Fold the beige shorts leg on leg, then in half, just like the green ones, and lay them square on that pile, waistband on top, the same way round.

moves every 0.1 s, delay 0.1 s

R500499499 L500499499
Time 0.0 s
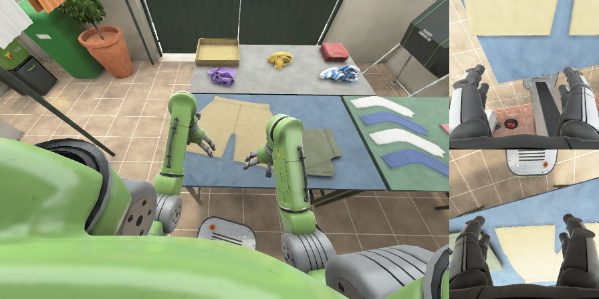C560 R540646315500600500404500526126t518426647i518574647m482574647r482426647e549611243 L469646339500600500596500474126t518574647i518426647m482426647r482574647e456610268 E515560

B501499503
B505496511
R500500499 B510493522
B516489533
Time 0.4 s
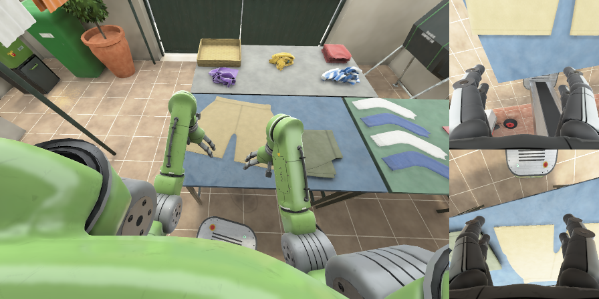C560 R540645315500600500404500526126t518426647i518574647m482574647r482426647e549611243 L469645339500600500596500474126t518574647i518426647m482426647r482574647e457610268 E515560

B521486543
B526483553
B530481562
B533479570
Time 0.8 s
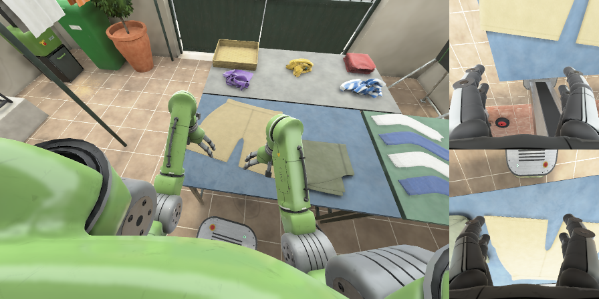C560 R540646315500600500404500526126t518426647i518574647m482574647r482426647e548611242 L469645339500600500596500474126t518574647i518426647m482426647r482574647e456610268 E515560

B536477575
B538476579
B540475582
B541475584
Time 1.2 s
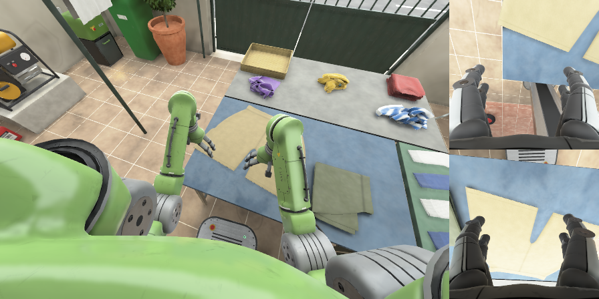C560 R540646315500600500404500526126t518426647i518574647m482574647r482426647e547611241 L469645339500600500596500474126t518574647i518426647m482426647r482574647e455609268 E515560

B541475584
B540476582
B538476579
B535478574
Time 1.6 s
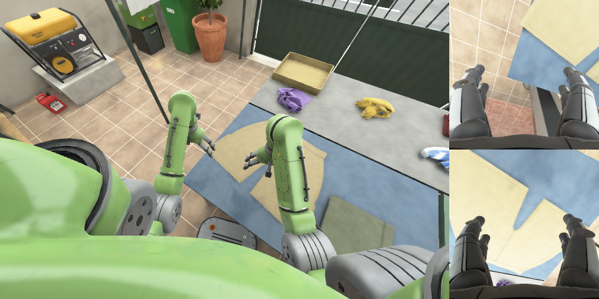C560 R540646315500600500404500526126t518426647i518574647m482574647r482426647e547611240 L469645339500600500597500474126t518574647i518426647m482426647r482574647e455609267 E515560

B532479567
B528482559
B524484550
B519487541
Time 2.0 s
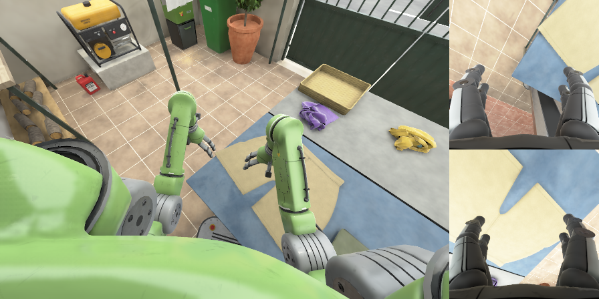C560 R540646314500600500404500526126t518426647i518574647m482574647r482426647e547611241 L469645338500600500597500474126t518574647i518426647m482426647r482574647e455609267 E515560

B514490531
B509494520
hold
hold
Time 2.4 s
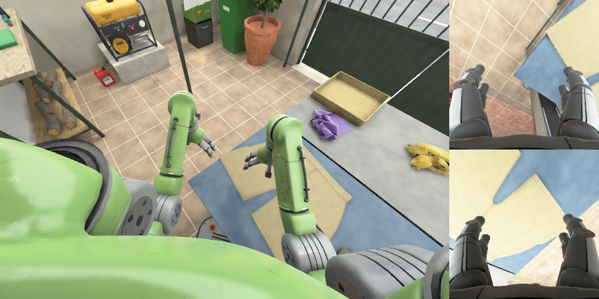C560 R540646314500600500404500526126t518426647i518574647m482574647r482426647e548611242 L469645338500600500597500474126t518574647i518426647m482426647r482574647e455609267 E515560

hold
hold
hold
hold
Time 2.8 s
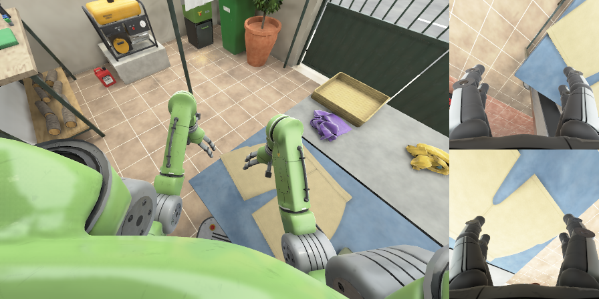C560 R540646315500600500404500526126t518426647i518574647m482574647r482426647e549611244 L469645339500600500596500474126t518574647i518426647m482426647r482574647e456609268 E515560

E498500
E482501
E453502
E418504
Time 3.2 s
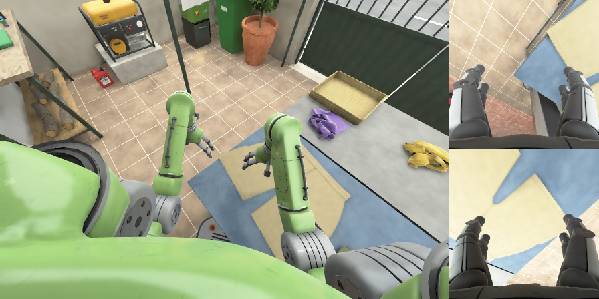C560 R537646316500600500403500523126t518426647i518574647m482574647r482426647e548611245 L466646338500600500597500477126t518574647i518426647m482426647r482574647e455609266 E513560

E389505
E376506
E380506
E403505
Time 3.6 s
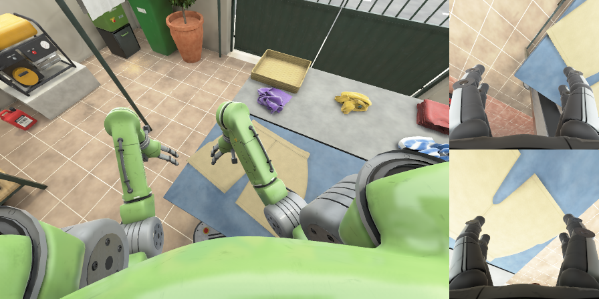C561 R500645325500600500402500480126t518426647i518574647m482574647r482426647e540610265 L425645314500600500598500520126t518574647i518426647m482426647r482574647e446609245 E488561

E438503
hold
hold
hold
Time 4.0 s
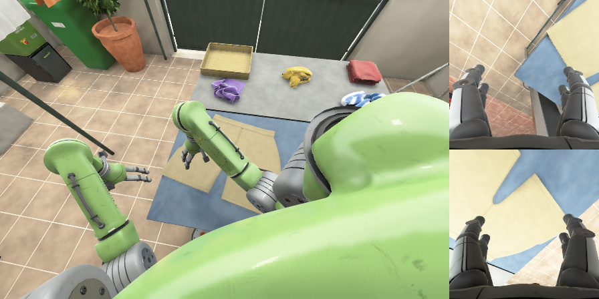C562 R476645322500600500411500454126t518426647i518574647m482574647r482426647e530610275 L407645292500600500589500546126t518574647i518426647m482426647r482574647e445609231 E472562

hold
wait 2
R503501510500502500500t500503500i500498500m500498500r500502500 L504500503500502500500t500497500i500503500m500503500r500497500
R505502522500504500500t500508500i500492500m500492500r500508500 L507502507500504500500t500492500i500509500m500509500r500491500
R506503531500505500500t500512500i500488500m500488500r500512500 L508503510500505500500t500488500i500512500m500512500r500488500
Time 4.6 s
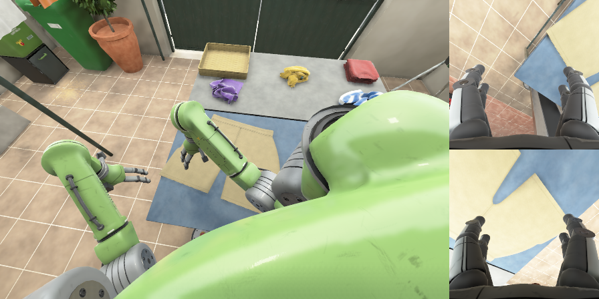C562 R475645323500600500411500455126t518427647i518573647m482573647r482427647e529610276 L407645292500600500589500546126t518573647i518427647m482427647r482573647e445609231 E472562

R507504534500506500500t500510500i500489500m500489500r500511500 L509504512500506500500t500490500i500511500m500511500r500489500
R507504536501507500500t500508500i500489500m500489500r500510500 L509504513500507500500t500492500i500511500m500511500r500489500
R508505538501507500500t500505500i500489500m500489500r500511500 L510506513500507500500t500494500i500511500m500511500r500489500
R508505539501507500500t500505500i500489500m500489500r500511500e491500522 L511506513501507500500t500495500i500511500m500511500r500489500
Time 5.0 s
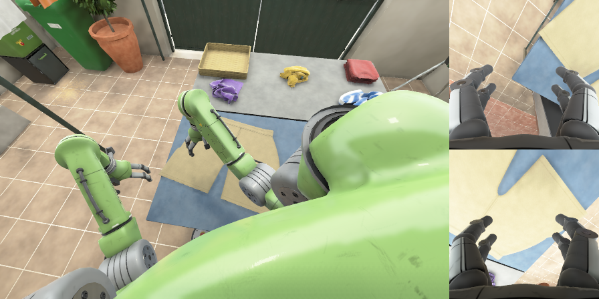C562 R478647337500600499407500462103t518440647i518559647m482559647r482441647e525611283 L410647297500600500593500538103t518560647i518441647m482441647r482559647e445610233 E472562

R508506540501508500500t500506500i500489500m500489500r500511500e492496523 L511507514501508500500t500494500i500511500m500511500r500489500
R508508540501508500500t500507500i500489500m500489500r500511500e492497524 L511507514500509500500t500493500i500511500m500511500r500489500e499504505
R508509541501509501500t500508500i500489500m500489500r500511500e496499514 L511508514500509500500t500492500i500511500m500511500r500489500e499504508
R508509542501509501500t500508500i500490500m500490500r500511500e498497512 L511509514500509500500t500491500i500510500m500510500r500490500e499505509
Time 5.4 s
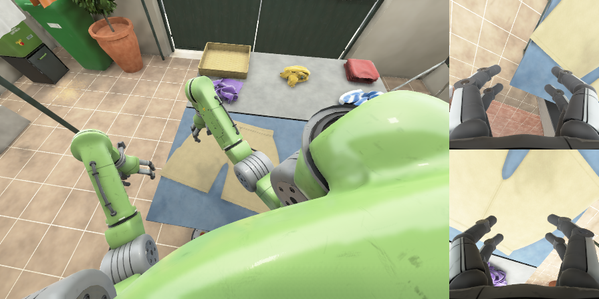C562 R481650354501600499404500472082t518448647i518545647m482545647r482454647e522610293 L415649302500600500596500527081t518552647i518455647m482455647r482545647e444612236 E472562

R508510541501509500500t500509500i500495500m500495500r500505500 L511511514500509500500t500491500i500505500m500505500r500495500
R507511540500510500500t500509500i500496500m500496500r500504500e495497518 L511512514501509500500t500491500i500504500m500504500r500496500e500503507
R506512538501510500500t500509500e498497515 L510513513501509500500t500495500e500502506
R507513536501510500500t500502500i500492499m500492499r500508499 L509513512501509500500t500495499i500512498m500512498r500488498
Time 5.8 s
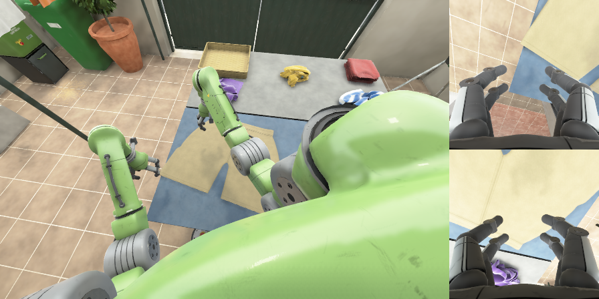C562 R484654371500600499401500485062t518459647i518537647m482537647r482463647e519607304 L419654309500600500599500514062t518541647i518463647m482463647r482537647e444613239 E472562

R507514534500510500500t500510498i500481496m500481496r500519496 L509514511500510500500t500498500i500501500m500501500r500499500
R505514532501510500500t500503499i500497499m500497499r500503499 L508515511500510500500t500495499i500505499m500505499r500495499
R505516530501510500500t500501500i500506501m500506501r500494501 L508516511500510499500t500498500i500495500m500495500r500505500
R505516527501509500500 L507516510501509500500i500496500m500496500r500504500
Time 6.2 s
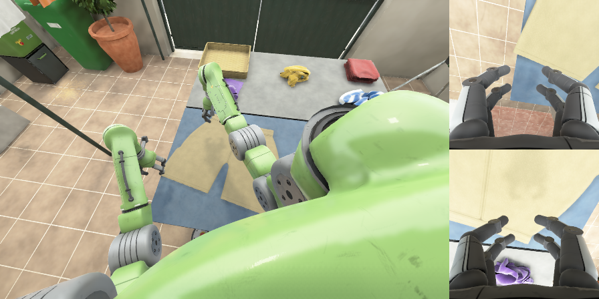C562 R487660385500600499400500500041t518468646i518524645m482524645r482476645e517605315 L423660314500600500600500500051t518536647i518469646m482469646r482531646e444616242 E472562

R505516525501509500500 L507516508501509500500
R503516521502509500500 L507516507501509500500
R503517519502509500500 L506516507500509500500
R503517516501509501500 L504516506500509500500
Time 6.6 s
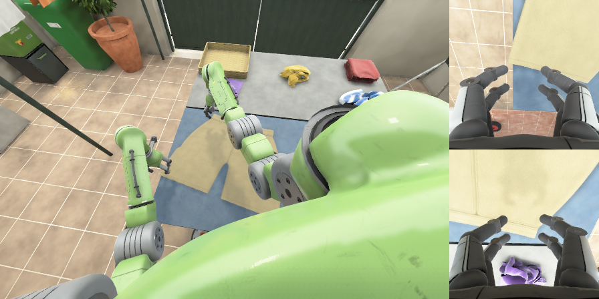C562 R489667396501600499401501513053t518465647i518534647m482534647r482466647e516605324 L426667318500600500599500487054t518535646i518465646m482465646r482535646e444619244 E472562

R503517515501509501500 L504517505501509500500
R502516512501508500500 L504517504501508500500
R502515510501507500500 L503515504501507500500
R502514508501506500500 L503514503500506500500
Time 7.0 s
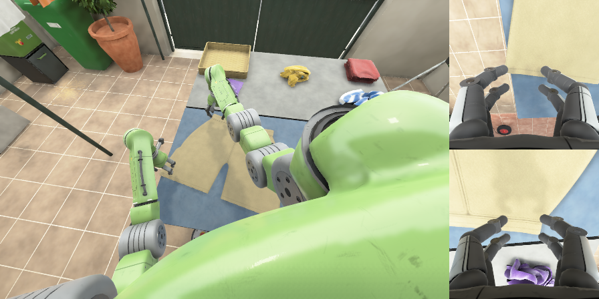C562 R490674403500600500403500525053t518465647i518534647m482534647r482466647e516604330 L427674320500600500597500475054t518535646i518465646m482465646r482535646e445622245 E472562

R501513507501506500500 L502513502500506500500
R501511506501506500500 L502512502500506500500
R501510504500505500500 L501511501501505500500
R500506501 L501506500
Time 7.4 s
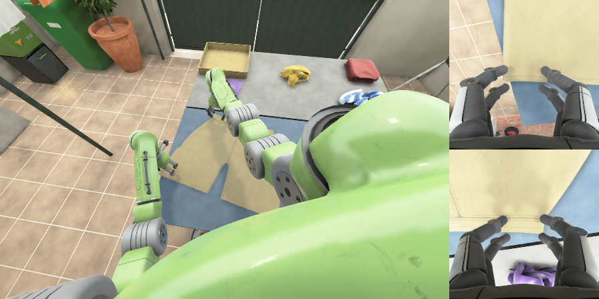C562 R491680407500600500406500534053t518465647i518534647m482534647r482466647e515602334 L428680322500600500594500466054t518535646i518465646m482465646r482535646e445624247 E472562

R500501499
hold
hold
hold
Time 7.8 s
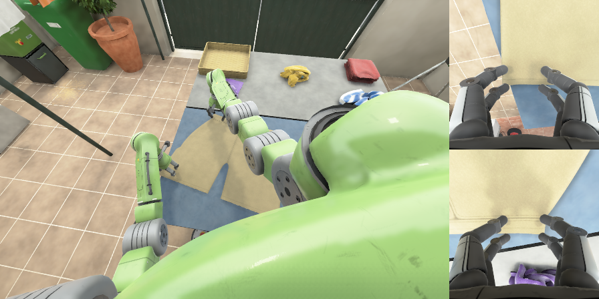C562 R491682407500600500407500536053t518465647i518534647m482534647r482466647e515601336 L428682322500600500593500464054t518535646i518465646m482465646r482535646e445625246 E472562

hold
R500498498
R500497497 L500499498
hold
hold
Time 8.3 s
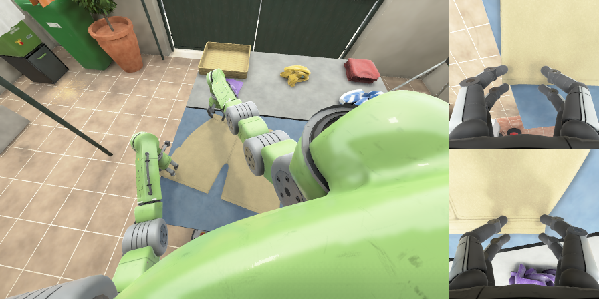C562 R491682407500600500407500536053t518465647i518534647m482534647r482466647e515602335 L428682322500600500593500464054t518535646i518465646m482465646r482535646e445625246 E472562

hold
hold
R500502498 L499502499
R499507499 L499507499
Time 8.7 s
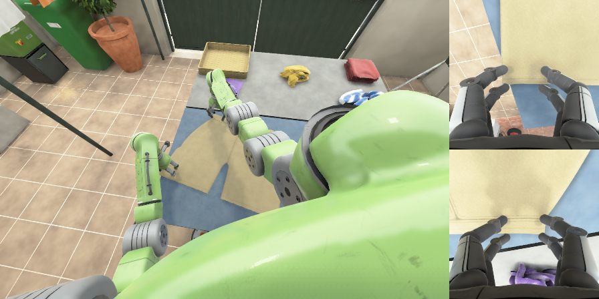C562 R491681407500600500407500535053t518465647i518534647m482534647r482466647e515602335 L428681322500600500593500464054t518535646i518465646m482465646r482535646e445625246 E472562

R498510500 L500511499
R498511500 L500513499
R498511500 L500513499
R499509500 L499511499
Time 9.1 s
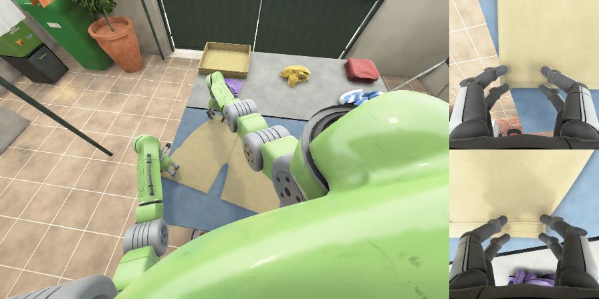C562 R490686407500600500407501535053t518465647i518534647m482534647r482466647e514601337 L428686322500600500593500464054t518535646i518465646m482465646r482535646e445626246 E472562

R499505499
L500500499
R500500497
R500500498 L500500499
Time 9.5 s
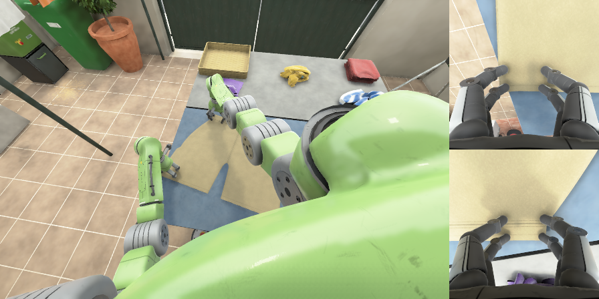C562 R490689408500600500407501536053t518465647i518534647m482534647r482466647e513599339 L428688322500600500593500464054t518535646i518465646m482465646r482535646e445627246 E472562

R500502498 L500502499
L500503499
L500503499
R501500497m500501500 L500502499
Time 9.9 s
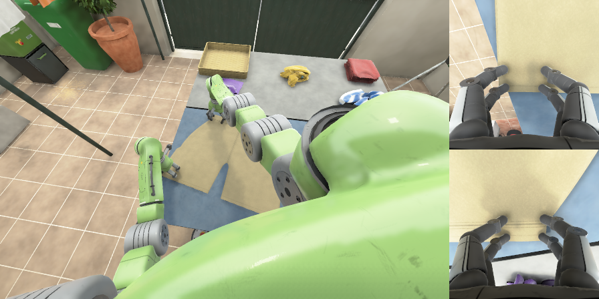C562 R490690408500600500406500535053t518465647i518534647m482534647r482465647e513597340 L428689322500600500593500464054t518535646i518465646m482465646r482535646e445627246 E472562

L500501499
R501500497r500499500 L500501499
R501501497i500501500 L500501499
L500501499
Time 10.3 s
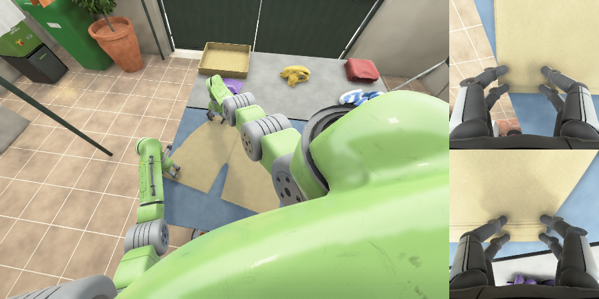C562 R490690408500600500407500536053t518465647i518534647m482534647r482465647e513597341 L428690322500600500593500464054t518535646i518465646m482465646r482535646e445628246 E472562

R501501497 L500502499
Rr500499500
Rm500502500
R501502497 L500502499m500500501r500500501
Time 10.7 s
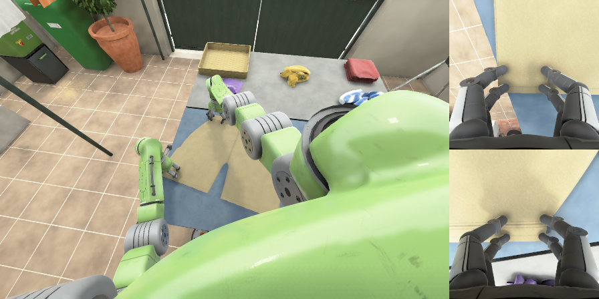C562 R490690408500600500407500536053t518465647i518534647m482534647r482465647e512596341 L428690323500600501593500464054t518535646i518465646m482465646r482535646e445628247 E472562

Ri500502500r500499500
Rm500502500 Li500500501
hold
Lm500499500
R501501497500500500500
Li500499500
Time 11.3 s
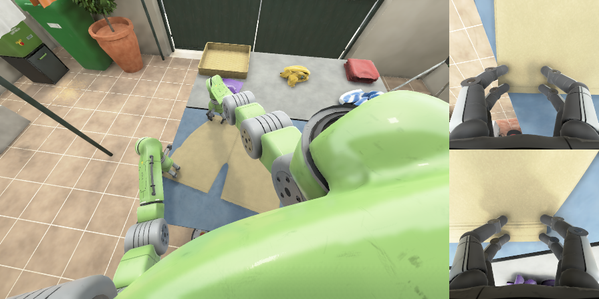C562 R490690408500600500407500536054t518465647i518535646m482535646r482465646e512596342 L428690323500600500593500464054t518535646i518466647m482465647r482535647e444627247 E472562

hold
Rr500498501
Rt500499500e500497499
R501502497t500502500i500498500m500498500r500502500 Lt500498500i500504500m500503500r500496500
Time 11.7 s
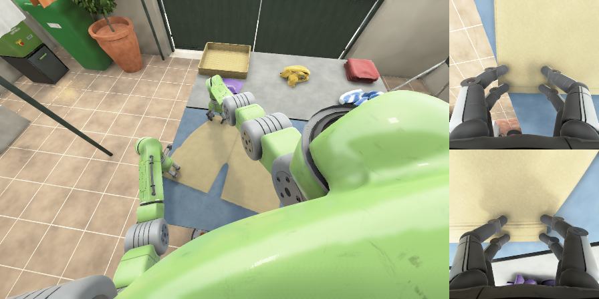C562 R490690408500600500407500536054t518465647i518535646m482535646r482466646e512597341 L428690323500600500593500464054t518535646i518465647m482465647r482535647e444628247 E472562

R502502496t500509498i500488498m500488498r500512498 L501502498t500491498i500514497m500514497r500486497
R503502496t500518496i500475494m500476494r500524494 L502502498t500482496i500526493m500526493r500474493
R504502496t500526492i500464487m500464487r500536487 L503502498t500473492i500536486m500536486r500463486
R503501496t500523492i500469487m500469488r500532487 L503501498i500527490m500527490r500472490
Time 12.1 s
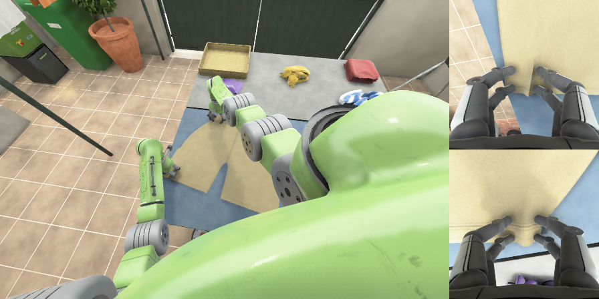C562 R490691408500600500407500536025t518478644i518519643m482519643r482481643e513597341 L428691322500600500593500464023t518522644i518483643m482483642r482518643e445628246 E472562

R503499497t500512497i500486496m500486496r500515496 L503500498t500490498i500511498m500510498r500489498
R503499496t500505500i500494500m500492499r500509499 L502500498t500496500i500502501m500505500r500494500
R503499496t500497503i500503503m500501502r500500502 L502500498t500502502i500494504m500497503r500503502
R503499496t500490504i500512505m500510504r500490504 L503501497t500509503i500485505m500488504r500512504
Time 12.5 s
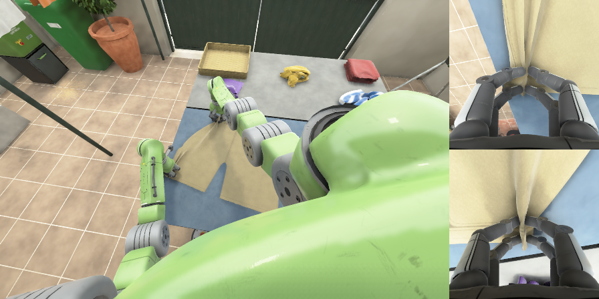C562 R491692407500600500407500536003t518489642i518508641m482510642r482490642e514600339 L429691322500600501593500464002t518513643i518494640m482492641r482509642e445628246 E472562

R503499497t500487504i500517505m500514504r500486504 L503501498t500512504i500482506m500484505r500515505
R503500497t500490503i500514504m500512504r500488504 L502501498t500509504r500511504
R503502497t500493502i500510503m500509503r500490503 L503502498t500506503i500490503m500491503r500508503
R503503496t500500501i500499500m500500501r500500501 L503504497t500500501i500500501m500500501r500500501
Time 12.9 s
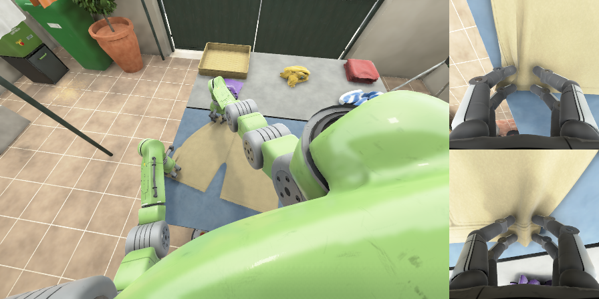C562 R492691407500600501407500536028t518478646i518522646m482522646r482479646e515601338 L430691322500600501593501464027t518521646i518478646m482478646r482519646e445628245 E472562

R503504496t500510497i500485496m500486496r500514496 L503504497t500492498i500513497m500512497r500489497
R504504496t500520492i500471488m500472488r500527488 L503504497t500484494i500526490m500525491r500477491
R504503496t500526488i500464481m500464481r500535481 L503504497t500476489i500536482m500535483r500467483
R503500497t500520491i500473485m500473485r500527485 L502502498t500480490i500528485m500527485r500473485
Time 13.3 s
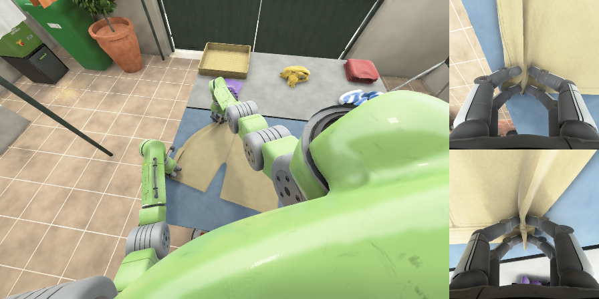C562 R493692407500600500407500536002t518490642i518507641m482510642r482491642e515602337 L431691321500600501593500464002t518511643i518493642m482491642r482508642e446628245 E472562

R503500497t500516493i500477488m500475487r500525487 L502501498t500486494i500519491m500521490r500479490
R503501496t500517492i500475486m500473486r500527485 L502501498t500483492i500524487m500526486r500475486
R503502496t500517491i500474485m500472485r500528484 L503502497i500525486r500474485
R504502497t500518491i500473484m500471484 L503503497t500481491i500527485m500528484r500472484
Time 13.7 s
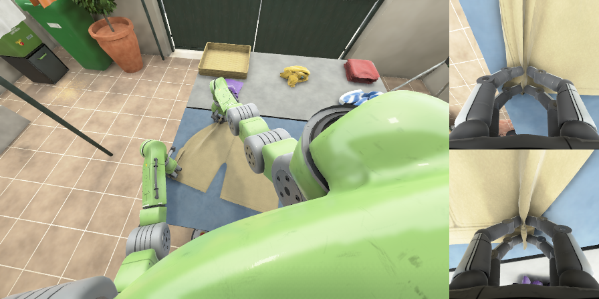C562 R494692406500600501406500535000t518491643i518507642m482510643r482491643e516604336 L432691321500600501593500464001t518509643i518493642m482491643r482508643e446628244 E472562

R504502497r500529483 L503503497t500481490i500527484
R504503497 L503503497t500481490i500528484m500529483r500472483
R504503496t500518490i500472483m500471483 L504503497m500530483r500471483
R504503496
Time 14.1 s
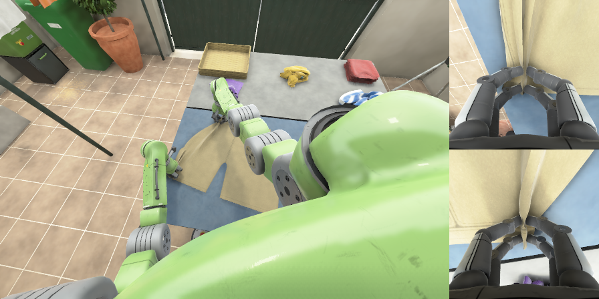C562 R495692406500600501406500535000t518491643i518508643m482510643r482491643e517605336 L433691321500600501593501464000t518509644i518493643m482491643r482507643e446628244 E472562

Lt500480489i500528483
Lm500530482r500471482
Li500529483
hold
hold
R502502498
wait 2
R502500497 L502497497
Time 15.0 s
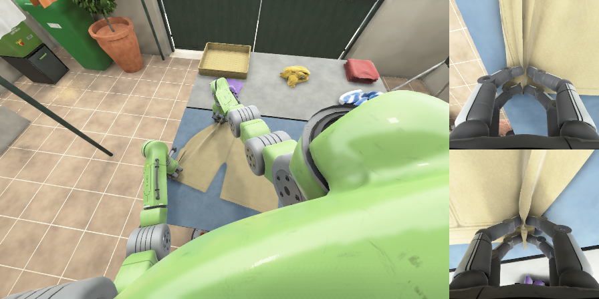C562 R495691406500600501407500536000t518491643i518508643m482510643r482491643e517605335 L433691321500600501593501464000t518509644i518493643m482491644r482507643e446628244 E472562

R502497497 L503492497
R502495497 L504486498
R502492498r500530482 L505482498
R502490497t500519490 L506480497
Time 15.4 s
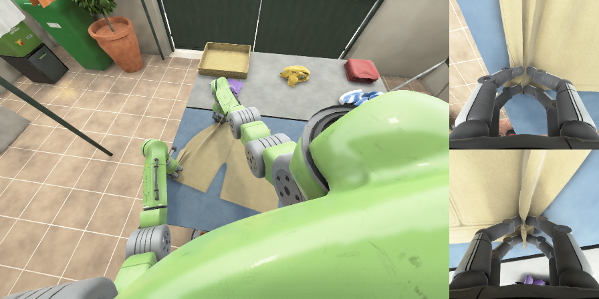C562 R496690405500600500407500535000t518491643i518508643m482509643r482491643e518606333 L435688319500600501593500464000t518509644i518493643m482491644r482507643e447627242 E472562

R502488498 L507479496
R503489497m500470483 L508478496
R503489498i500471483 L509478495
R503489497 L510478495
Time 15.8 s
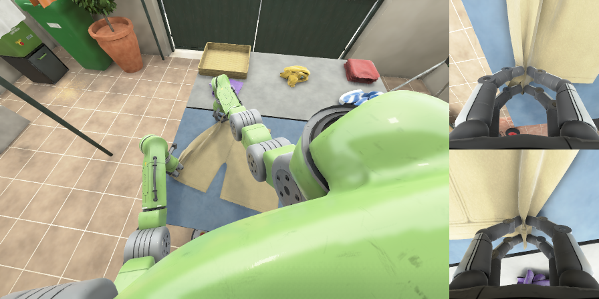C562 R497686405500600500407500536000t518492643i518508643m482509644r482491644e518607332 L438679318500600501593501464000t518509644i518493643m482491644r482507643e447625242 E472562

R503488498m500470482 L512478495
R504489497t500520489r500531481 L514478494
R504489497 L515477494
R505489496i500471482 L517478493
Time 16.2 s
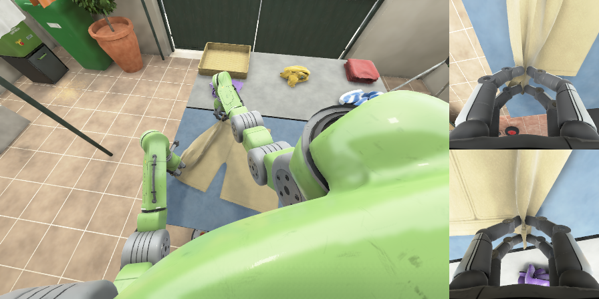C562 R498682404500600500407500536000t518491644i518507643m482509644r482491644e519607330 L443670316500600501593501464000t518509644i518493643m482491644r482507643e448621240 E472562

R505489497 L518479493
R506490497 L519480492
R506490497 L520480492
R506490496 L521482492
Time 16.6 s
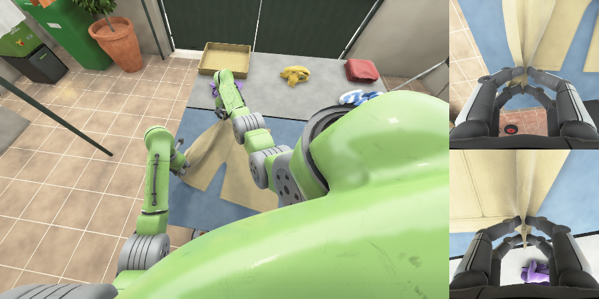C562 R500678403500600500407500536000t518491644i518507643m482509644r482491644e521607329 L450661314500600501593501464000t518509644i518493643m482491644r482507643e450617238 E472562

R506491496 L521483492
R506492496 L520484492
R505492497 L520485492e503493499
R505493497 L519487492e503497500
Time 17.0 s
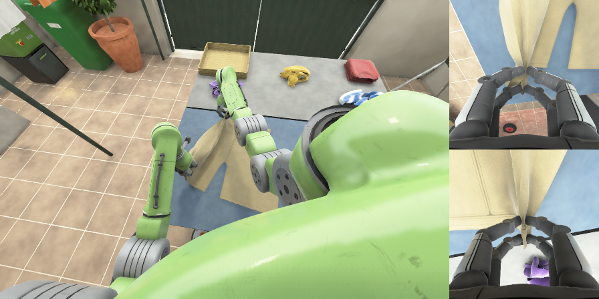C562 R503675402500600500407500536000t518491644i518507643m482509644r482491644e522608327 L459655311500600501593501464000t518509644i518493643m482491644r482507643e451612236 E472562

R505493497 L519488493e503499502
R505495497 L517490494
R504496497 L514492494
L508495495
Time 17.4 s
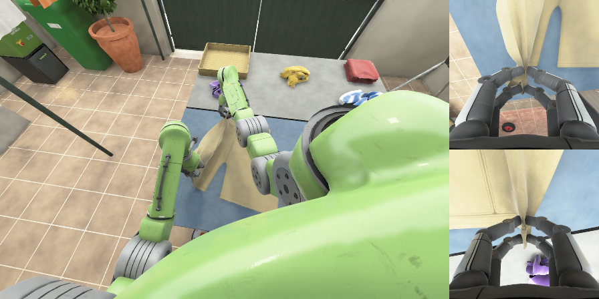C562 R505673401500600500407500535000t518491644i518507643m482509644r482491644e523608326 L466651309500600501593501464000t518509644i518493643m482491644r482507643e452612236 E472562

R501498498 L503498497
hold
hold
hold
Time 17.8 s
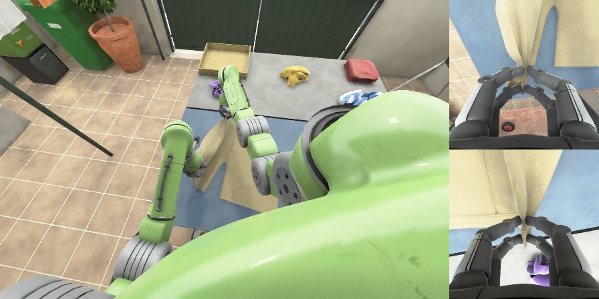C562 R505673401500600500407500536000t518491644i518507643m482509644r482491644e523608326 L468650308500600500593500464000t518509644i518493643m482491644r482507643e452610236 E472562

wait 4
B496497500
B487489500
B476478500
B466468500
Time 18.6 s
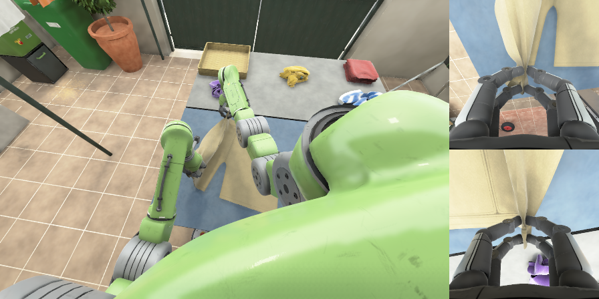C562 R506673401501600500407501536000t518491644i518507643m482509644r482491644e525608325 L469650308500600500593500464000t518509644i518493643m482491644r482507643e455610235 E472562

B459462499
B455458499
B455459499
B458462500
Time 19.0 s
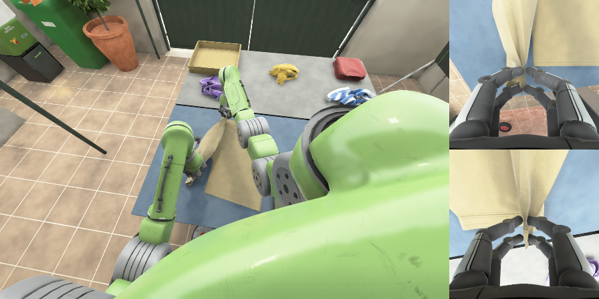C562 R506673401500600500407500536000t518491644i518507643m482509644r482491644e524608325 L468650308500600500593500464000t518509644i518493643m482491644r482507643e452610235 E472562

B465468500
R495499500 B475477500
B486488500
hold
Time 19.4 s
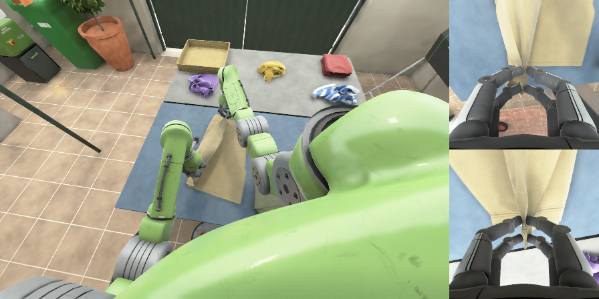C562 R504673402500600500406500535000t518491644i518507643m482509644r482491644e521608327 L467650308499600500593501464000t518509644i518493643m482491644r482507643e450611237 E472562

hold
hold
hold
hold
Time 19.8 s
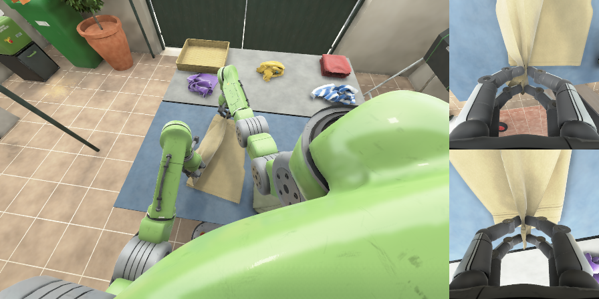C562 R505673401501600500407500535000t518491644i518507643m482509644r482491644e524608326 L468650308500600500593500464000t518509644i518493643m482491644r482507643e453611236 E472562

hold
hold
hold
hold
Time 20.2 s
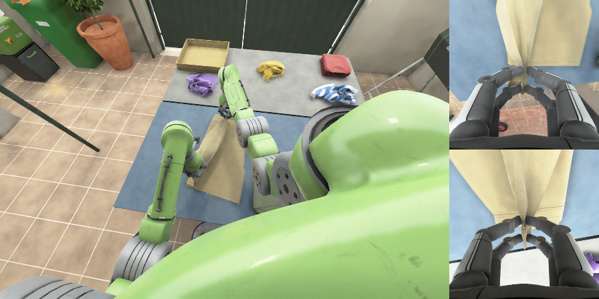C562 R505673401500600500407500536000t518491644i518507643m482509644r482491644e523608326 L468650308500600500593500464000t518509644i518493643m482491644r482507643e452610236 E472562

hold
hold
hold
R502499498 L506501496
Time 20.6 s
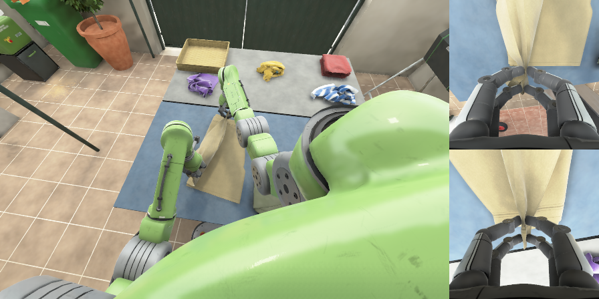C562 R505673401500600500407500536000t518491644i518507643m482509644r482491644e524608326 L468650308500600500593500464000t518509644i518493643m482491644r482507643e453610236 E472562

R502500498 L511504494
R501501498 L514506493
R501502498 L516507493
R502503498 L517508492
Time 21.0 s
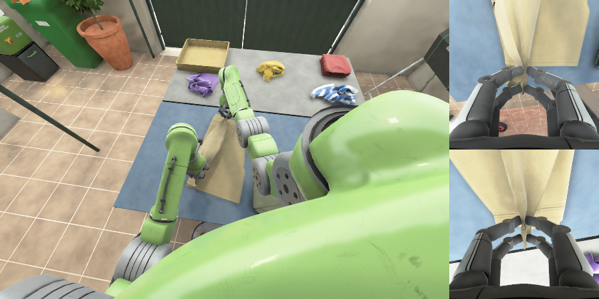C562 R505673401500600500407500536000t518491644i518507643m482509644r482491644e523608326 L471651307500600500593500464000t518509644i518493643m482491644r482507643e453611235 E472562

R502503498 L518510491
R502503498 L518511491
R502504498 L519512491
R503504498 L519514491
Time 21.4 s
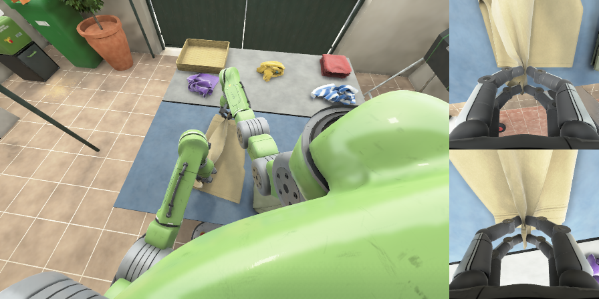C562 R506675401500600500407500536000t518491644i518507643m482509644r482491644e524609325 L479655304500600500593500464000t518509644i518493643m482491644r482507643e453613233 E472562

R502505499 L519515492
R502505499 L518516492
R502506498 L518517492
R502506498 L517518492
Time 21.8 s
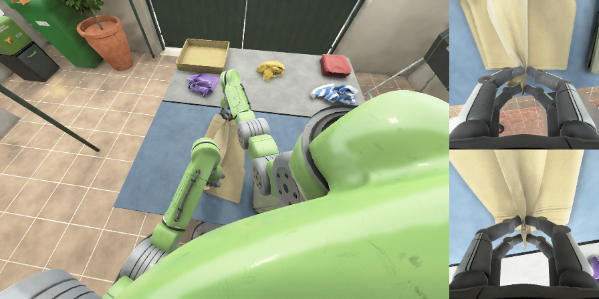C562 R507677401500600500407500536000t518491644i518507643m482509644r482491644e524610325 L487662301499600500593501464000t518509644i518493643m482491644r482507643e454616233 E472562

R502507498e500500501 L515519492e502512499
R501506499e500501501 L514519493e501508500
R501507499 L513520493
R501506499 L512520494
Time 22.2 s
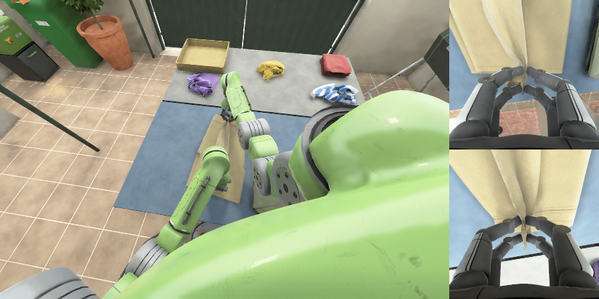C562 R508680400500600500407500536000t518491644i518507643m482509644r482491644e525610325 L493669298500600500593500464000t518509644i518493643m482491644r482507643e455619232 E472562

R502508498 L511521494
R501507499 L510520495
R501507499 L508519495
R501506499 L507518496
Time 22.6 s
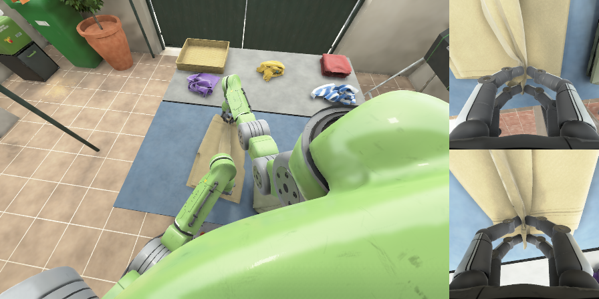C562 R509684400500600500406500535000t518491644i518507643m482509644r482491644e525612325 L498678296500600500593500464000t518509644i518493643m482491644r482507643e456621232 E472562

R501506500 L505517496
R500505499 L504515496
R500504499 L504513497
R500502499 L502508497
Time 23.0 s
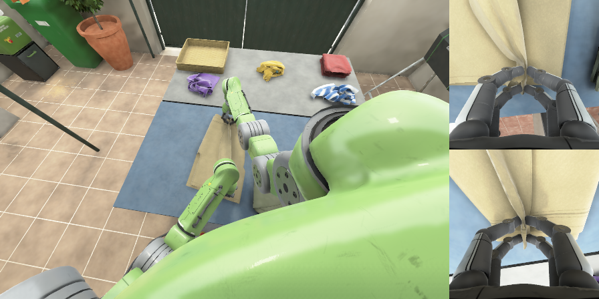C562 R509687400500600500407500536000t518491644i518507643m482509644r482491644e525612326 L501685295500600500593500464000t518509644i518493643m482491644r482507643e456623232 E472562

hold
hold
hold
hold
hold
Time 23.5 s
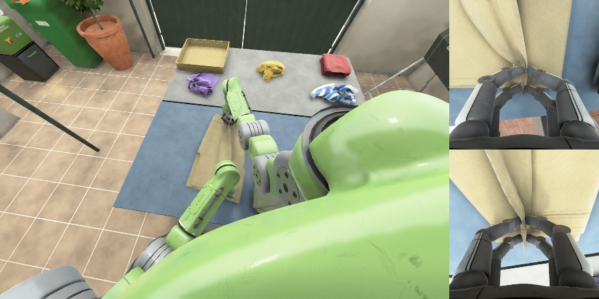C562 R509687400500600500406500535000t518491644i518507643m482509644r482491644e525612326 L501687295500600500593500464000t518509644i518493643m482491644r482507643e456624232 E472562

R501499499 L501500498
R502499498t500515492i500477487m500475487r500525486e500499501 L502500498t500484492i500523487m500525487r500476487e501505501
R503499498t500503498i500494497m500492496r500508496 L503500498t500496498i500506497m500508497r500493497
R503499497t500494502i500507503m500505502r500495502 L503500498t500506502i500493502m500495502r500507502
R503499498t500487503i500515504m500513503r500487503 L502500497t500512502i500485503m500487502r500515502
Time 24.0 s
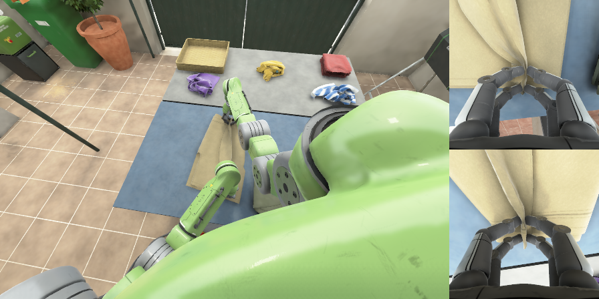C562 R510687400500600500406500535001t518490644i518507643m482509644r482491644e525612325 L502687295500600500593500464001t518510644i518493643m482491644r482508644e456625232 E472562

R503499497t500491503i500513504m500510503r500489503 L502500497t500508502i500488503m500490503r500512503
R502499497t500490501i500512501m500512501r500488501 L502499498t500509501i500488502m500489502r500512502
R502499497t500498500i500503500m500503500r500497500 L503499498t500503501i500496501m500496501r500504501
R502499498t500495500i500506500m500506500r500494500 L503499498t500507500i500493500m500493500r500506500
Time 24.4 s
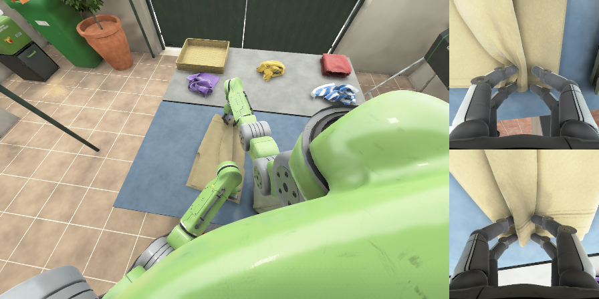C562 R511687400500600500407500536027t518478647i518521647m482521647r482479647e526613324 L503687294500600500593500464025t518520647i518480647m482480647r482521647e457625232 E472562

R503499498t500498500i500503500m500502500r500498500 L503500498t500502500i500498500m500498500r500502500
R503499497t500494500i500507500m500507500r500494500 L502500498t500506500i500493500m500493500r500506500
R503499497t500499500i500502500m500502500r500498500 L502500497t500501500i500498500m500498500r500502500
R502499497t500494500i500506500m500506500r500494500 L502499497t500506500i500493500m500493500r500507500
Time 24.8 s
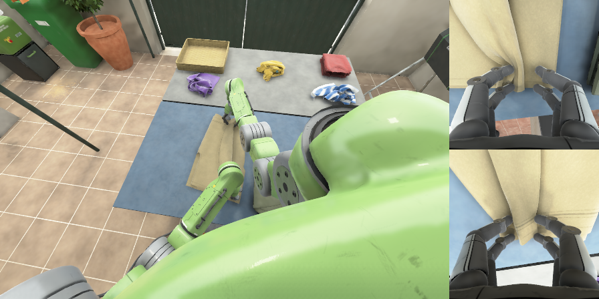C562 R512687399500600500407500535036t518474647i518526647m482526647r482474647e527613324 L504687294500600500593500464036t518526647i518475647m482475647r482526647e457625232 E472562

R502499498t500498500i500502500m500502500r500498500 L503499498t500502500i500498500m500498500r500502500
R503499498t500493500i500507500m500507500r500493500 L503500498t500507500i500493500m500493500r500507500
R503499498t500499500i500502500m500502500r500498500 L503500498t500502500i500498500m500498500r500502500
R503499497t500494500i500507500m500507500r500493500 L502499498t500506500i500493500m500493500r500507500
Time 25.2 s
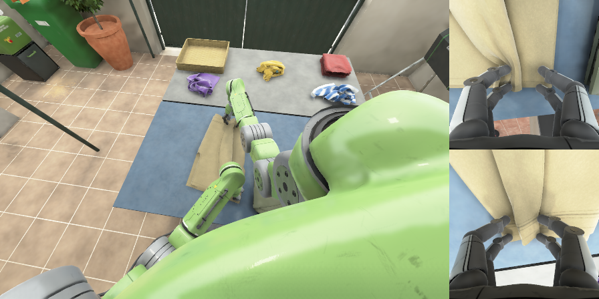C562 R513687399500600500407500536046t518469647i518531647m482531647r482469647e527613323 L506687293500600500593500464046t518531647i518469647m482470647r482531647e457625233 E472562

R502499497t500498500i500502500m500502500r500498500 L502499498t500502500i500498500m500498500r500502500
R502499497t500493500i500507500m500507500r500493500 L502499497t500507500i500493500m500493500r500507500
R503499498 L503500498
R502499498
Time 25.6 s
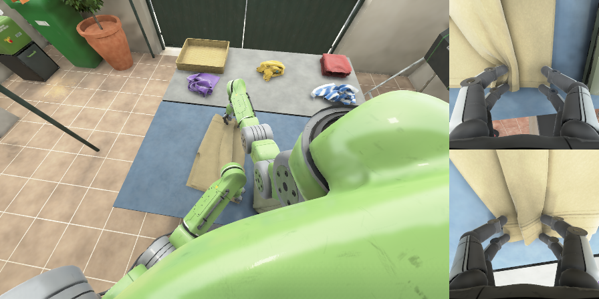C562 R515687398500600500407500536056t518464647i518536647m482535647r482464647e528614322 L507687292500600500593500464056t518536647i518464647m482465647r482536647e458625233 E472562

hold
hold
L499499498
hold
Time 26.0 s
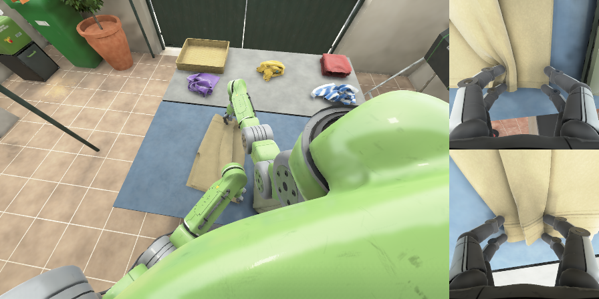C562 R515687398500600500407500536064t518460647i518540647m482539647r482460647e528614322 L507687292500600500593500464064t518540647i518460647m482461647r482540647e458625233 E472562

hold
hold
R500500499 L500500499499500498500
R501501499499500499500 L501501499499500497500
R502502498499500498500 L501502499498500496500
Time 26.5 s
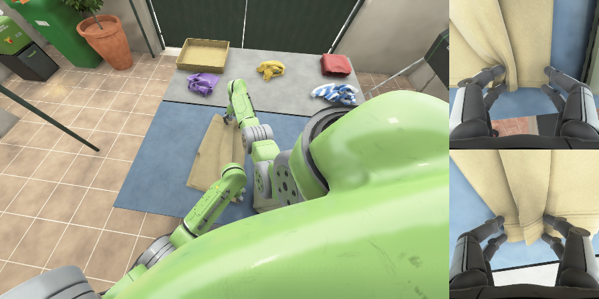C562 R515687398500600500407500536064t518460647i518540647m482540647r482460647e528614322 L507687292501600500593499464064t518540647i518460647m482461647r482540647e458625233 E472562

R502502497 L502502498498500495500
R503500497500500498500 L503500497498500495500
R505499497 L504499497499500496500
R506499496499500498500 L505499497499500496500
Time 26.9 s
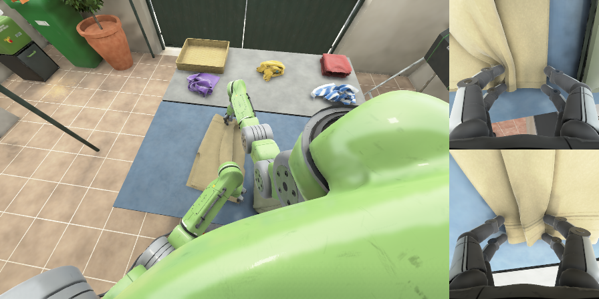C562 R516688398503600499407503536064t518460647i518540647m482540647r482460647e528614323 L508688292507600497593492464065t518540647i518460647m482461647r482540647e457625233 E472562

R506499496499500498500 L505499497498500496500
R506498497499500498500 L506498496498500495500m500499500
R506499497 L506498496498500495500m500499499
R506498497500500498500 L505499496498500496500
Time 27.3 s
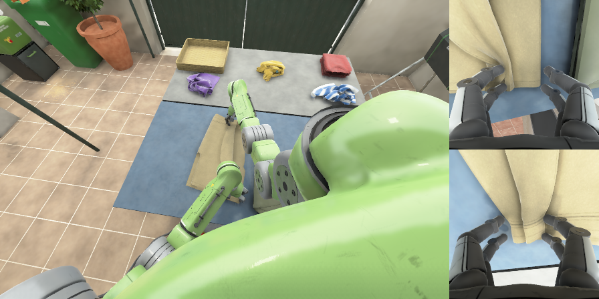C562 R519688397505600498407505535064t518460647i518540647m482540647r482460647e528614322 L511687291513599495592486465065t518540647i518459647m482460647r482540647e457625233 E472562

R506498496500500498500 L506499497498500496500i500501500
R507498496499500498500 L506498497499500496500
R507499496499500498500 L506498497499500495500
R506499496499500498500 L506498496498500495500i500502499
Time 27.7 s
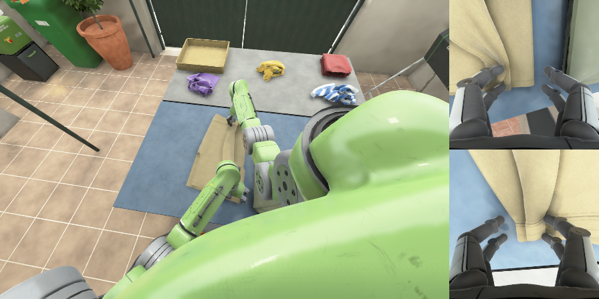C562 R522688396507600497407508535064t518460647i518540647m482540647r482460647e529614322 L514686290518598492592480465065t518540647i518459647m482460646r482540647e457625233 E472562

R506499496 L505499497498500496500
R504499497500500499500 L503499498499500497500
R502499499500500499500
L500500498m500500501
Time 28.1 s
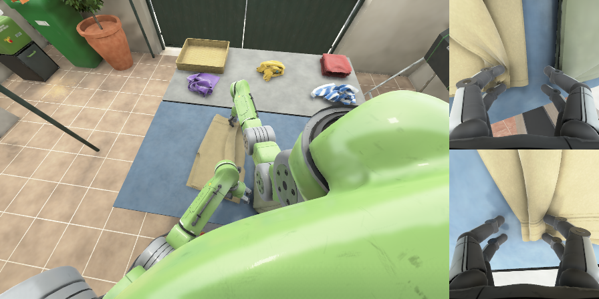C562 R524688395509600496407510535064t518460647i518540647m482541647r482460647e529614321 L516686289524597490590474465065t518540647i518460646m482460646r482540647e456625232 E472562

Li500502501
R500499498 Lm500501501
R502498497m500499500 L503500498
R505498497500501499500 L506500496500500499500
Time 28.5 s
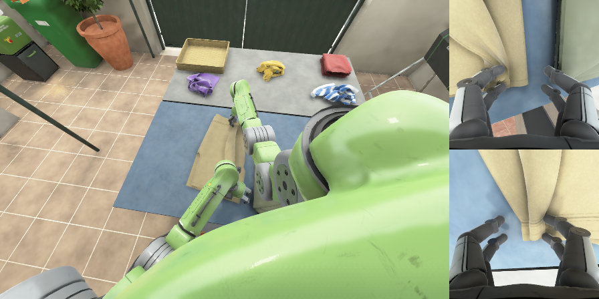C562 R524688395510599496407510535064t518460647i518540647m482541647r482460647e529614321 L516686289524597490590474465064t518540647i518460647m482460647r482540647e456625232 E472562

R507499497 L508500495
R507499496499500499500 L509500495499500498500
R507499496 L509500496
R507499496499500498500m500498500 L508500496499500498500
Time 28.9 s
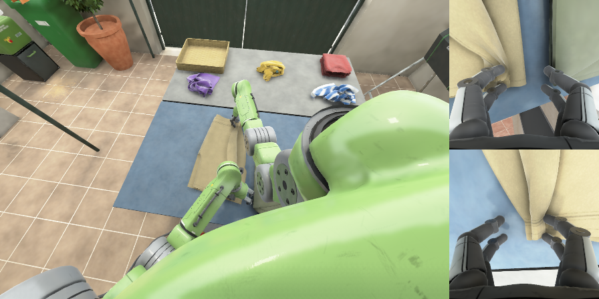C562 R527687394510599495407511536064t518460647i518540647m482540647r482460647e530614321 L519686288525596489590473466064t518540647i518460647m482460647r482540647e457625233 E472562

R506499496 L508500496
R506499496 L508500496500500498500
R507499496500500499500 L508500496500500498500
R507498496 L508499495499500498500m500500499
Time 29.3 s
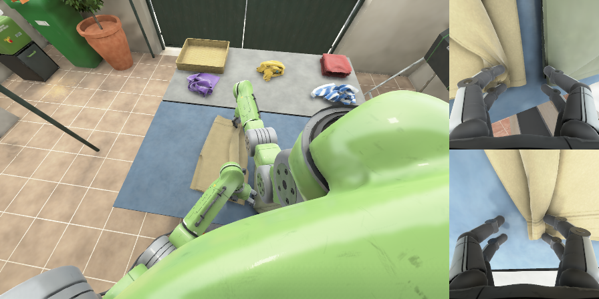C562 R530687393512599495407513536064t518460647i518540647m482540647r482460647e531615320 L522686287527596489589471466064t518540647i518460647m482460647r482540647e458625233 E472562

R507499496500500499500m500499500 L509499495499500498500
R507499497500500499500m500499499 L509500496499500498500
R507499497 L508500496500500498500
R506498496499500498500 L508500496500500498500
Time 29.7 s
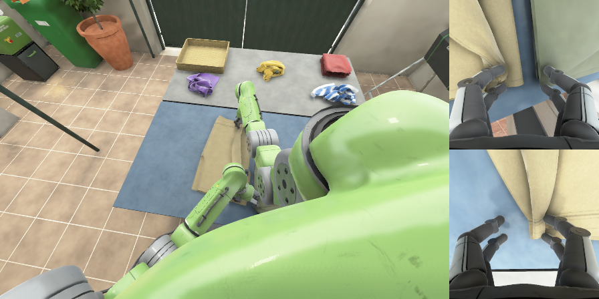C562 R533687392513599495408514536064t518460647i518540647m482540646r482460647e532615319 L526686285529595488589469466064t518540647i518460647m482461646r482540647e458625234 E472562

R506499496 L508499496499500498500
R506499496 L508499496499500498500m500499501
R507499496500500499500 L508499496
R507499496m500500501 L508499496500500498500i500500499
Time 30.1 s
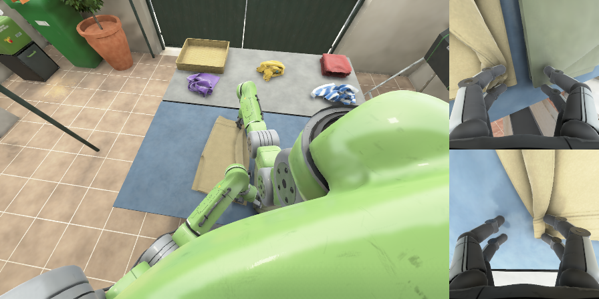C562 R535687390515599494408516535064t518460647i518540647m482539646r482460647e533615318 L529685284531594487588467467063t518540647i518461647m482460646r482540647e459625234 E472562

R507498497500500499500 L508499496
R506498497m500500501 L507500496500500498500i500499500
R504499497 L504500497
Ri500499499
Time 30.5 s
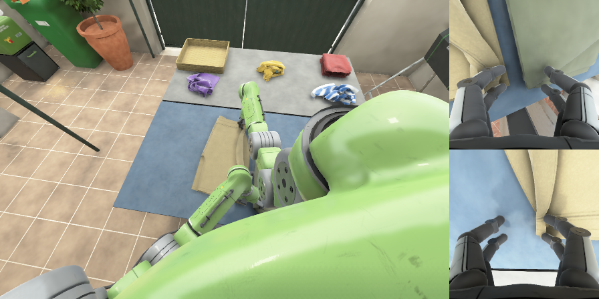C562 R538686390515599494408517535064t518460647i518540647m482540647r482460647e533616317 L533685283533594487587465467064t518540647i518461646m482460647r482540647e460625234 E472562

R500500499500500499500
hold
hold
R501498498 L500497499
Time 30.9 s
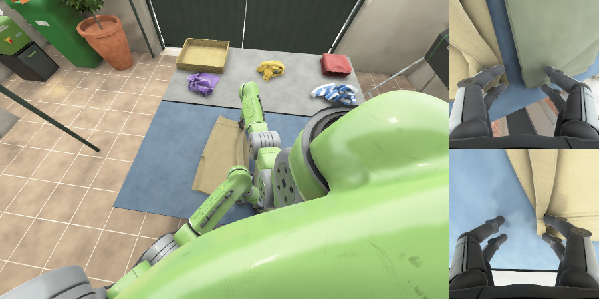C562 R538687389516598494408517535064t518460647i518539646m482540647r482460647e534616317 L533685283533593487587464467064t518540647i518460647m482460647r482540647e460625234 E472562

R503496497 L500495499
R504495497 L499493499
R505494497i500501501 L498493499
R506494496 L498491499
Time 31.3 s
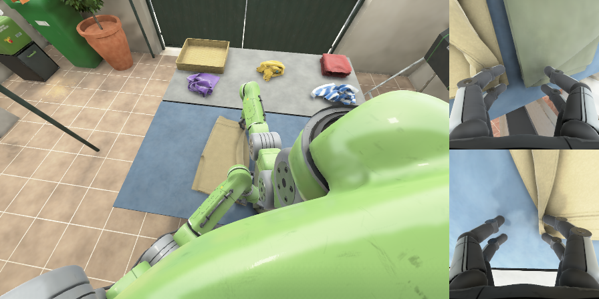C562 R539686389516598494408517535064t518460647i518539646m482540647r482460647e534616316 L532683283533593487587464467064t518540647i518460647m482460647r482540647e459625234 E472562

R507494495 L498491500
R508494495 L498490500
R509493495 L497490500
R509493495 L496490500
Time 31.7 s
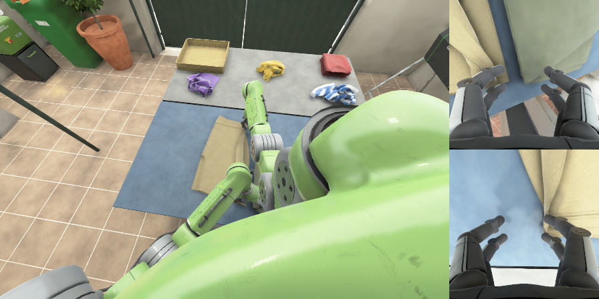C562 R543683387516598494408517535065t518460647i518541647m482540647r482460647e535616315 L532680283533593487587464467064t518540647i518460647m482460647r482540647e459623234 E472562

R509492495 L495490500
R508491495 L495489501
R508490494 L494490501
R507489495 L494490502
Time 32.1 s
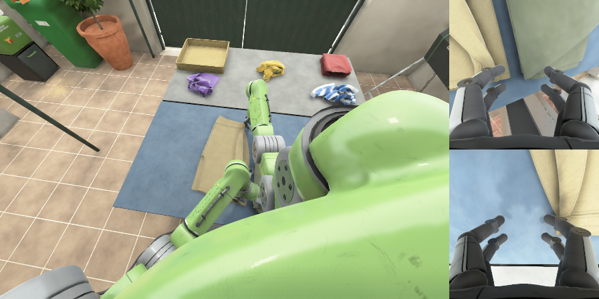C562 R546680386516598494408517535065t518460647i518541647m482540647r482460647e536615313 L530676284533593487587464467064t518540647i518460647m482460647r482540647e459622234 E472562

R506488495 L493491501
R504486495 L494491501
R503486496 L494492501
R502486496 L494494501
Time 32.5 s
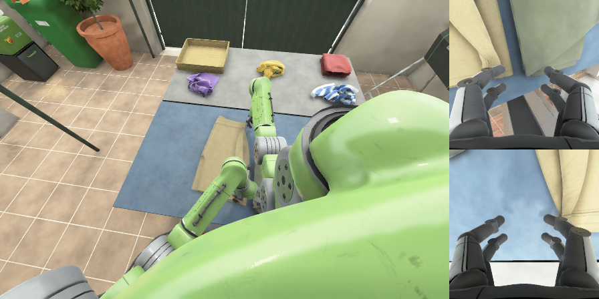C562 R549675384516598494408517535065t518460647i518541647m482540647r482460647e537614311 L527672285533593487587464467064t518540647i518460647m482460647r482540647e458621234 E472562

R501487497 L495495501
L497496500
R500497498
hold
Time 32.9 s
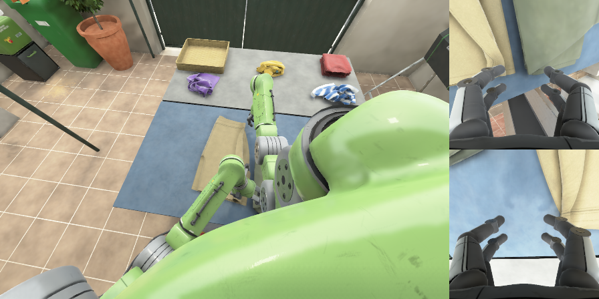C562 R549672384516598494408517535065t518460647i518541647m482540647r482460647e538613310 L526670286533593487587464467064t518540647i518460647m482460647r482540647e457620234 E472562

R500499499
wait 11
R499498495500497500500t500495500i500504500m500505500r500495500 L495499503501502500500t500505500i500495500m500495500r500505500
R498497492499494501500t500489500i500510500m500511500r500489500 L490498507502504499500t500511500i500489500m500490500r500511500
R497497489499492501500t500485500i500515500m500516500r500484500 L486497510502506499500t500515500i500484500m500485500r500516500
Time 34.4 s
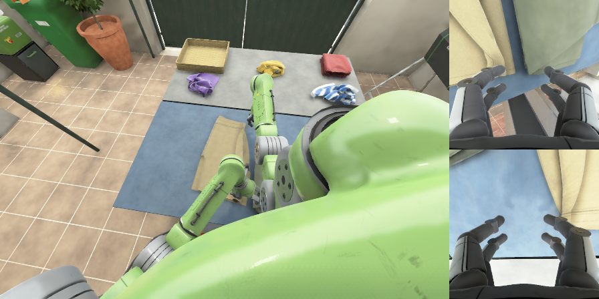C562 R549672383516598494408518534066t518459647i518541647m482541647r482459647e538613310 L525670286533593487587464466066t518541647i518459647m482459647r482541647e457620234 E472562

R497497489500491501500t500483500i500517500m500518500r500482500 L485497511503506499500t500517500i500482500m500483500r500518500
R496497488500490501500t500484499i500518499m500518499r500482499 L485497512503506499500t500517500i500482500m500482500r500518500
R496496487499489501500t500483499i500518499m500518499r500482499 L484498512503507498500t500518499i500482499m500482499r500518499
R496496486499488501500t500488500i500514499m500513499r500487499 L484498513504508498500t500510500i500487499m500487499
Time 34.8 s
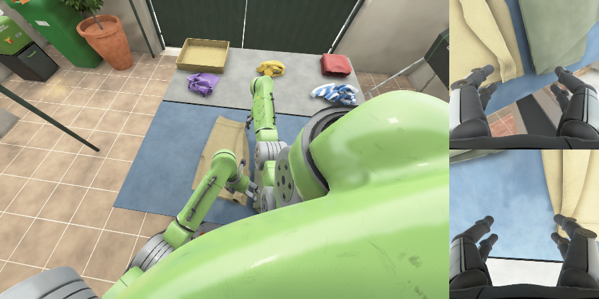C562 R548671379515599495404516522106t518439647i518560647m482561647r482439647e537613305 L520669291534593487583464457107t518562647i518439647m482439647r482561648e457620235 E472562

R496496485499488501500m500507500r500493500 L483498514504508498500t500506500
R495497484499487501500t500497500i500502500 L482497515504509499500t500503500i500498500r500502500
R495497484499487501500 L482498515504509499500t500501499
R494497484499486501500 L483498515505509498500
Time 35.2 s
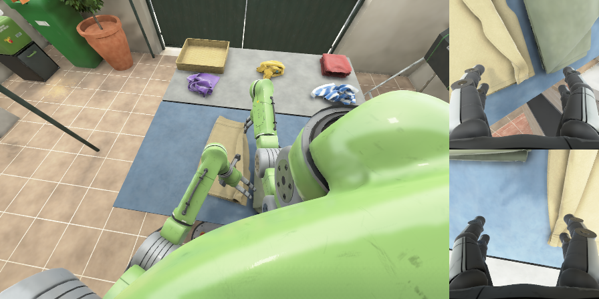C562 R546670373515599497401515505126t518426647i518574646m482574646r482426646e537614299 L513668297535593488576464446126t518574647i518426646m482426646r482574646e456620237 E472562

R494497483499486501500 L483499515505509498500
R493498482499485501500t500501500 L483498516505510498500
R493498482499485501500 L482499516505511498500
R493498482499485501500 L482500516505511498500
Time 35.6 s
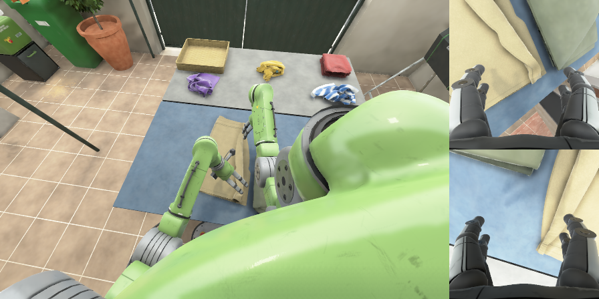C562 R544669367514599499402513484126t518426646i518574646m482574647r482426647e537614291 L506668305536593489567466434126t518574646i518426646m482426646r482574647e456620240 E472562

R493498481499485502500 L483501516505510498500
R492498481498484502500 L484501516506510498500
R492498481498484501500 L485501516506511498500
R491499481499484501500 L486502516505511498500
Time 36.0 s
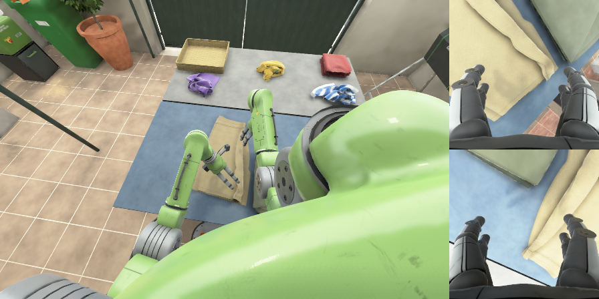C562 R541668360512599500408511463126t518426646i518574646m482574647r482426647e536614283 L499668312538592490555469422126t518574646i518426646m482426646r482574647e455621244 E472562

R491499481499483502500 L486502516505511498500
R491499481499483502500 L487503515506511498500
R491500480499484501500 L487503514506511498500
R500499499500500500500 L500499499500500500500
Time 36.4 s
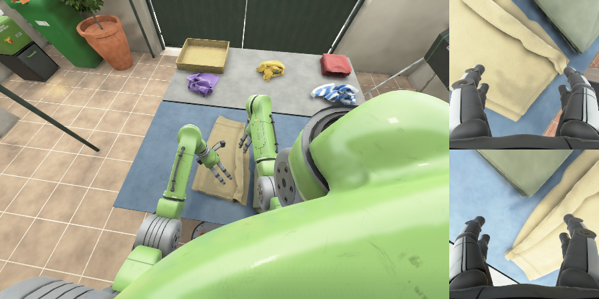C562 R537668353509600502419509442126t518426646i518574646m482574647r482426647e537613276 L494669319539592490540473412126t518574646i518426646m482426646r482574647e455621250 E472562

hold
hold
hold
hold
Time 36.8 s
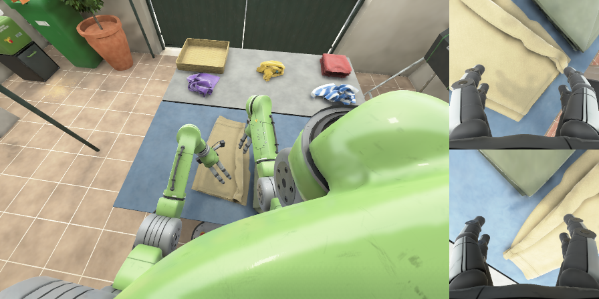C562 R537668353509600502419509442126t518426646i518574646m482574647r482426647e537613276 L494669319539591490540473412126t518574646i518426646m482426646r482574647e455621250 E472562

hold
hold
R500499499
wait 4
R499499499
L499499499 B500500499
R498499500500499500500 B500501497
R497498501 L498499499500499500500 B500502495
R496498501500499500500 L497500499500498500500 B500502494
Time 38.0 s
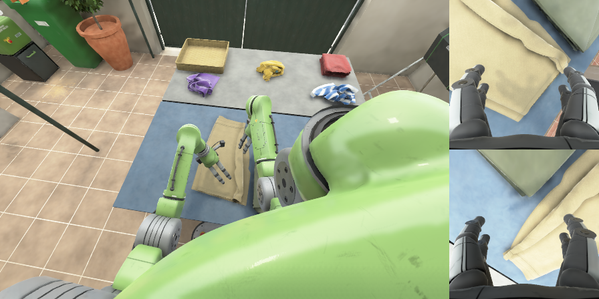C562 R537668353509600501419508441126t518426646i518574646m482574647r482426647e536613276 L494669319539592490540473413126t518574646i518426646m482426646r482574647e454621250 E472562

R495499501500498500500 B501503493
R495500502 L497499499501498500500 B501503492
R495500503500498500500 L497499500501498500500 B501504490
R494499503501498500500 L496500500500498500500 B500504489
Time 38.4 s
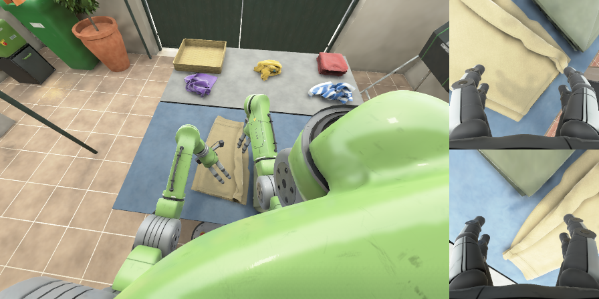C562 R535668355509600501421508440126t518426646i518574646m482574647r482426647e536613277 L493669319539592491543474413126t518574646i518426646m482426646r482574647e454621249 E472562

R493499503501497500500 L497500499500498500500 B500505488
R492499503500497500500 L496499499500497500500 B500505487
R492499503500497500500 L496499499500497500500 B501505485
R491499504500497500500 L495500499500497500500 B501506484
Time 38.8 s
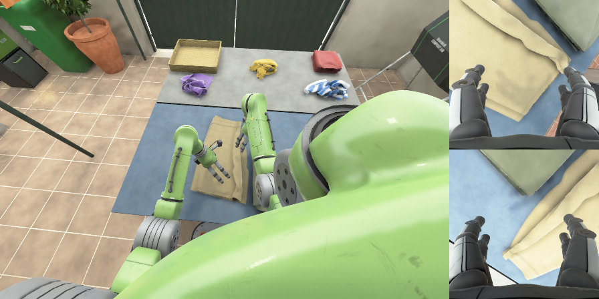C562 R533668356509600502423508437126t518426646i518574646m482574647r482426647e536613279 L491669319540592493546474415126t518574646i518426646m482426646r482574647e454621248 E472562

R490500505500497500500 L495500500500497500500 B501506483
R489500505500496500500 L494500500500496500500 B501507482
R489499504501496500500 L494499499500496500500 B501507480
R489498504501496500500 L494500499500496500500 B501508480
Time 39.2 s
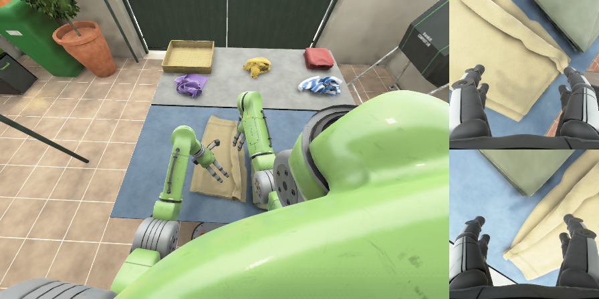C562 R529668359509600502426508433126t518426646i518574646m482574647r482426647e535613281 L489669320540592495550473417126t518574646i518426646m482426646r482574647e453621247 E472562

R488498505500496500500 L494500499500496500500 B501508479
R488499505500496500500 L494500499500495500500 B501508478
R487500505500495500500 L493499499500495500500 B501508477
R486500505500495501500 L493499499501495500500 B502508477
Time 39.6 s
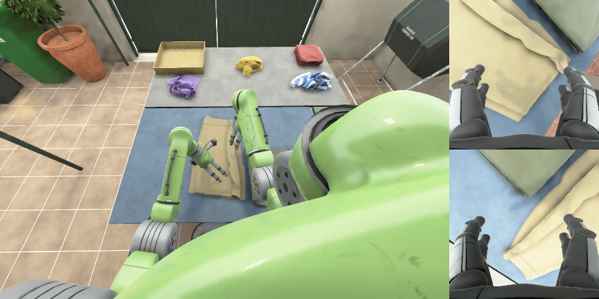C562 R524668361510599503430509429126t518426646i518574646m482574647r482426647e534613284 L487669320540592497555473421126t518574646i518426646m482426646r482574647e452622246 E472562

R486499505500495501500 L493499499501496500500 B502509476
R485499505501495500500 L493500499500495500500 B501509476
R485499504501495500500 L493500499500495500500 B501510475
R485499504500495500500 L493500498500495500500 B501510475
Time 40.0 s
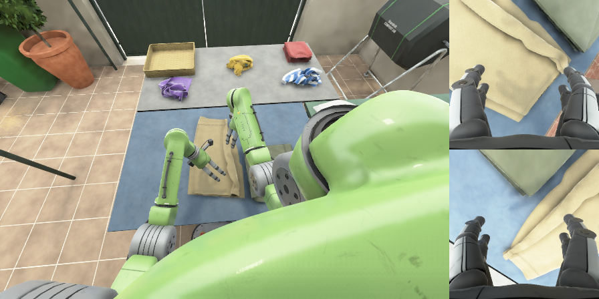C562 R519668364509600503435508424126t518426646i518574646m482574647r482426647e532613287 L484669320540592500560474424126t518574646i518426646m482426646r482574647e451622244 E472562

R485499504500495500500 L493499498500495500500 B502510474
R484499505500495500500 L492499498500495500500 B502509474
R484500504500495501500 L492500498500495500500 B502509474
R484500504500495501500 L493500498500495500500 B501509474
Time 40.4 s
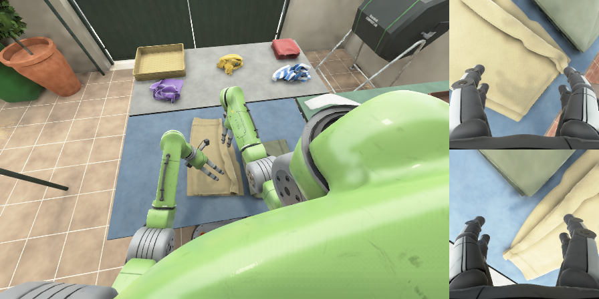C562 R512668366509600504441509420126t518426646i518574646m482574647r482426647e530612291 L481669320540591503565473429126t518574646i518426646m482426646r482574647e451622242 E472562

R484499503501495500500 L493499498500495500500 B501510474
R484498503501495500500 L493499497500495500500 B501510473
R484499502500494500500 L493500497500494500500 B501510474
R484499502500494500500 L493500498500495500500 B501509474
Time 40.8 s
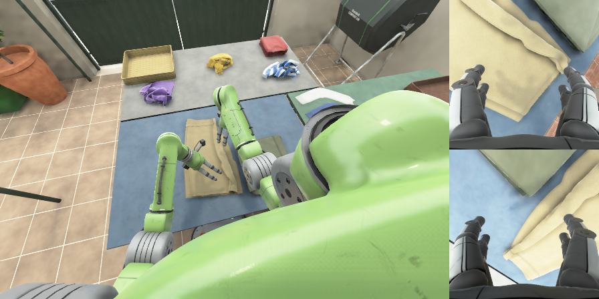C562 R505668368508600505447509416126t518426646i518574646m482574647r482426647e528612293 L478669319540591506570473434126t518574646i518426646m482426646r482574647e450622239 E472562

R484499502500495500500 L493500498500495500500 B502509475
R484499502500495501500 L493499498500495500500 B502509475
R485500502500495501500 L493499498500495500500 B502510475
R485499501501495500500 L494500497500495500500 B501509475
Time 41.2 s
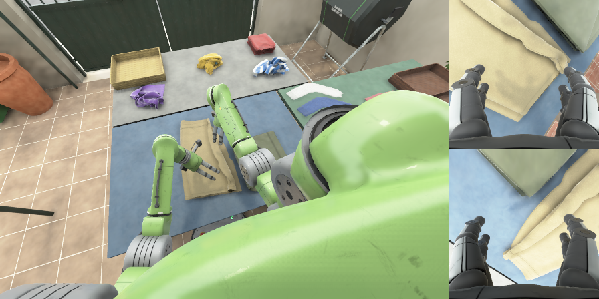C562 R499668369508600505454508412126t518426646i518574646m482574647r482426647e525612296 L475669319540591509575473440126t518574646i518426646m482426646r482574647e450623237 E472562

R486499500501496500500 L494500496500495501500 B501509476
R486499500500496500500 L494499496501495501500 B501508478
R487499500500496500500 L494499497501496500500 B501509478
R486499501500495500500 L494500497500496500500 B501508479
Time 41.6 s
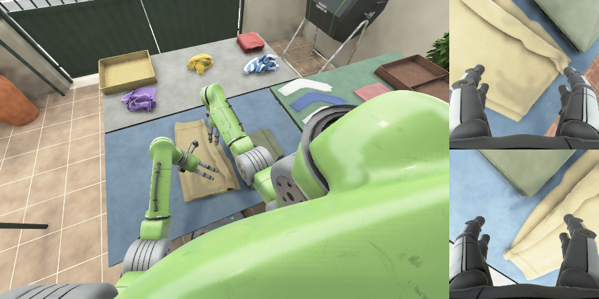C562 R493668370508600506460509409126t518426646i518574646m482574647r482426647e523611298 L473669318538592512579474445126t518574646i518426646m482426646r482574647e450623235 E472562

R487500500500495500500 L495500498500496500500 B501508479
R488499500500496501500 L495500497500496500500 B501507480
R489499499500497501500 L496500497500496500500 B501507481
R489499499500497500500 L496499497500497500500 B501506482
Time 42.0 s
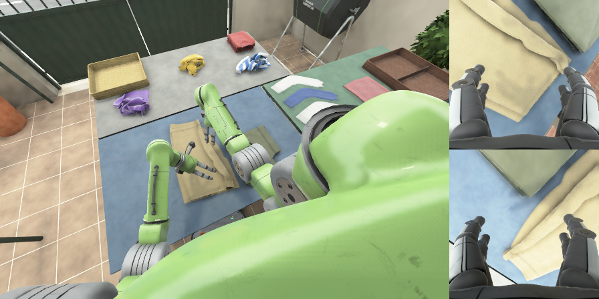C562 R488668371507600506466508407126t518426646i518574646m482574647r482426647e521611299 L470670318538592514582474450126t518574646i518426646m482426646r482574647e450623232 E472562

R490500498500497500500 L496499497500497500500 B501506484
R491500499500497500500 L496499498500497500500 B501506485
R491499499501497500500 L497500498500497500500 B501506486
R491499499501497500500 L497500498500497500500 B501505487
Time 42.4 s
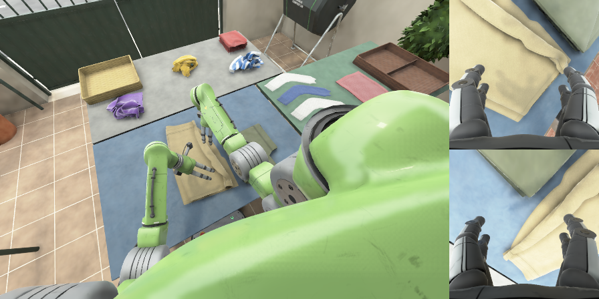C562 R483668371507600506470508405126t518426646i518574646m482574647r482426647e518610300 L468669317537592515585473454126t518574646i518426646m482426646r482574647e449623231 E472562

R493499499500497501500 L497500497 B501504488
R495499499 L498499498500498500500 B500504489
R496499499500499500500 L499499498500498500500 B500503491
R496499499500499500500 L499499498 B500503492
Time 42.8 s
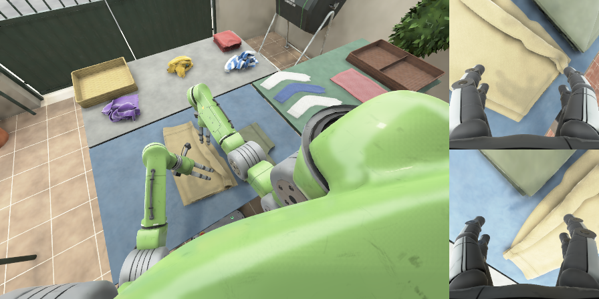C562 R480668371506600507473508404126t518426646i518574646m482574647r482426647e517610301 L467669317537591517586473457126t518574646i518426646m482426646r482574647e450623230 E472562

R496499499500498500500 L499500498500499500500 B501502494
R497500499e498497501 L499500499500499500500 B500502495
Re499496500 L499500498e500503499 B500501497
R499499499 B500501498
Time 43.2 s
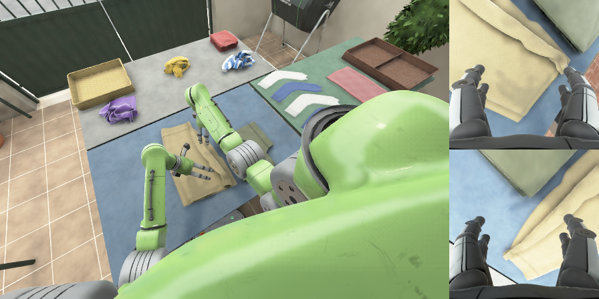C562 R478668371506600507475508403126t518426646i518574646m482574647r482426647e516610302 L467670316537591517587473458126t518574646i518426646m482426646r482574647e449623229 E472562

hold
hold
hold
R500500495500497500500 L497500501501502500500
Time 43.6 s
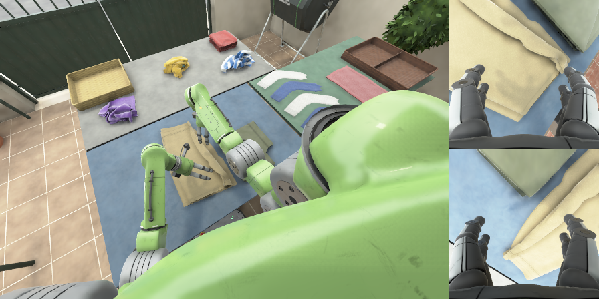C562 R478668371506600507475508404126t518426646i518574646m482574647r482426647e516609302 L467669316536591517587473458126t518574646i518426646m482426646r482574647e449624229 E472562

R501500491500494500500 L493501502502504501500
R501501488499492500500 L490501503503506501500
R501501487499492500500 L488501503504506501500
R500502485499491501500 L487502504504507501500
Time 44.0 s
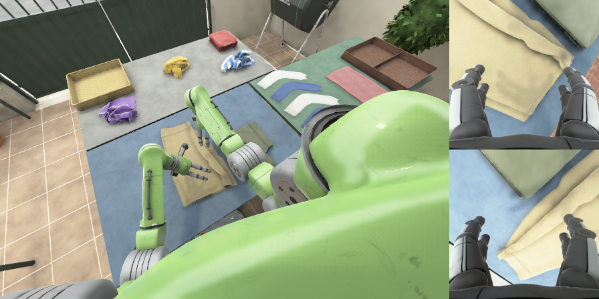C562 R478668367506600507483507402126t518426646i518574646m482574647r482426647e517610299 L463670317537591518584475452126t518574646i518426646m482426646r482574647e449624230 E472562

R500502484499489501500 L488503504504508501500
R501502483498488500500 L488504505504508501500
R501502482498488500500 L487505505504508501500
R501502481499488500500 L487506505505509502500
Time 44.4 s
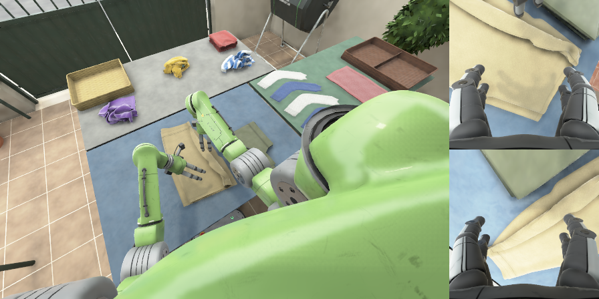C562 R478669361504600506499506400126t518426646i518574646m482574647r482426647e519610295 L458672320538591519579479442126t518574646i518426646m482426646r482574647e448625232 E472562

R501502480499487501500 L487506504505510502500
R501502480498487501500 L488506505505510501500
R501503480498487500500 L489507504505509501500
R500503481498487500500 L490508504505509502500
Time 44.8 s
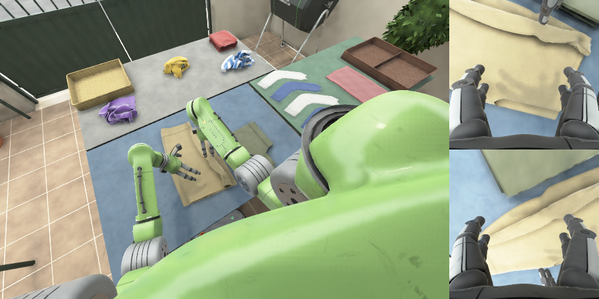C562 R478670353502600504517504402126t518426646i518574646m482574647r482426647e523611289 L453674322539590520570485430126t518574646i518426646m482426646r482574647e447626235 E472562

R500502481499486500500e506506489 L491509504505509502500e499501503
R501502481499487500500 L492509504505509501500
R501503481498488500500 L493509503505509501500
R501502482498488501500 L494509503505509502500
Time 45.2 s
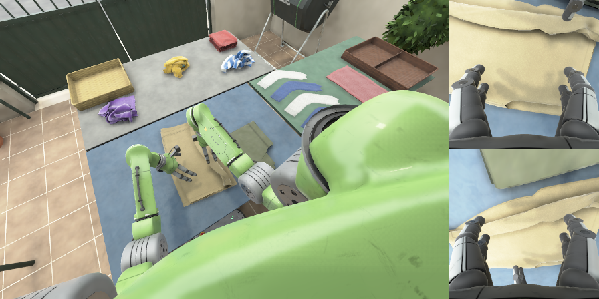C562 R478671345501600503535502406126t518426646i518574646m482574647r482426647e525613284 L449678324540589521560491421126t518574646i518426646m482426646r482574647e446627237 E472562

R501502483498489501500 L494509503504508502500
R501502485499490501500 L496509502504507501500
R500502486499491500500e503499496 L497508502504507501500e498507503
R501502487499492500500 L497507501503506501500
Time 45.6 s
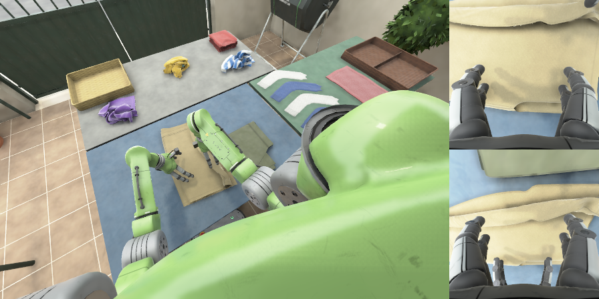C562 R478672339500600501549501413126t518426646i518574646m482574647r482426647e528613280 L447682325541589521551497414126t518574646i518426646m482426646r482574647e445628238 E472562

R501500490499493500500 L498505501503505501500
R500500494 L499503500
R500500497
hold
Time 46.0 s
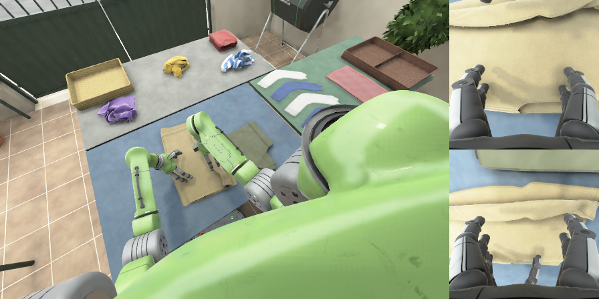C562 R478672336500600500556500417126t518426646i518574646m482574647r482426647e529612278 L446683326542588522546500411126t518574646i518426646m482426646r482574647e445630239 E472562

hold
hold
hold
R501500500
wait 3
L500502500
L500506500
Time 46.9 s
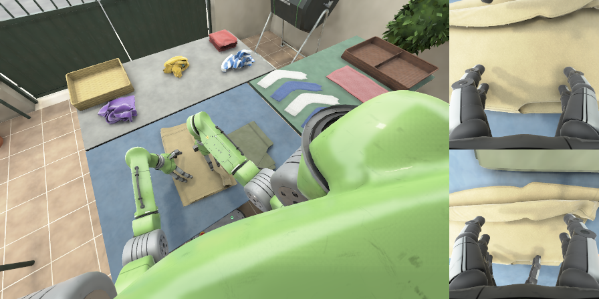C562 R478672336500600500556500417126t518426646i518574646m482574647r482426647e529612278 L446683326541588522546500411126t518574646i518426646m482426646r482574647e445630239 E472562

L500510499
L501511499
L501510499
L501508499
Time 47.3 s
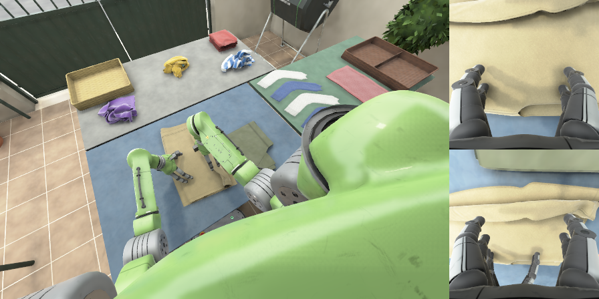C562 R478672336500600500556500417126t518426646i518574646m482574647r482426647e529612278 L446687326542588522546500411126t518574646i518426646m482426646r482574647e444630239 E472562

L501508498
L501506497t500500501r500498501
hold
L501505498
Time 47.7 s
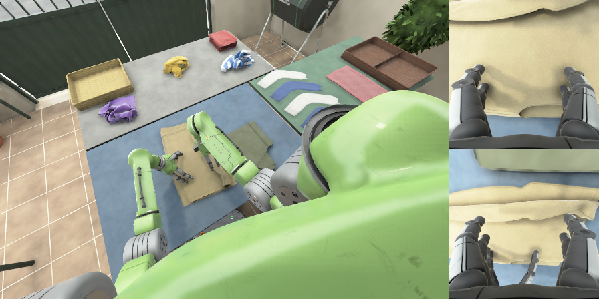C562 R478672336500600500556500417126t518426646i518574646m482574647r482426647e529612279 L446688327541588522546501411126t518574646i518426646m482426646r482575646e444631240 E472562

Lr500497501
hold
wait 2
L499505497m500499501r500496502
L497504497
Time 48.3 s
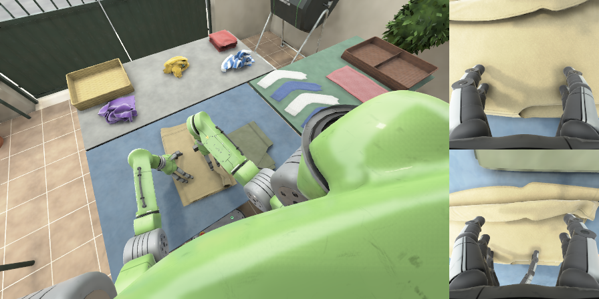C562 R478672336500600500556500417126t518426646i518574646m482574647r482426647e529612279 L446688327541588522546501411126t518574647i518426646m482426646r482575646e444631240 E472562

L494505496
L492505495r500496502
L490505494r500496502
L489505493
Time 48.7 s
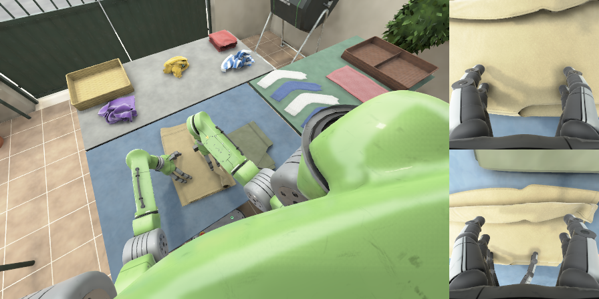C562 R478672336500600500556500417126t518426646i518574646m482574647r482426647e529612278 L444687326541588522546501411126t518574647i518426646m482426647r482575646e443630240 E472562

L488505493m500500499
L488505493
L488505493m500501499r500496501
L488505493
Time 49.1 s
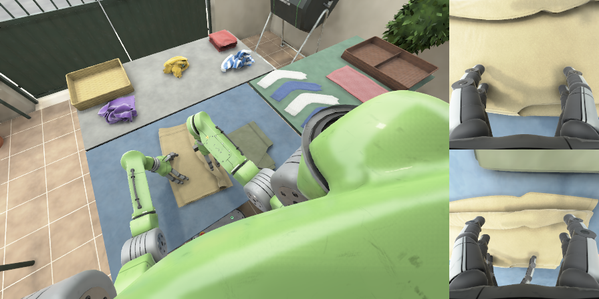C562 R478672336500600500556500417126t518426646i518574646m482574647r482426647e529612278 L439687325542588522546500411126t518574647i518426646m482425647r482574647e443630240 E472562

L487505493
L487504494
L487504494
L488505494m500501501
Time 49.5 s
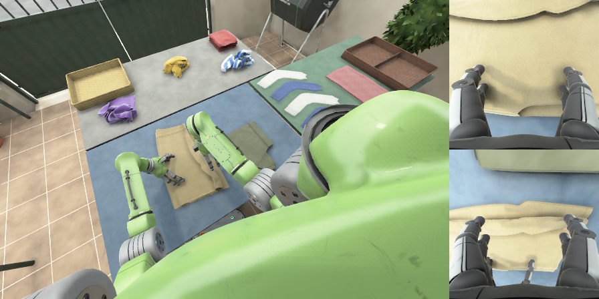C562 R478672336500600500556500417126t518426646i518574646m482574647r482426647e529612278 L435688323542588522546500411126t518574647i518426646m482425646r482575646e442630240 E472562

L489505494
L490505494m500502501r500495502
L491505494m500502501
L492505494
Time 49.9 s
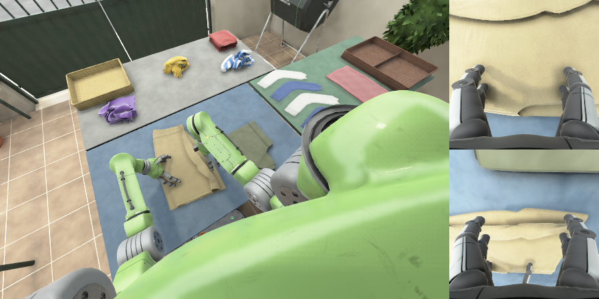C562 R478672336500600500556500417126t518426646i518574646m482574647r482426647e529612278 L430688322542588522546500411126t518574647i518426646m482425646r482575646e440630240 E472562

L494505495
Lr500494503
hold
hold
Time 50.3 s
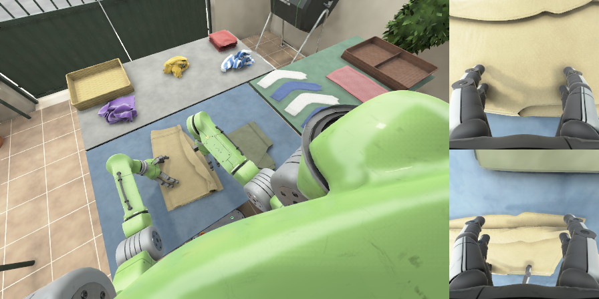C562 R478672336500600500556500417126t518426646i518574646m482574647r482426647e529612278 L428688321541588522546501411126t518574647i518426646m482426646r482575646e440630241 E472562

L499505497m500502501
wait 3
L500504497m500502501
R496500498500499500500 Lr500493502
R489500495 Lm500503502
R484500491
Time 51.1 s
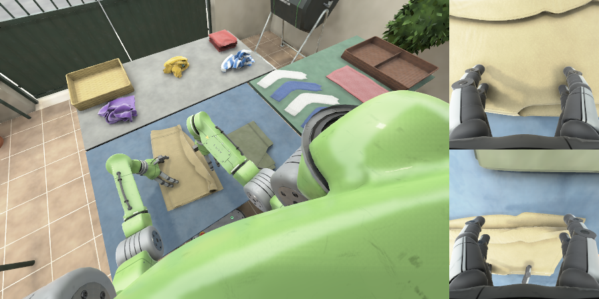C562 R478672336500600500556500417126t518426646i518574646m482574647r482426647e529612278 L428687321541588522546500411126t518574647i518426646m482426646r482574647e440630241 E472562

R481501489
R479502489500499500500 Lm500503501
R478503489
R478503489
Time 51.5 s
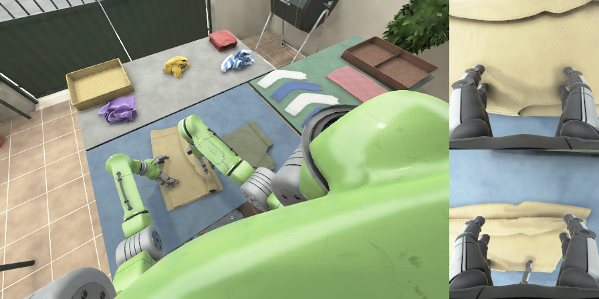C562 R470673332500600500557500418126t518426646i518574646m482574647r482426647e526613280 L428687321541588522546501411126t518574647i518426646m482426647r482574647e440630241 E472562

R479505488500499501500
R480507489
R482508490500499500500
R484509491500499500500
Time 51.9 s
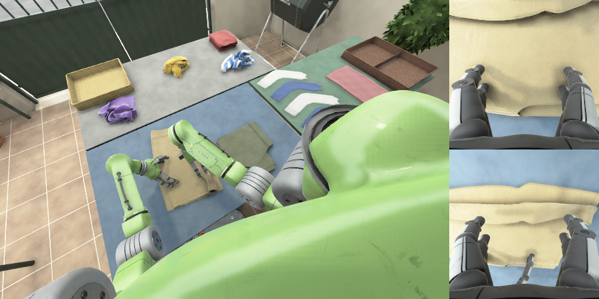C562 R462675328500600500558500419126t518426646i518574646m482574647r482426647e522614281 L428687321541588522546501411126t518574647i518426646m482426647r482574646e440630240 E472562

R486511492500498500500
R489513492
R491512494500499501500
R493512495
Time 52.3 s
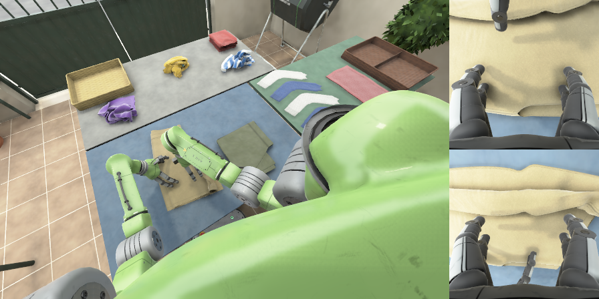C562 R456680325501600500560500420126t518426646i518574646m482574647r482426647e519616282 L428687321541588522546501411126t518574647i518426646m482426647r482574646e440630241 E472562

R495512497500499501500
R497512498500499500500
R498511498 Lm500503500
R499508498
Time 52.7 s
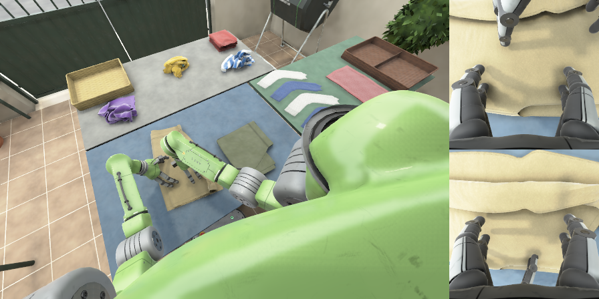C562 R453685324500600500561500421126t518426646i518574646m482574647r482426647e518618282 L428687321541588522546501411126t518574647i518426646m482426647r482574646e440630241 E472562

Lr500494503
Lm500503501
hold
hold
hold
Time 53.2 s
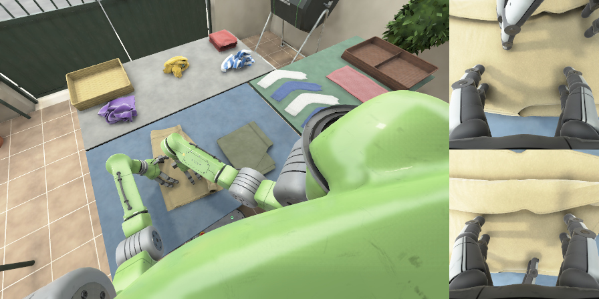C562 R453687323500600500561500421126t518426646i518574646m482574647r482426647e518618282 L428687321542588522546500411126t518574647i518426646m482426646r482574647e440630241 E472562

R500501499 L500505497500500500500m500503502r500494502
hold
R500502500
R500501500
R500501500
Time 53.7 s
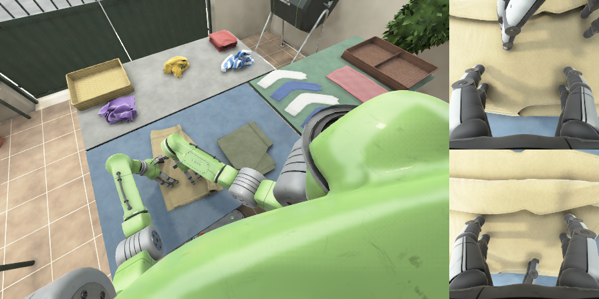C562 R453688323500600500561500421126t518426646i518574646m482574647r482426647e518619282 L428687321542588522546500411126t518574647i518426646m482426647r482574647e440630241 E472562

hold
R500501500
R500501499
R500501499
R500501499 Lr500494501
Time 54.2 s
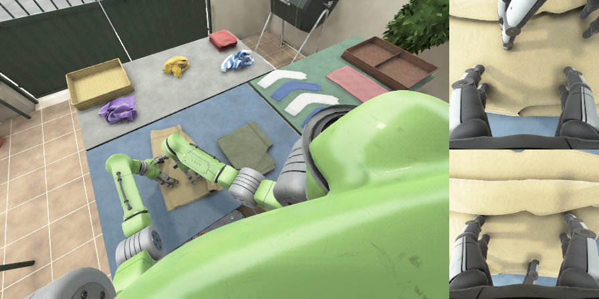C562 R453688323500600500561500421126t518426646i518574646m482574647r482426647e518619282 L428687321541588522546500411126t518574647i518426646m482426647r482574647e440630241 E472562

R500502500
hold
Lr500495502
hold
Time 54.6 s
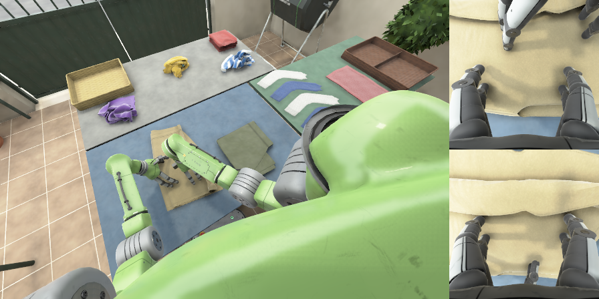C562 R453689323500600500561500421126t518426646i518574646m482574647r482426647e518619282 L428687321541588522546501411126t518574647i518426646m482426647r482574646e440630241 E472562

hold
R502500501
R504500502
R506501503 Lr500495503
R506501503
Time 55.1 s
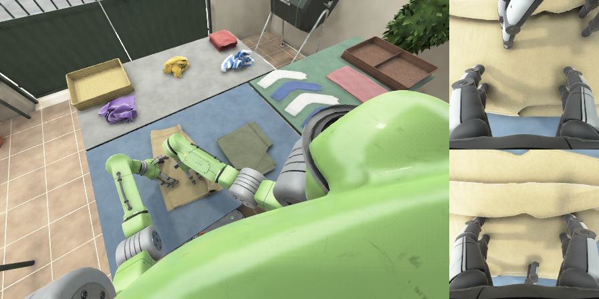C562 R454689324500600500561500421126t518426646i518574646m482574647r482426647e518619282 L428687321541588522546501411126t518574647i518426646m482426647r482574646e440630241 E472562

R507500504
R508500504
R509500505 L501505497
R509500505 Lm500502501
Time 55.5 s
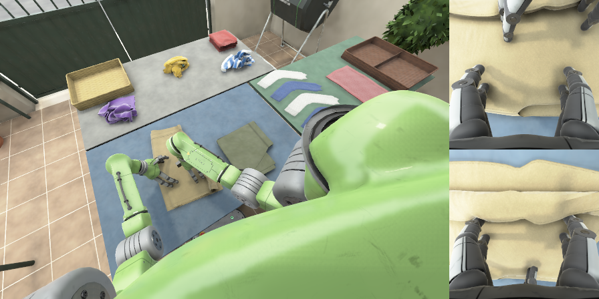C562 R457689326500600500561500421126t518426646i518574646m482574647r482426647e520619282 L428687321542588522546500411126t518574647i518426646m482426647r482574647e440630241 E472562

R510500505 L501504497
R510500505
R510500506 Lr500495501
R509500505 Lr500496501
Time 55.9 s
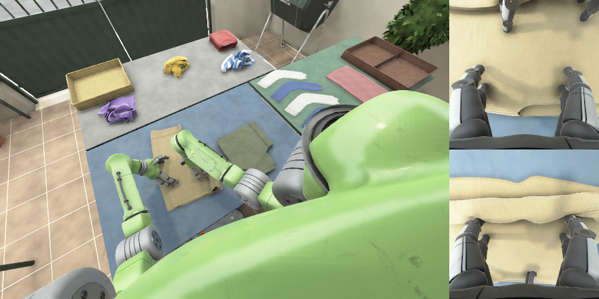C562 R461689328500600500561500421126t518426646i518574646m482574647r482426647e522619281 L428687321542588522546500411126t518574647i518426646m482426647r482573647e440630241 E472562

R509500505
R510500505
R509500505
R509500505
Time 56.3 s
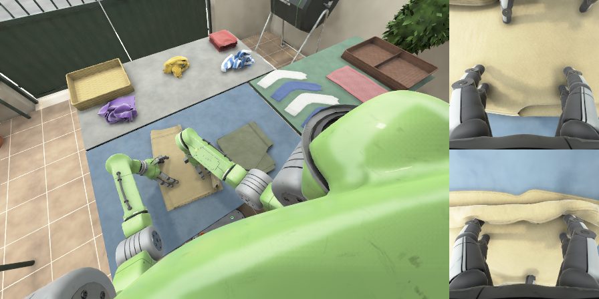C562 R465689330500600500561500421126t518426646i518574646m482574647r482426647e524619281 L428687321542588522546500411126t518574647i518426646m482426647r482573647e440630241 E472562

R508500505 Lm500502500
R507500504
R506500503 Lr500497501
R505500502
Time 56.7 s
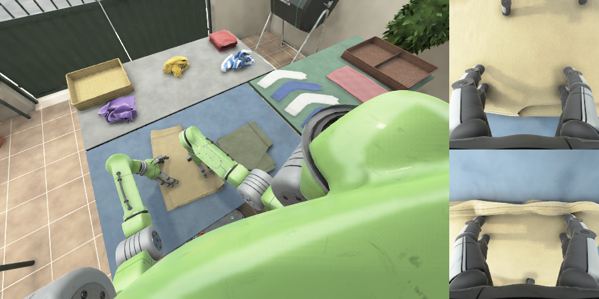C562 R468689332500600500561500421126t518426646i518574646m482574647r482426647e525619281 L428687321542588522546500411126t518574647i518426646m482426646r482573647e440630241 E472562

R503500501 L500505497
Lm500503501
hold
hold
Ri500500501 Lm500503502
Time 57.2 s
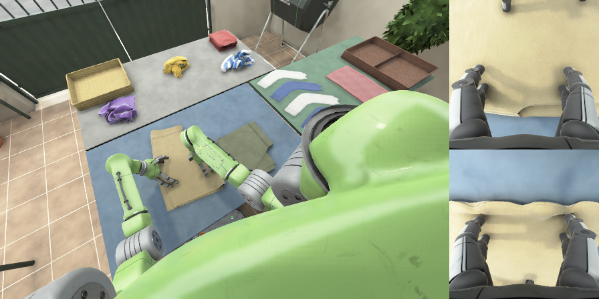C562 R469689333500600500561500421126t518426646i518574646m482574647r482426647e525619280 L428687321542588522546500411126t518574647i518426646m482426646r482574646e440630241 E472562

hold
L501504497
Ri500499500
R501499500
R502497501 L500501497
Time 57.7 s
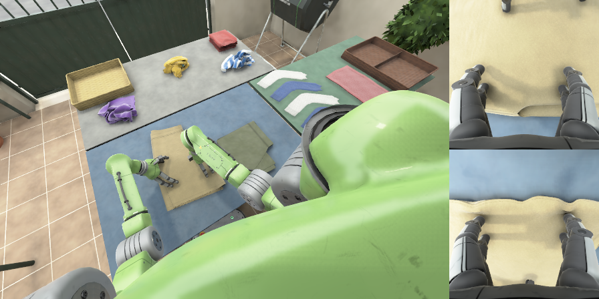C562 R469689333500600500561500421126t518426646i518574647m482574647r482426647e525619280 L428687321541588522546501411126t518574647i518426646m482426647r482574646e440630241 E472562

R502495501 L500499498
R502494502 L500497498r500498501
R502493502500501500500t500506500i500495500m500494500r500506500 L500495499499501502500t500494500i500506500m500506500r500494500
R502493502500502500500t500512500i500489500m500489500r500511500 L500493499499501503500t500489500i500512501m500510500r500489500
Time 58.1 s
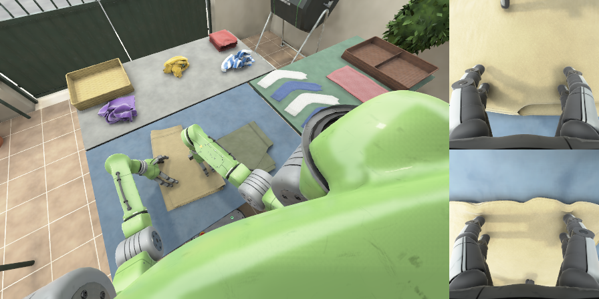C562 R470687333500600500561500421126t518427647i518573647m482574647r482426647e526619280 L428686321541588521546500411126t518574647i518426646m482428647r482572647e440629240 E472562

R502493502500502500500t500512500i500489500m500489500r500511500e499494502 L500492501499501503500t500489499i500512500m500510499r500490499
R502493503500502500500t500509500i500490499m500490499r500510499 L499493501498501503500t500491499i500511500m500509499r500490499
R501493504500503500500t500506500i500490500m500489500r500511500 L498493502498501504500t500494499i500511499m500510499r500490499
R500494504500503500500t500504500i500489500m500489500r500511500 L498494501498501505500t500495500i500511500m500511500r500489500
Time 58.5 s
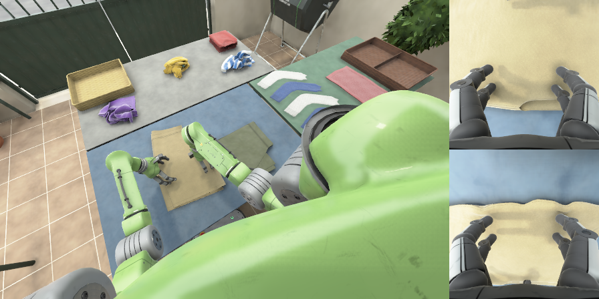C562 R471685335500600500558500419102t518441647i518559647m482559647r482441647e526618281 L427685321537591519544500410103t518560646i518441647m482441647r482558647e440629241 E472562

R498493504500503500500t500505500i500489500m500488500r500512500 L498494502498501505500t500494500i500512500m500512500r500488500
R498494504500503500500t500506500i500489500m500489500r500511500 L498495502498501505500t500493500i500512500m500512500r500487500
R498495504500504500500t500508500i500489500m500490500r500510500 L497495503498501505500t500492500i500505500m500510500r500495500
R498495505500504500500t500508500i500496500m500495500r500505500 L497496503498502506500t500491500i500505500m500505500r500495500
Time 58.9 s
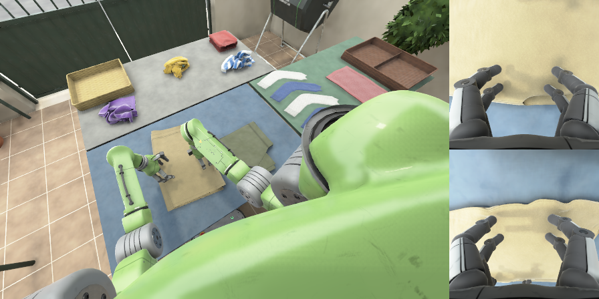C562 R470683337500600500554500416082t518448647i518546647m482545647r482455647e525617282 L426683322531594516543501410080t518552646i518456647m482455647r482544646e440627243 E472562

R497496505500504500500t500509500i500496500m500496500r500504500 L497497503497502506500t500491500i500504500m500504500r500497500
R496497505500503500500t500504500i500499500m500499500r500501500 L497498503497502506500t500502500i500502500m500502500r500498500
R495498504500503500500t500507500i500483498m500483498r500517498 L497499503497501506500t500495500i500513498m500514498r500486498
R496499504500504500500t500501500i500498500m500499500r500501500 L497500503498501505500t500497500i500501500m500501500r500499500
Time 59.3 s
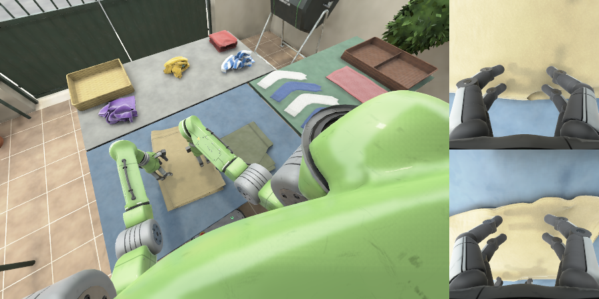C562 R469682339500600499550499413069t518456647i518541647m482541647r482459647e523617284 L424682323524597511541501409071t518546646i518459647m482460647r482541646e440626245 E472562

R496499504501504500500t500505499i500496499m500496499r500504499 L497501503498501505500t500495500
R496500503501504500500t500501499i500507500m500507500r500493500 L497502502497502506500t500498500
R495501503500504500500t500501500 L498502502497502506500m500497500
R496502502500504500500 L498502502498502506500t500499500
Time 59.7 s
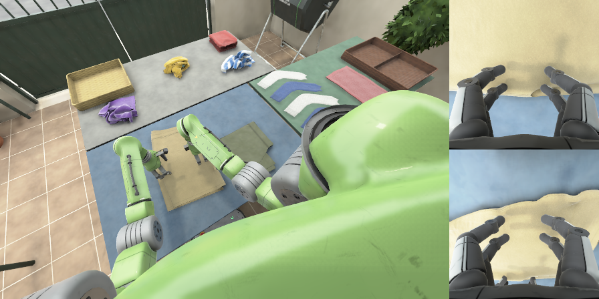C562 R467682341500600500545500411061t518461646i518537646m482537646r482463646e521617286 L423683325516598507539500408064t518541646i518461647m482461647r482539646e440626248 E472562

R496503502500503501500 L498504502498501505500
R497504501500503501500 L498504501498501505500
R497504501500503500500 L499504501498501505500
R498504501500503500500 L500504501498501505500
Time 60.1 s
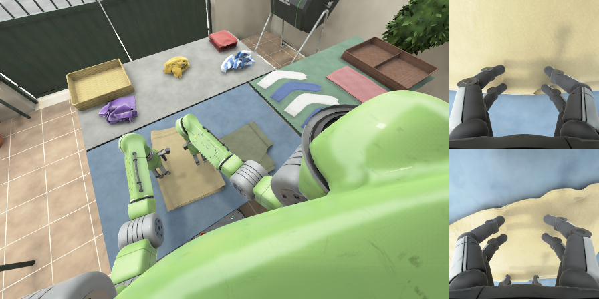C562 R465683342500600500540500409064t518460647i518540646m482540646r482460646e520617287 L422685326509600504537500407064t518540646i518460647m482460647r482540646e441626250 E472562

R498504501500503500500 L500504500498501505500
R498505500500503500500 L500504500498501504500
R499505499501502500500 L500504500499501503500
R500504499501502500500 L500504500499501503500
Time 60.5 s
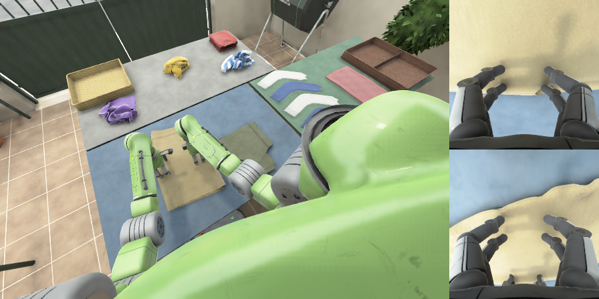C562 R464685342500600500537499407064t518460647i518540646m482540646r482460646e518618288 L421687326503600501536500407064t518540646i518460647m482460647r482540646e441626251 E472562

R500503499 L501503499
hold
L501500499500500501500
L500499499
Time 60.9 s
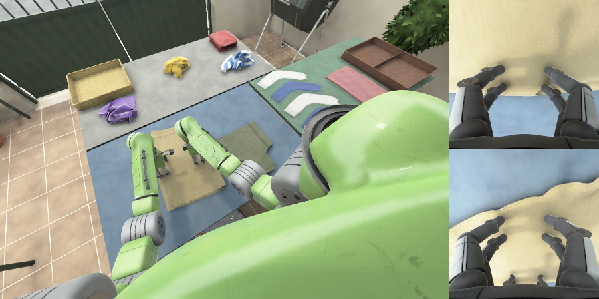C562 R464687342500600500535500406064t518460647i518540646m482540646r482460646e518619288 L421688326501600500535500406064t518540646i518460647m482460647r482540646e442626252 E472562

hold
R500502499 L501501499
R499506499 L501505500
R499509499 L501508501
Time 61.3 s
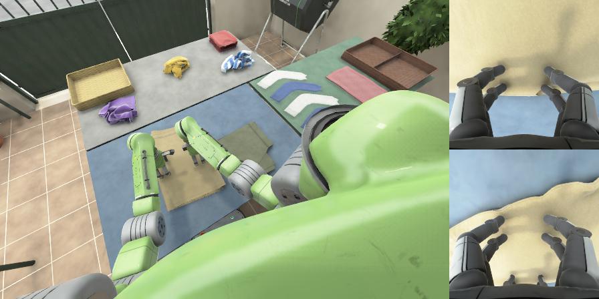C562 R463687342500600500535500406064t518460647i518540646m482540646r482460646e518619288 L421688326500600500535500406064t518540646i518460647m482460647r482540646e442627252 E472562

R499510499 L501508501
R499509499 L501507501
R500506499
Rm500500501r500499501
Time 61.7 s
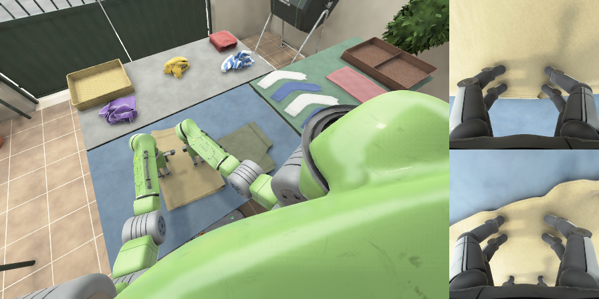C562 R462690343500600501535500406064t518460647i518540646m482540646r482461646e517620289 L421690327499600500535500406064t518541646i518461646m482461646r482541646e442627253 E472562

R500505499i500500501
Li500498501m500498501
Rt500499500 L501504499t500498500
Li500497501m500497501r500499501
R501504499 Lr500498501
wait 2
Rr500498501 Li500497501m500497501
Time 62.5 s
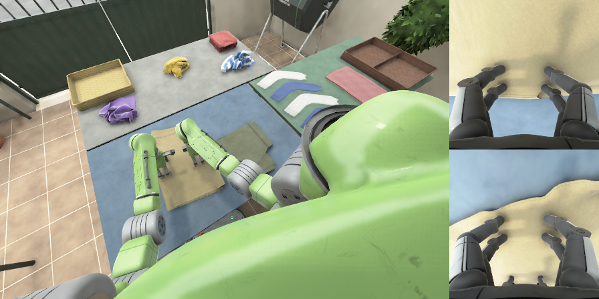C562 R462690343500600500535500407064t518460647i518540647m482540647r482460647e517620290 L421690327499600500535501406064t518540646i518461647m482461647r482540647e441627253 E472562

Lr500499500
R500503499 L501504500i500496501
Rr500498500 Li500496500m500496500
R500504499
L501504499t500498501
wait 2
Rt500501500
Rt500503500i500495500m500495500r500504500 Lt500497499i500503500m500503500r500496499
Rt500510499i500485498m500485498r500515498 Lt500491498i500512499m500512499r500488498
Rt500517497i500475495m500475495r500525495 Lt500485497i500520497m500520497r500480496
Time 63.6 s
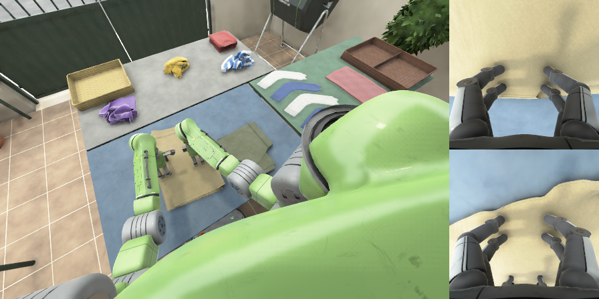C562 R462690343500600500536500407061t518462647i518539647m482539647r482461647e517620289 L421690327500600500535500406062t518538647i518460646m482460647r482538646e441627253 E472562

Rt500515497 Lt500486498i500519497m500519497r500482497
Rt500508498i500488497m500488497r500512497 Lr500489499
Rt500497501i500504502m500504502r500497502 L501503498t500495500i500505500m500506500
Rt500489503i500515504m500515504r500485504 L501503498i500501501m500502501r500499501
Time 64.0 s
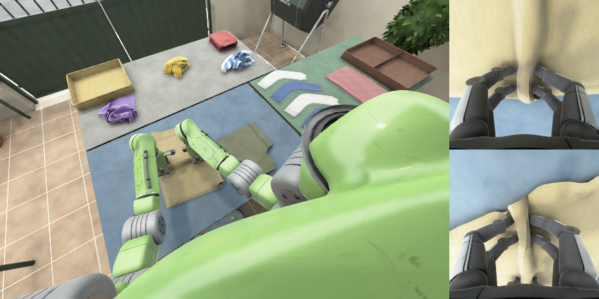C562 R463691342500600500535500406025t518477644i518517642m482518642r482482643e517620289 L421690327500600500535500406030t518524645i518479644m482478644r482521644e442627252 E472562

Rt500488503i500518504m500518504r500483504 L501504498t500499501i500499501m500500501r500501501
Rt500490501i500517502m500517502r500484502 Li500499501m500499501r500501501
Rt500493500i500513501m500514501r500487501 Lt500500501i500498501m500499501r500502501
Rt500495500i500510501m500511501r500489501 Lm500498501
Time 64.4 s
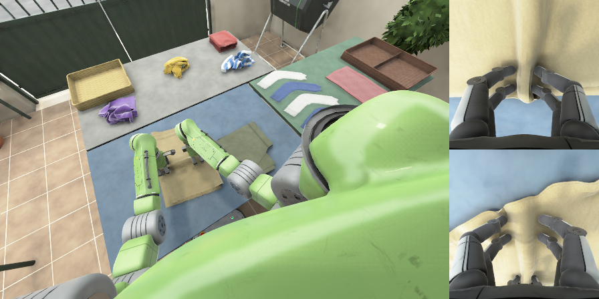C562 R462690343500600501535501406054t518464646i518534646m482533646r482467646e517620289 L421690328500600500535500406029t518523645i518478645m482478645r482521645e442627253 E472562

R502504499i500508501 Li500498501r500502501
Rt500501500i500500501m500500501r500500501 Lt500501500i500497501m500497501r500503501
R502505498t500512498i500484497m500484497r500517497 Lt500505501i500493502m500494502r500507502
Rt500523495i500469492m500469492r500532491 L501504498t500509501i500490502m500490502r500511502
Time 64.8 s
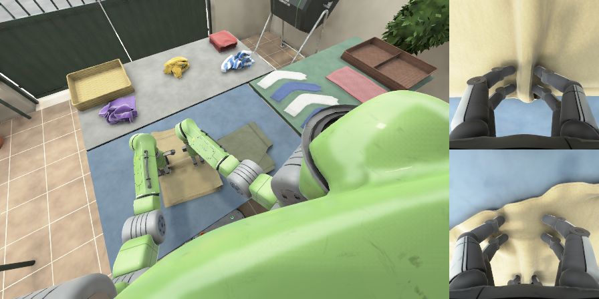C562 R462690343500600500535500406059t518462646i518537646m482537646r482463647e517620289 L421690328500600500535500406030t518524645i518478645m482477645r482522645e442627253 E472562

Rt500529491i500460485m500459485r500541484 Lt500510501i500489501m500489501r500512501
Rt500519495i500474491m500474491r500526491 Lt500509501i500489501m500489501r500511501
Rt500507500i500493500m500492500r500508500 Lt500507501i500490501m500490501r500509501
R501502499t500501502i500501504m500498502r500503503 Lt500506501i500492501m500492501r500508501
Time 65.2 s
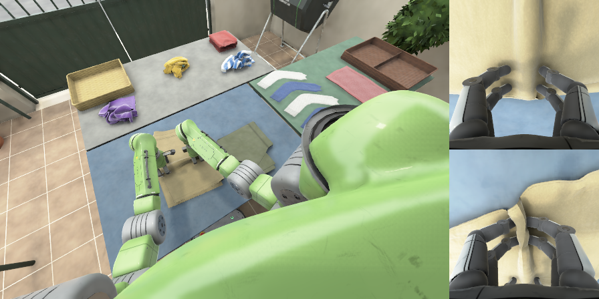C562 R463691342500600500535500406007t518485642i518508639m482511640r482490640e517620289 L421690327500600500535500406047t518532646i518469646m482469646r482532646e442627253 E472562

R501503499t500500502i500502503m500499502r500500502 Li500493501m500493501
R501504499t500500502i500503503m500500502r500499502 Li500494501
R501505499t500499502i500504503m500501502r500498502 Lm500495501
Rt500498502i500505503m500502502r500497503 Lt500497500i500504500m500504500r500496500
R502505498499500500500t500492502i500511503m500509502r500490503 L500504498t500486497i500520496m500520496r500480496
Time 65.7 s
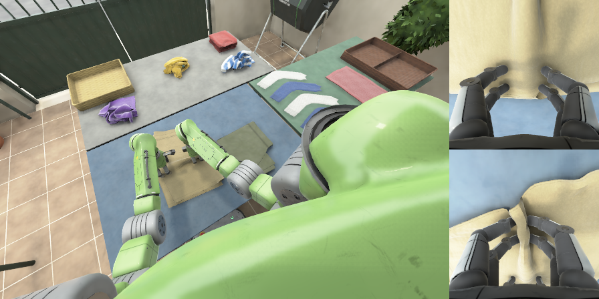C562 R462691343500600501535501406011t518485645i518511643m482513644r482488643e517620289 L421690328500600500535501406054t518535647i518465646m482465646r482535646e441627253 E472562

R502505498t500486501i500518503m500516502r500483502 Lt500475493i500534489m500534489r500466489
R502504499t500485501i500519503m500518502r500481502 Lt500476492i500533488m500533488r500467488
Rt500487501i500518502m500517502r500482502 L501503499t500487497i500516495m500516495r500483495
R502504498t500490501i500515502m500515502r500486502 L501502499t500496501i500503502m500504501r500496501
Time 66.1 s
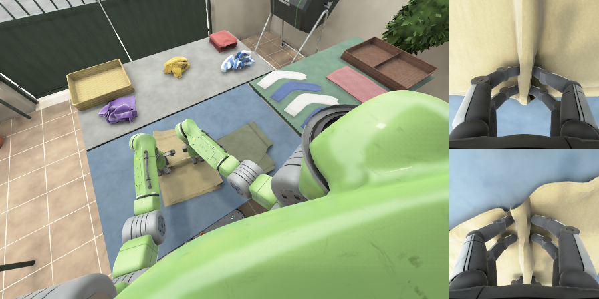C562 R462690343499600500535501406033t518474646i518522645m482523645r482477645e517620289 L421691327500600500535500406009t518516642i518490640m482490640r482511640e442627253 E472562

Ri500513502m500513502r500488502 L501502499t500500503i500497504m500500503r500499503
R502504498i500511501r500490501 L501503499t500501502i500497503m500499502r500501502
R502504498i500503500m500503500r500497500 L500504499t500501502i500497503m500498502r500501502
Rt500507499i500490499m500489499r500511499 Lt500502502i500497502m500498502r500502502
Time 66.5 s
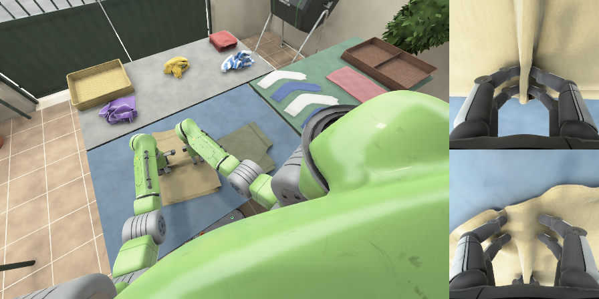C562 R462690343499600500535500406053t518464647i518533646m482534646r482467646e517620289 L421691327500600500535500406008t518514644i518490643m482489643r482512643e442627253 E472562

Rt500517496i500476494m500477494r500524494 Li500496502m500497502r500503502
Rt500525493i500466489m500466488r500535488 Lm500497502
Rt500522493i500470489m500470488r500530488 L501504498t500503502i500495502m500496502r500504502
R500502500t500511498i500487497m500486497r500513497 Lt500508502i500490502m500491502r500509502
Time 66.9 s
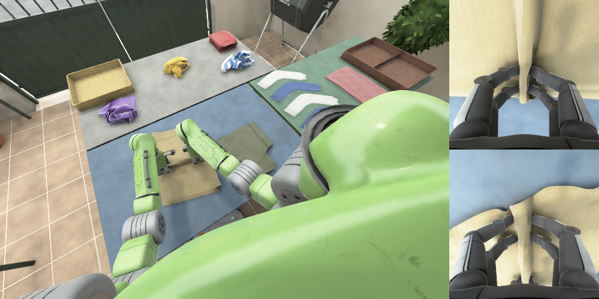C562 R462691343500600500535500406017t518480643i518513641m482514641r482487641e517620289 L421691328500600500535500406010t518514645i518488644m482488644r482513644e441627253 E472562

R500502500t500503501i500498502m500494501r500506501 Lt500514502i500485502m500485502r500515502
R501503499t500501502i500501503m500498502r500503502 Lt500515502i500484502m500484502r500515502
Rt500500502i500502503m500499502r500501502 L501504498t500513501i500485502m500485501r500514501
R501503499t500499501i500503502m500500501r500500501 Lt501511501i500488502m500488501r500511501
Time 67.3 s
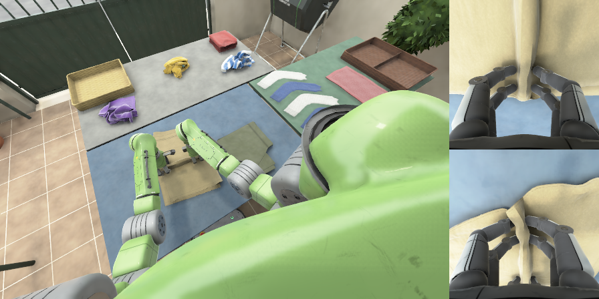C562 R462691343500600500535500406008t518485644i518509642m482511643r482489643e517620289 L421690328500600500535500406030t518523646i518478645m482478646r482523646e441627253 E472562

Rt500499501i500503502m500500501r500500501 Li500490501m500490501r500510500
Ri500503502m500501501r500499501 Lt500506500i500491501m500492501
Rt500498501i500504502m500502501r500498501 Lt500498500i500502500m500502500r500497500
Rt500494502i500509503m500507502r500492502 Lt500487497i500518496m500517496r500481496
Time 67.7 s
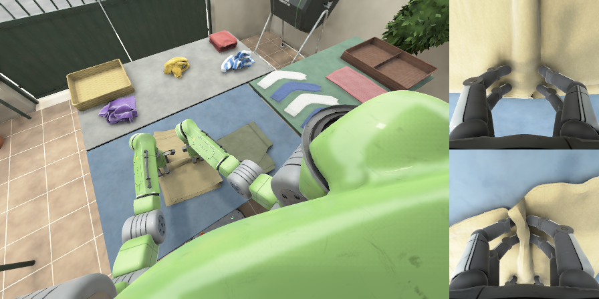C562 R462691343500600500535500406011t518484645i518511644m482513644r482488644e517620289 L421690328500600500535500406045t519531646i518470646m482469646r482532646e442627253 E472562

Rt500490502i500515503m500513502r500487502 Lt500477494i500531490m500531490r500468490
Rt500489501i500515502m500514502r500485502 Lt500475491i500535485m500535485r500464485
R502504498t500490501i500515502m500514502r500486502 Lt500485496i500519493m500520493r500480493
R502504498t500492500i500513501m500512501r500488501 Lt500495500i500506500m500508499r500492499
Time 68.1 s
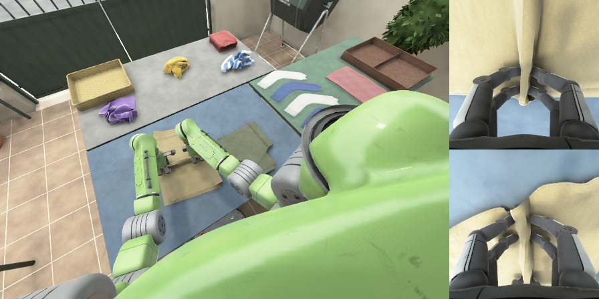C562 R462690343500600500535501406027t518477646i518520645m482520645r482480645e517620289 L421691327500600500535500406004t519513642i518493640m482490640r482510640e442627253 E472562

R502504498t500494500i500511501m500511501r500490501 L500502498t500499501i500501502m500503501r500497501
Rt500496500i500509501m500509501r500491501 L500504498t500500501i500499502m500501501r500498501
Ri500503501m500503501r500497501 Lt500501502i500498503m500499502r500500502
Rt500509499i500488498m500488498r500512498 Lt500502502i500497502m500498502r500501502
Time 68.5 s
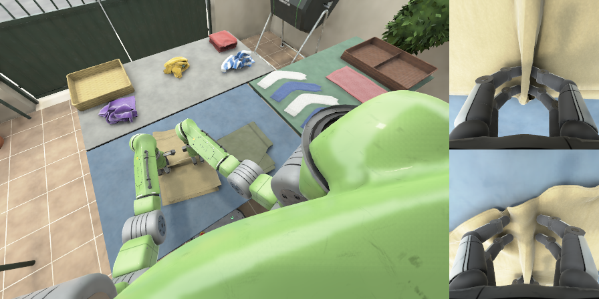C562 R462690343499600500535500406045t518469646i518529646m482529646r482471646e517620289 L421691327500600500535500406006t519513643i518492642m482490643r482511643e442627253 E472562

Rt500519495i500474492m500474492r500526492 Li500497502m500497502r500502502
Rt500527490i500463484m500463484r500537484 Li500497502
R501502499t500520493i500473489m500472488r500528488 Lt500503502i500496502m500497502r500503502
Rt500509498i500490498m500487496r500513496 Lt500507502i500492502m500492502r500507502
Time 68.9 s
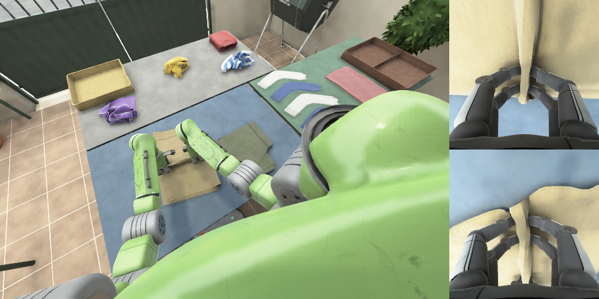C562 R462691343500600500535500406007t518485642i518508639m482511641r482489641e517620289 L421691328500600500535500406008t519514644i518490644m482488644r482512644e441627253 E472562

R501502499t500503501i500497502m500493500r500507500 L501504497t500511502i500486502m500488502r500512502
R501503499t500502501i500500502m500496501r500504501 Lt500512502i500486502m500487502r500513502
R501504499t500500501i500502502m500498501r500502501 Lt500511502i500487502m500488502r500512502
Rt500500501i500503502m500499501r500501501 Lt500508502i500489502m500490502r500510501
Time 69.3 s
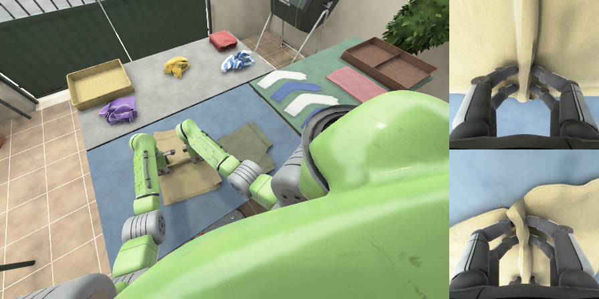C562 R462691343499600500535500406007t518485644i518509642m482511643r482489643e517620289 L421690327500600500535500406024t519521646i518481645m482480645r482519646e442627253 E472562

Rt500499501i500503502m500501501r500500501 Lt500507502i500490502m500492502r500509501
R501504499t500498501i500504502m500501501r500499501 Lt500506501i500491502m500493502r500508501
Ri500504502m500502501r500498501 Lt500499500i500501500m500502500r500498500
Rt500495502i500507503m500506502r500494502 Lt500492498i500511497m500510497r500488497
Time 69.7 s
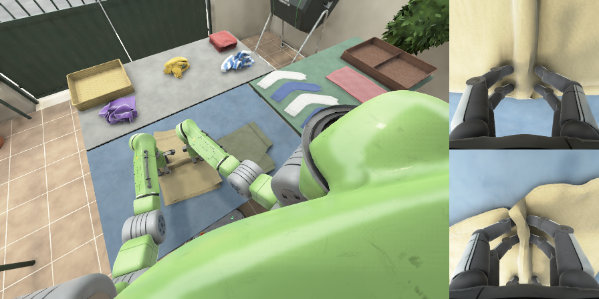C562 R462691343499600500535500406010t518485645i518511644m482512644r482488644e517620289 L421690328500600500535500406035t519525647i518474646m482475646r482527646e441627253 E472562

Rt500492502i500511503m500510502r500490502 Lt500486496i500520494m500520494r500478494
R501504499i500511502m500511502r500489502 Lt500483494i500524491m500524491r500475491
Rt500492501i500512502m500511502r500489502 Lt500490497i500513496m500513496r500486496
R502504498t500493501i500511502m500510502r500490502 Lt500497501i500503501m500505500r500496500
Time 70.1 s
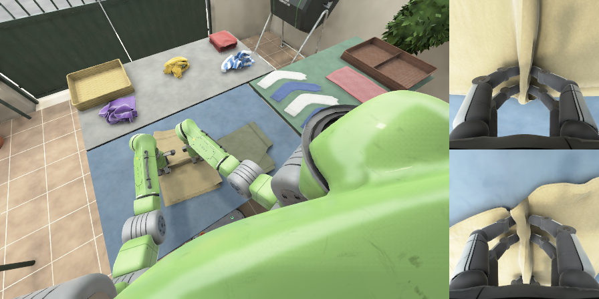C562 R462691343500600500535501406021t518480646i518517645m482518645r482482645e517620289 L421691327500600500535500406007t519513643i518491641m482489642r482511642e442627253 E472562

R502504498i500510502r500491502 L501503499t500500502i500499502m500501501r500499501
Rt501496501m500508502r500492502 L501504499t500501501i500498502m500499501r500500501
Ri500507502 Lt500501501i500497502m500499501r500500501
Rt500502500i500498500m500498500r500502500 L500505498t500502502i500496503m500498502r500501502
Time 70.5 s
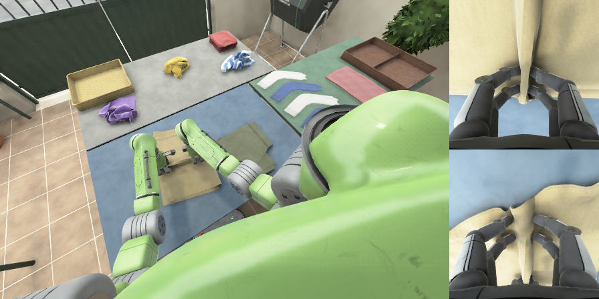C562 R462690343499600500535500406034t518475646i518524646m482524646r482476646e517620289 L421691328500600500535500406007t518513644i518490643m482489643r482512644e441627253 E472562

R502504499t500508498i500489497m500489497r500511497 Li500496502m500497502r500502502
Rt500513496i500482494m500482494r500518494 Li500496502
Rt500519493i500474490m500474490r500526490 Lt500503501m500497501r500503501
Ri500481493 Lt500505501i500494502m500494502r500506501
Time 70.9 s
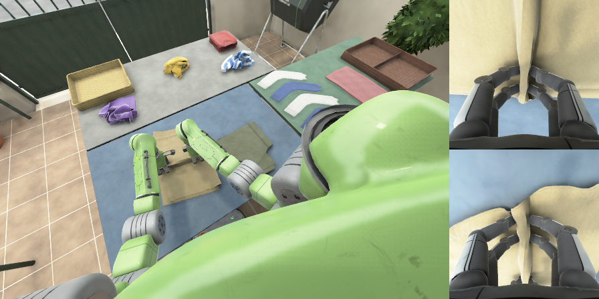C562 R462691343500600500535500406013t519484644i518512642m482513643r482488643e517620289 L421690328500600500535500406009t518513645i518488644m482487645r482512645e441627253 E472562

R500502499t500507499i500493499m500490498r500510498 L501505498t500507502i500491502m500492502r500509502
R500503499t500503500i500498501m500495500r500505500 Lt500508502i500490502m500491502r500509502
R501504499t500501501i500500502m500497501r500502501 L501505497t500508502i500490502m500491502r500509502
Rt500500501i500501502m500499501r500501501 Lt500508502i500491502m500492502r500508502
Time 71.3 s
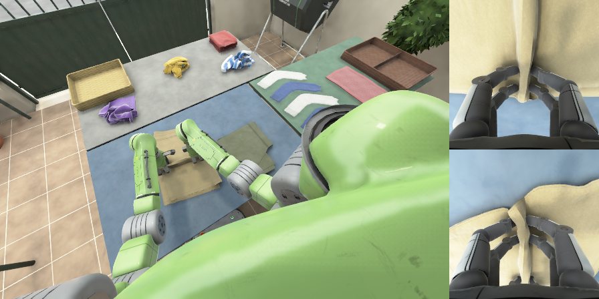C562 R462691343500600500535500406007t519487644i518510643m482511644r482489644e517620289 L421690328500600500535500406019t518517645i518483645m482482645r482517646e441627253 E472562

R501504499t500500501i500502502m500500501r500500501 Lt500507502i500492502m500493502r500508502
R501504499t500499501m500501501r500499501 Lt500507502i500492502m500494502
R501504499i500502501r500499501 Lt500499500i500501500m500502500r500498500
Rt500497501i500505501m500504501r500496501 Lt500492498i500511497m500511497r500488497
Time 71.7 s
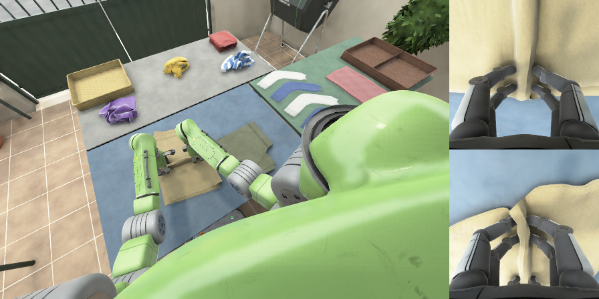C562 R462691343499600500535500406009t519486645i518511644m482512645r482488644e517620289 L421690328500600500535501406027t518522646i518479646m482479646r482521646e441627253 E472562

R501503499t500495501i500508502m500507502r500493502 L501505498t500485495i500520493m500520492r500479492
Rt500495501i500508502m500507502r500492502 Lt500485494i500522491m500522491r500478490
Rt500495501i500508502m500507502r500492502 Lt500492497i500511496m500512496r500488495
Rt500495501i500507502m500507502r500492502 L500503498t500497500i500504500m500506499r500494499
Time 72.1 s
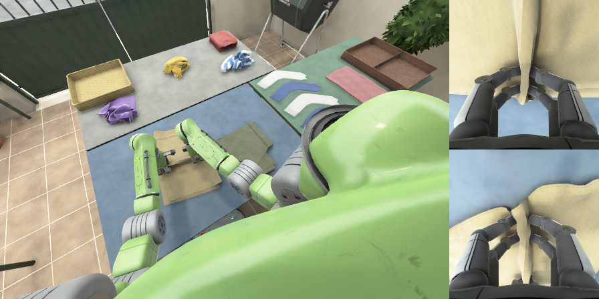C562 R462690343500600500535500406018t519482646i518516645m482515645r482484645e517620289 L421691327500600500535500406005t518512643i518491642m482489643r482510643e442627253 E472562

Ri500507502m500507502r500493502 L501504498t500500501i500500501m500502500r500498500
Rt500497501m500507502r500493502 Li500499502m500500501r500499501
R501503498i500506502m500507502 Lt500501501i500498502m500499501r500500501
Ri500503501m500503501r500497501 L500505498t500502502i500497502m500498502r500501501
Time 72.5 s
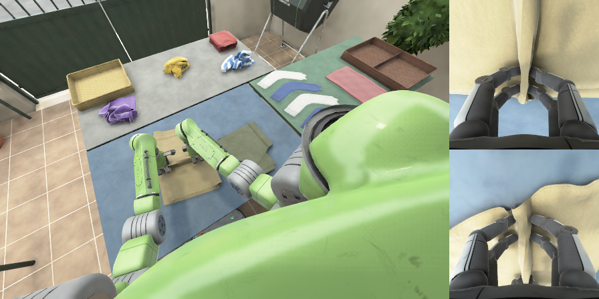C562 R462690343499600500535500406025t519479646i518520646m482520646r482480646e517620289 L421691328500600500535500406007t518512644i518490644m482488644r482511644e441627253 E472562

R501504499t500504499i500495499m500494499r500505499 Li500496502r500502501
Rt500508498i500489497m500488497r500511497 Lm500498501
Rt500509497i500487496m500486496r500514496 Lm500498501
Rt500506498i500492497m500491497r500509497 Lt500502501r500502501
R501503499t500505499i500494499m500493498r500507498 L501505497m500497501
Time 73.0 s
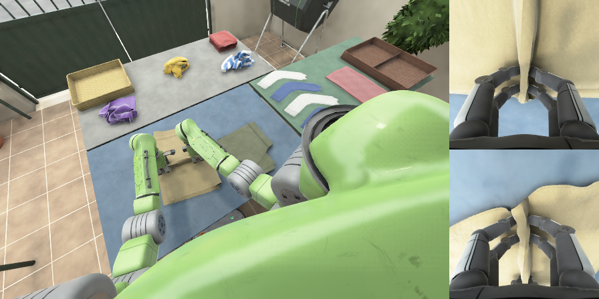C562 R462691343500600500535500406011t519485645i518512644m482512644r482487644e517620289 L421690328500600500535500406008t518513645i518489644m482488645r482512645e441627253 E472562

R501503499t500502500i500498500m500496499r500503499 Lt500504502i500495502m500496502r500504502
Rt500501500i500500501m500498500r500501500 Lt500505502i500494502m500495502r500505502
R501504499t500500501i500501501m500499501r500500501 Li500494502m500495502r500506502
Rt500503499i500497499m500494498r500505499 Lt500503502i500496502m500497502r500504502
Rt500507498i500491497m500489496r500510497 L500505498t500503501
R501504499t500514494i500482492m500480491r500520491 Lt500497501i500502501m500502501r500497501
Rt500522489i500472483m500469482r500530482 Lm500503501r500496501
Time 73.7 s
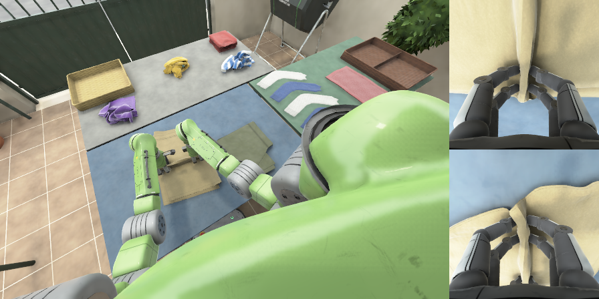C562 R462691343500600500536500407007t519487645i518509644m482511644r482489644e517620289 L421690328500600500535501406012t518514646i518486646m482486646r482514646e441627253 E472562

Rt500522488i500471482m500468481r500531481 Lt500496501i500503501m500503501r500496500
Rm500468481 Lt500495500i500504501m500504500r500495500
Rt500522489 L501506497t500497500m500506500r500494500
L501505497t500500499i500505500
Li500501499m500502499r500493499
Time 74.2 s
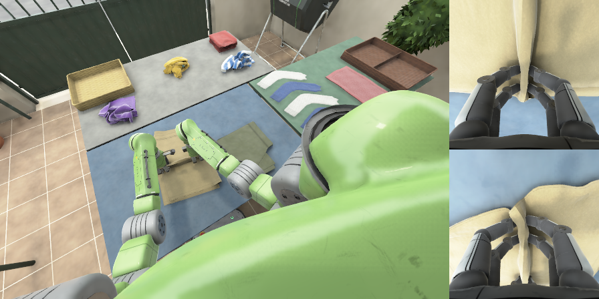C562 R462691343499600500536500407004t519489644i518508643m482510644r482490644e517620289 L421690328500600501535501406007t518512647i518488647m482488648r482511648e441627253 E472562

Ri500471482 Lt500492497i500510496m500510495r500489495
Lt500481492i500523488m500524487r500476486
Lt500473486i500535479m500536478r500465477
Lt500473484i500537476m500538475r500463475
Lm500538476r500464475
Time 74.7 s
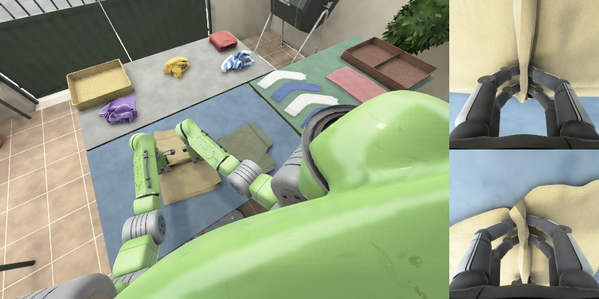C562 R462691343499600500536500407004t519489644i518509643m482510644r482490644e517620289 L421690328500600501535501406003t518509646i518490646m482489646r482508646e442627253 E472562

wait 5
L500506498
hold
L501505497
hold
hold
R501502499 L500503497
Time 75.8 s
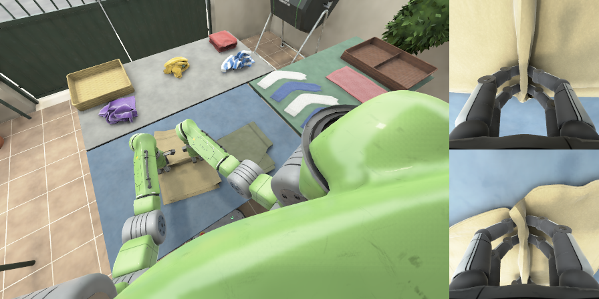C562 R462691343499600500535500407004t519489644i518509643m482510644r482490644e517620289 L421690328500600501535501406003t518508646i518490646m482489646r482508646e442627253 E472562

R502496499e500494500 L500497497e500493500
R501487499e500485500 L501488498e500485500
R501477499t500522488r500531481e500478500 L501478498e500478500
R501471498e500475500 L501472498e500476501
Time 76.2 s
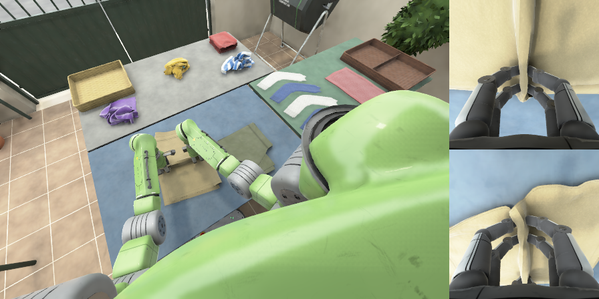C562 R463691342500600500535500406004t519489645i518509643m482509644r482490644e518621288 L422691327500600500535500406003t518508646i518490646m482489646r482508646e442628252 E472562

R501471498e500475500 L500471498e499475501
R501474499e499476501 L500474499e499476502
R501477500e499477501 L500478499e499477502
R501481500e499478501 L500481500e499478502
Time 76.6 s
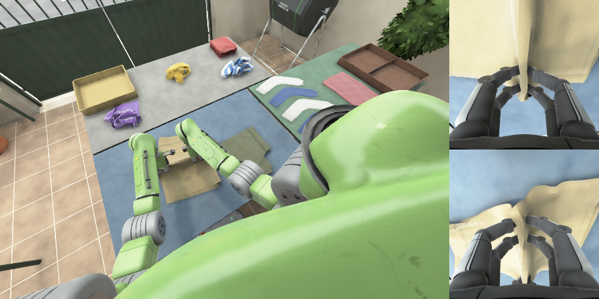C562 R463690342500600500535500406004t519489645i518509643m482509644r482490644e518621288 L421689327500600500535500406003t518508646i518490646m482489646r482508646e442628252 E472562

R500487500e499482501 L500487500e499481501
hold
R501499499
hold
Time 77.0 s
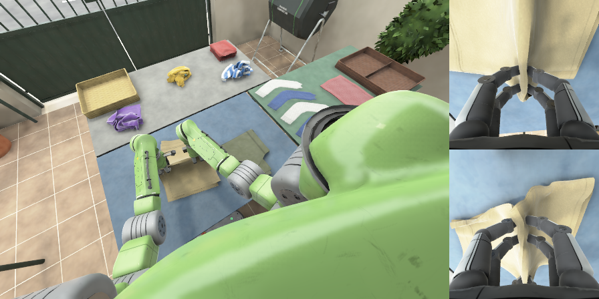C562 R463692342500600500535500406004t519489645i518509643m482509644r482490644e518620288 L422692327500600500535500406003t518508646i518490646m482489646r482508646e442627252 E472562

hold
hold
R501494499 L500494499
R501489499 L500490499
R500486499 L500486499
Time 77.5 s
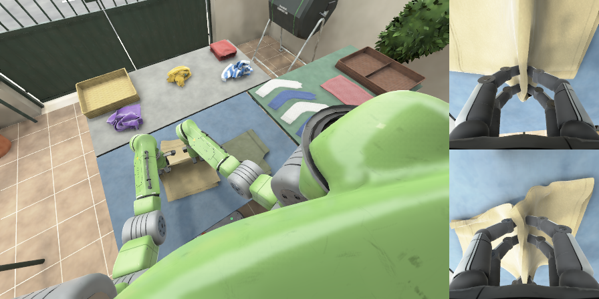C562 R463691342500600500535500406004t519489645i518509643m482509644r482490644e518620288 L422691327500600500535500406003t518508646i518490646m482489646r482508646e442627252 E472562

R501485499 L500484499
R500482500 L500482499
R501481500 L501482500
R501480500 L500480500
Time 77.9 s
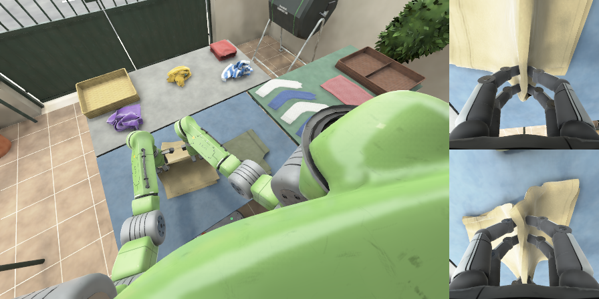C562 R463685342500600500535500406004t519489645i518509643m482509644r482490644e518618288 L421685327500600500535500406003t518508646i518490646m482489646r482508646e442625252 E472562

R501479500 L500479500
R500478500 L500478500
R501477499 L500478499
R501476499 L500477499
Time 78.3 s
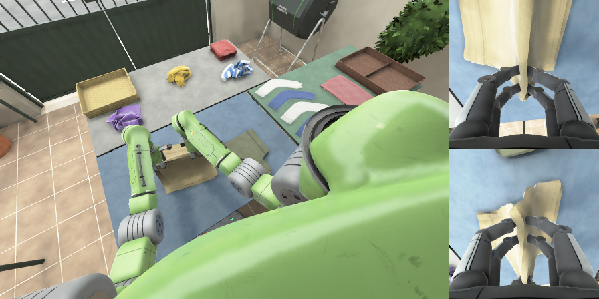C562 R463677342500600500535500406004t519489645i518509643m482509644r482490644e518615288 L421676327500600500535500406003t518508646i518490646m482489646r482508646e442622253 E472562

R501476500 L500476499
R500476500 L500476500
R501476500 L500476500
R501477499 L500477500t500475485
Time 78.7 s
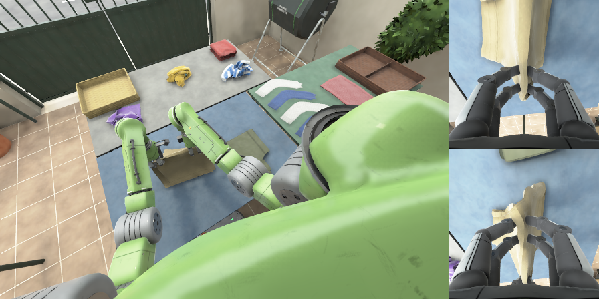C562 R463667343500600500535500406004t519489645i518509643m482509644r482490644e518612288 L421667327500600500535500406003t518508646i518490646m482489646r482508646e442618254 E472562

R501477499 L500477500
R501477500 L500477499
R501478500 L500478499
R500479500e496494504 L501480499
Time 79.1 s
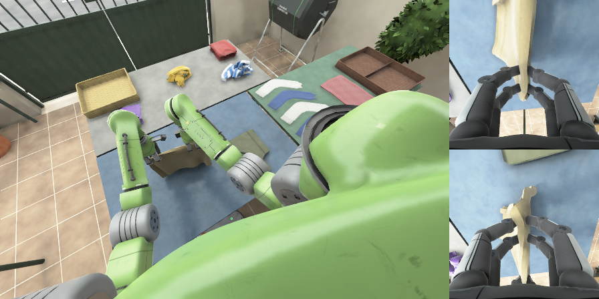C562 R463658343500600500535500406004t519489645i518509643m482509644r482490644e517608289 L421658327500600500535500406003t518508646i518490646m482489646r482508646e441613255 E472562

R500480499e496498504 L500481500
R501482499e496497504 L500482500
R501484499e497494503 L500483499e499493503
R501485500 L501485499
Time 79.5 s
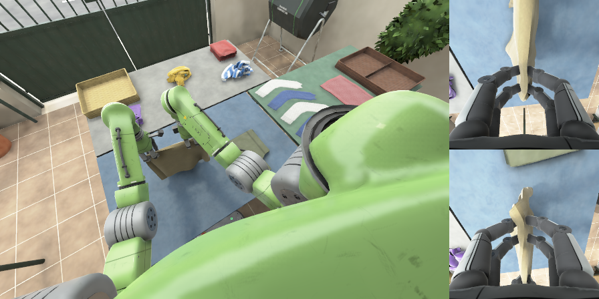C562 R463651343500600500535500406004t519489645i518509643m482509644r482490644e516606290 L421651328500600500535500406003t518508646i518490646m482489646r482508646e441609256 E472562

R501487499 L500488499
R501492499 L500492499
hold
hold
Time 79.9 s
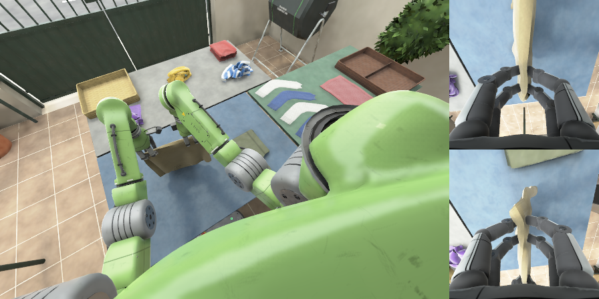C562 R463646343500600500535500406004t519489645i518509643m482509644r482490644e516604290 L421647328500600500535500406003t518508646i518490646m482489646r482508646e441607257 E472562

hold
hold
hold
hold
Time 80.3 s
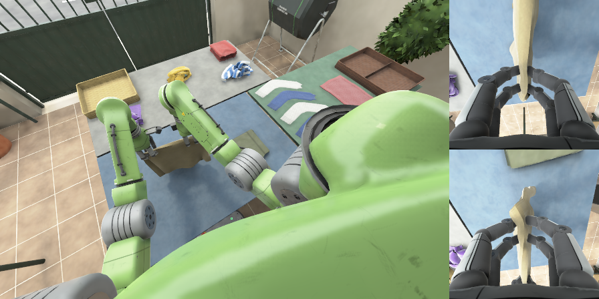C562 R463646343500600500535500406004t519489645i518509643m482509644r482490644e516604290 L421647328500600500535500406003t518508646i518490646m482489646r482508646e441607257 E472562

hold
hold
hold
hold
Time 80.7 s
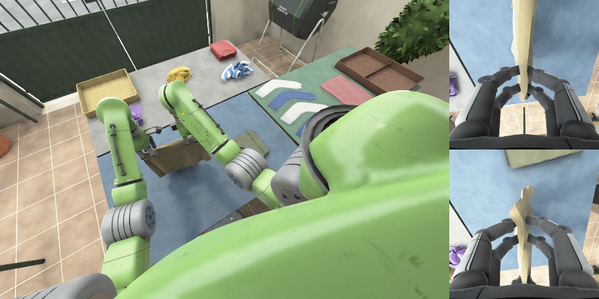C562 R463646343500600500535500406004t519489645i518509643m482509644r482490644e516604290 L421647328500600500535500406003t518508646i518490646m482489646r482508646e441607257 E472562

hold
hold
hold
hold
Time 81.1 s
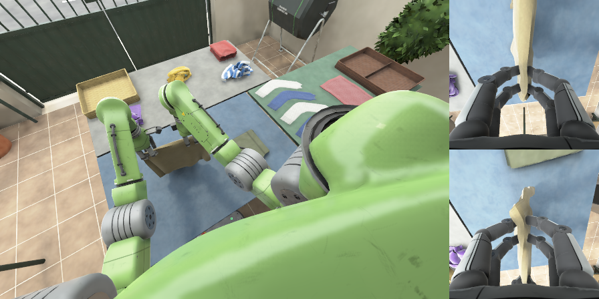C562 R463646343500600500535500406004t519489645i518509643m482509644r482490644e516604290 L421647328500600500535500406003t518508646i518490646m482489646r482508646e441607257 E472562

hold
hold
hold
hold
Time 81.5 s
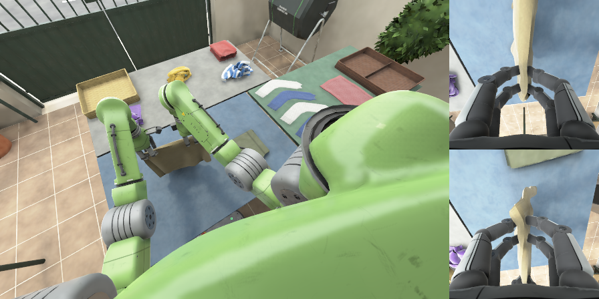C562 R463646343500600500535500406004t519489645i518509643m482509644r482490644e516604290 L421647328500600500535500406003t518508646i518490646m482489646r482508646e441607257 E472562

hold
hold
hold
hold
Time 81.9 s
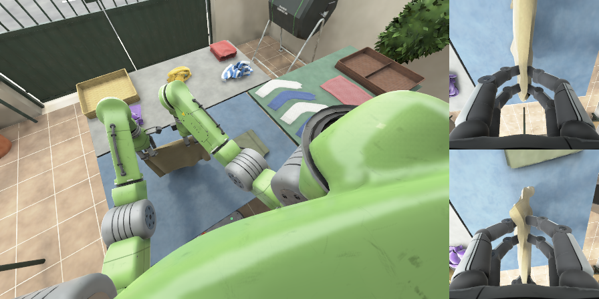C562 R463646343500600500535500406004t519489645i518509643m482509644r482490644e516604290 L421647328500600500535500406003t518508646i518490646m482489646r482508646e441607257 E472562

hold
hold
hold
hold
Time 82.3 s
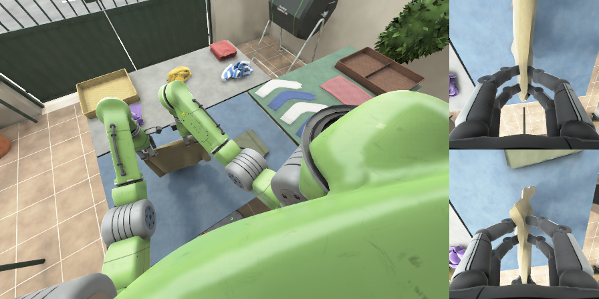C562 R463646343500600500535500406004t519489645i518509643m482509644r482490644e516604290 L421647328500600500535500406003t518508646i518490646m482489646r482508646e441607257 E472562

hold
hold
hold
hold
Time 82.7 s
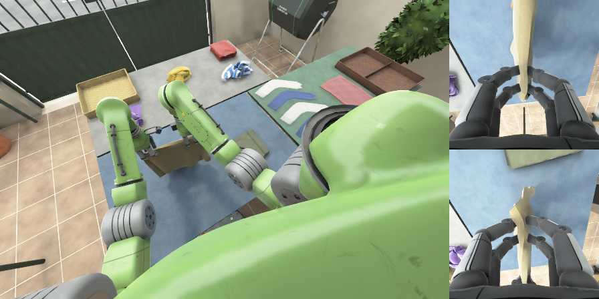C562 R463646343500600500535500406004t519489645i518509643m482509644r482490644e516604290 L421647328500600500535500406003t518508646i518490646m482489646r482508646e441607257 E472562

hold
hold
B500500496
B500500488
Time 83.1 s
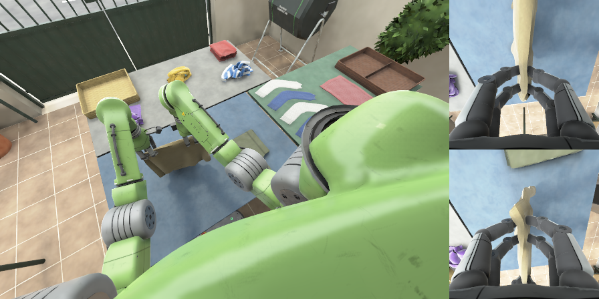C562 R463646343500600500535500406004t519489645i518509643m482509644r482490644e516604290 L421647328500600500535500406003t518508646i518490646m482489646r482508646e441607257 E472562

B501499475
B501498462
B501498450
B501497440
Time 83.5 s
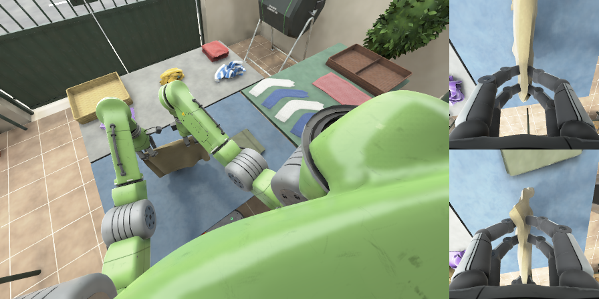C562 R463646343500600500535500406004t519489645i518509643m482509644r482490644e516604291 L421647328500600500535500406003t518508646i518490646m482489646r482508646e441607257 E472562

B501497432
B501497425
B501497421
L501498498 B502496419
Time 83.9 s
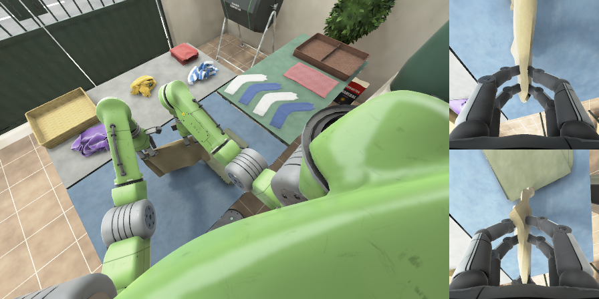C562 R463647343500600500535500407004t518489645i518508643m482509644r482490644e516604290 L421647327500600500535500406003t518508646i518490646m482489646r482508646e441607256 E472562

B502496420
B501497422
B501497427
B501497433
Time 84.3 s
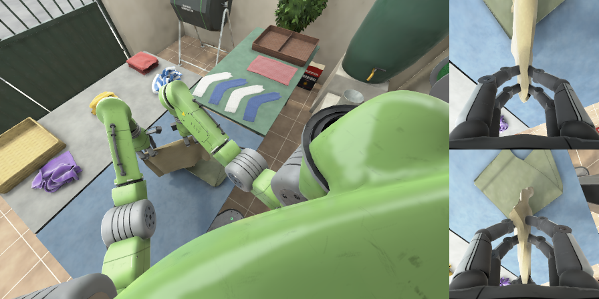C562 R463647343500600500536500407004t518489645i518508643m482509644r482491644e516604290 L421646327500600500535500406003t519508646i518490646m482490646r482508646e441607256 E472562

B501497442
B501498452
B501499464
B500499476
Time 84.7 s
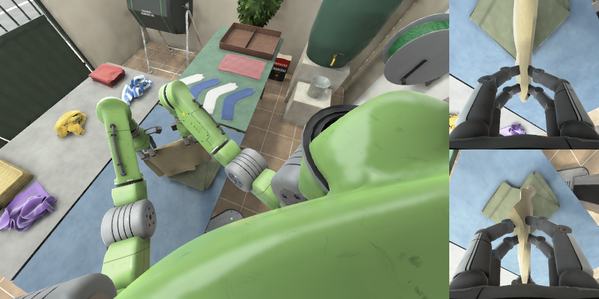C562 R463646343500600500536500407004t518489645i518508643m482510644r482491644e515604290 L421646327500600500535500406003t519508646i518490646m482490646r482508646e441607256 E472562

B500500489
hold
hold
hold
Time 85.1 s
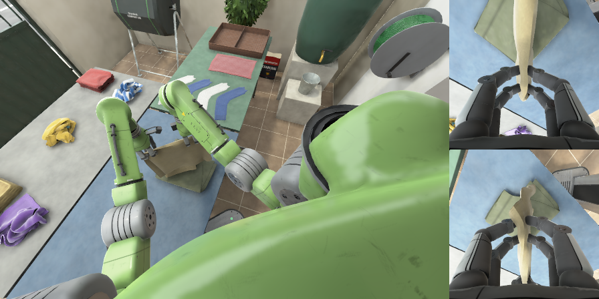C562 R463646343500600500536500407004t518489645i518508643m482510644r482491644e515604290 L421646328500600500535500406003t519508646i518490646m482490646r482508646e441607256 E472562

hold
hold
hold
hold
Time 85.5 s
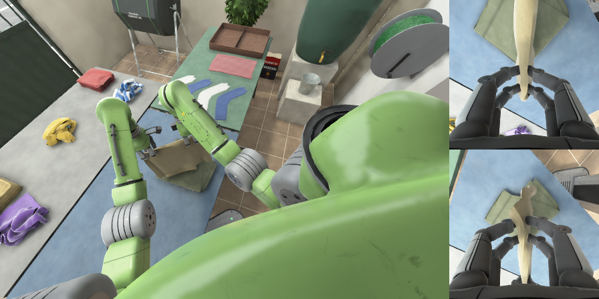C562 R463646343500600500536500407004t518489645i518508643m482510644r482491644e516604290 L421646328500600500535500406003t519508646i518490646m482490646r482508646e441607257 E472562

hold
hold
hold
hold
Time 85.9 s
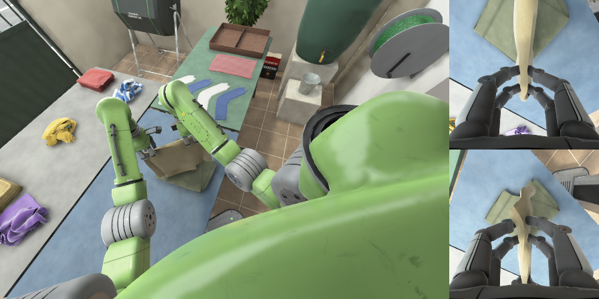C562 R463646343500600500536500407004t518489645i518508643m482510644r482491644e516604290 L421646328500600500535500406003t519508646i518490646m482490646r482508646e441607257 E472562

hold
hold
hold
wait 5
R502499501501501500500 L502499503501501500500
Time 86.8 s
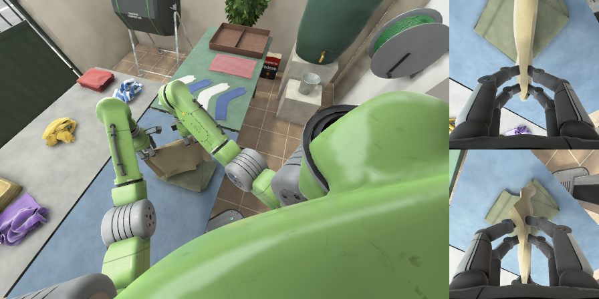C562 R463646343500600500536500407004t518489645i518508643m482510644r482491644e516604290 L421646328500600500535500406003t519508646i518490646m482490646r482508646e441607257 E472562

R504500504502503501500 L503499508502503501500
R506500506502504501500 L503499511502504501500
R506499507502504501500 L503500513502505501500r500464476e500499509
R507499508503505501500 L504500514503505501500e500497508
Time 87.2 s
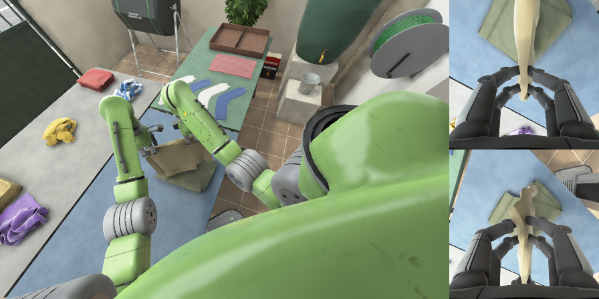C562 R464647345499600502532502405004t518489645i518508643m482510644r482491644e516605290 L422646331499600502532502405003t519508646i518490646m482490646r482508646e441607259 E472562

R507499508503506501500e502503500 L504499515503505501500e500500509
R507499508503506501500 L505498516504506501500
R507499509503506501500 L505499517504506501500
R508500509504506500500 L505500518504506501500
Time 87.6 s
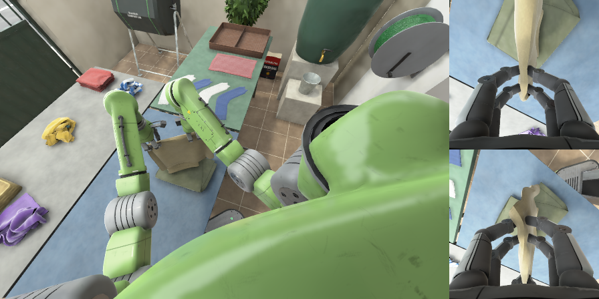C562 R466646349498600506525506403004t518489645i518508643m482510644r482491644e518606290 L424646338498600506524506403003t519508646i518490646m482490646r482508646e441606262 E472562

R508500510504506500500 L505500520504506501500
R507499510504507501500 L505499520504507501500
R507499510504507501500 L505499520504507501500
R508499511504507500500 L506499521505507500500
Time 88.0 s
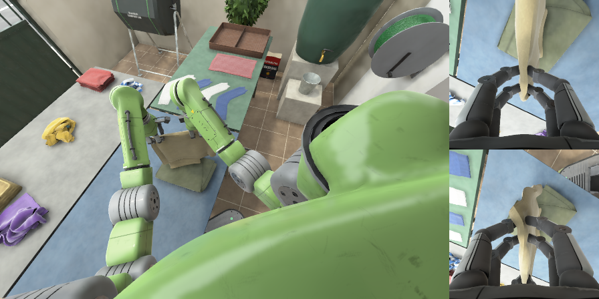C562 R469646353498599511516512402003t518489645i518508643m482510644r482491644e519607290 L426646347498599511515511402003t519508646i518490646m482490646r482508646e441607267 E472562

R508500511505507500500 L507499522505508500500
R508500511505508501500 L506499522505508500500
R507500510504508501500 L506500522505507501500
R507499511504507500500i500471483 L507500521505507501500
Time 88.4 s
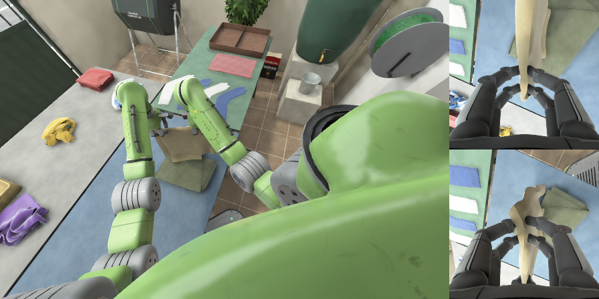C562 R472647359499598517505518402003t518489645i518508643m482510644r482491644e519609291 L428646357500599517505517402003t519508646i518490646m482490646r482508646e441607272 E472562

R507499511505507500500 L507500522505508500500
R507500511505508500500 L506499522505508500500
R507500511505508500500 L506499521505507500500
R506499511504507499500 L507499521505507500500
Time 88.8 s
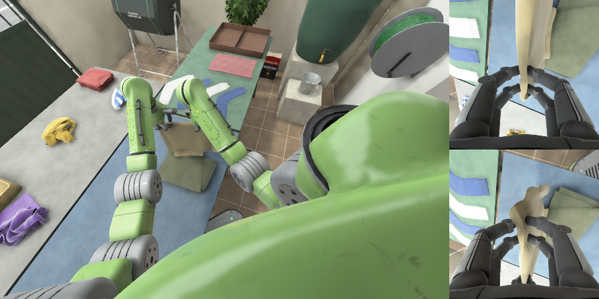C562 R475647364501597523495523403003t518489645i518508643m482509644r482491644e520611291 L431647367501597523495523403003t519508646i518490646m482490646r482508646e441606278 E472562

R506499510504507499500 L507499521505507499500
R505499510504507500500 L507499520504507499500
R505499510504506500500 L506499519504507500500
R505499509504506499500 L506499518505506500500
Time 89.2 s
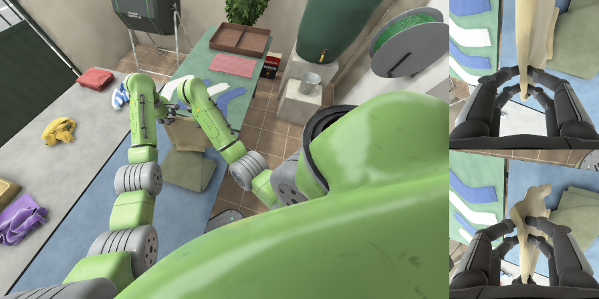C562 R477647369504596528486528405003t518489645i518508643m482509644r482491644e519612293 L434647376505596527486528405003t519508646i518490646m482490646r482508646e442604283 E472562

R505500508504506499500 L506499517504506499500
R504500508504506499500 L506499516504506499500
R504499508504506500500 L506499516504506499500
R504499507503505500500 L505500514504505499500
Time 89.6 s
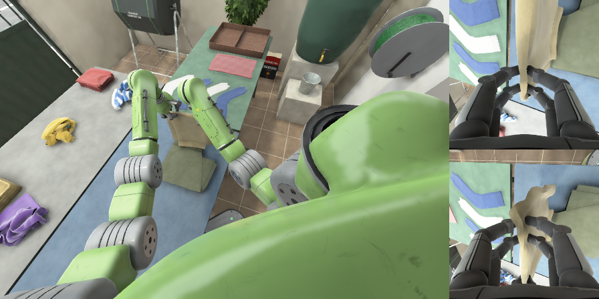C562 R479647373508594533478534408003t518489645i518508643m482509644r482491644e518613294 L437647383508595532478533408003t519508646i518490646m482490646r482508646e441601287 E472562

R504499506503504499500 L504498513503504499500
R503499505502504499500 L504499511503504500500
R502500503502504500500 L504499509503504500500
R500506499502503500500 L501506501
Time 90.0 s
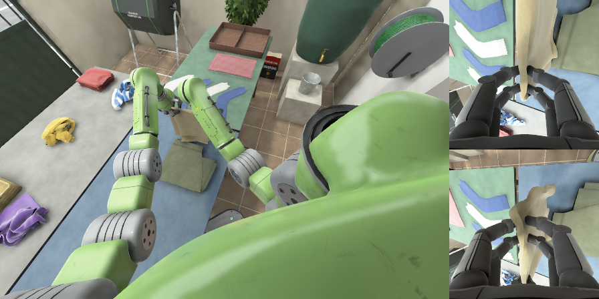C562 R481647376511593535473536411003t518489645i518508643m482509644r482491644e518613295 L439648389511593535473536411003t519508646i518490646m482490646r482508646e441599291 E472562

R498511493501502500500 L498510494
R497514488 L497515488
R497514485 L496513486501501500500
R496513484 L495513484
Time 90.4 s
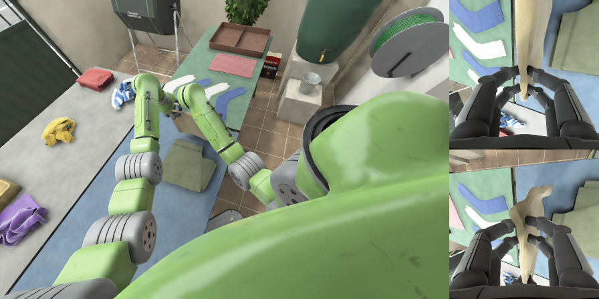C562 R480652374512593535471537412003t518489645i518508643m482509644r482491644e518616293 L438652387511593535472537412003t519508646i518490646m482490646r482508646e441601289 E472562

R495511483 L495512482
R495510482 L495510481
R495509481 L494509481
R494509480 L494509481
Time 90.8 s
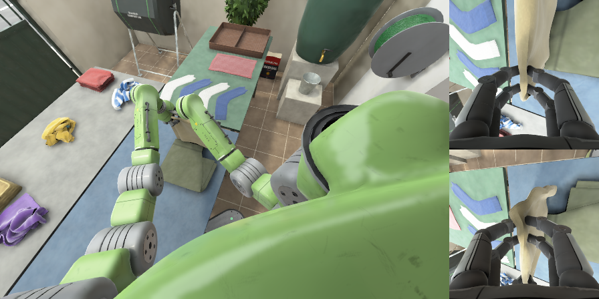C562 R478657367512593536471538412003t518489645i518508643m482509644r482491644e520619289 L436657381512593536471538412003t519508646i518490646m482490646r482508646e441608283 E472562

R494509480 L494509480
R495510480 L494510480
R495510481 L495511481
R497507488 L497507488500500500500
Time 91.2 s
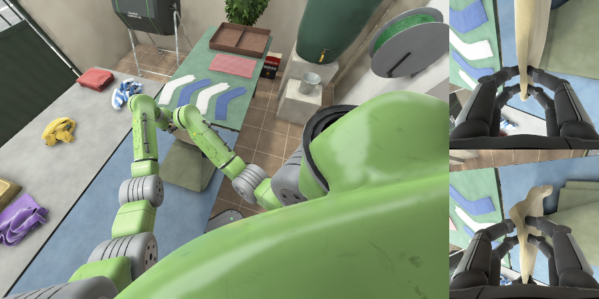C562 R475662360512593536471538412003t518489645i518508643m482509644r482491644e521621285 L433662373512593536471538412003t519508646i518490646m482490646r482508646e440614276 E472562

hold
R500499499
hold
L500499499
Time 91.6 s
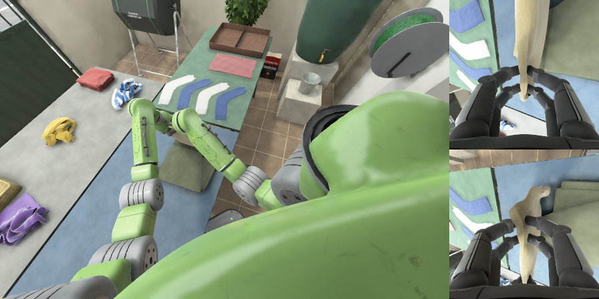C562 R475663358512593536471537412003t518489645i518508643m482509644r482491644e522622284 L433663372512593536471538412003t519508646i518490646m482490646r482508646e440616274 E472562

hold
hold
hold
hold
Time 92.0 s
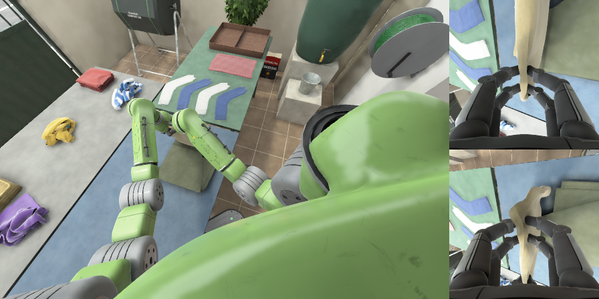C562 R475663358512593536471537412003t518489645i518508643m482509644r482491644e522622283 L433663372512593536471538412003t519508646i518490646m482490646r482508646e440616274 E472562

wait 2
R499498495 L498498494
R497497490 L496497489
R495497485 L495497485
R495497483 L495496484
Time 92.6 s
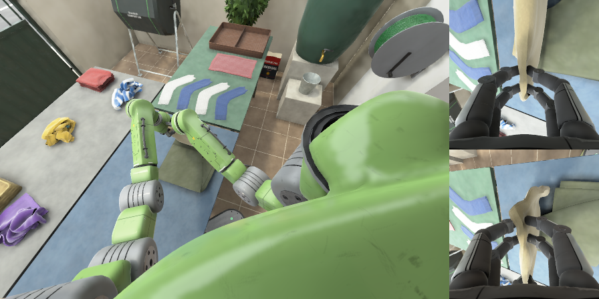C562 R474663356512593535471537412003t518489645i518508643m482509644r482491644e522622282 L432663370512593536471537412003t519508646i518490646m482490646r482508646e440617272 E472562

R496498483 L495497484
R496498484 L495499484
R496500485 L496501485
R496501486 L496501486
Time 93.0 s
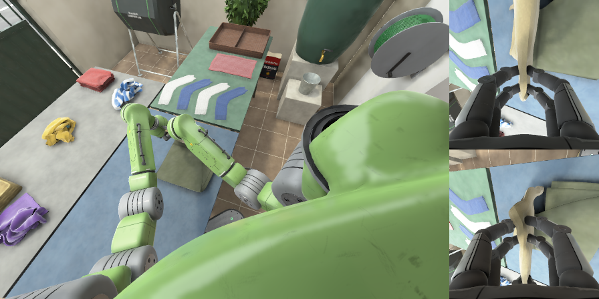C562 R472662350512593536471537412003t518489645i518508643m482509644r482491644e523622281 L430662364512593536471538412003t519508646i518490646m482490646r482508646e440619268 E472562

R497502488m500468480 L497501488
R498503489 L497503489
R499502493
L499500497
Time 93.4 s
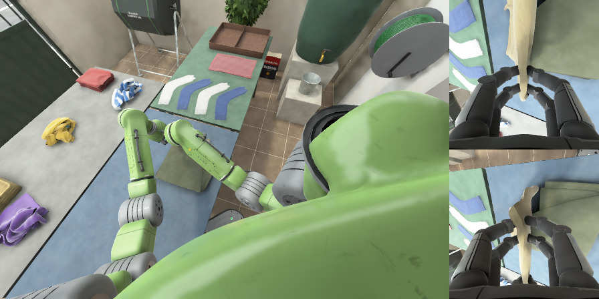C562 R470663346512593536471538412003t518489645i518508643m482509644r482491644e524622279 L428664359512593536471538412003t519508646i518490646m482490646r482508646e440621263 E472562

hold
hold
hold
hold
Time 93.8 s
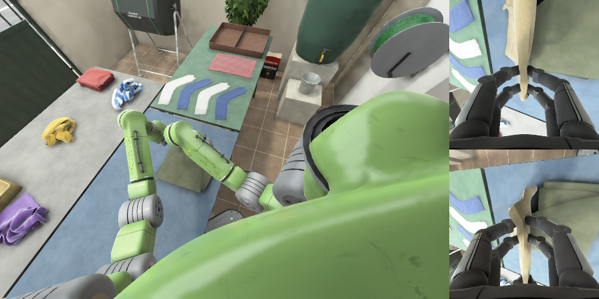C562 R470664345512593536471537412003t518489645i518508643m482509644r482491644e524623279 L428664359512593536471538412003t519508646i518490646m482490646r482508646e440621263 E472562

hold
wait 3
R499500493 L499500494
R498502488 L498501489
R497504484 L496503485
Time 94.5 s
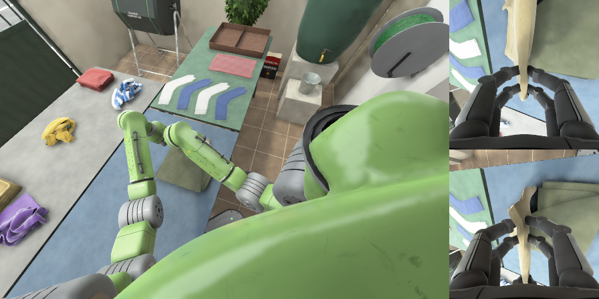C562 R470664344512593535471537412003t518489645i518508643m482509644r482491644e524623278 L428664357512593536471538412003t519508646i518490646m482490646r482508646e440621262 E472562

R496505484501501501500 L496505484
R495507484 L496508483
R496510484500500501500 L495509484
R496512484500499501500 L495511485499501499500
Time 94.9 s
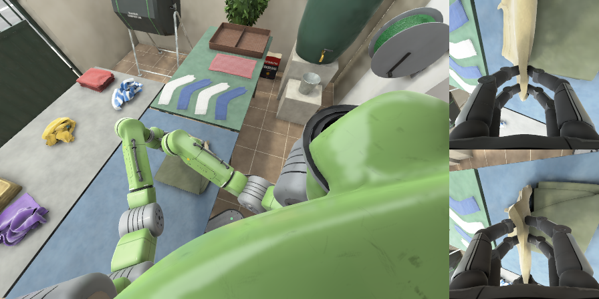C562 R468667338511593536470538412003t518489645i518508643m482509644r482491644e525624276 L426667352512593536471538412003t519508646i518490646m482490646r482508646e440624257 E472562

R496513484 L495513485
R496514484501500502500 L496515484499501498500
R496515484501499503500 L496516484
R497517485 L496516485499501498500
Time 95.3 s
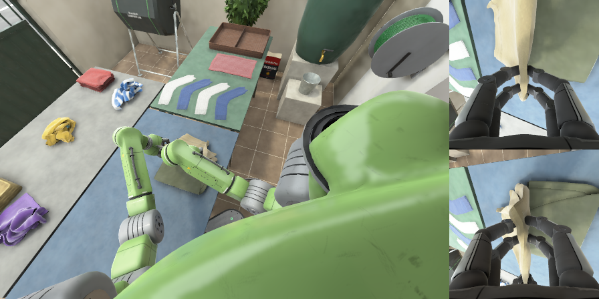C562 R466673332509593537470538412003t518489645i518508643m482509644r482491644e527626274 L424673346514593535471537412003t519508646i518490646m482490646r482508646e440626252 E472562

R497517486500499502500 L496517486499501498500
R497517487501500503500 L496517487500501498500
R497517488501499503500 L497518488500501498500
R498518488501499503500 L497517488499501498500
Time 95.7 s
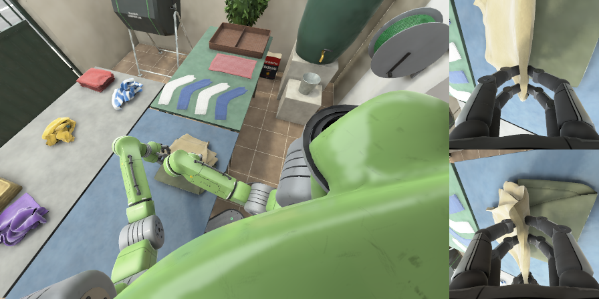C562 R464680327506592538471538412003t518489645i518508643m482509644r482491644e530629272 L422680340517593534471537412003t519508646i518490646m482490646r482508646e440629248 E472562

R497517487 L497517488499501498500
R497517487500499502500e505500497 L497516488
R497516488500499502500e504501498 L497516488500501499500
R498516489 L497516489500501499500
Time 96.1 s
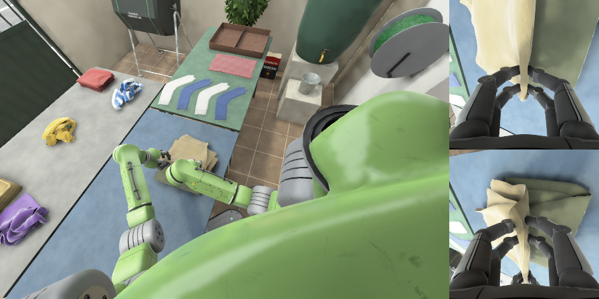C562 R463688322503592538471538412003t518489645i518508643m482509644r482491644e533632271 L421688336520593532471537412003t519508646i518490646m482490646r482508646e440631246 E472562

R499515490501500502500 L498516489
R498513491 L497513490
R498513491 L498512491500501500500
R498511491 L498511491
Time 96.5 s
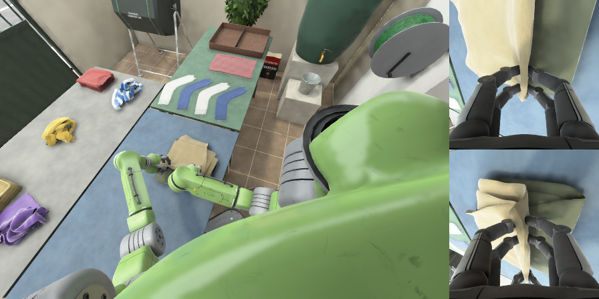C562 R461694318502592539470538412003t518489645i518508643m482509644r482491644e534633270 L419694332521592532471537412003t519508646i518490646m482490646r482508646e440633243 E472562

R499510491 L498510492
R499509493 L498509493
R499507494 L499507493500500500500
R499503496 L499504495
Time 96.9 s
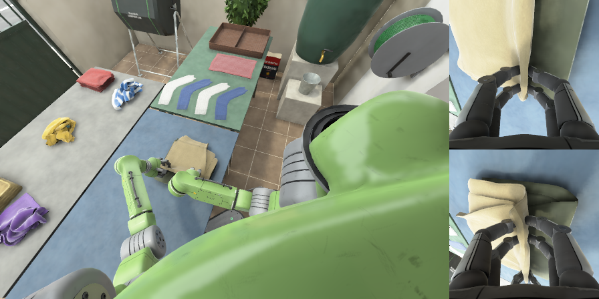C562 R461699316502592539470538412003t518489645i518508643m482509644r482491644e534634270 L418698329521592532471537412003t519508646i518490646m482490646r482508646e441634241 E472562

R500500497
hold
R501500499
hold
R500498498 L500498498
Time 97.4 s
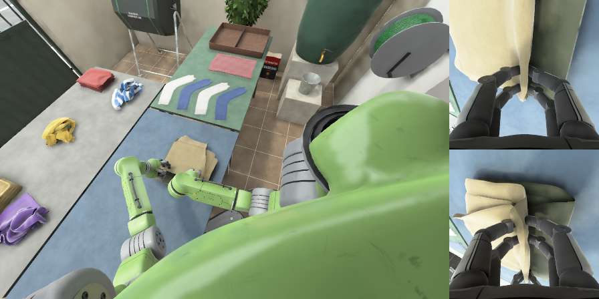C562 R460699315501592539470538412003t518489645i518508643m482509644r482491644e533634270 L418699329521592532471537412003t519508646i518490646m482490646r482508646e441634241 E472562

R499497496 L499497496
R499497495 L498497495
R498498495 L498498494
R497499494 L498499494
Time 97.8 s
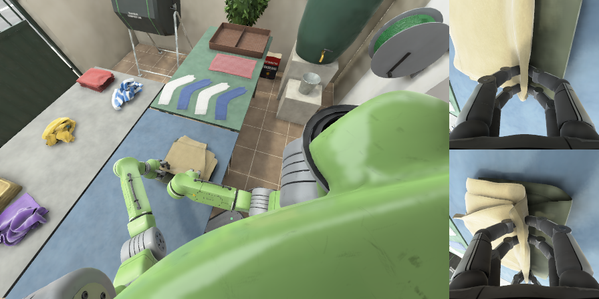C562 R460698314501592539470538412003t518489645i518508643m482509644r482491644e533634270 L418698327521592532471537412003t519508646i518490646m482490646r482508646e441634240 E472562

R497499493 L497499494
R498500493 L497499494
R498500493 L497500493
R498501493 L498501493
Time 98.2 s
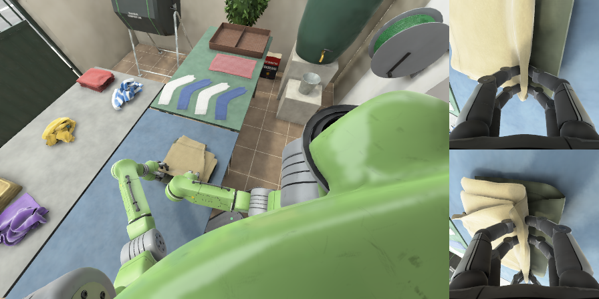C562 R458699311501592539470538412003t518489645i518508643m482509644r482491644e533634270 L416698325521592532471537412003t519508646i518490646m482490646r482508646e441634239 E472562

R497502494 L497502493
R498503494 L497502494
R498503494 L498503495
R498503495 L498503495
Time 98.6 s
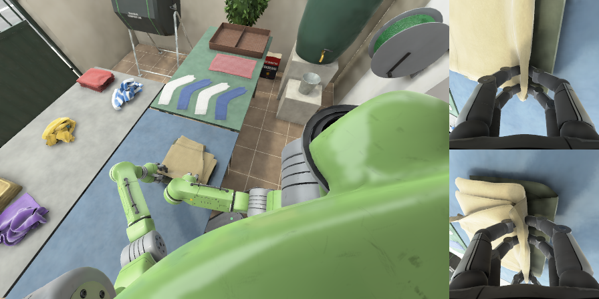C562 R457700309501592539470538412003t518489645i518508643m482509644r482491644e532634270 L415699323521592532471537412003t519508646i518490646m482490646r482508646e441634237 E472562

R498502496 L498503495
R500501497
hold
hold
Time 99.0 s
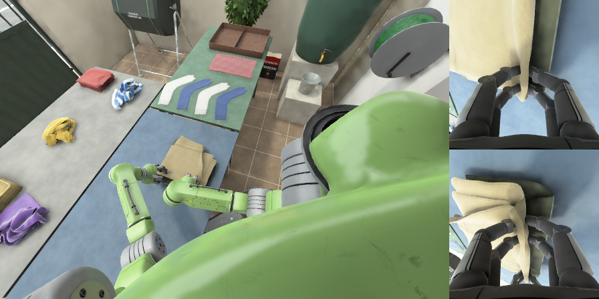C562 R456700308501592539470538412003t518489645i518508643m482509644r482491644e531634270 L414700322521592532471538412003t519508646i518490646m482489646r482508646e442635237 E472562

hold
R500501497498499500500t501520489i500474485m500471483r500528484 L500502496498500500500t499477487i500533479m500534479r500467479
R499502494497499500500t501510496i500487495m500485493r500514494 L499502493t499487494i500521490m500521490r500481490
R498502494497500500500t501498500i500504501m500502500r500497501 L499502493497500501500t499505499i500499498m500500498r500503498
R499501494497500500500t501494502i500510503m500508502r500491503 L499502494497500501500t500504500i500497500m500498500r500505500
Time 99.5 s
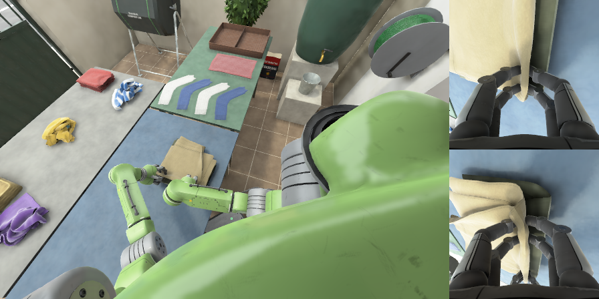C562 R456701307501593537471536411005t518488645i518508644m482510645r482491644e531634270 L414701321521593531471536411003t519509646i518490646m482489646r482508647e442635236 E472562

R499500496497500501500t500490502i500514503m500512502r500487503 L499501495497500501500t500510500i500491500m500491500r500511500
R499499496t500493501m500509501 L499500495497500501500t500506501i500493501m500494501r500508501
R499500496498500501500t500492500i500508501m500508500r500490501 L500500496t500509501i500489501m500489500r500510500
R500500496497500501500t500498500i500502500m500502500r500497500 L500501496498500501500t500503500i500496500m500493500r500505500
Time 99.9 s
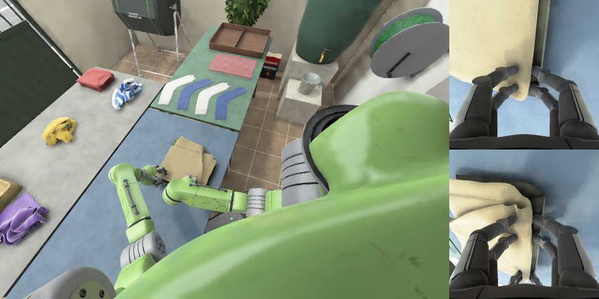C562 R456701305501594534471532410027t518479647i518521647m482521647r482479647e531634271 L413701319520594527471532410021t518518646i518482646m482482647r482517646e442635237 E472562

R500500497t500496500i500504500m500504500r500496500 L500501496498500501500t500507500i500493500m500488500r500510500
R499500496498500501500t500498500 L500500496497500501500t500502500i500498500m500493500r500508501
R499500496498500500500t500495500i500505500m500505500r500496500 L500500496497500501500t500506500i500494500m500490499r500513501
R499499496497500500500t500498500i500502500m500502500r500498500 L499499497498500501500t500503500i500497500m500494500r500505501
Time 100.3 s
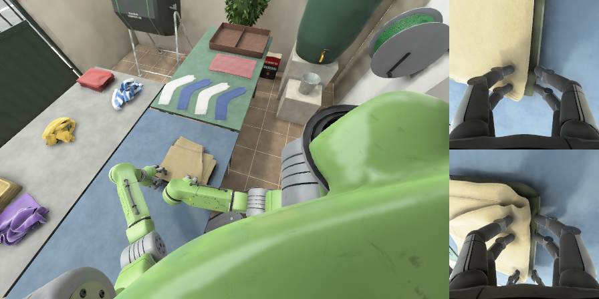C562 R455702304500595530470529409036t518474647i518526647m482525647r482474647e531634271 L413701317518595524470529409033t518524647i518476646m482471646r482526646e442634237 E472562

R499499496497500501500t500495500i500505500m500505500r500495500 L500500496498500501500t500506500i500494500m500493500r500504500
R499499496498500501500t500498500i500502500m500502500r500498500 L500500496498500501500m500500501r500501500
R500500496498500501500t500495500i500506500m500506500r500495500 L500500496498500501500t500505500i500494500m500500501r500503500
R500500496498500501500t500498500i500502500m500502500r500498500 L500499496497500501500i500496500
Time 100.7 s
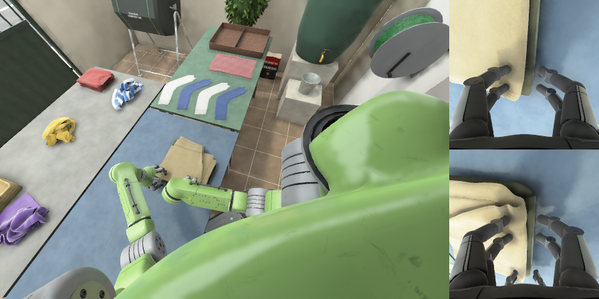C562 R455702302499596527470526408044t518470647i518530647m482529647r482470647e530634271 L412702316517596522470526408045t518531647i518470646m482465647r482531647e442634237 E472562

R500500496497500501500t500495500i500506500m500506500r500494500 L500499496497500501500t500505500i500495500m500498500r500505500
R500499496 L499499496498500501500
R500499498498500500500 L500499497498500501500
R500499498497500500500 L500499498498500501500m500500499
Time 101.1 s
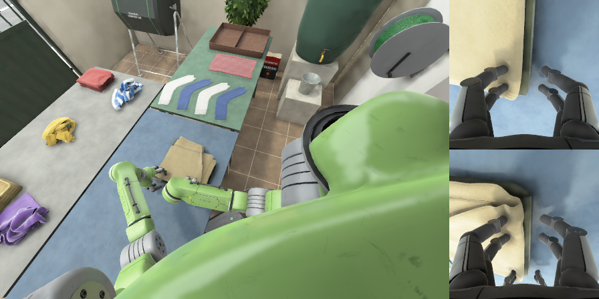C562 R454702301498597524470522407054t518465647i518535647m482535647r482465647e531634271 L412702314516597518470522407055t518536647i518465646m482463647r482535647e442634237 E472562

R500499499497500501500 L500499499498500501500m500501499
R500499499498500501500 L500499499498500501500m500502499
R501499499
L501499499m500503500
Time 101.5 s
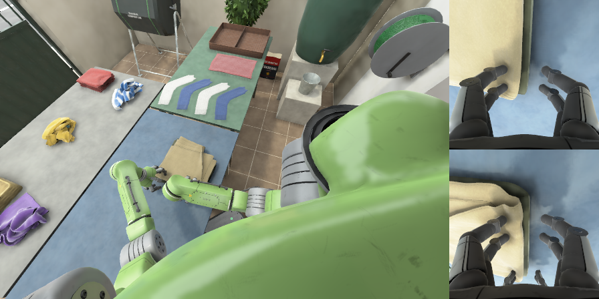C562 R454701300497598521470519407056t518464647i518536647m482536647r482464647e530634271 L412701314515598515469519407056t518536647i518464646m482462646r482536647e441634238 E472562

hold
hold
Lm500503500
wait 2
R501495500 L501496499
R501491501 L501493499
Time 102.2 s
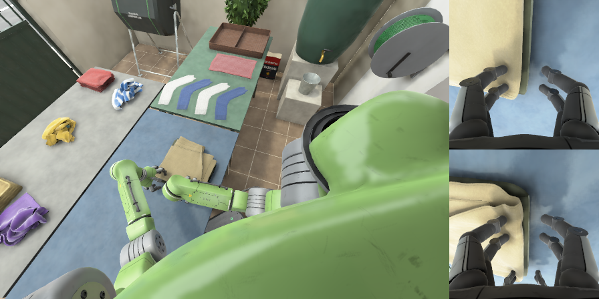C562 R454701300498598520470519406056t518464647i518536647m482536647r482464647e531634271 L412701314515598515469519407056t518536647i518464646m482464646r482536647e441633238 E472562

R501489503 L501490499
R501488505 L501489499t500503500i500497500m500497500r500503500
R500487508499500500500 L501487499499500501500t500508500i500491500m500491500r500508500
R501487511t500503500i500497500m500497500r500503500 L501487499t500513500i500486500m500485500r500513500
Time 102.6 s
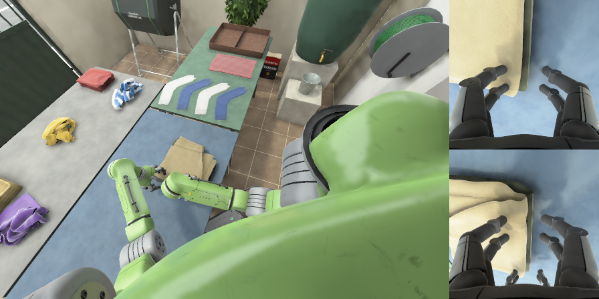C562 R454697302497598520470519406056t518464647i518536647m482536647r482464647e531633271 L412697314514598515469519407059t518538647i518463646m482464646r482537647e442633238 E472562

R501487515498501500500t500509500i500491500m500491500r500509500 L501486499499500501500t500516500i500483500m500482500r500517500
R501488519t500512500i500488500m500488500r500512500 L502486499498500501500t500517500i500482500m500482500r500518500
R501489523498500499500t500513500i500487500m500487500r500513500 L502485499498500502500t500515500i500482500m500482500r500518500
R501490526498500499500t500503499i500495499m500495499r500505499 L502484499498500502500t500518500i500482500m500482500r500518500
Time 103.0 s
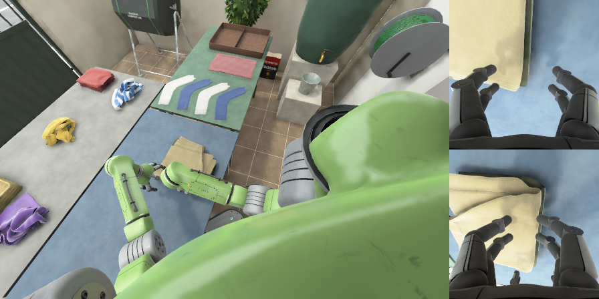C562 R454692309498598518469516406037t518474647i518527647m482527647r482473647e529632272 L412692314513598513469516406099t519558647i518443647m482443647r482557647e442631238 E472562

R501492529498500500500t500512496i500483494m500483494r500517494 L503484498498499502500t500511501i500486500m500486500r500514500
R501494532498500500500t500504500i500495500m500496500r500505500 L504484497t500507500
R501495535498500500500t500508498i500489497m500489497r500511497 L503484497498500502500t500505499i500498500
R502496536498500499500t500497502i500504503m500504503r500496503 L503483497498500502500t500503499
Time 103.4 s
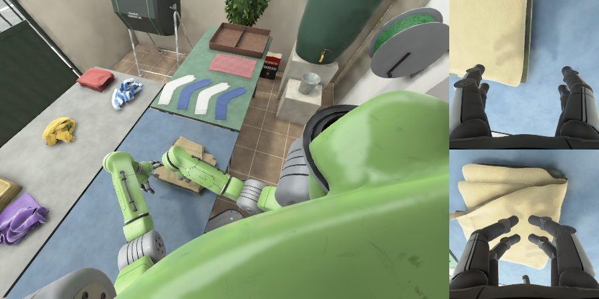C562 R454689321498599514470513406016t518484645i518515645m482515645r482485645e525630276 L413685313510599511470514406126t519572647i518426647m482426647r482574647e443630238 E472562

R502498537497500499500t500498502i500503502m500503502r500497502 L504484497497500502500
R502500537t500497502i500505502 L504484497497500502500t500499500
R502502536498501500500 L504484496498500502500
R502504534498501500500m500501500r500499500 L504484495498500502500
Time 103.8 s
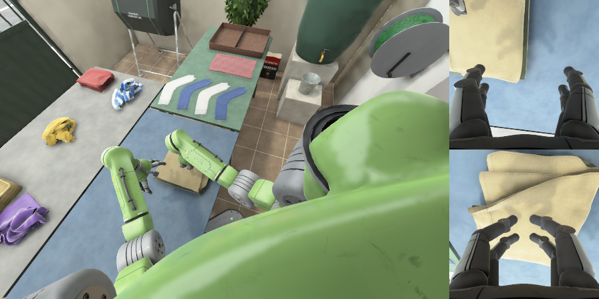C562 R455689337499600510470509405020t518482647i518517647m482517647r482483647e518628283 L414679312507600507469509405126t519574647i518426647m482426647r482574647e443627238 E472562

R502505533497500500500 L505485495498500502500
R502507530497500500500 L505486495497500502500
R503508527498500500500 L505486496497500502500
R503509523498500500500 L504486496
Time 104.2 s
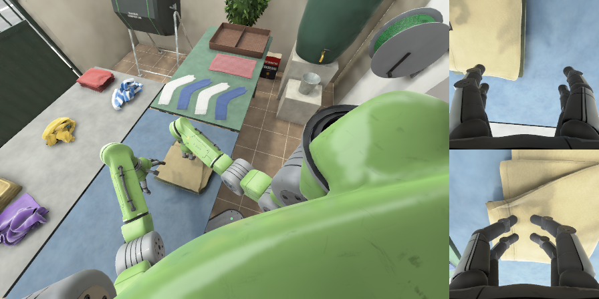C562 R456692350499600505469504405020t518482647i518518647m482518647r482482647e513626293 L416673310503600505469505405126t519574647i518426647m482426647r482574647e444625237 E472562

R503509520498500500500 L504487495498500501500
R502510517 L505488495498500502500
R502510513499500500500 L505490495498500502500
R503510510499500500500 L504490496
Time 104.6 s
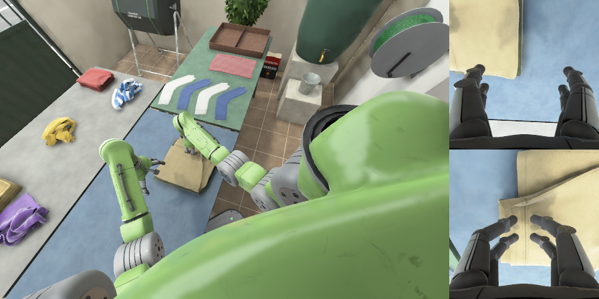C562 R457696358500600502469502405020t518482647i518518647m482518647r482482647e509624300 L417668308501600502469502405126t519574647i518426647m482426647r482574647e445622237 E472562

R503509507499501500500 L504491496499500501500
R502508504499501500500 L504493496498500501500
R501504502499500500500 L503495498
hold
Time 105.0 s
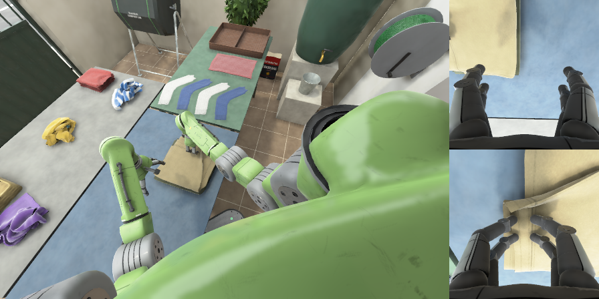C562 R457700361500600500468500405020t518482647i518518647m482518647r482482647e507623303 L419665307499600500469500405126t519574647i518426647m482426647r482574647e445621236 E472562

hold
hold
R503500498
R505501496
R507501495
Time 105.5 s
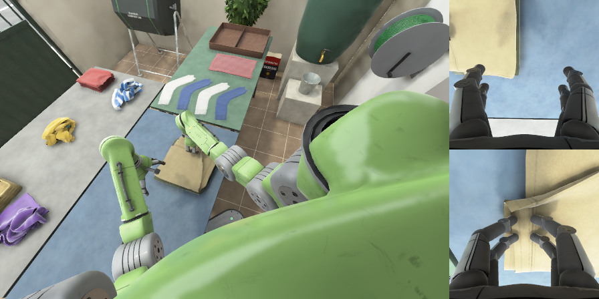C562 R458700361500600500469500405020t518482647i518518647m482518647r482482647e507623304 L419664307500600500469499405126t519574647i518426647m482426647r482574647e445620236 E472562

R508501495
R509501495
R510501494
R510501495
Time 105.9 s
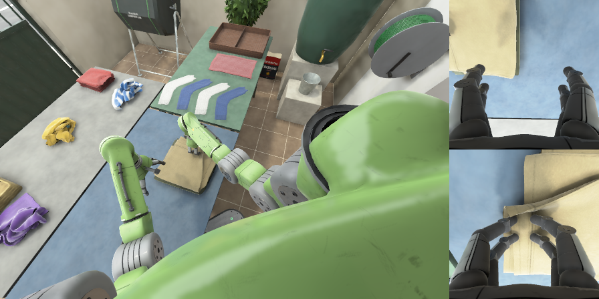C562 R460701359500600500469500405020t518482647i518518647m482518647r482482647e510625301 L419664307500600500469499405126t519574647i518426647m482426647r482574647e445620236 E472562

R510501496
R510501496
R509501496
R509502497
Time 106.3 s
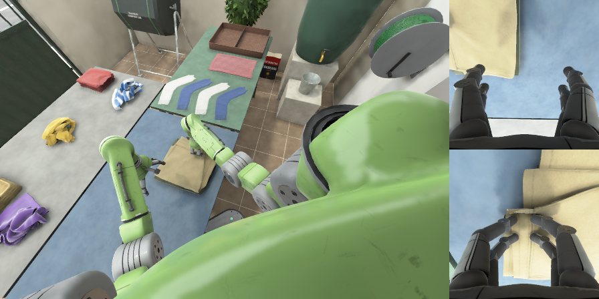C562 R464701358500600500469500405020t518482647i518518647m482518647r482482647e513626299 L419664307500600500469499405126t519574647i518426647m482426647r482574647e445620237 E472562

R508502497
R507503497
R506504498
R504505498e500497501
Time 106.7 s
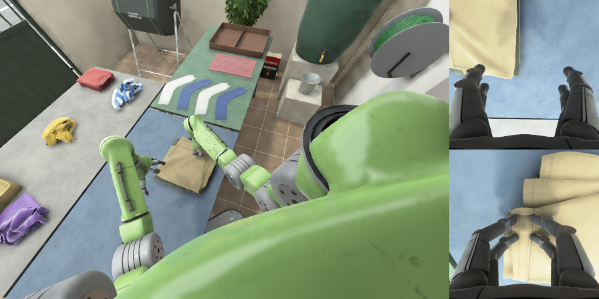C562 R467701357500600500469500405020t518482647i518518647m482517646r482482647e515627297 L419665307500600500469499405126t519574647i518426647m482426647r482574647e445620237 E472562

R504506498e499496501 Le499509502
Rm500501501e499499501 Le499508503
hold
Rm500502501
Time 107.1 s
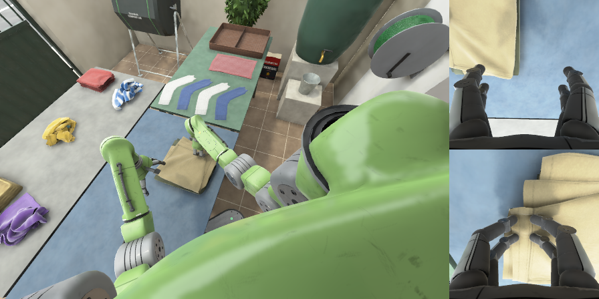C562 R467702357499600500469500405020t518482647i518518646m482517646r482482646e515626298 L419665307500600500469500405126t519574647i518426647m482426647r482574647e445622237 E472562

hold
Rr500499500
hold
Rm500502502
L501499499
hold
R504504498
R503503498r500499501
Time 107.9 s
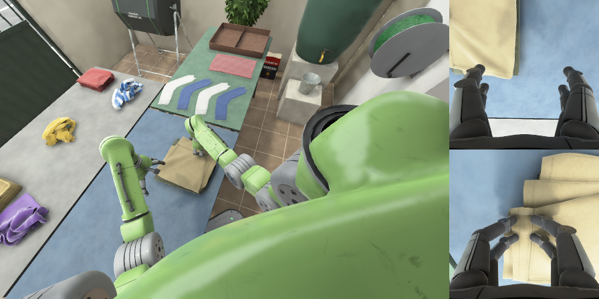C562 R467701357499600500469500405020t518482647i518518646m482518647r482482646e515626298 L419664307500600500469500405126t519574647i518426647m482426647r482574647e445622237 E472562

R503502498
R503501498
R502501498m500503501r500499501
R500501499
R499502500
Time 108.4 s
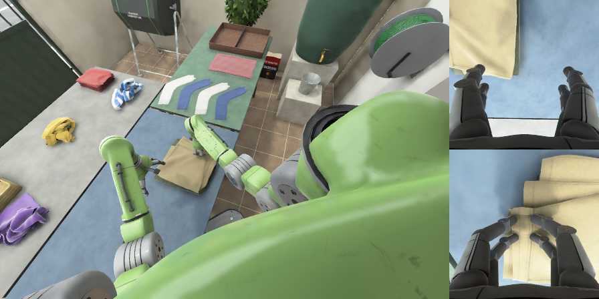C562 R467701357499600500469499405020t518482647i518518646m482518647r482482647e515626297 L419664307500600500469499405126t519574647i518426647m482426647r482574647e445622237 E472562

R498502500
R496501501i500500501
R495501502r500498500
R494501502
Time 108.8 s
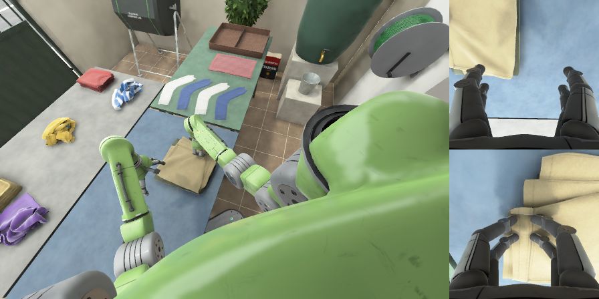C562 R466701358500600500469499405020t518482647i518518647m482518647r482482647e514626299 L418664307500600500469500405126t519574647i518426647m482426647r482574647e445622237 E472562

R494502502
R494501501
R495501501
R496501501
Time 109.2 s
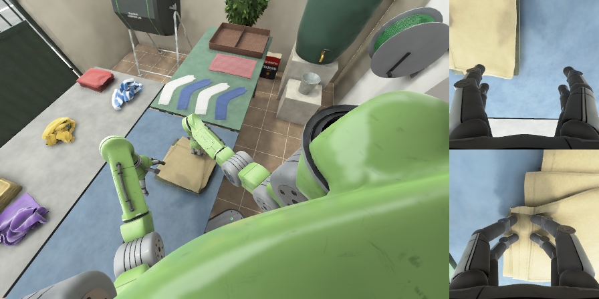C562 R464701358500600499469499405020t518482647i518518647m482518647r482482647e512625300 L418664307500600500469499405126t519574647i518426647m482426647r482574647e445622237 E472562

R496501501i500501500
hold
Ri500501500
Ri500501500
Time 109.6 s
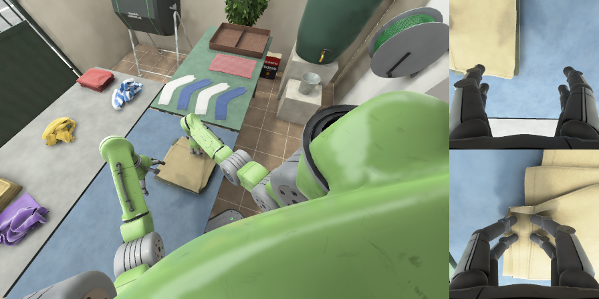C562 R463701359500600499469499405020t518482647i518518647m482518647r482481647e511625301 L418664307500600500469499405126t519574647i518426647m482426647r482574647e445622237 E472562

hold
Ri500501500
hold
Ri500501500r500500501
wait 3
Ri500501500r500499500
hold
Rm500503500
hold
Rr500500499
Rm500503501
Ri500501501
R499501499
hold
Rr500499501
hold
Rm500502502
hold
hold
Rm500502501
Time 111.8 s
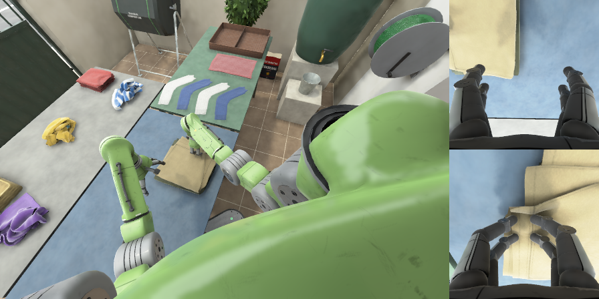C562 R463701359500600500469499405020t518482647i518518647m482518647r482482647e511625301 L418664307500600500469499405126t519574647i518426647m482426647r482574647e445622237 E472562

hold
hold
hold
Rr500500501
hold
Ri500502500
hold
hold
Rr500500499
Ri500501501
hold
Rm500502500r500499500
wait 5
Rm500502501
hold
R499499499r500500501
R500495499
R500492499
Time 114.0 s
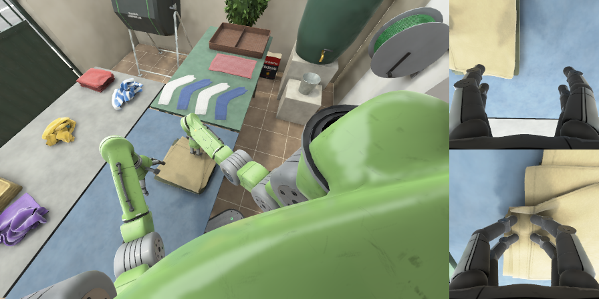C562 R463701359500600499469499405020t518482647i518518647m482518646r482482646e511625301 L418664307500600500469499405126t519574647i518426647m482426647r482574647e445622237 E472562

R500488499
R501486499t500496500i500504500m500505501r500496500
R502485498t500490500i500509500m500509500r500490500
R503484498t500485499i500514499m500513499r500485499
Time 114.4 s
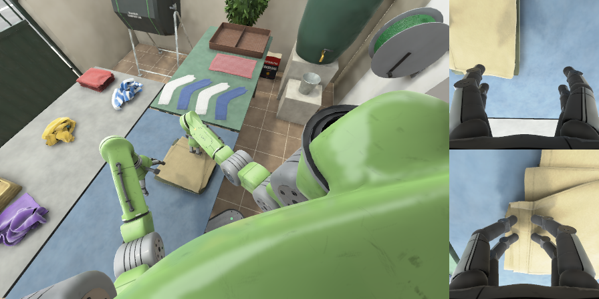C562 R463697359500600500469500405023t518481647i518520647m482521647r482481647e512624300 L419664306500600500469499405126t519574647i518426647m482426647r482574647e445622237 E472562

R504483499t500483499i500517499m500516499r500482499
R505483498t500483500i500518500m500518500r500482500
R505483498t500483500i500519500m500518500r500482500
R506483497t500483500i500519500m500519500r500482500
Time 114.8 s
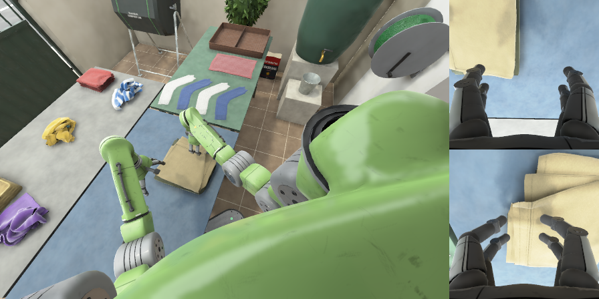C562 R464690358500600500469500405060t518461646i518537647m482538647r482462647e513623299 L419664306500600500469499405126t519574647i518426647m482426647r482574647e445622237 E472562

R507482497t500482500i500519500m500518500r500481500
R509483496t500482500i500518500m500518500r500481500
R510483496t500483500i500518499m500518499r500482499
R511483496t500489500i500513499m500513499r500487499
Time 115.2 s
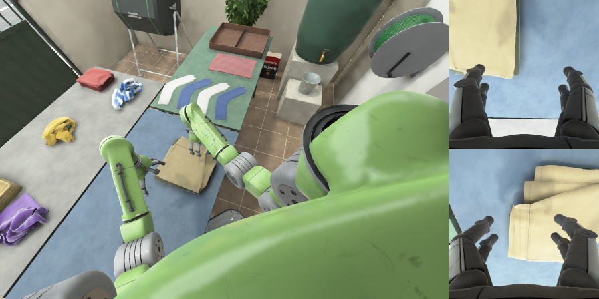C562 R467683357500600500469500405107t518438647i518561647m482561647r482439647e515622297 L419664306500600500469499405126t519574647i518426647m482426647r482574647e445622237 E472562

R512484495t500494500
R513485495t500497500
R513485495t500499500
R514486494
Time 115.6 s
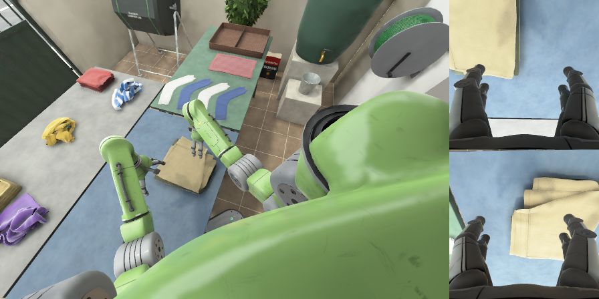C562 R472677356500600500469500405126t518426647i518574646m482574646r482426646e518621294 L419664306500600500469499405126t519574647i518426647m482426647r482574647e445622237 E472562

R515487494
R515488494
R515488494
R515489494
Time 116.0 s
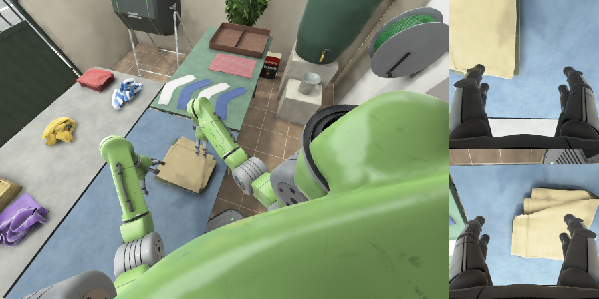C562 R477671354500600500469500405126t518426647i518574646m482574646r482426646e522620291 L419664306500600500469499405126t519574647i518426647m482426647r482574647e445622237 E472562

R515490494
R515491494
R515492494
R513493494
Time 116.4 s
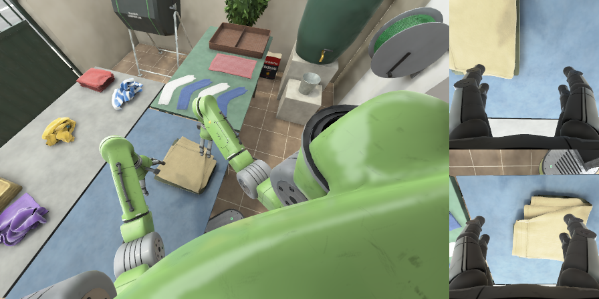C562 R483667351500600500469500405126t518426647i518574646m482574646r482426646e525619288 L418664307500600500469499405126t519574647i518426647m482426647r482574647e445622237 E472562

R511494495
R509496496
hold
R502499499
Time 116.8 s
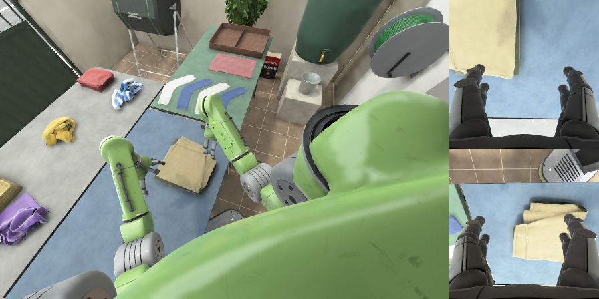C562 R488665350500600500469500405126t518426647i518574646m482574646r482426646e527618285 L418664307500600500469499405126t519574647i518426647m482426647r482574647e445622237 E472562

hold
hold
hold
hold
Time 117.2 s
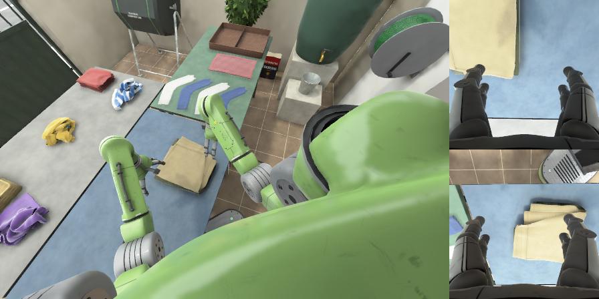C562 R488665349500600500469500405126t518426647i518574646m482574646r482426646e528618285 L418664307500600500469499405126t519574647i518426647m482426647r482574647e445622237 E472562

hold
hold
hold
hold
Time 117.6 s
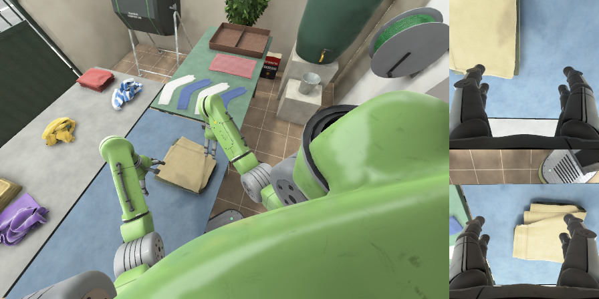C562 R488665349500600500469500405126t518426647i518574646m482574646r482426646e528618285 L418664307500600500469499405126t519574647i518426647m482426647r482574647e445622237 E472562

done
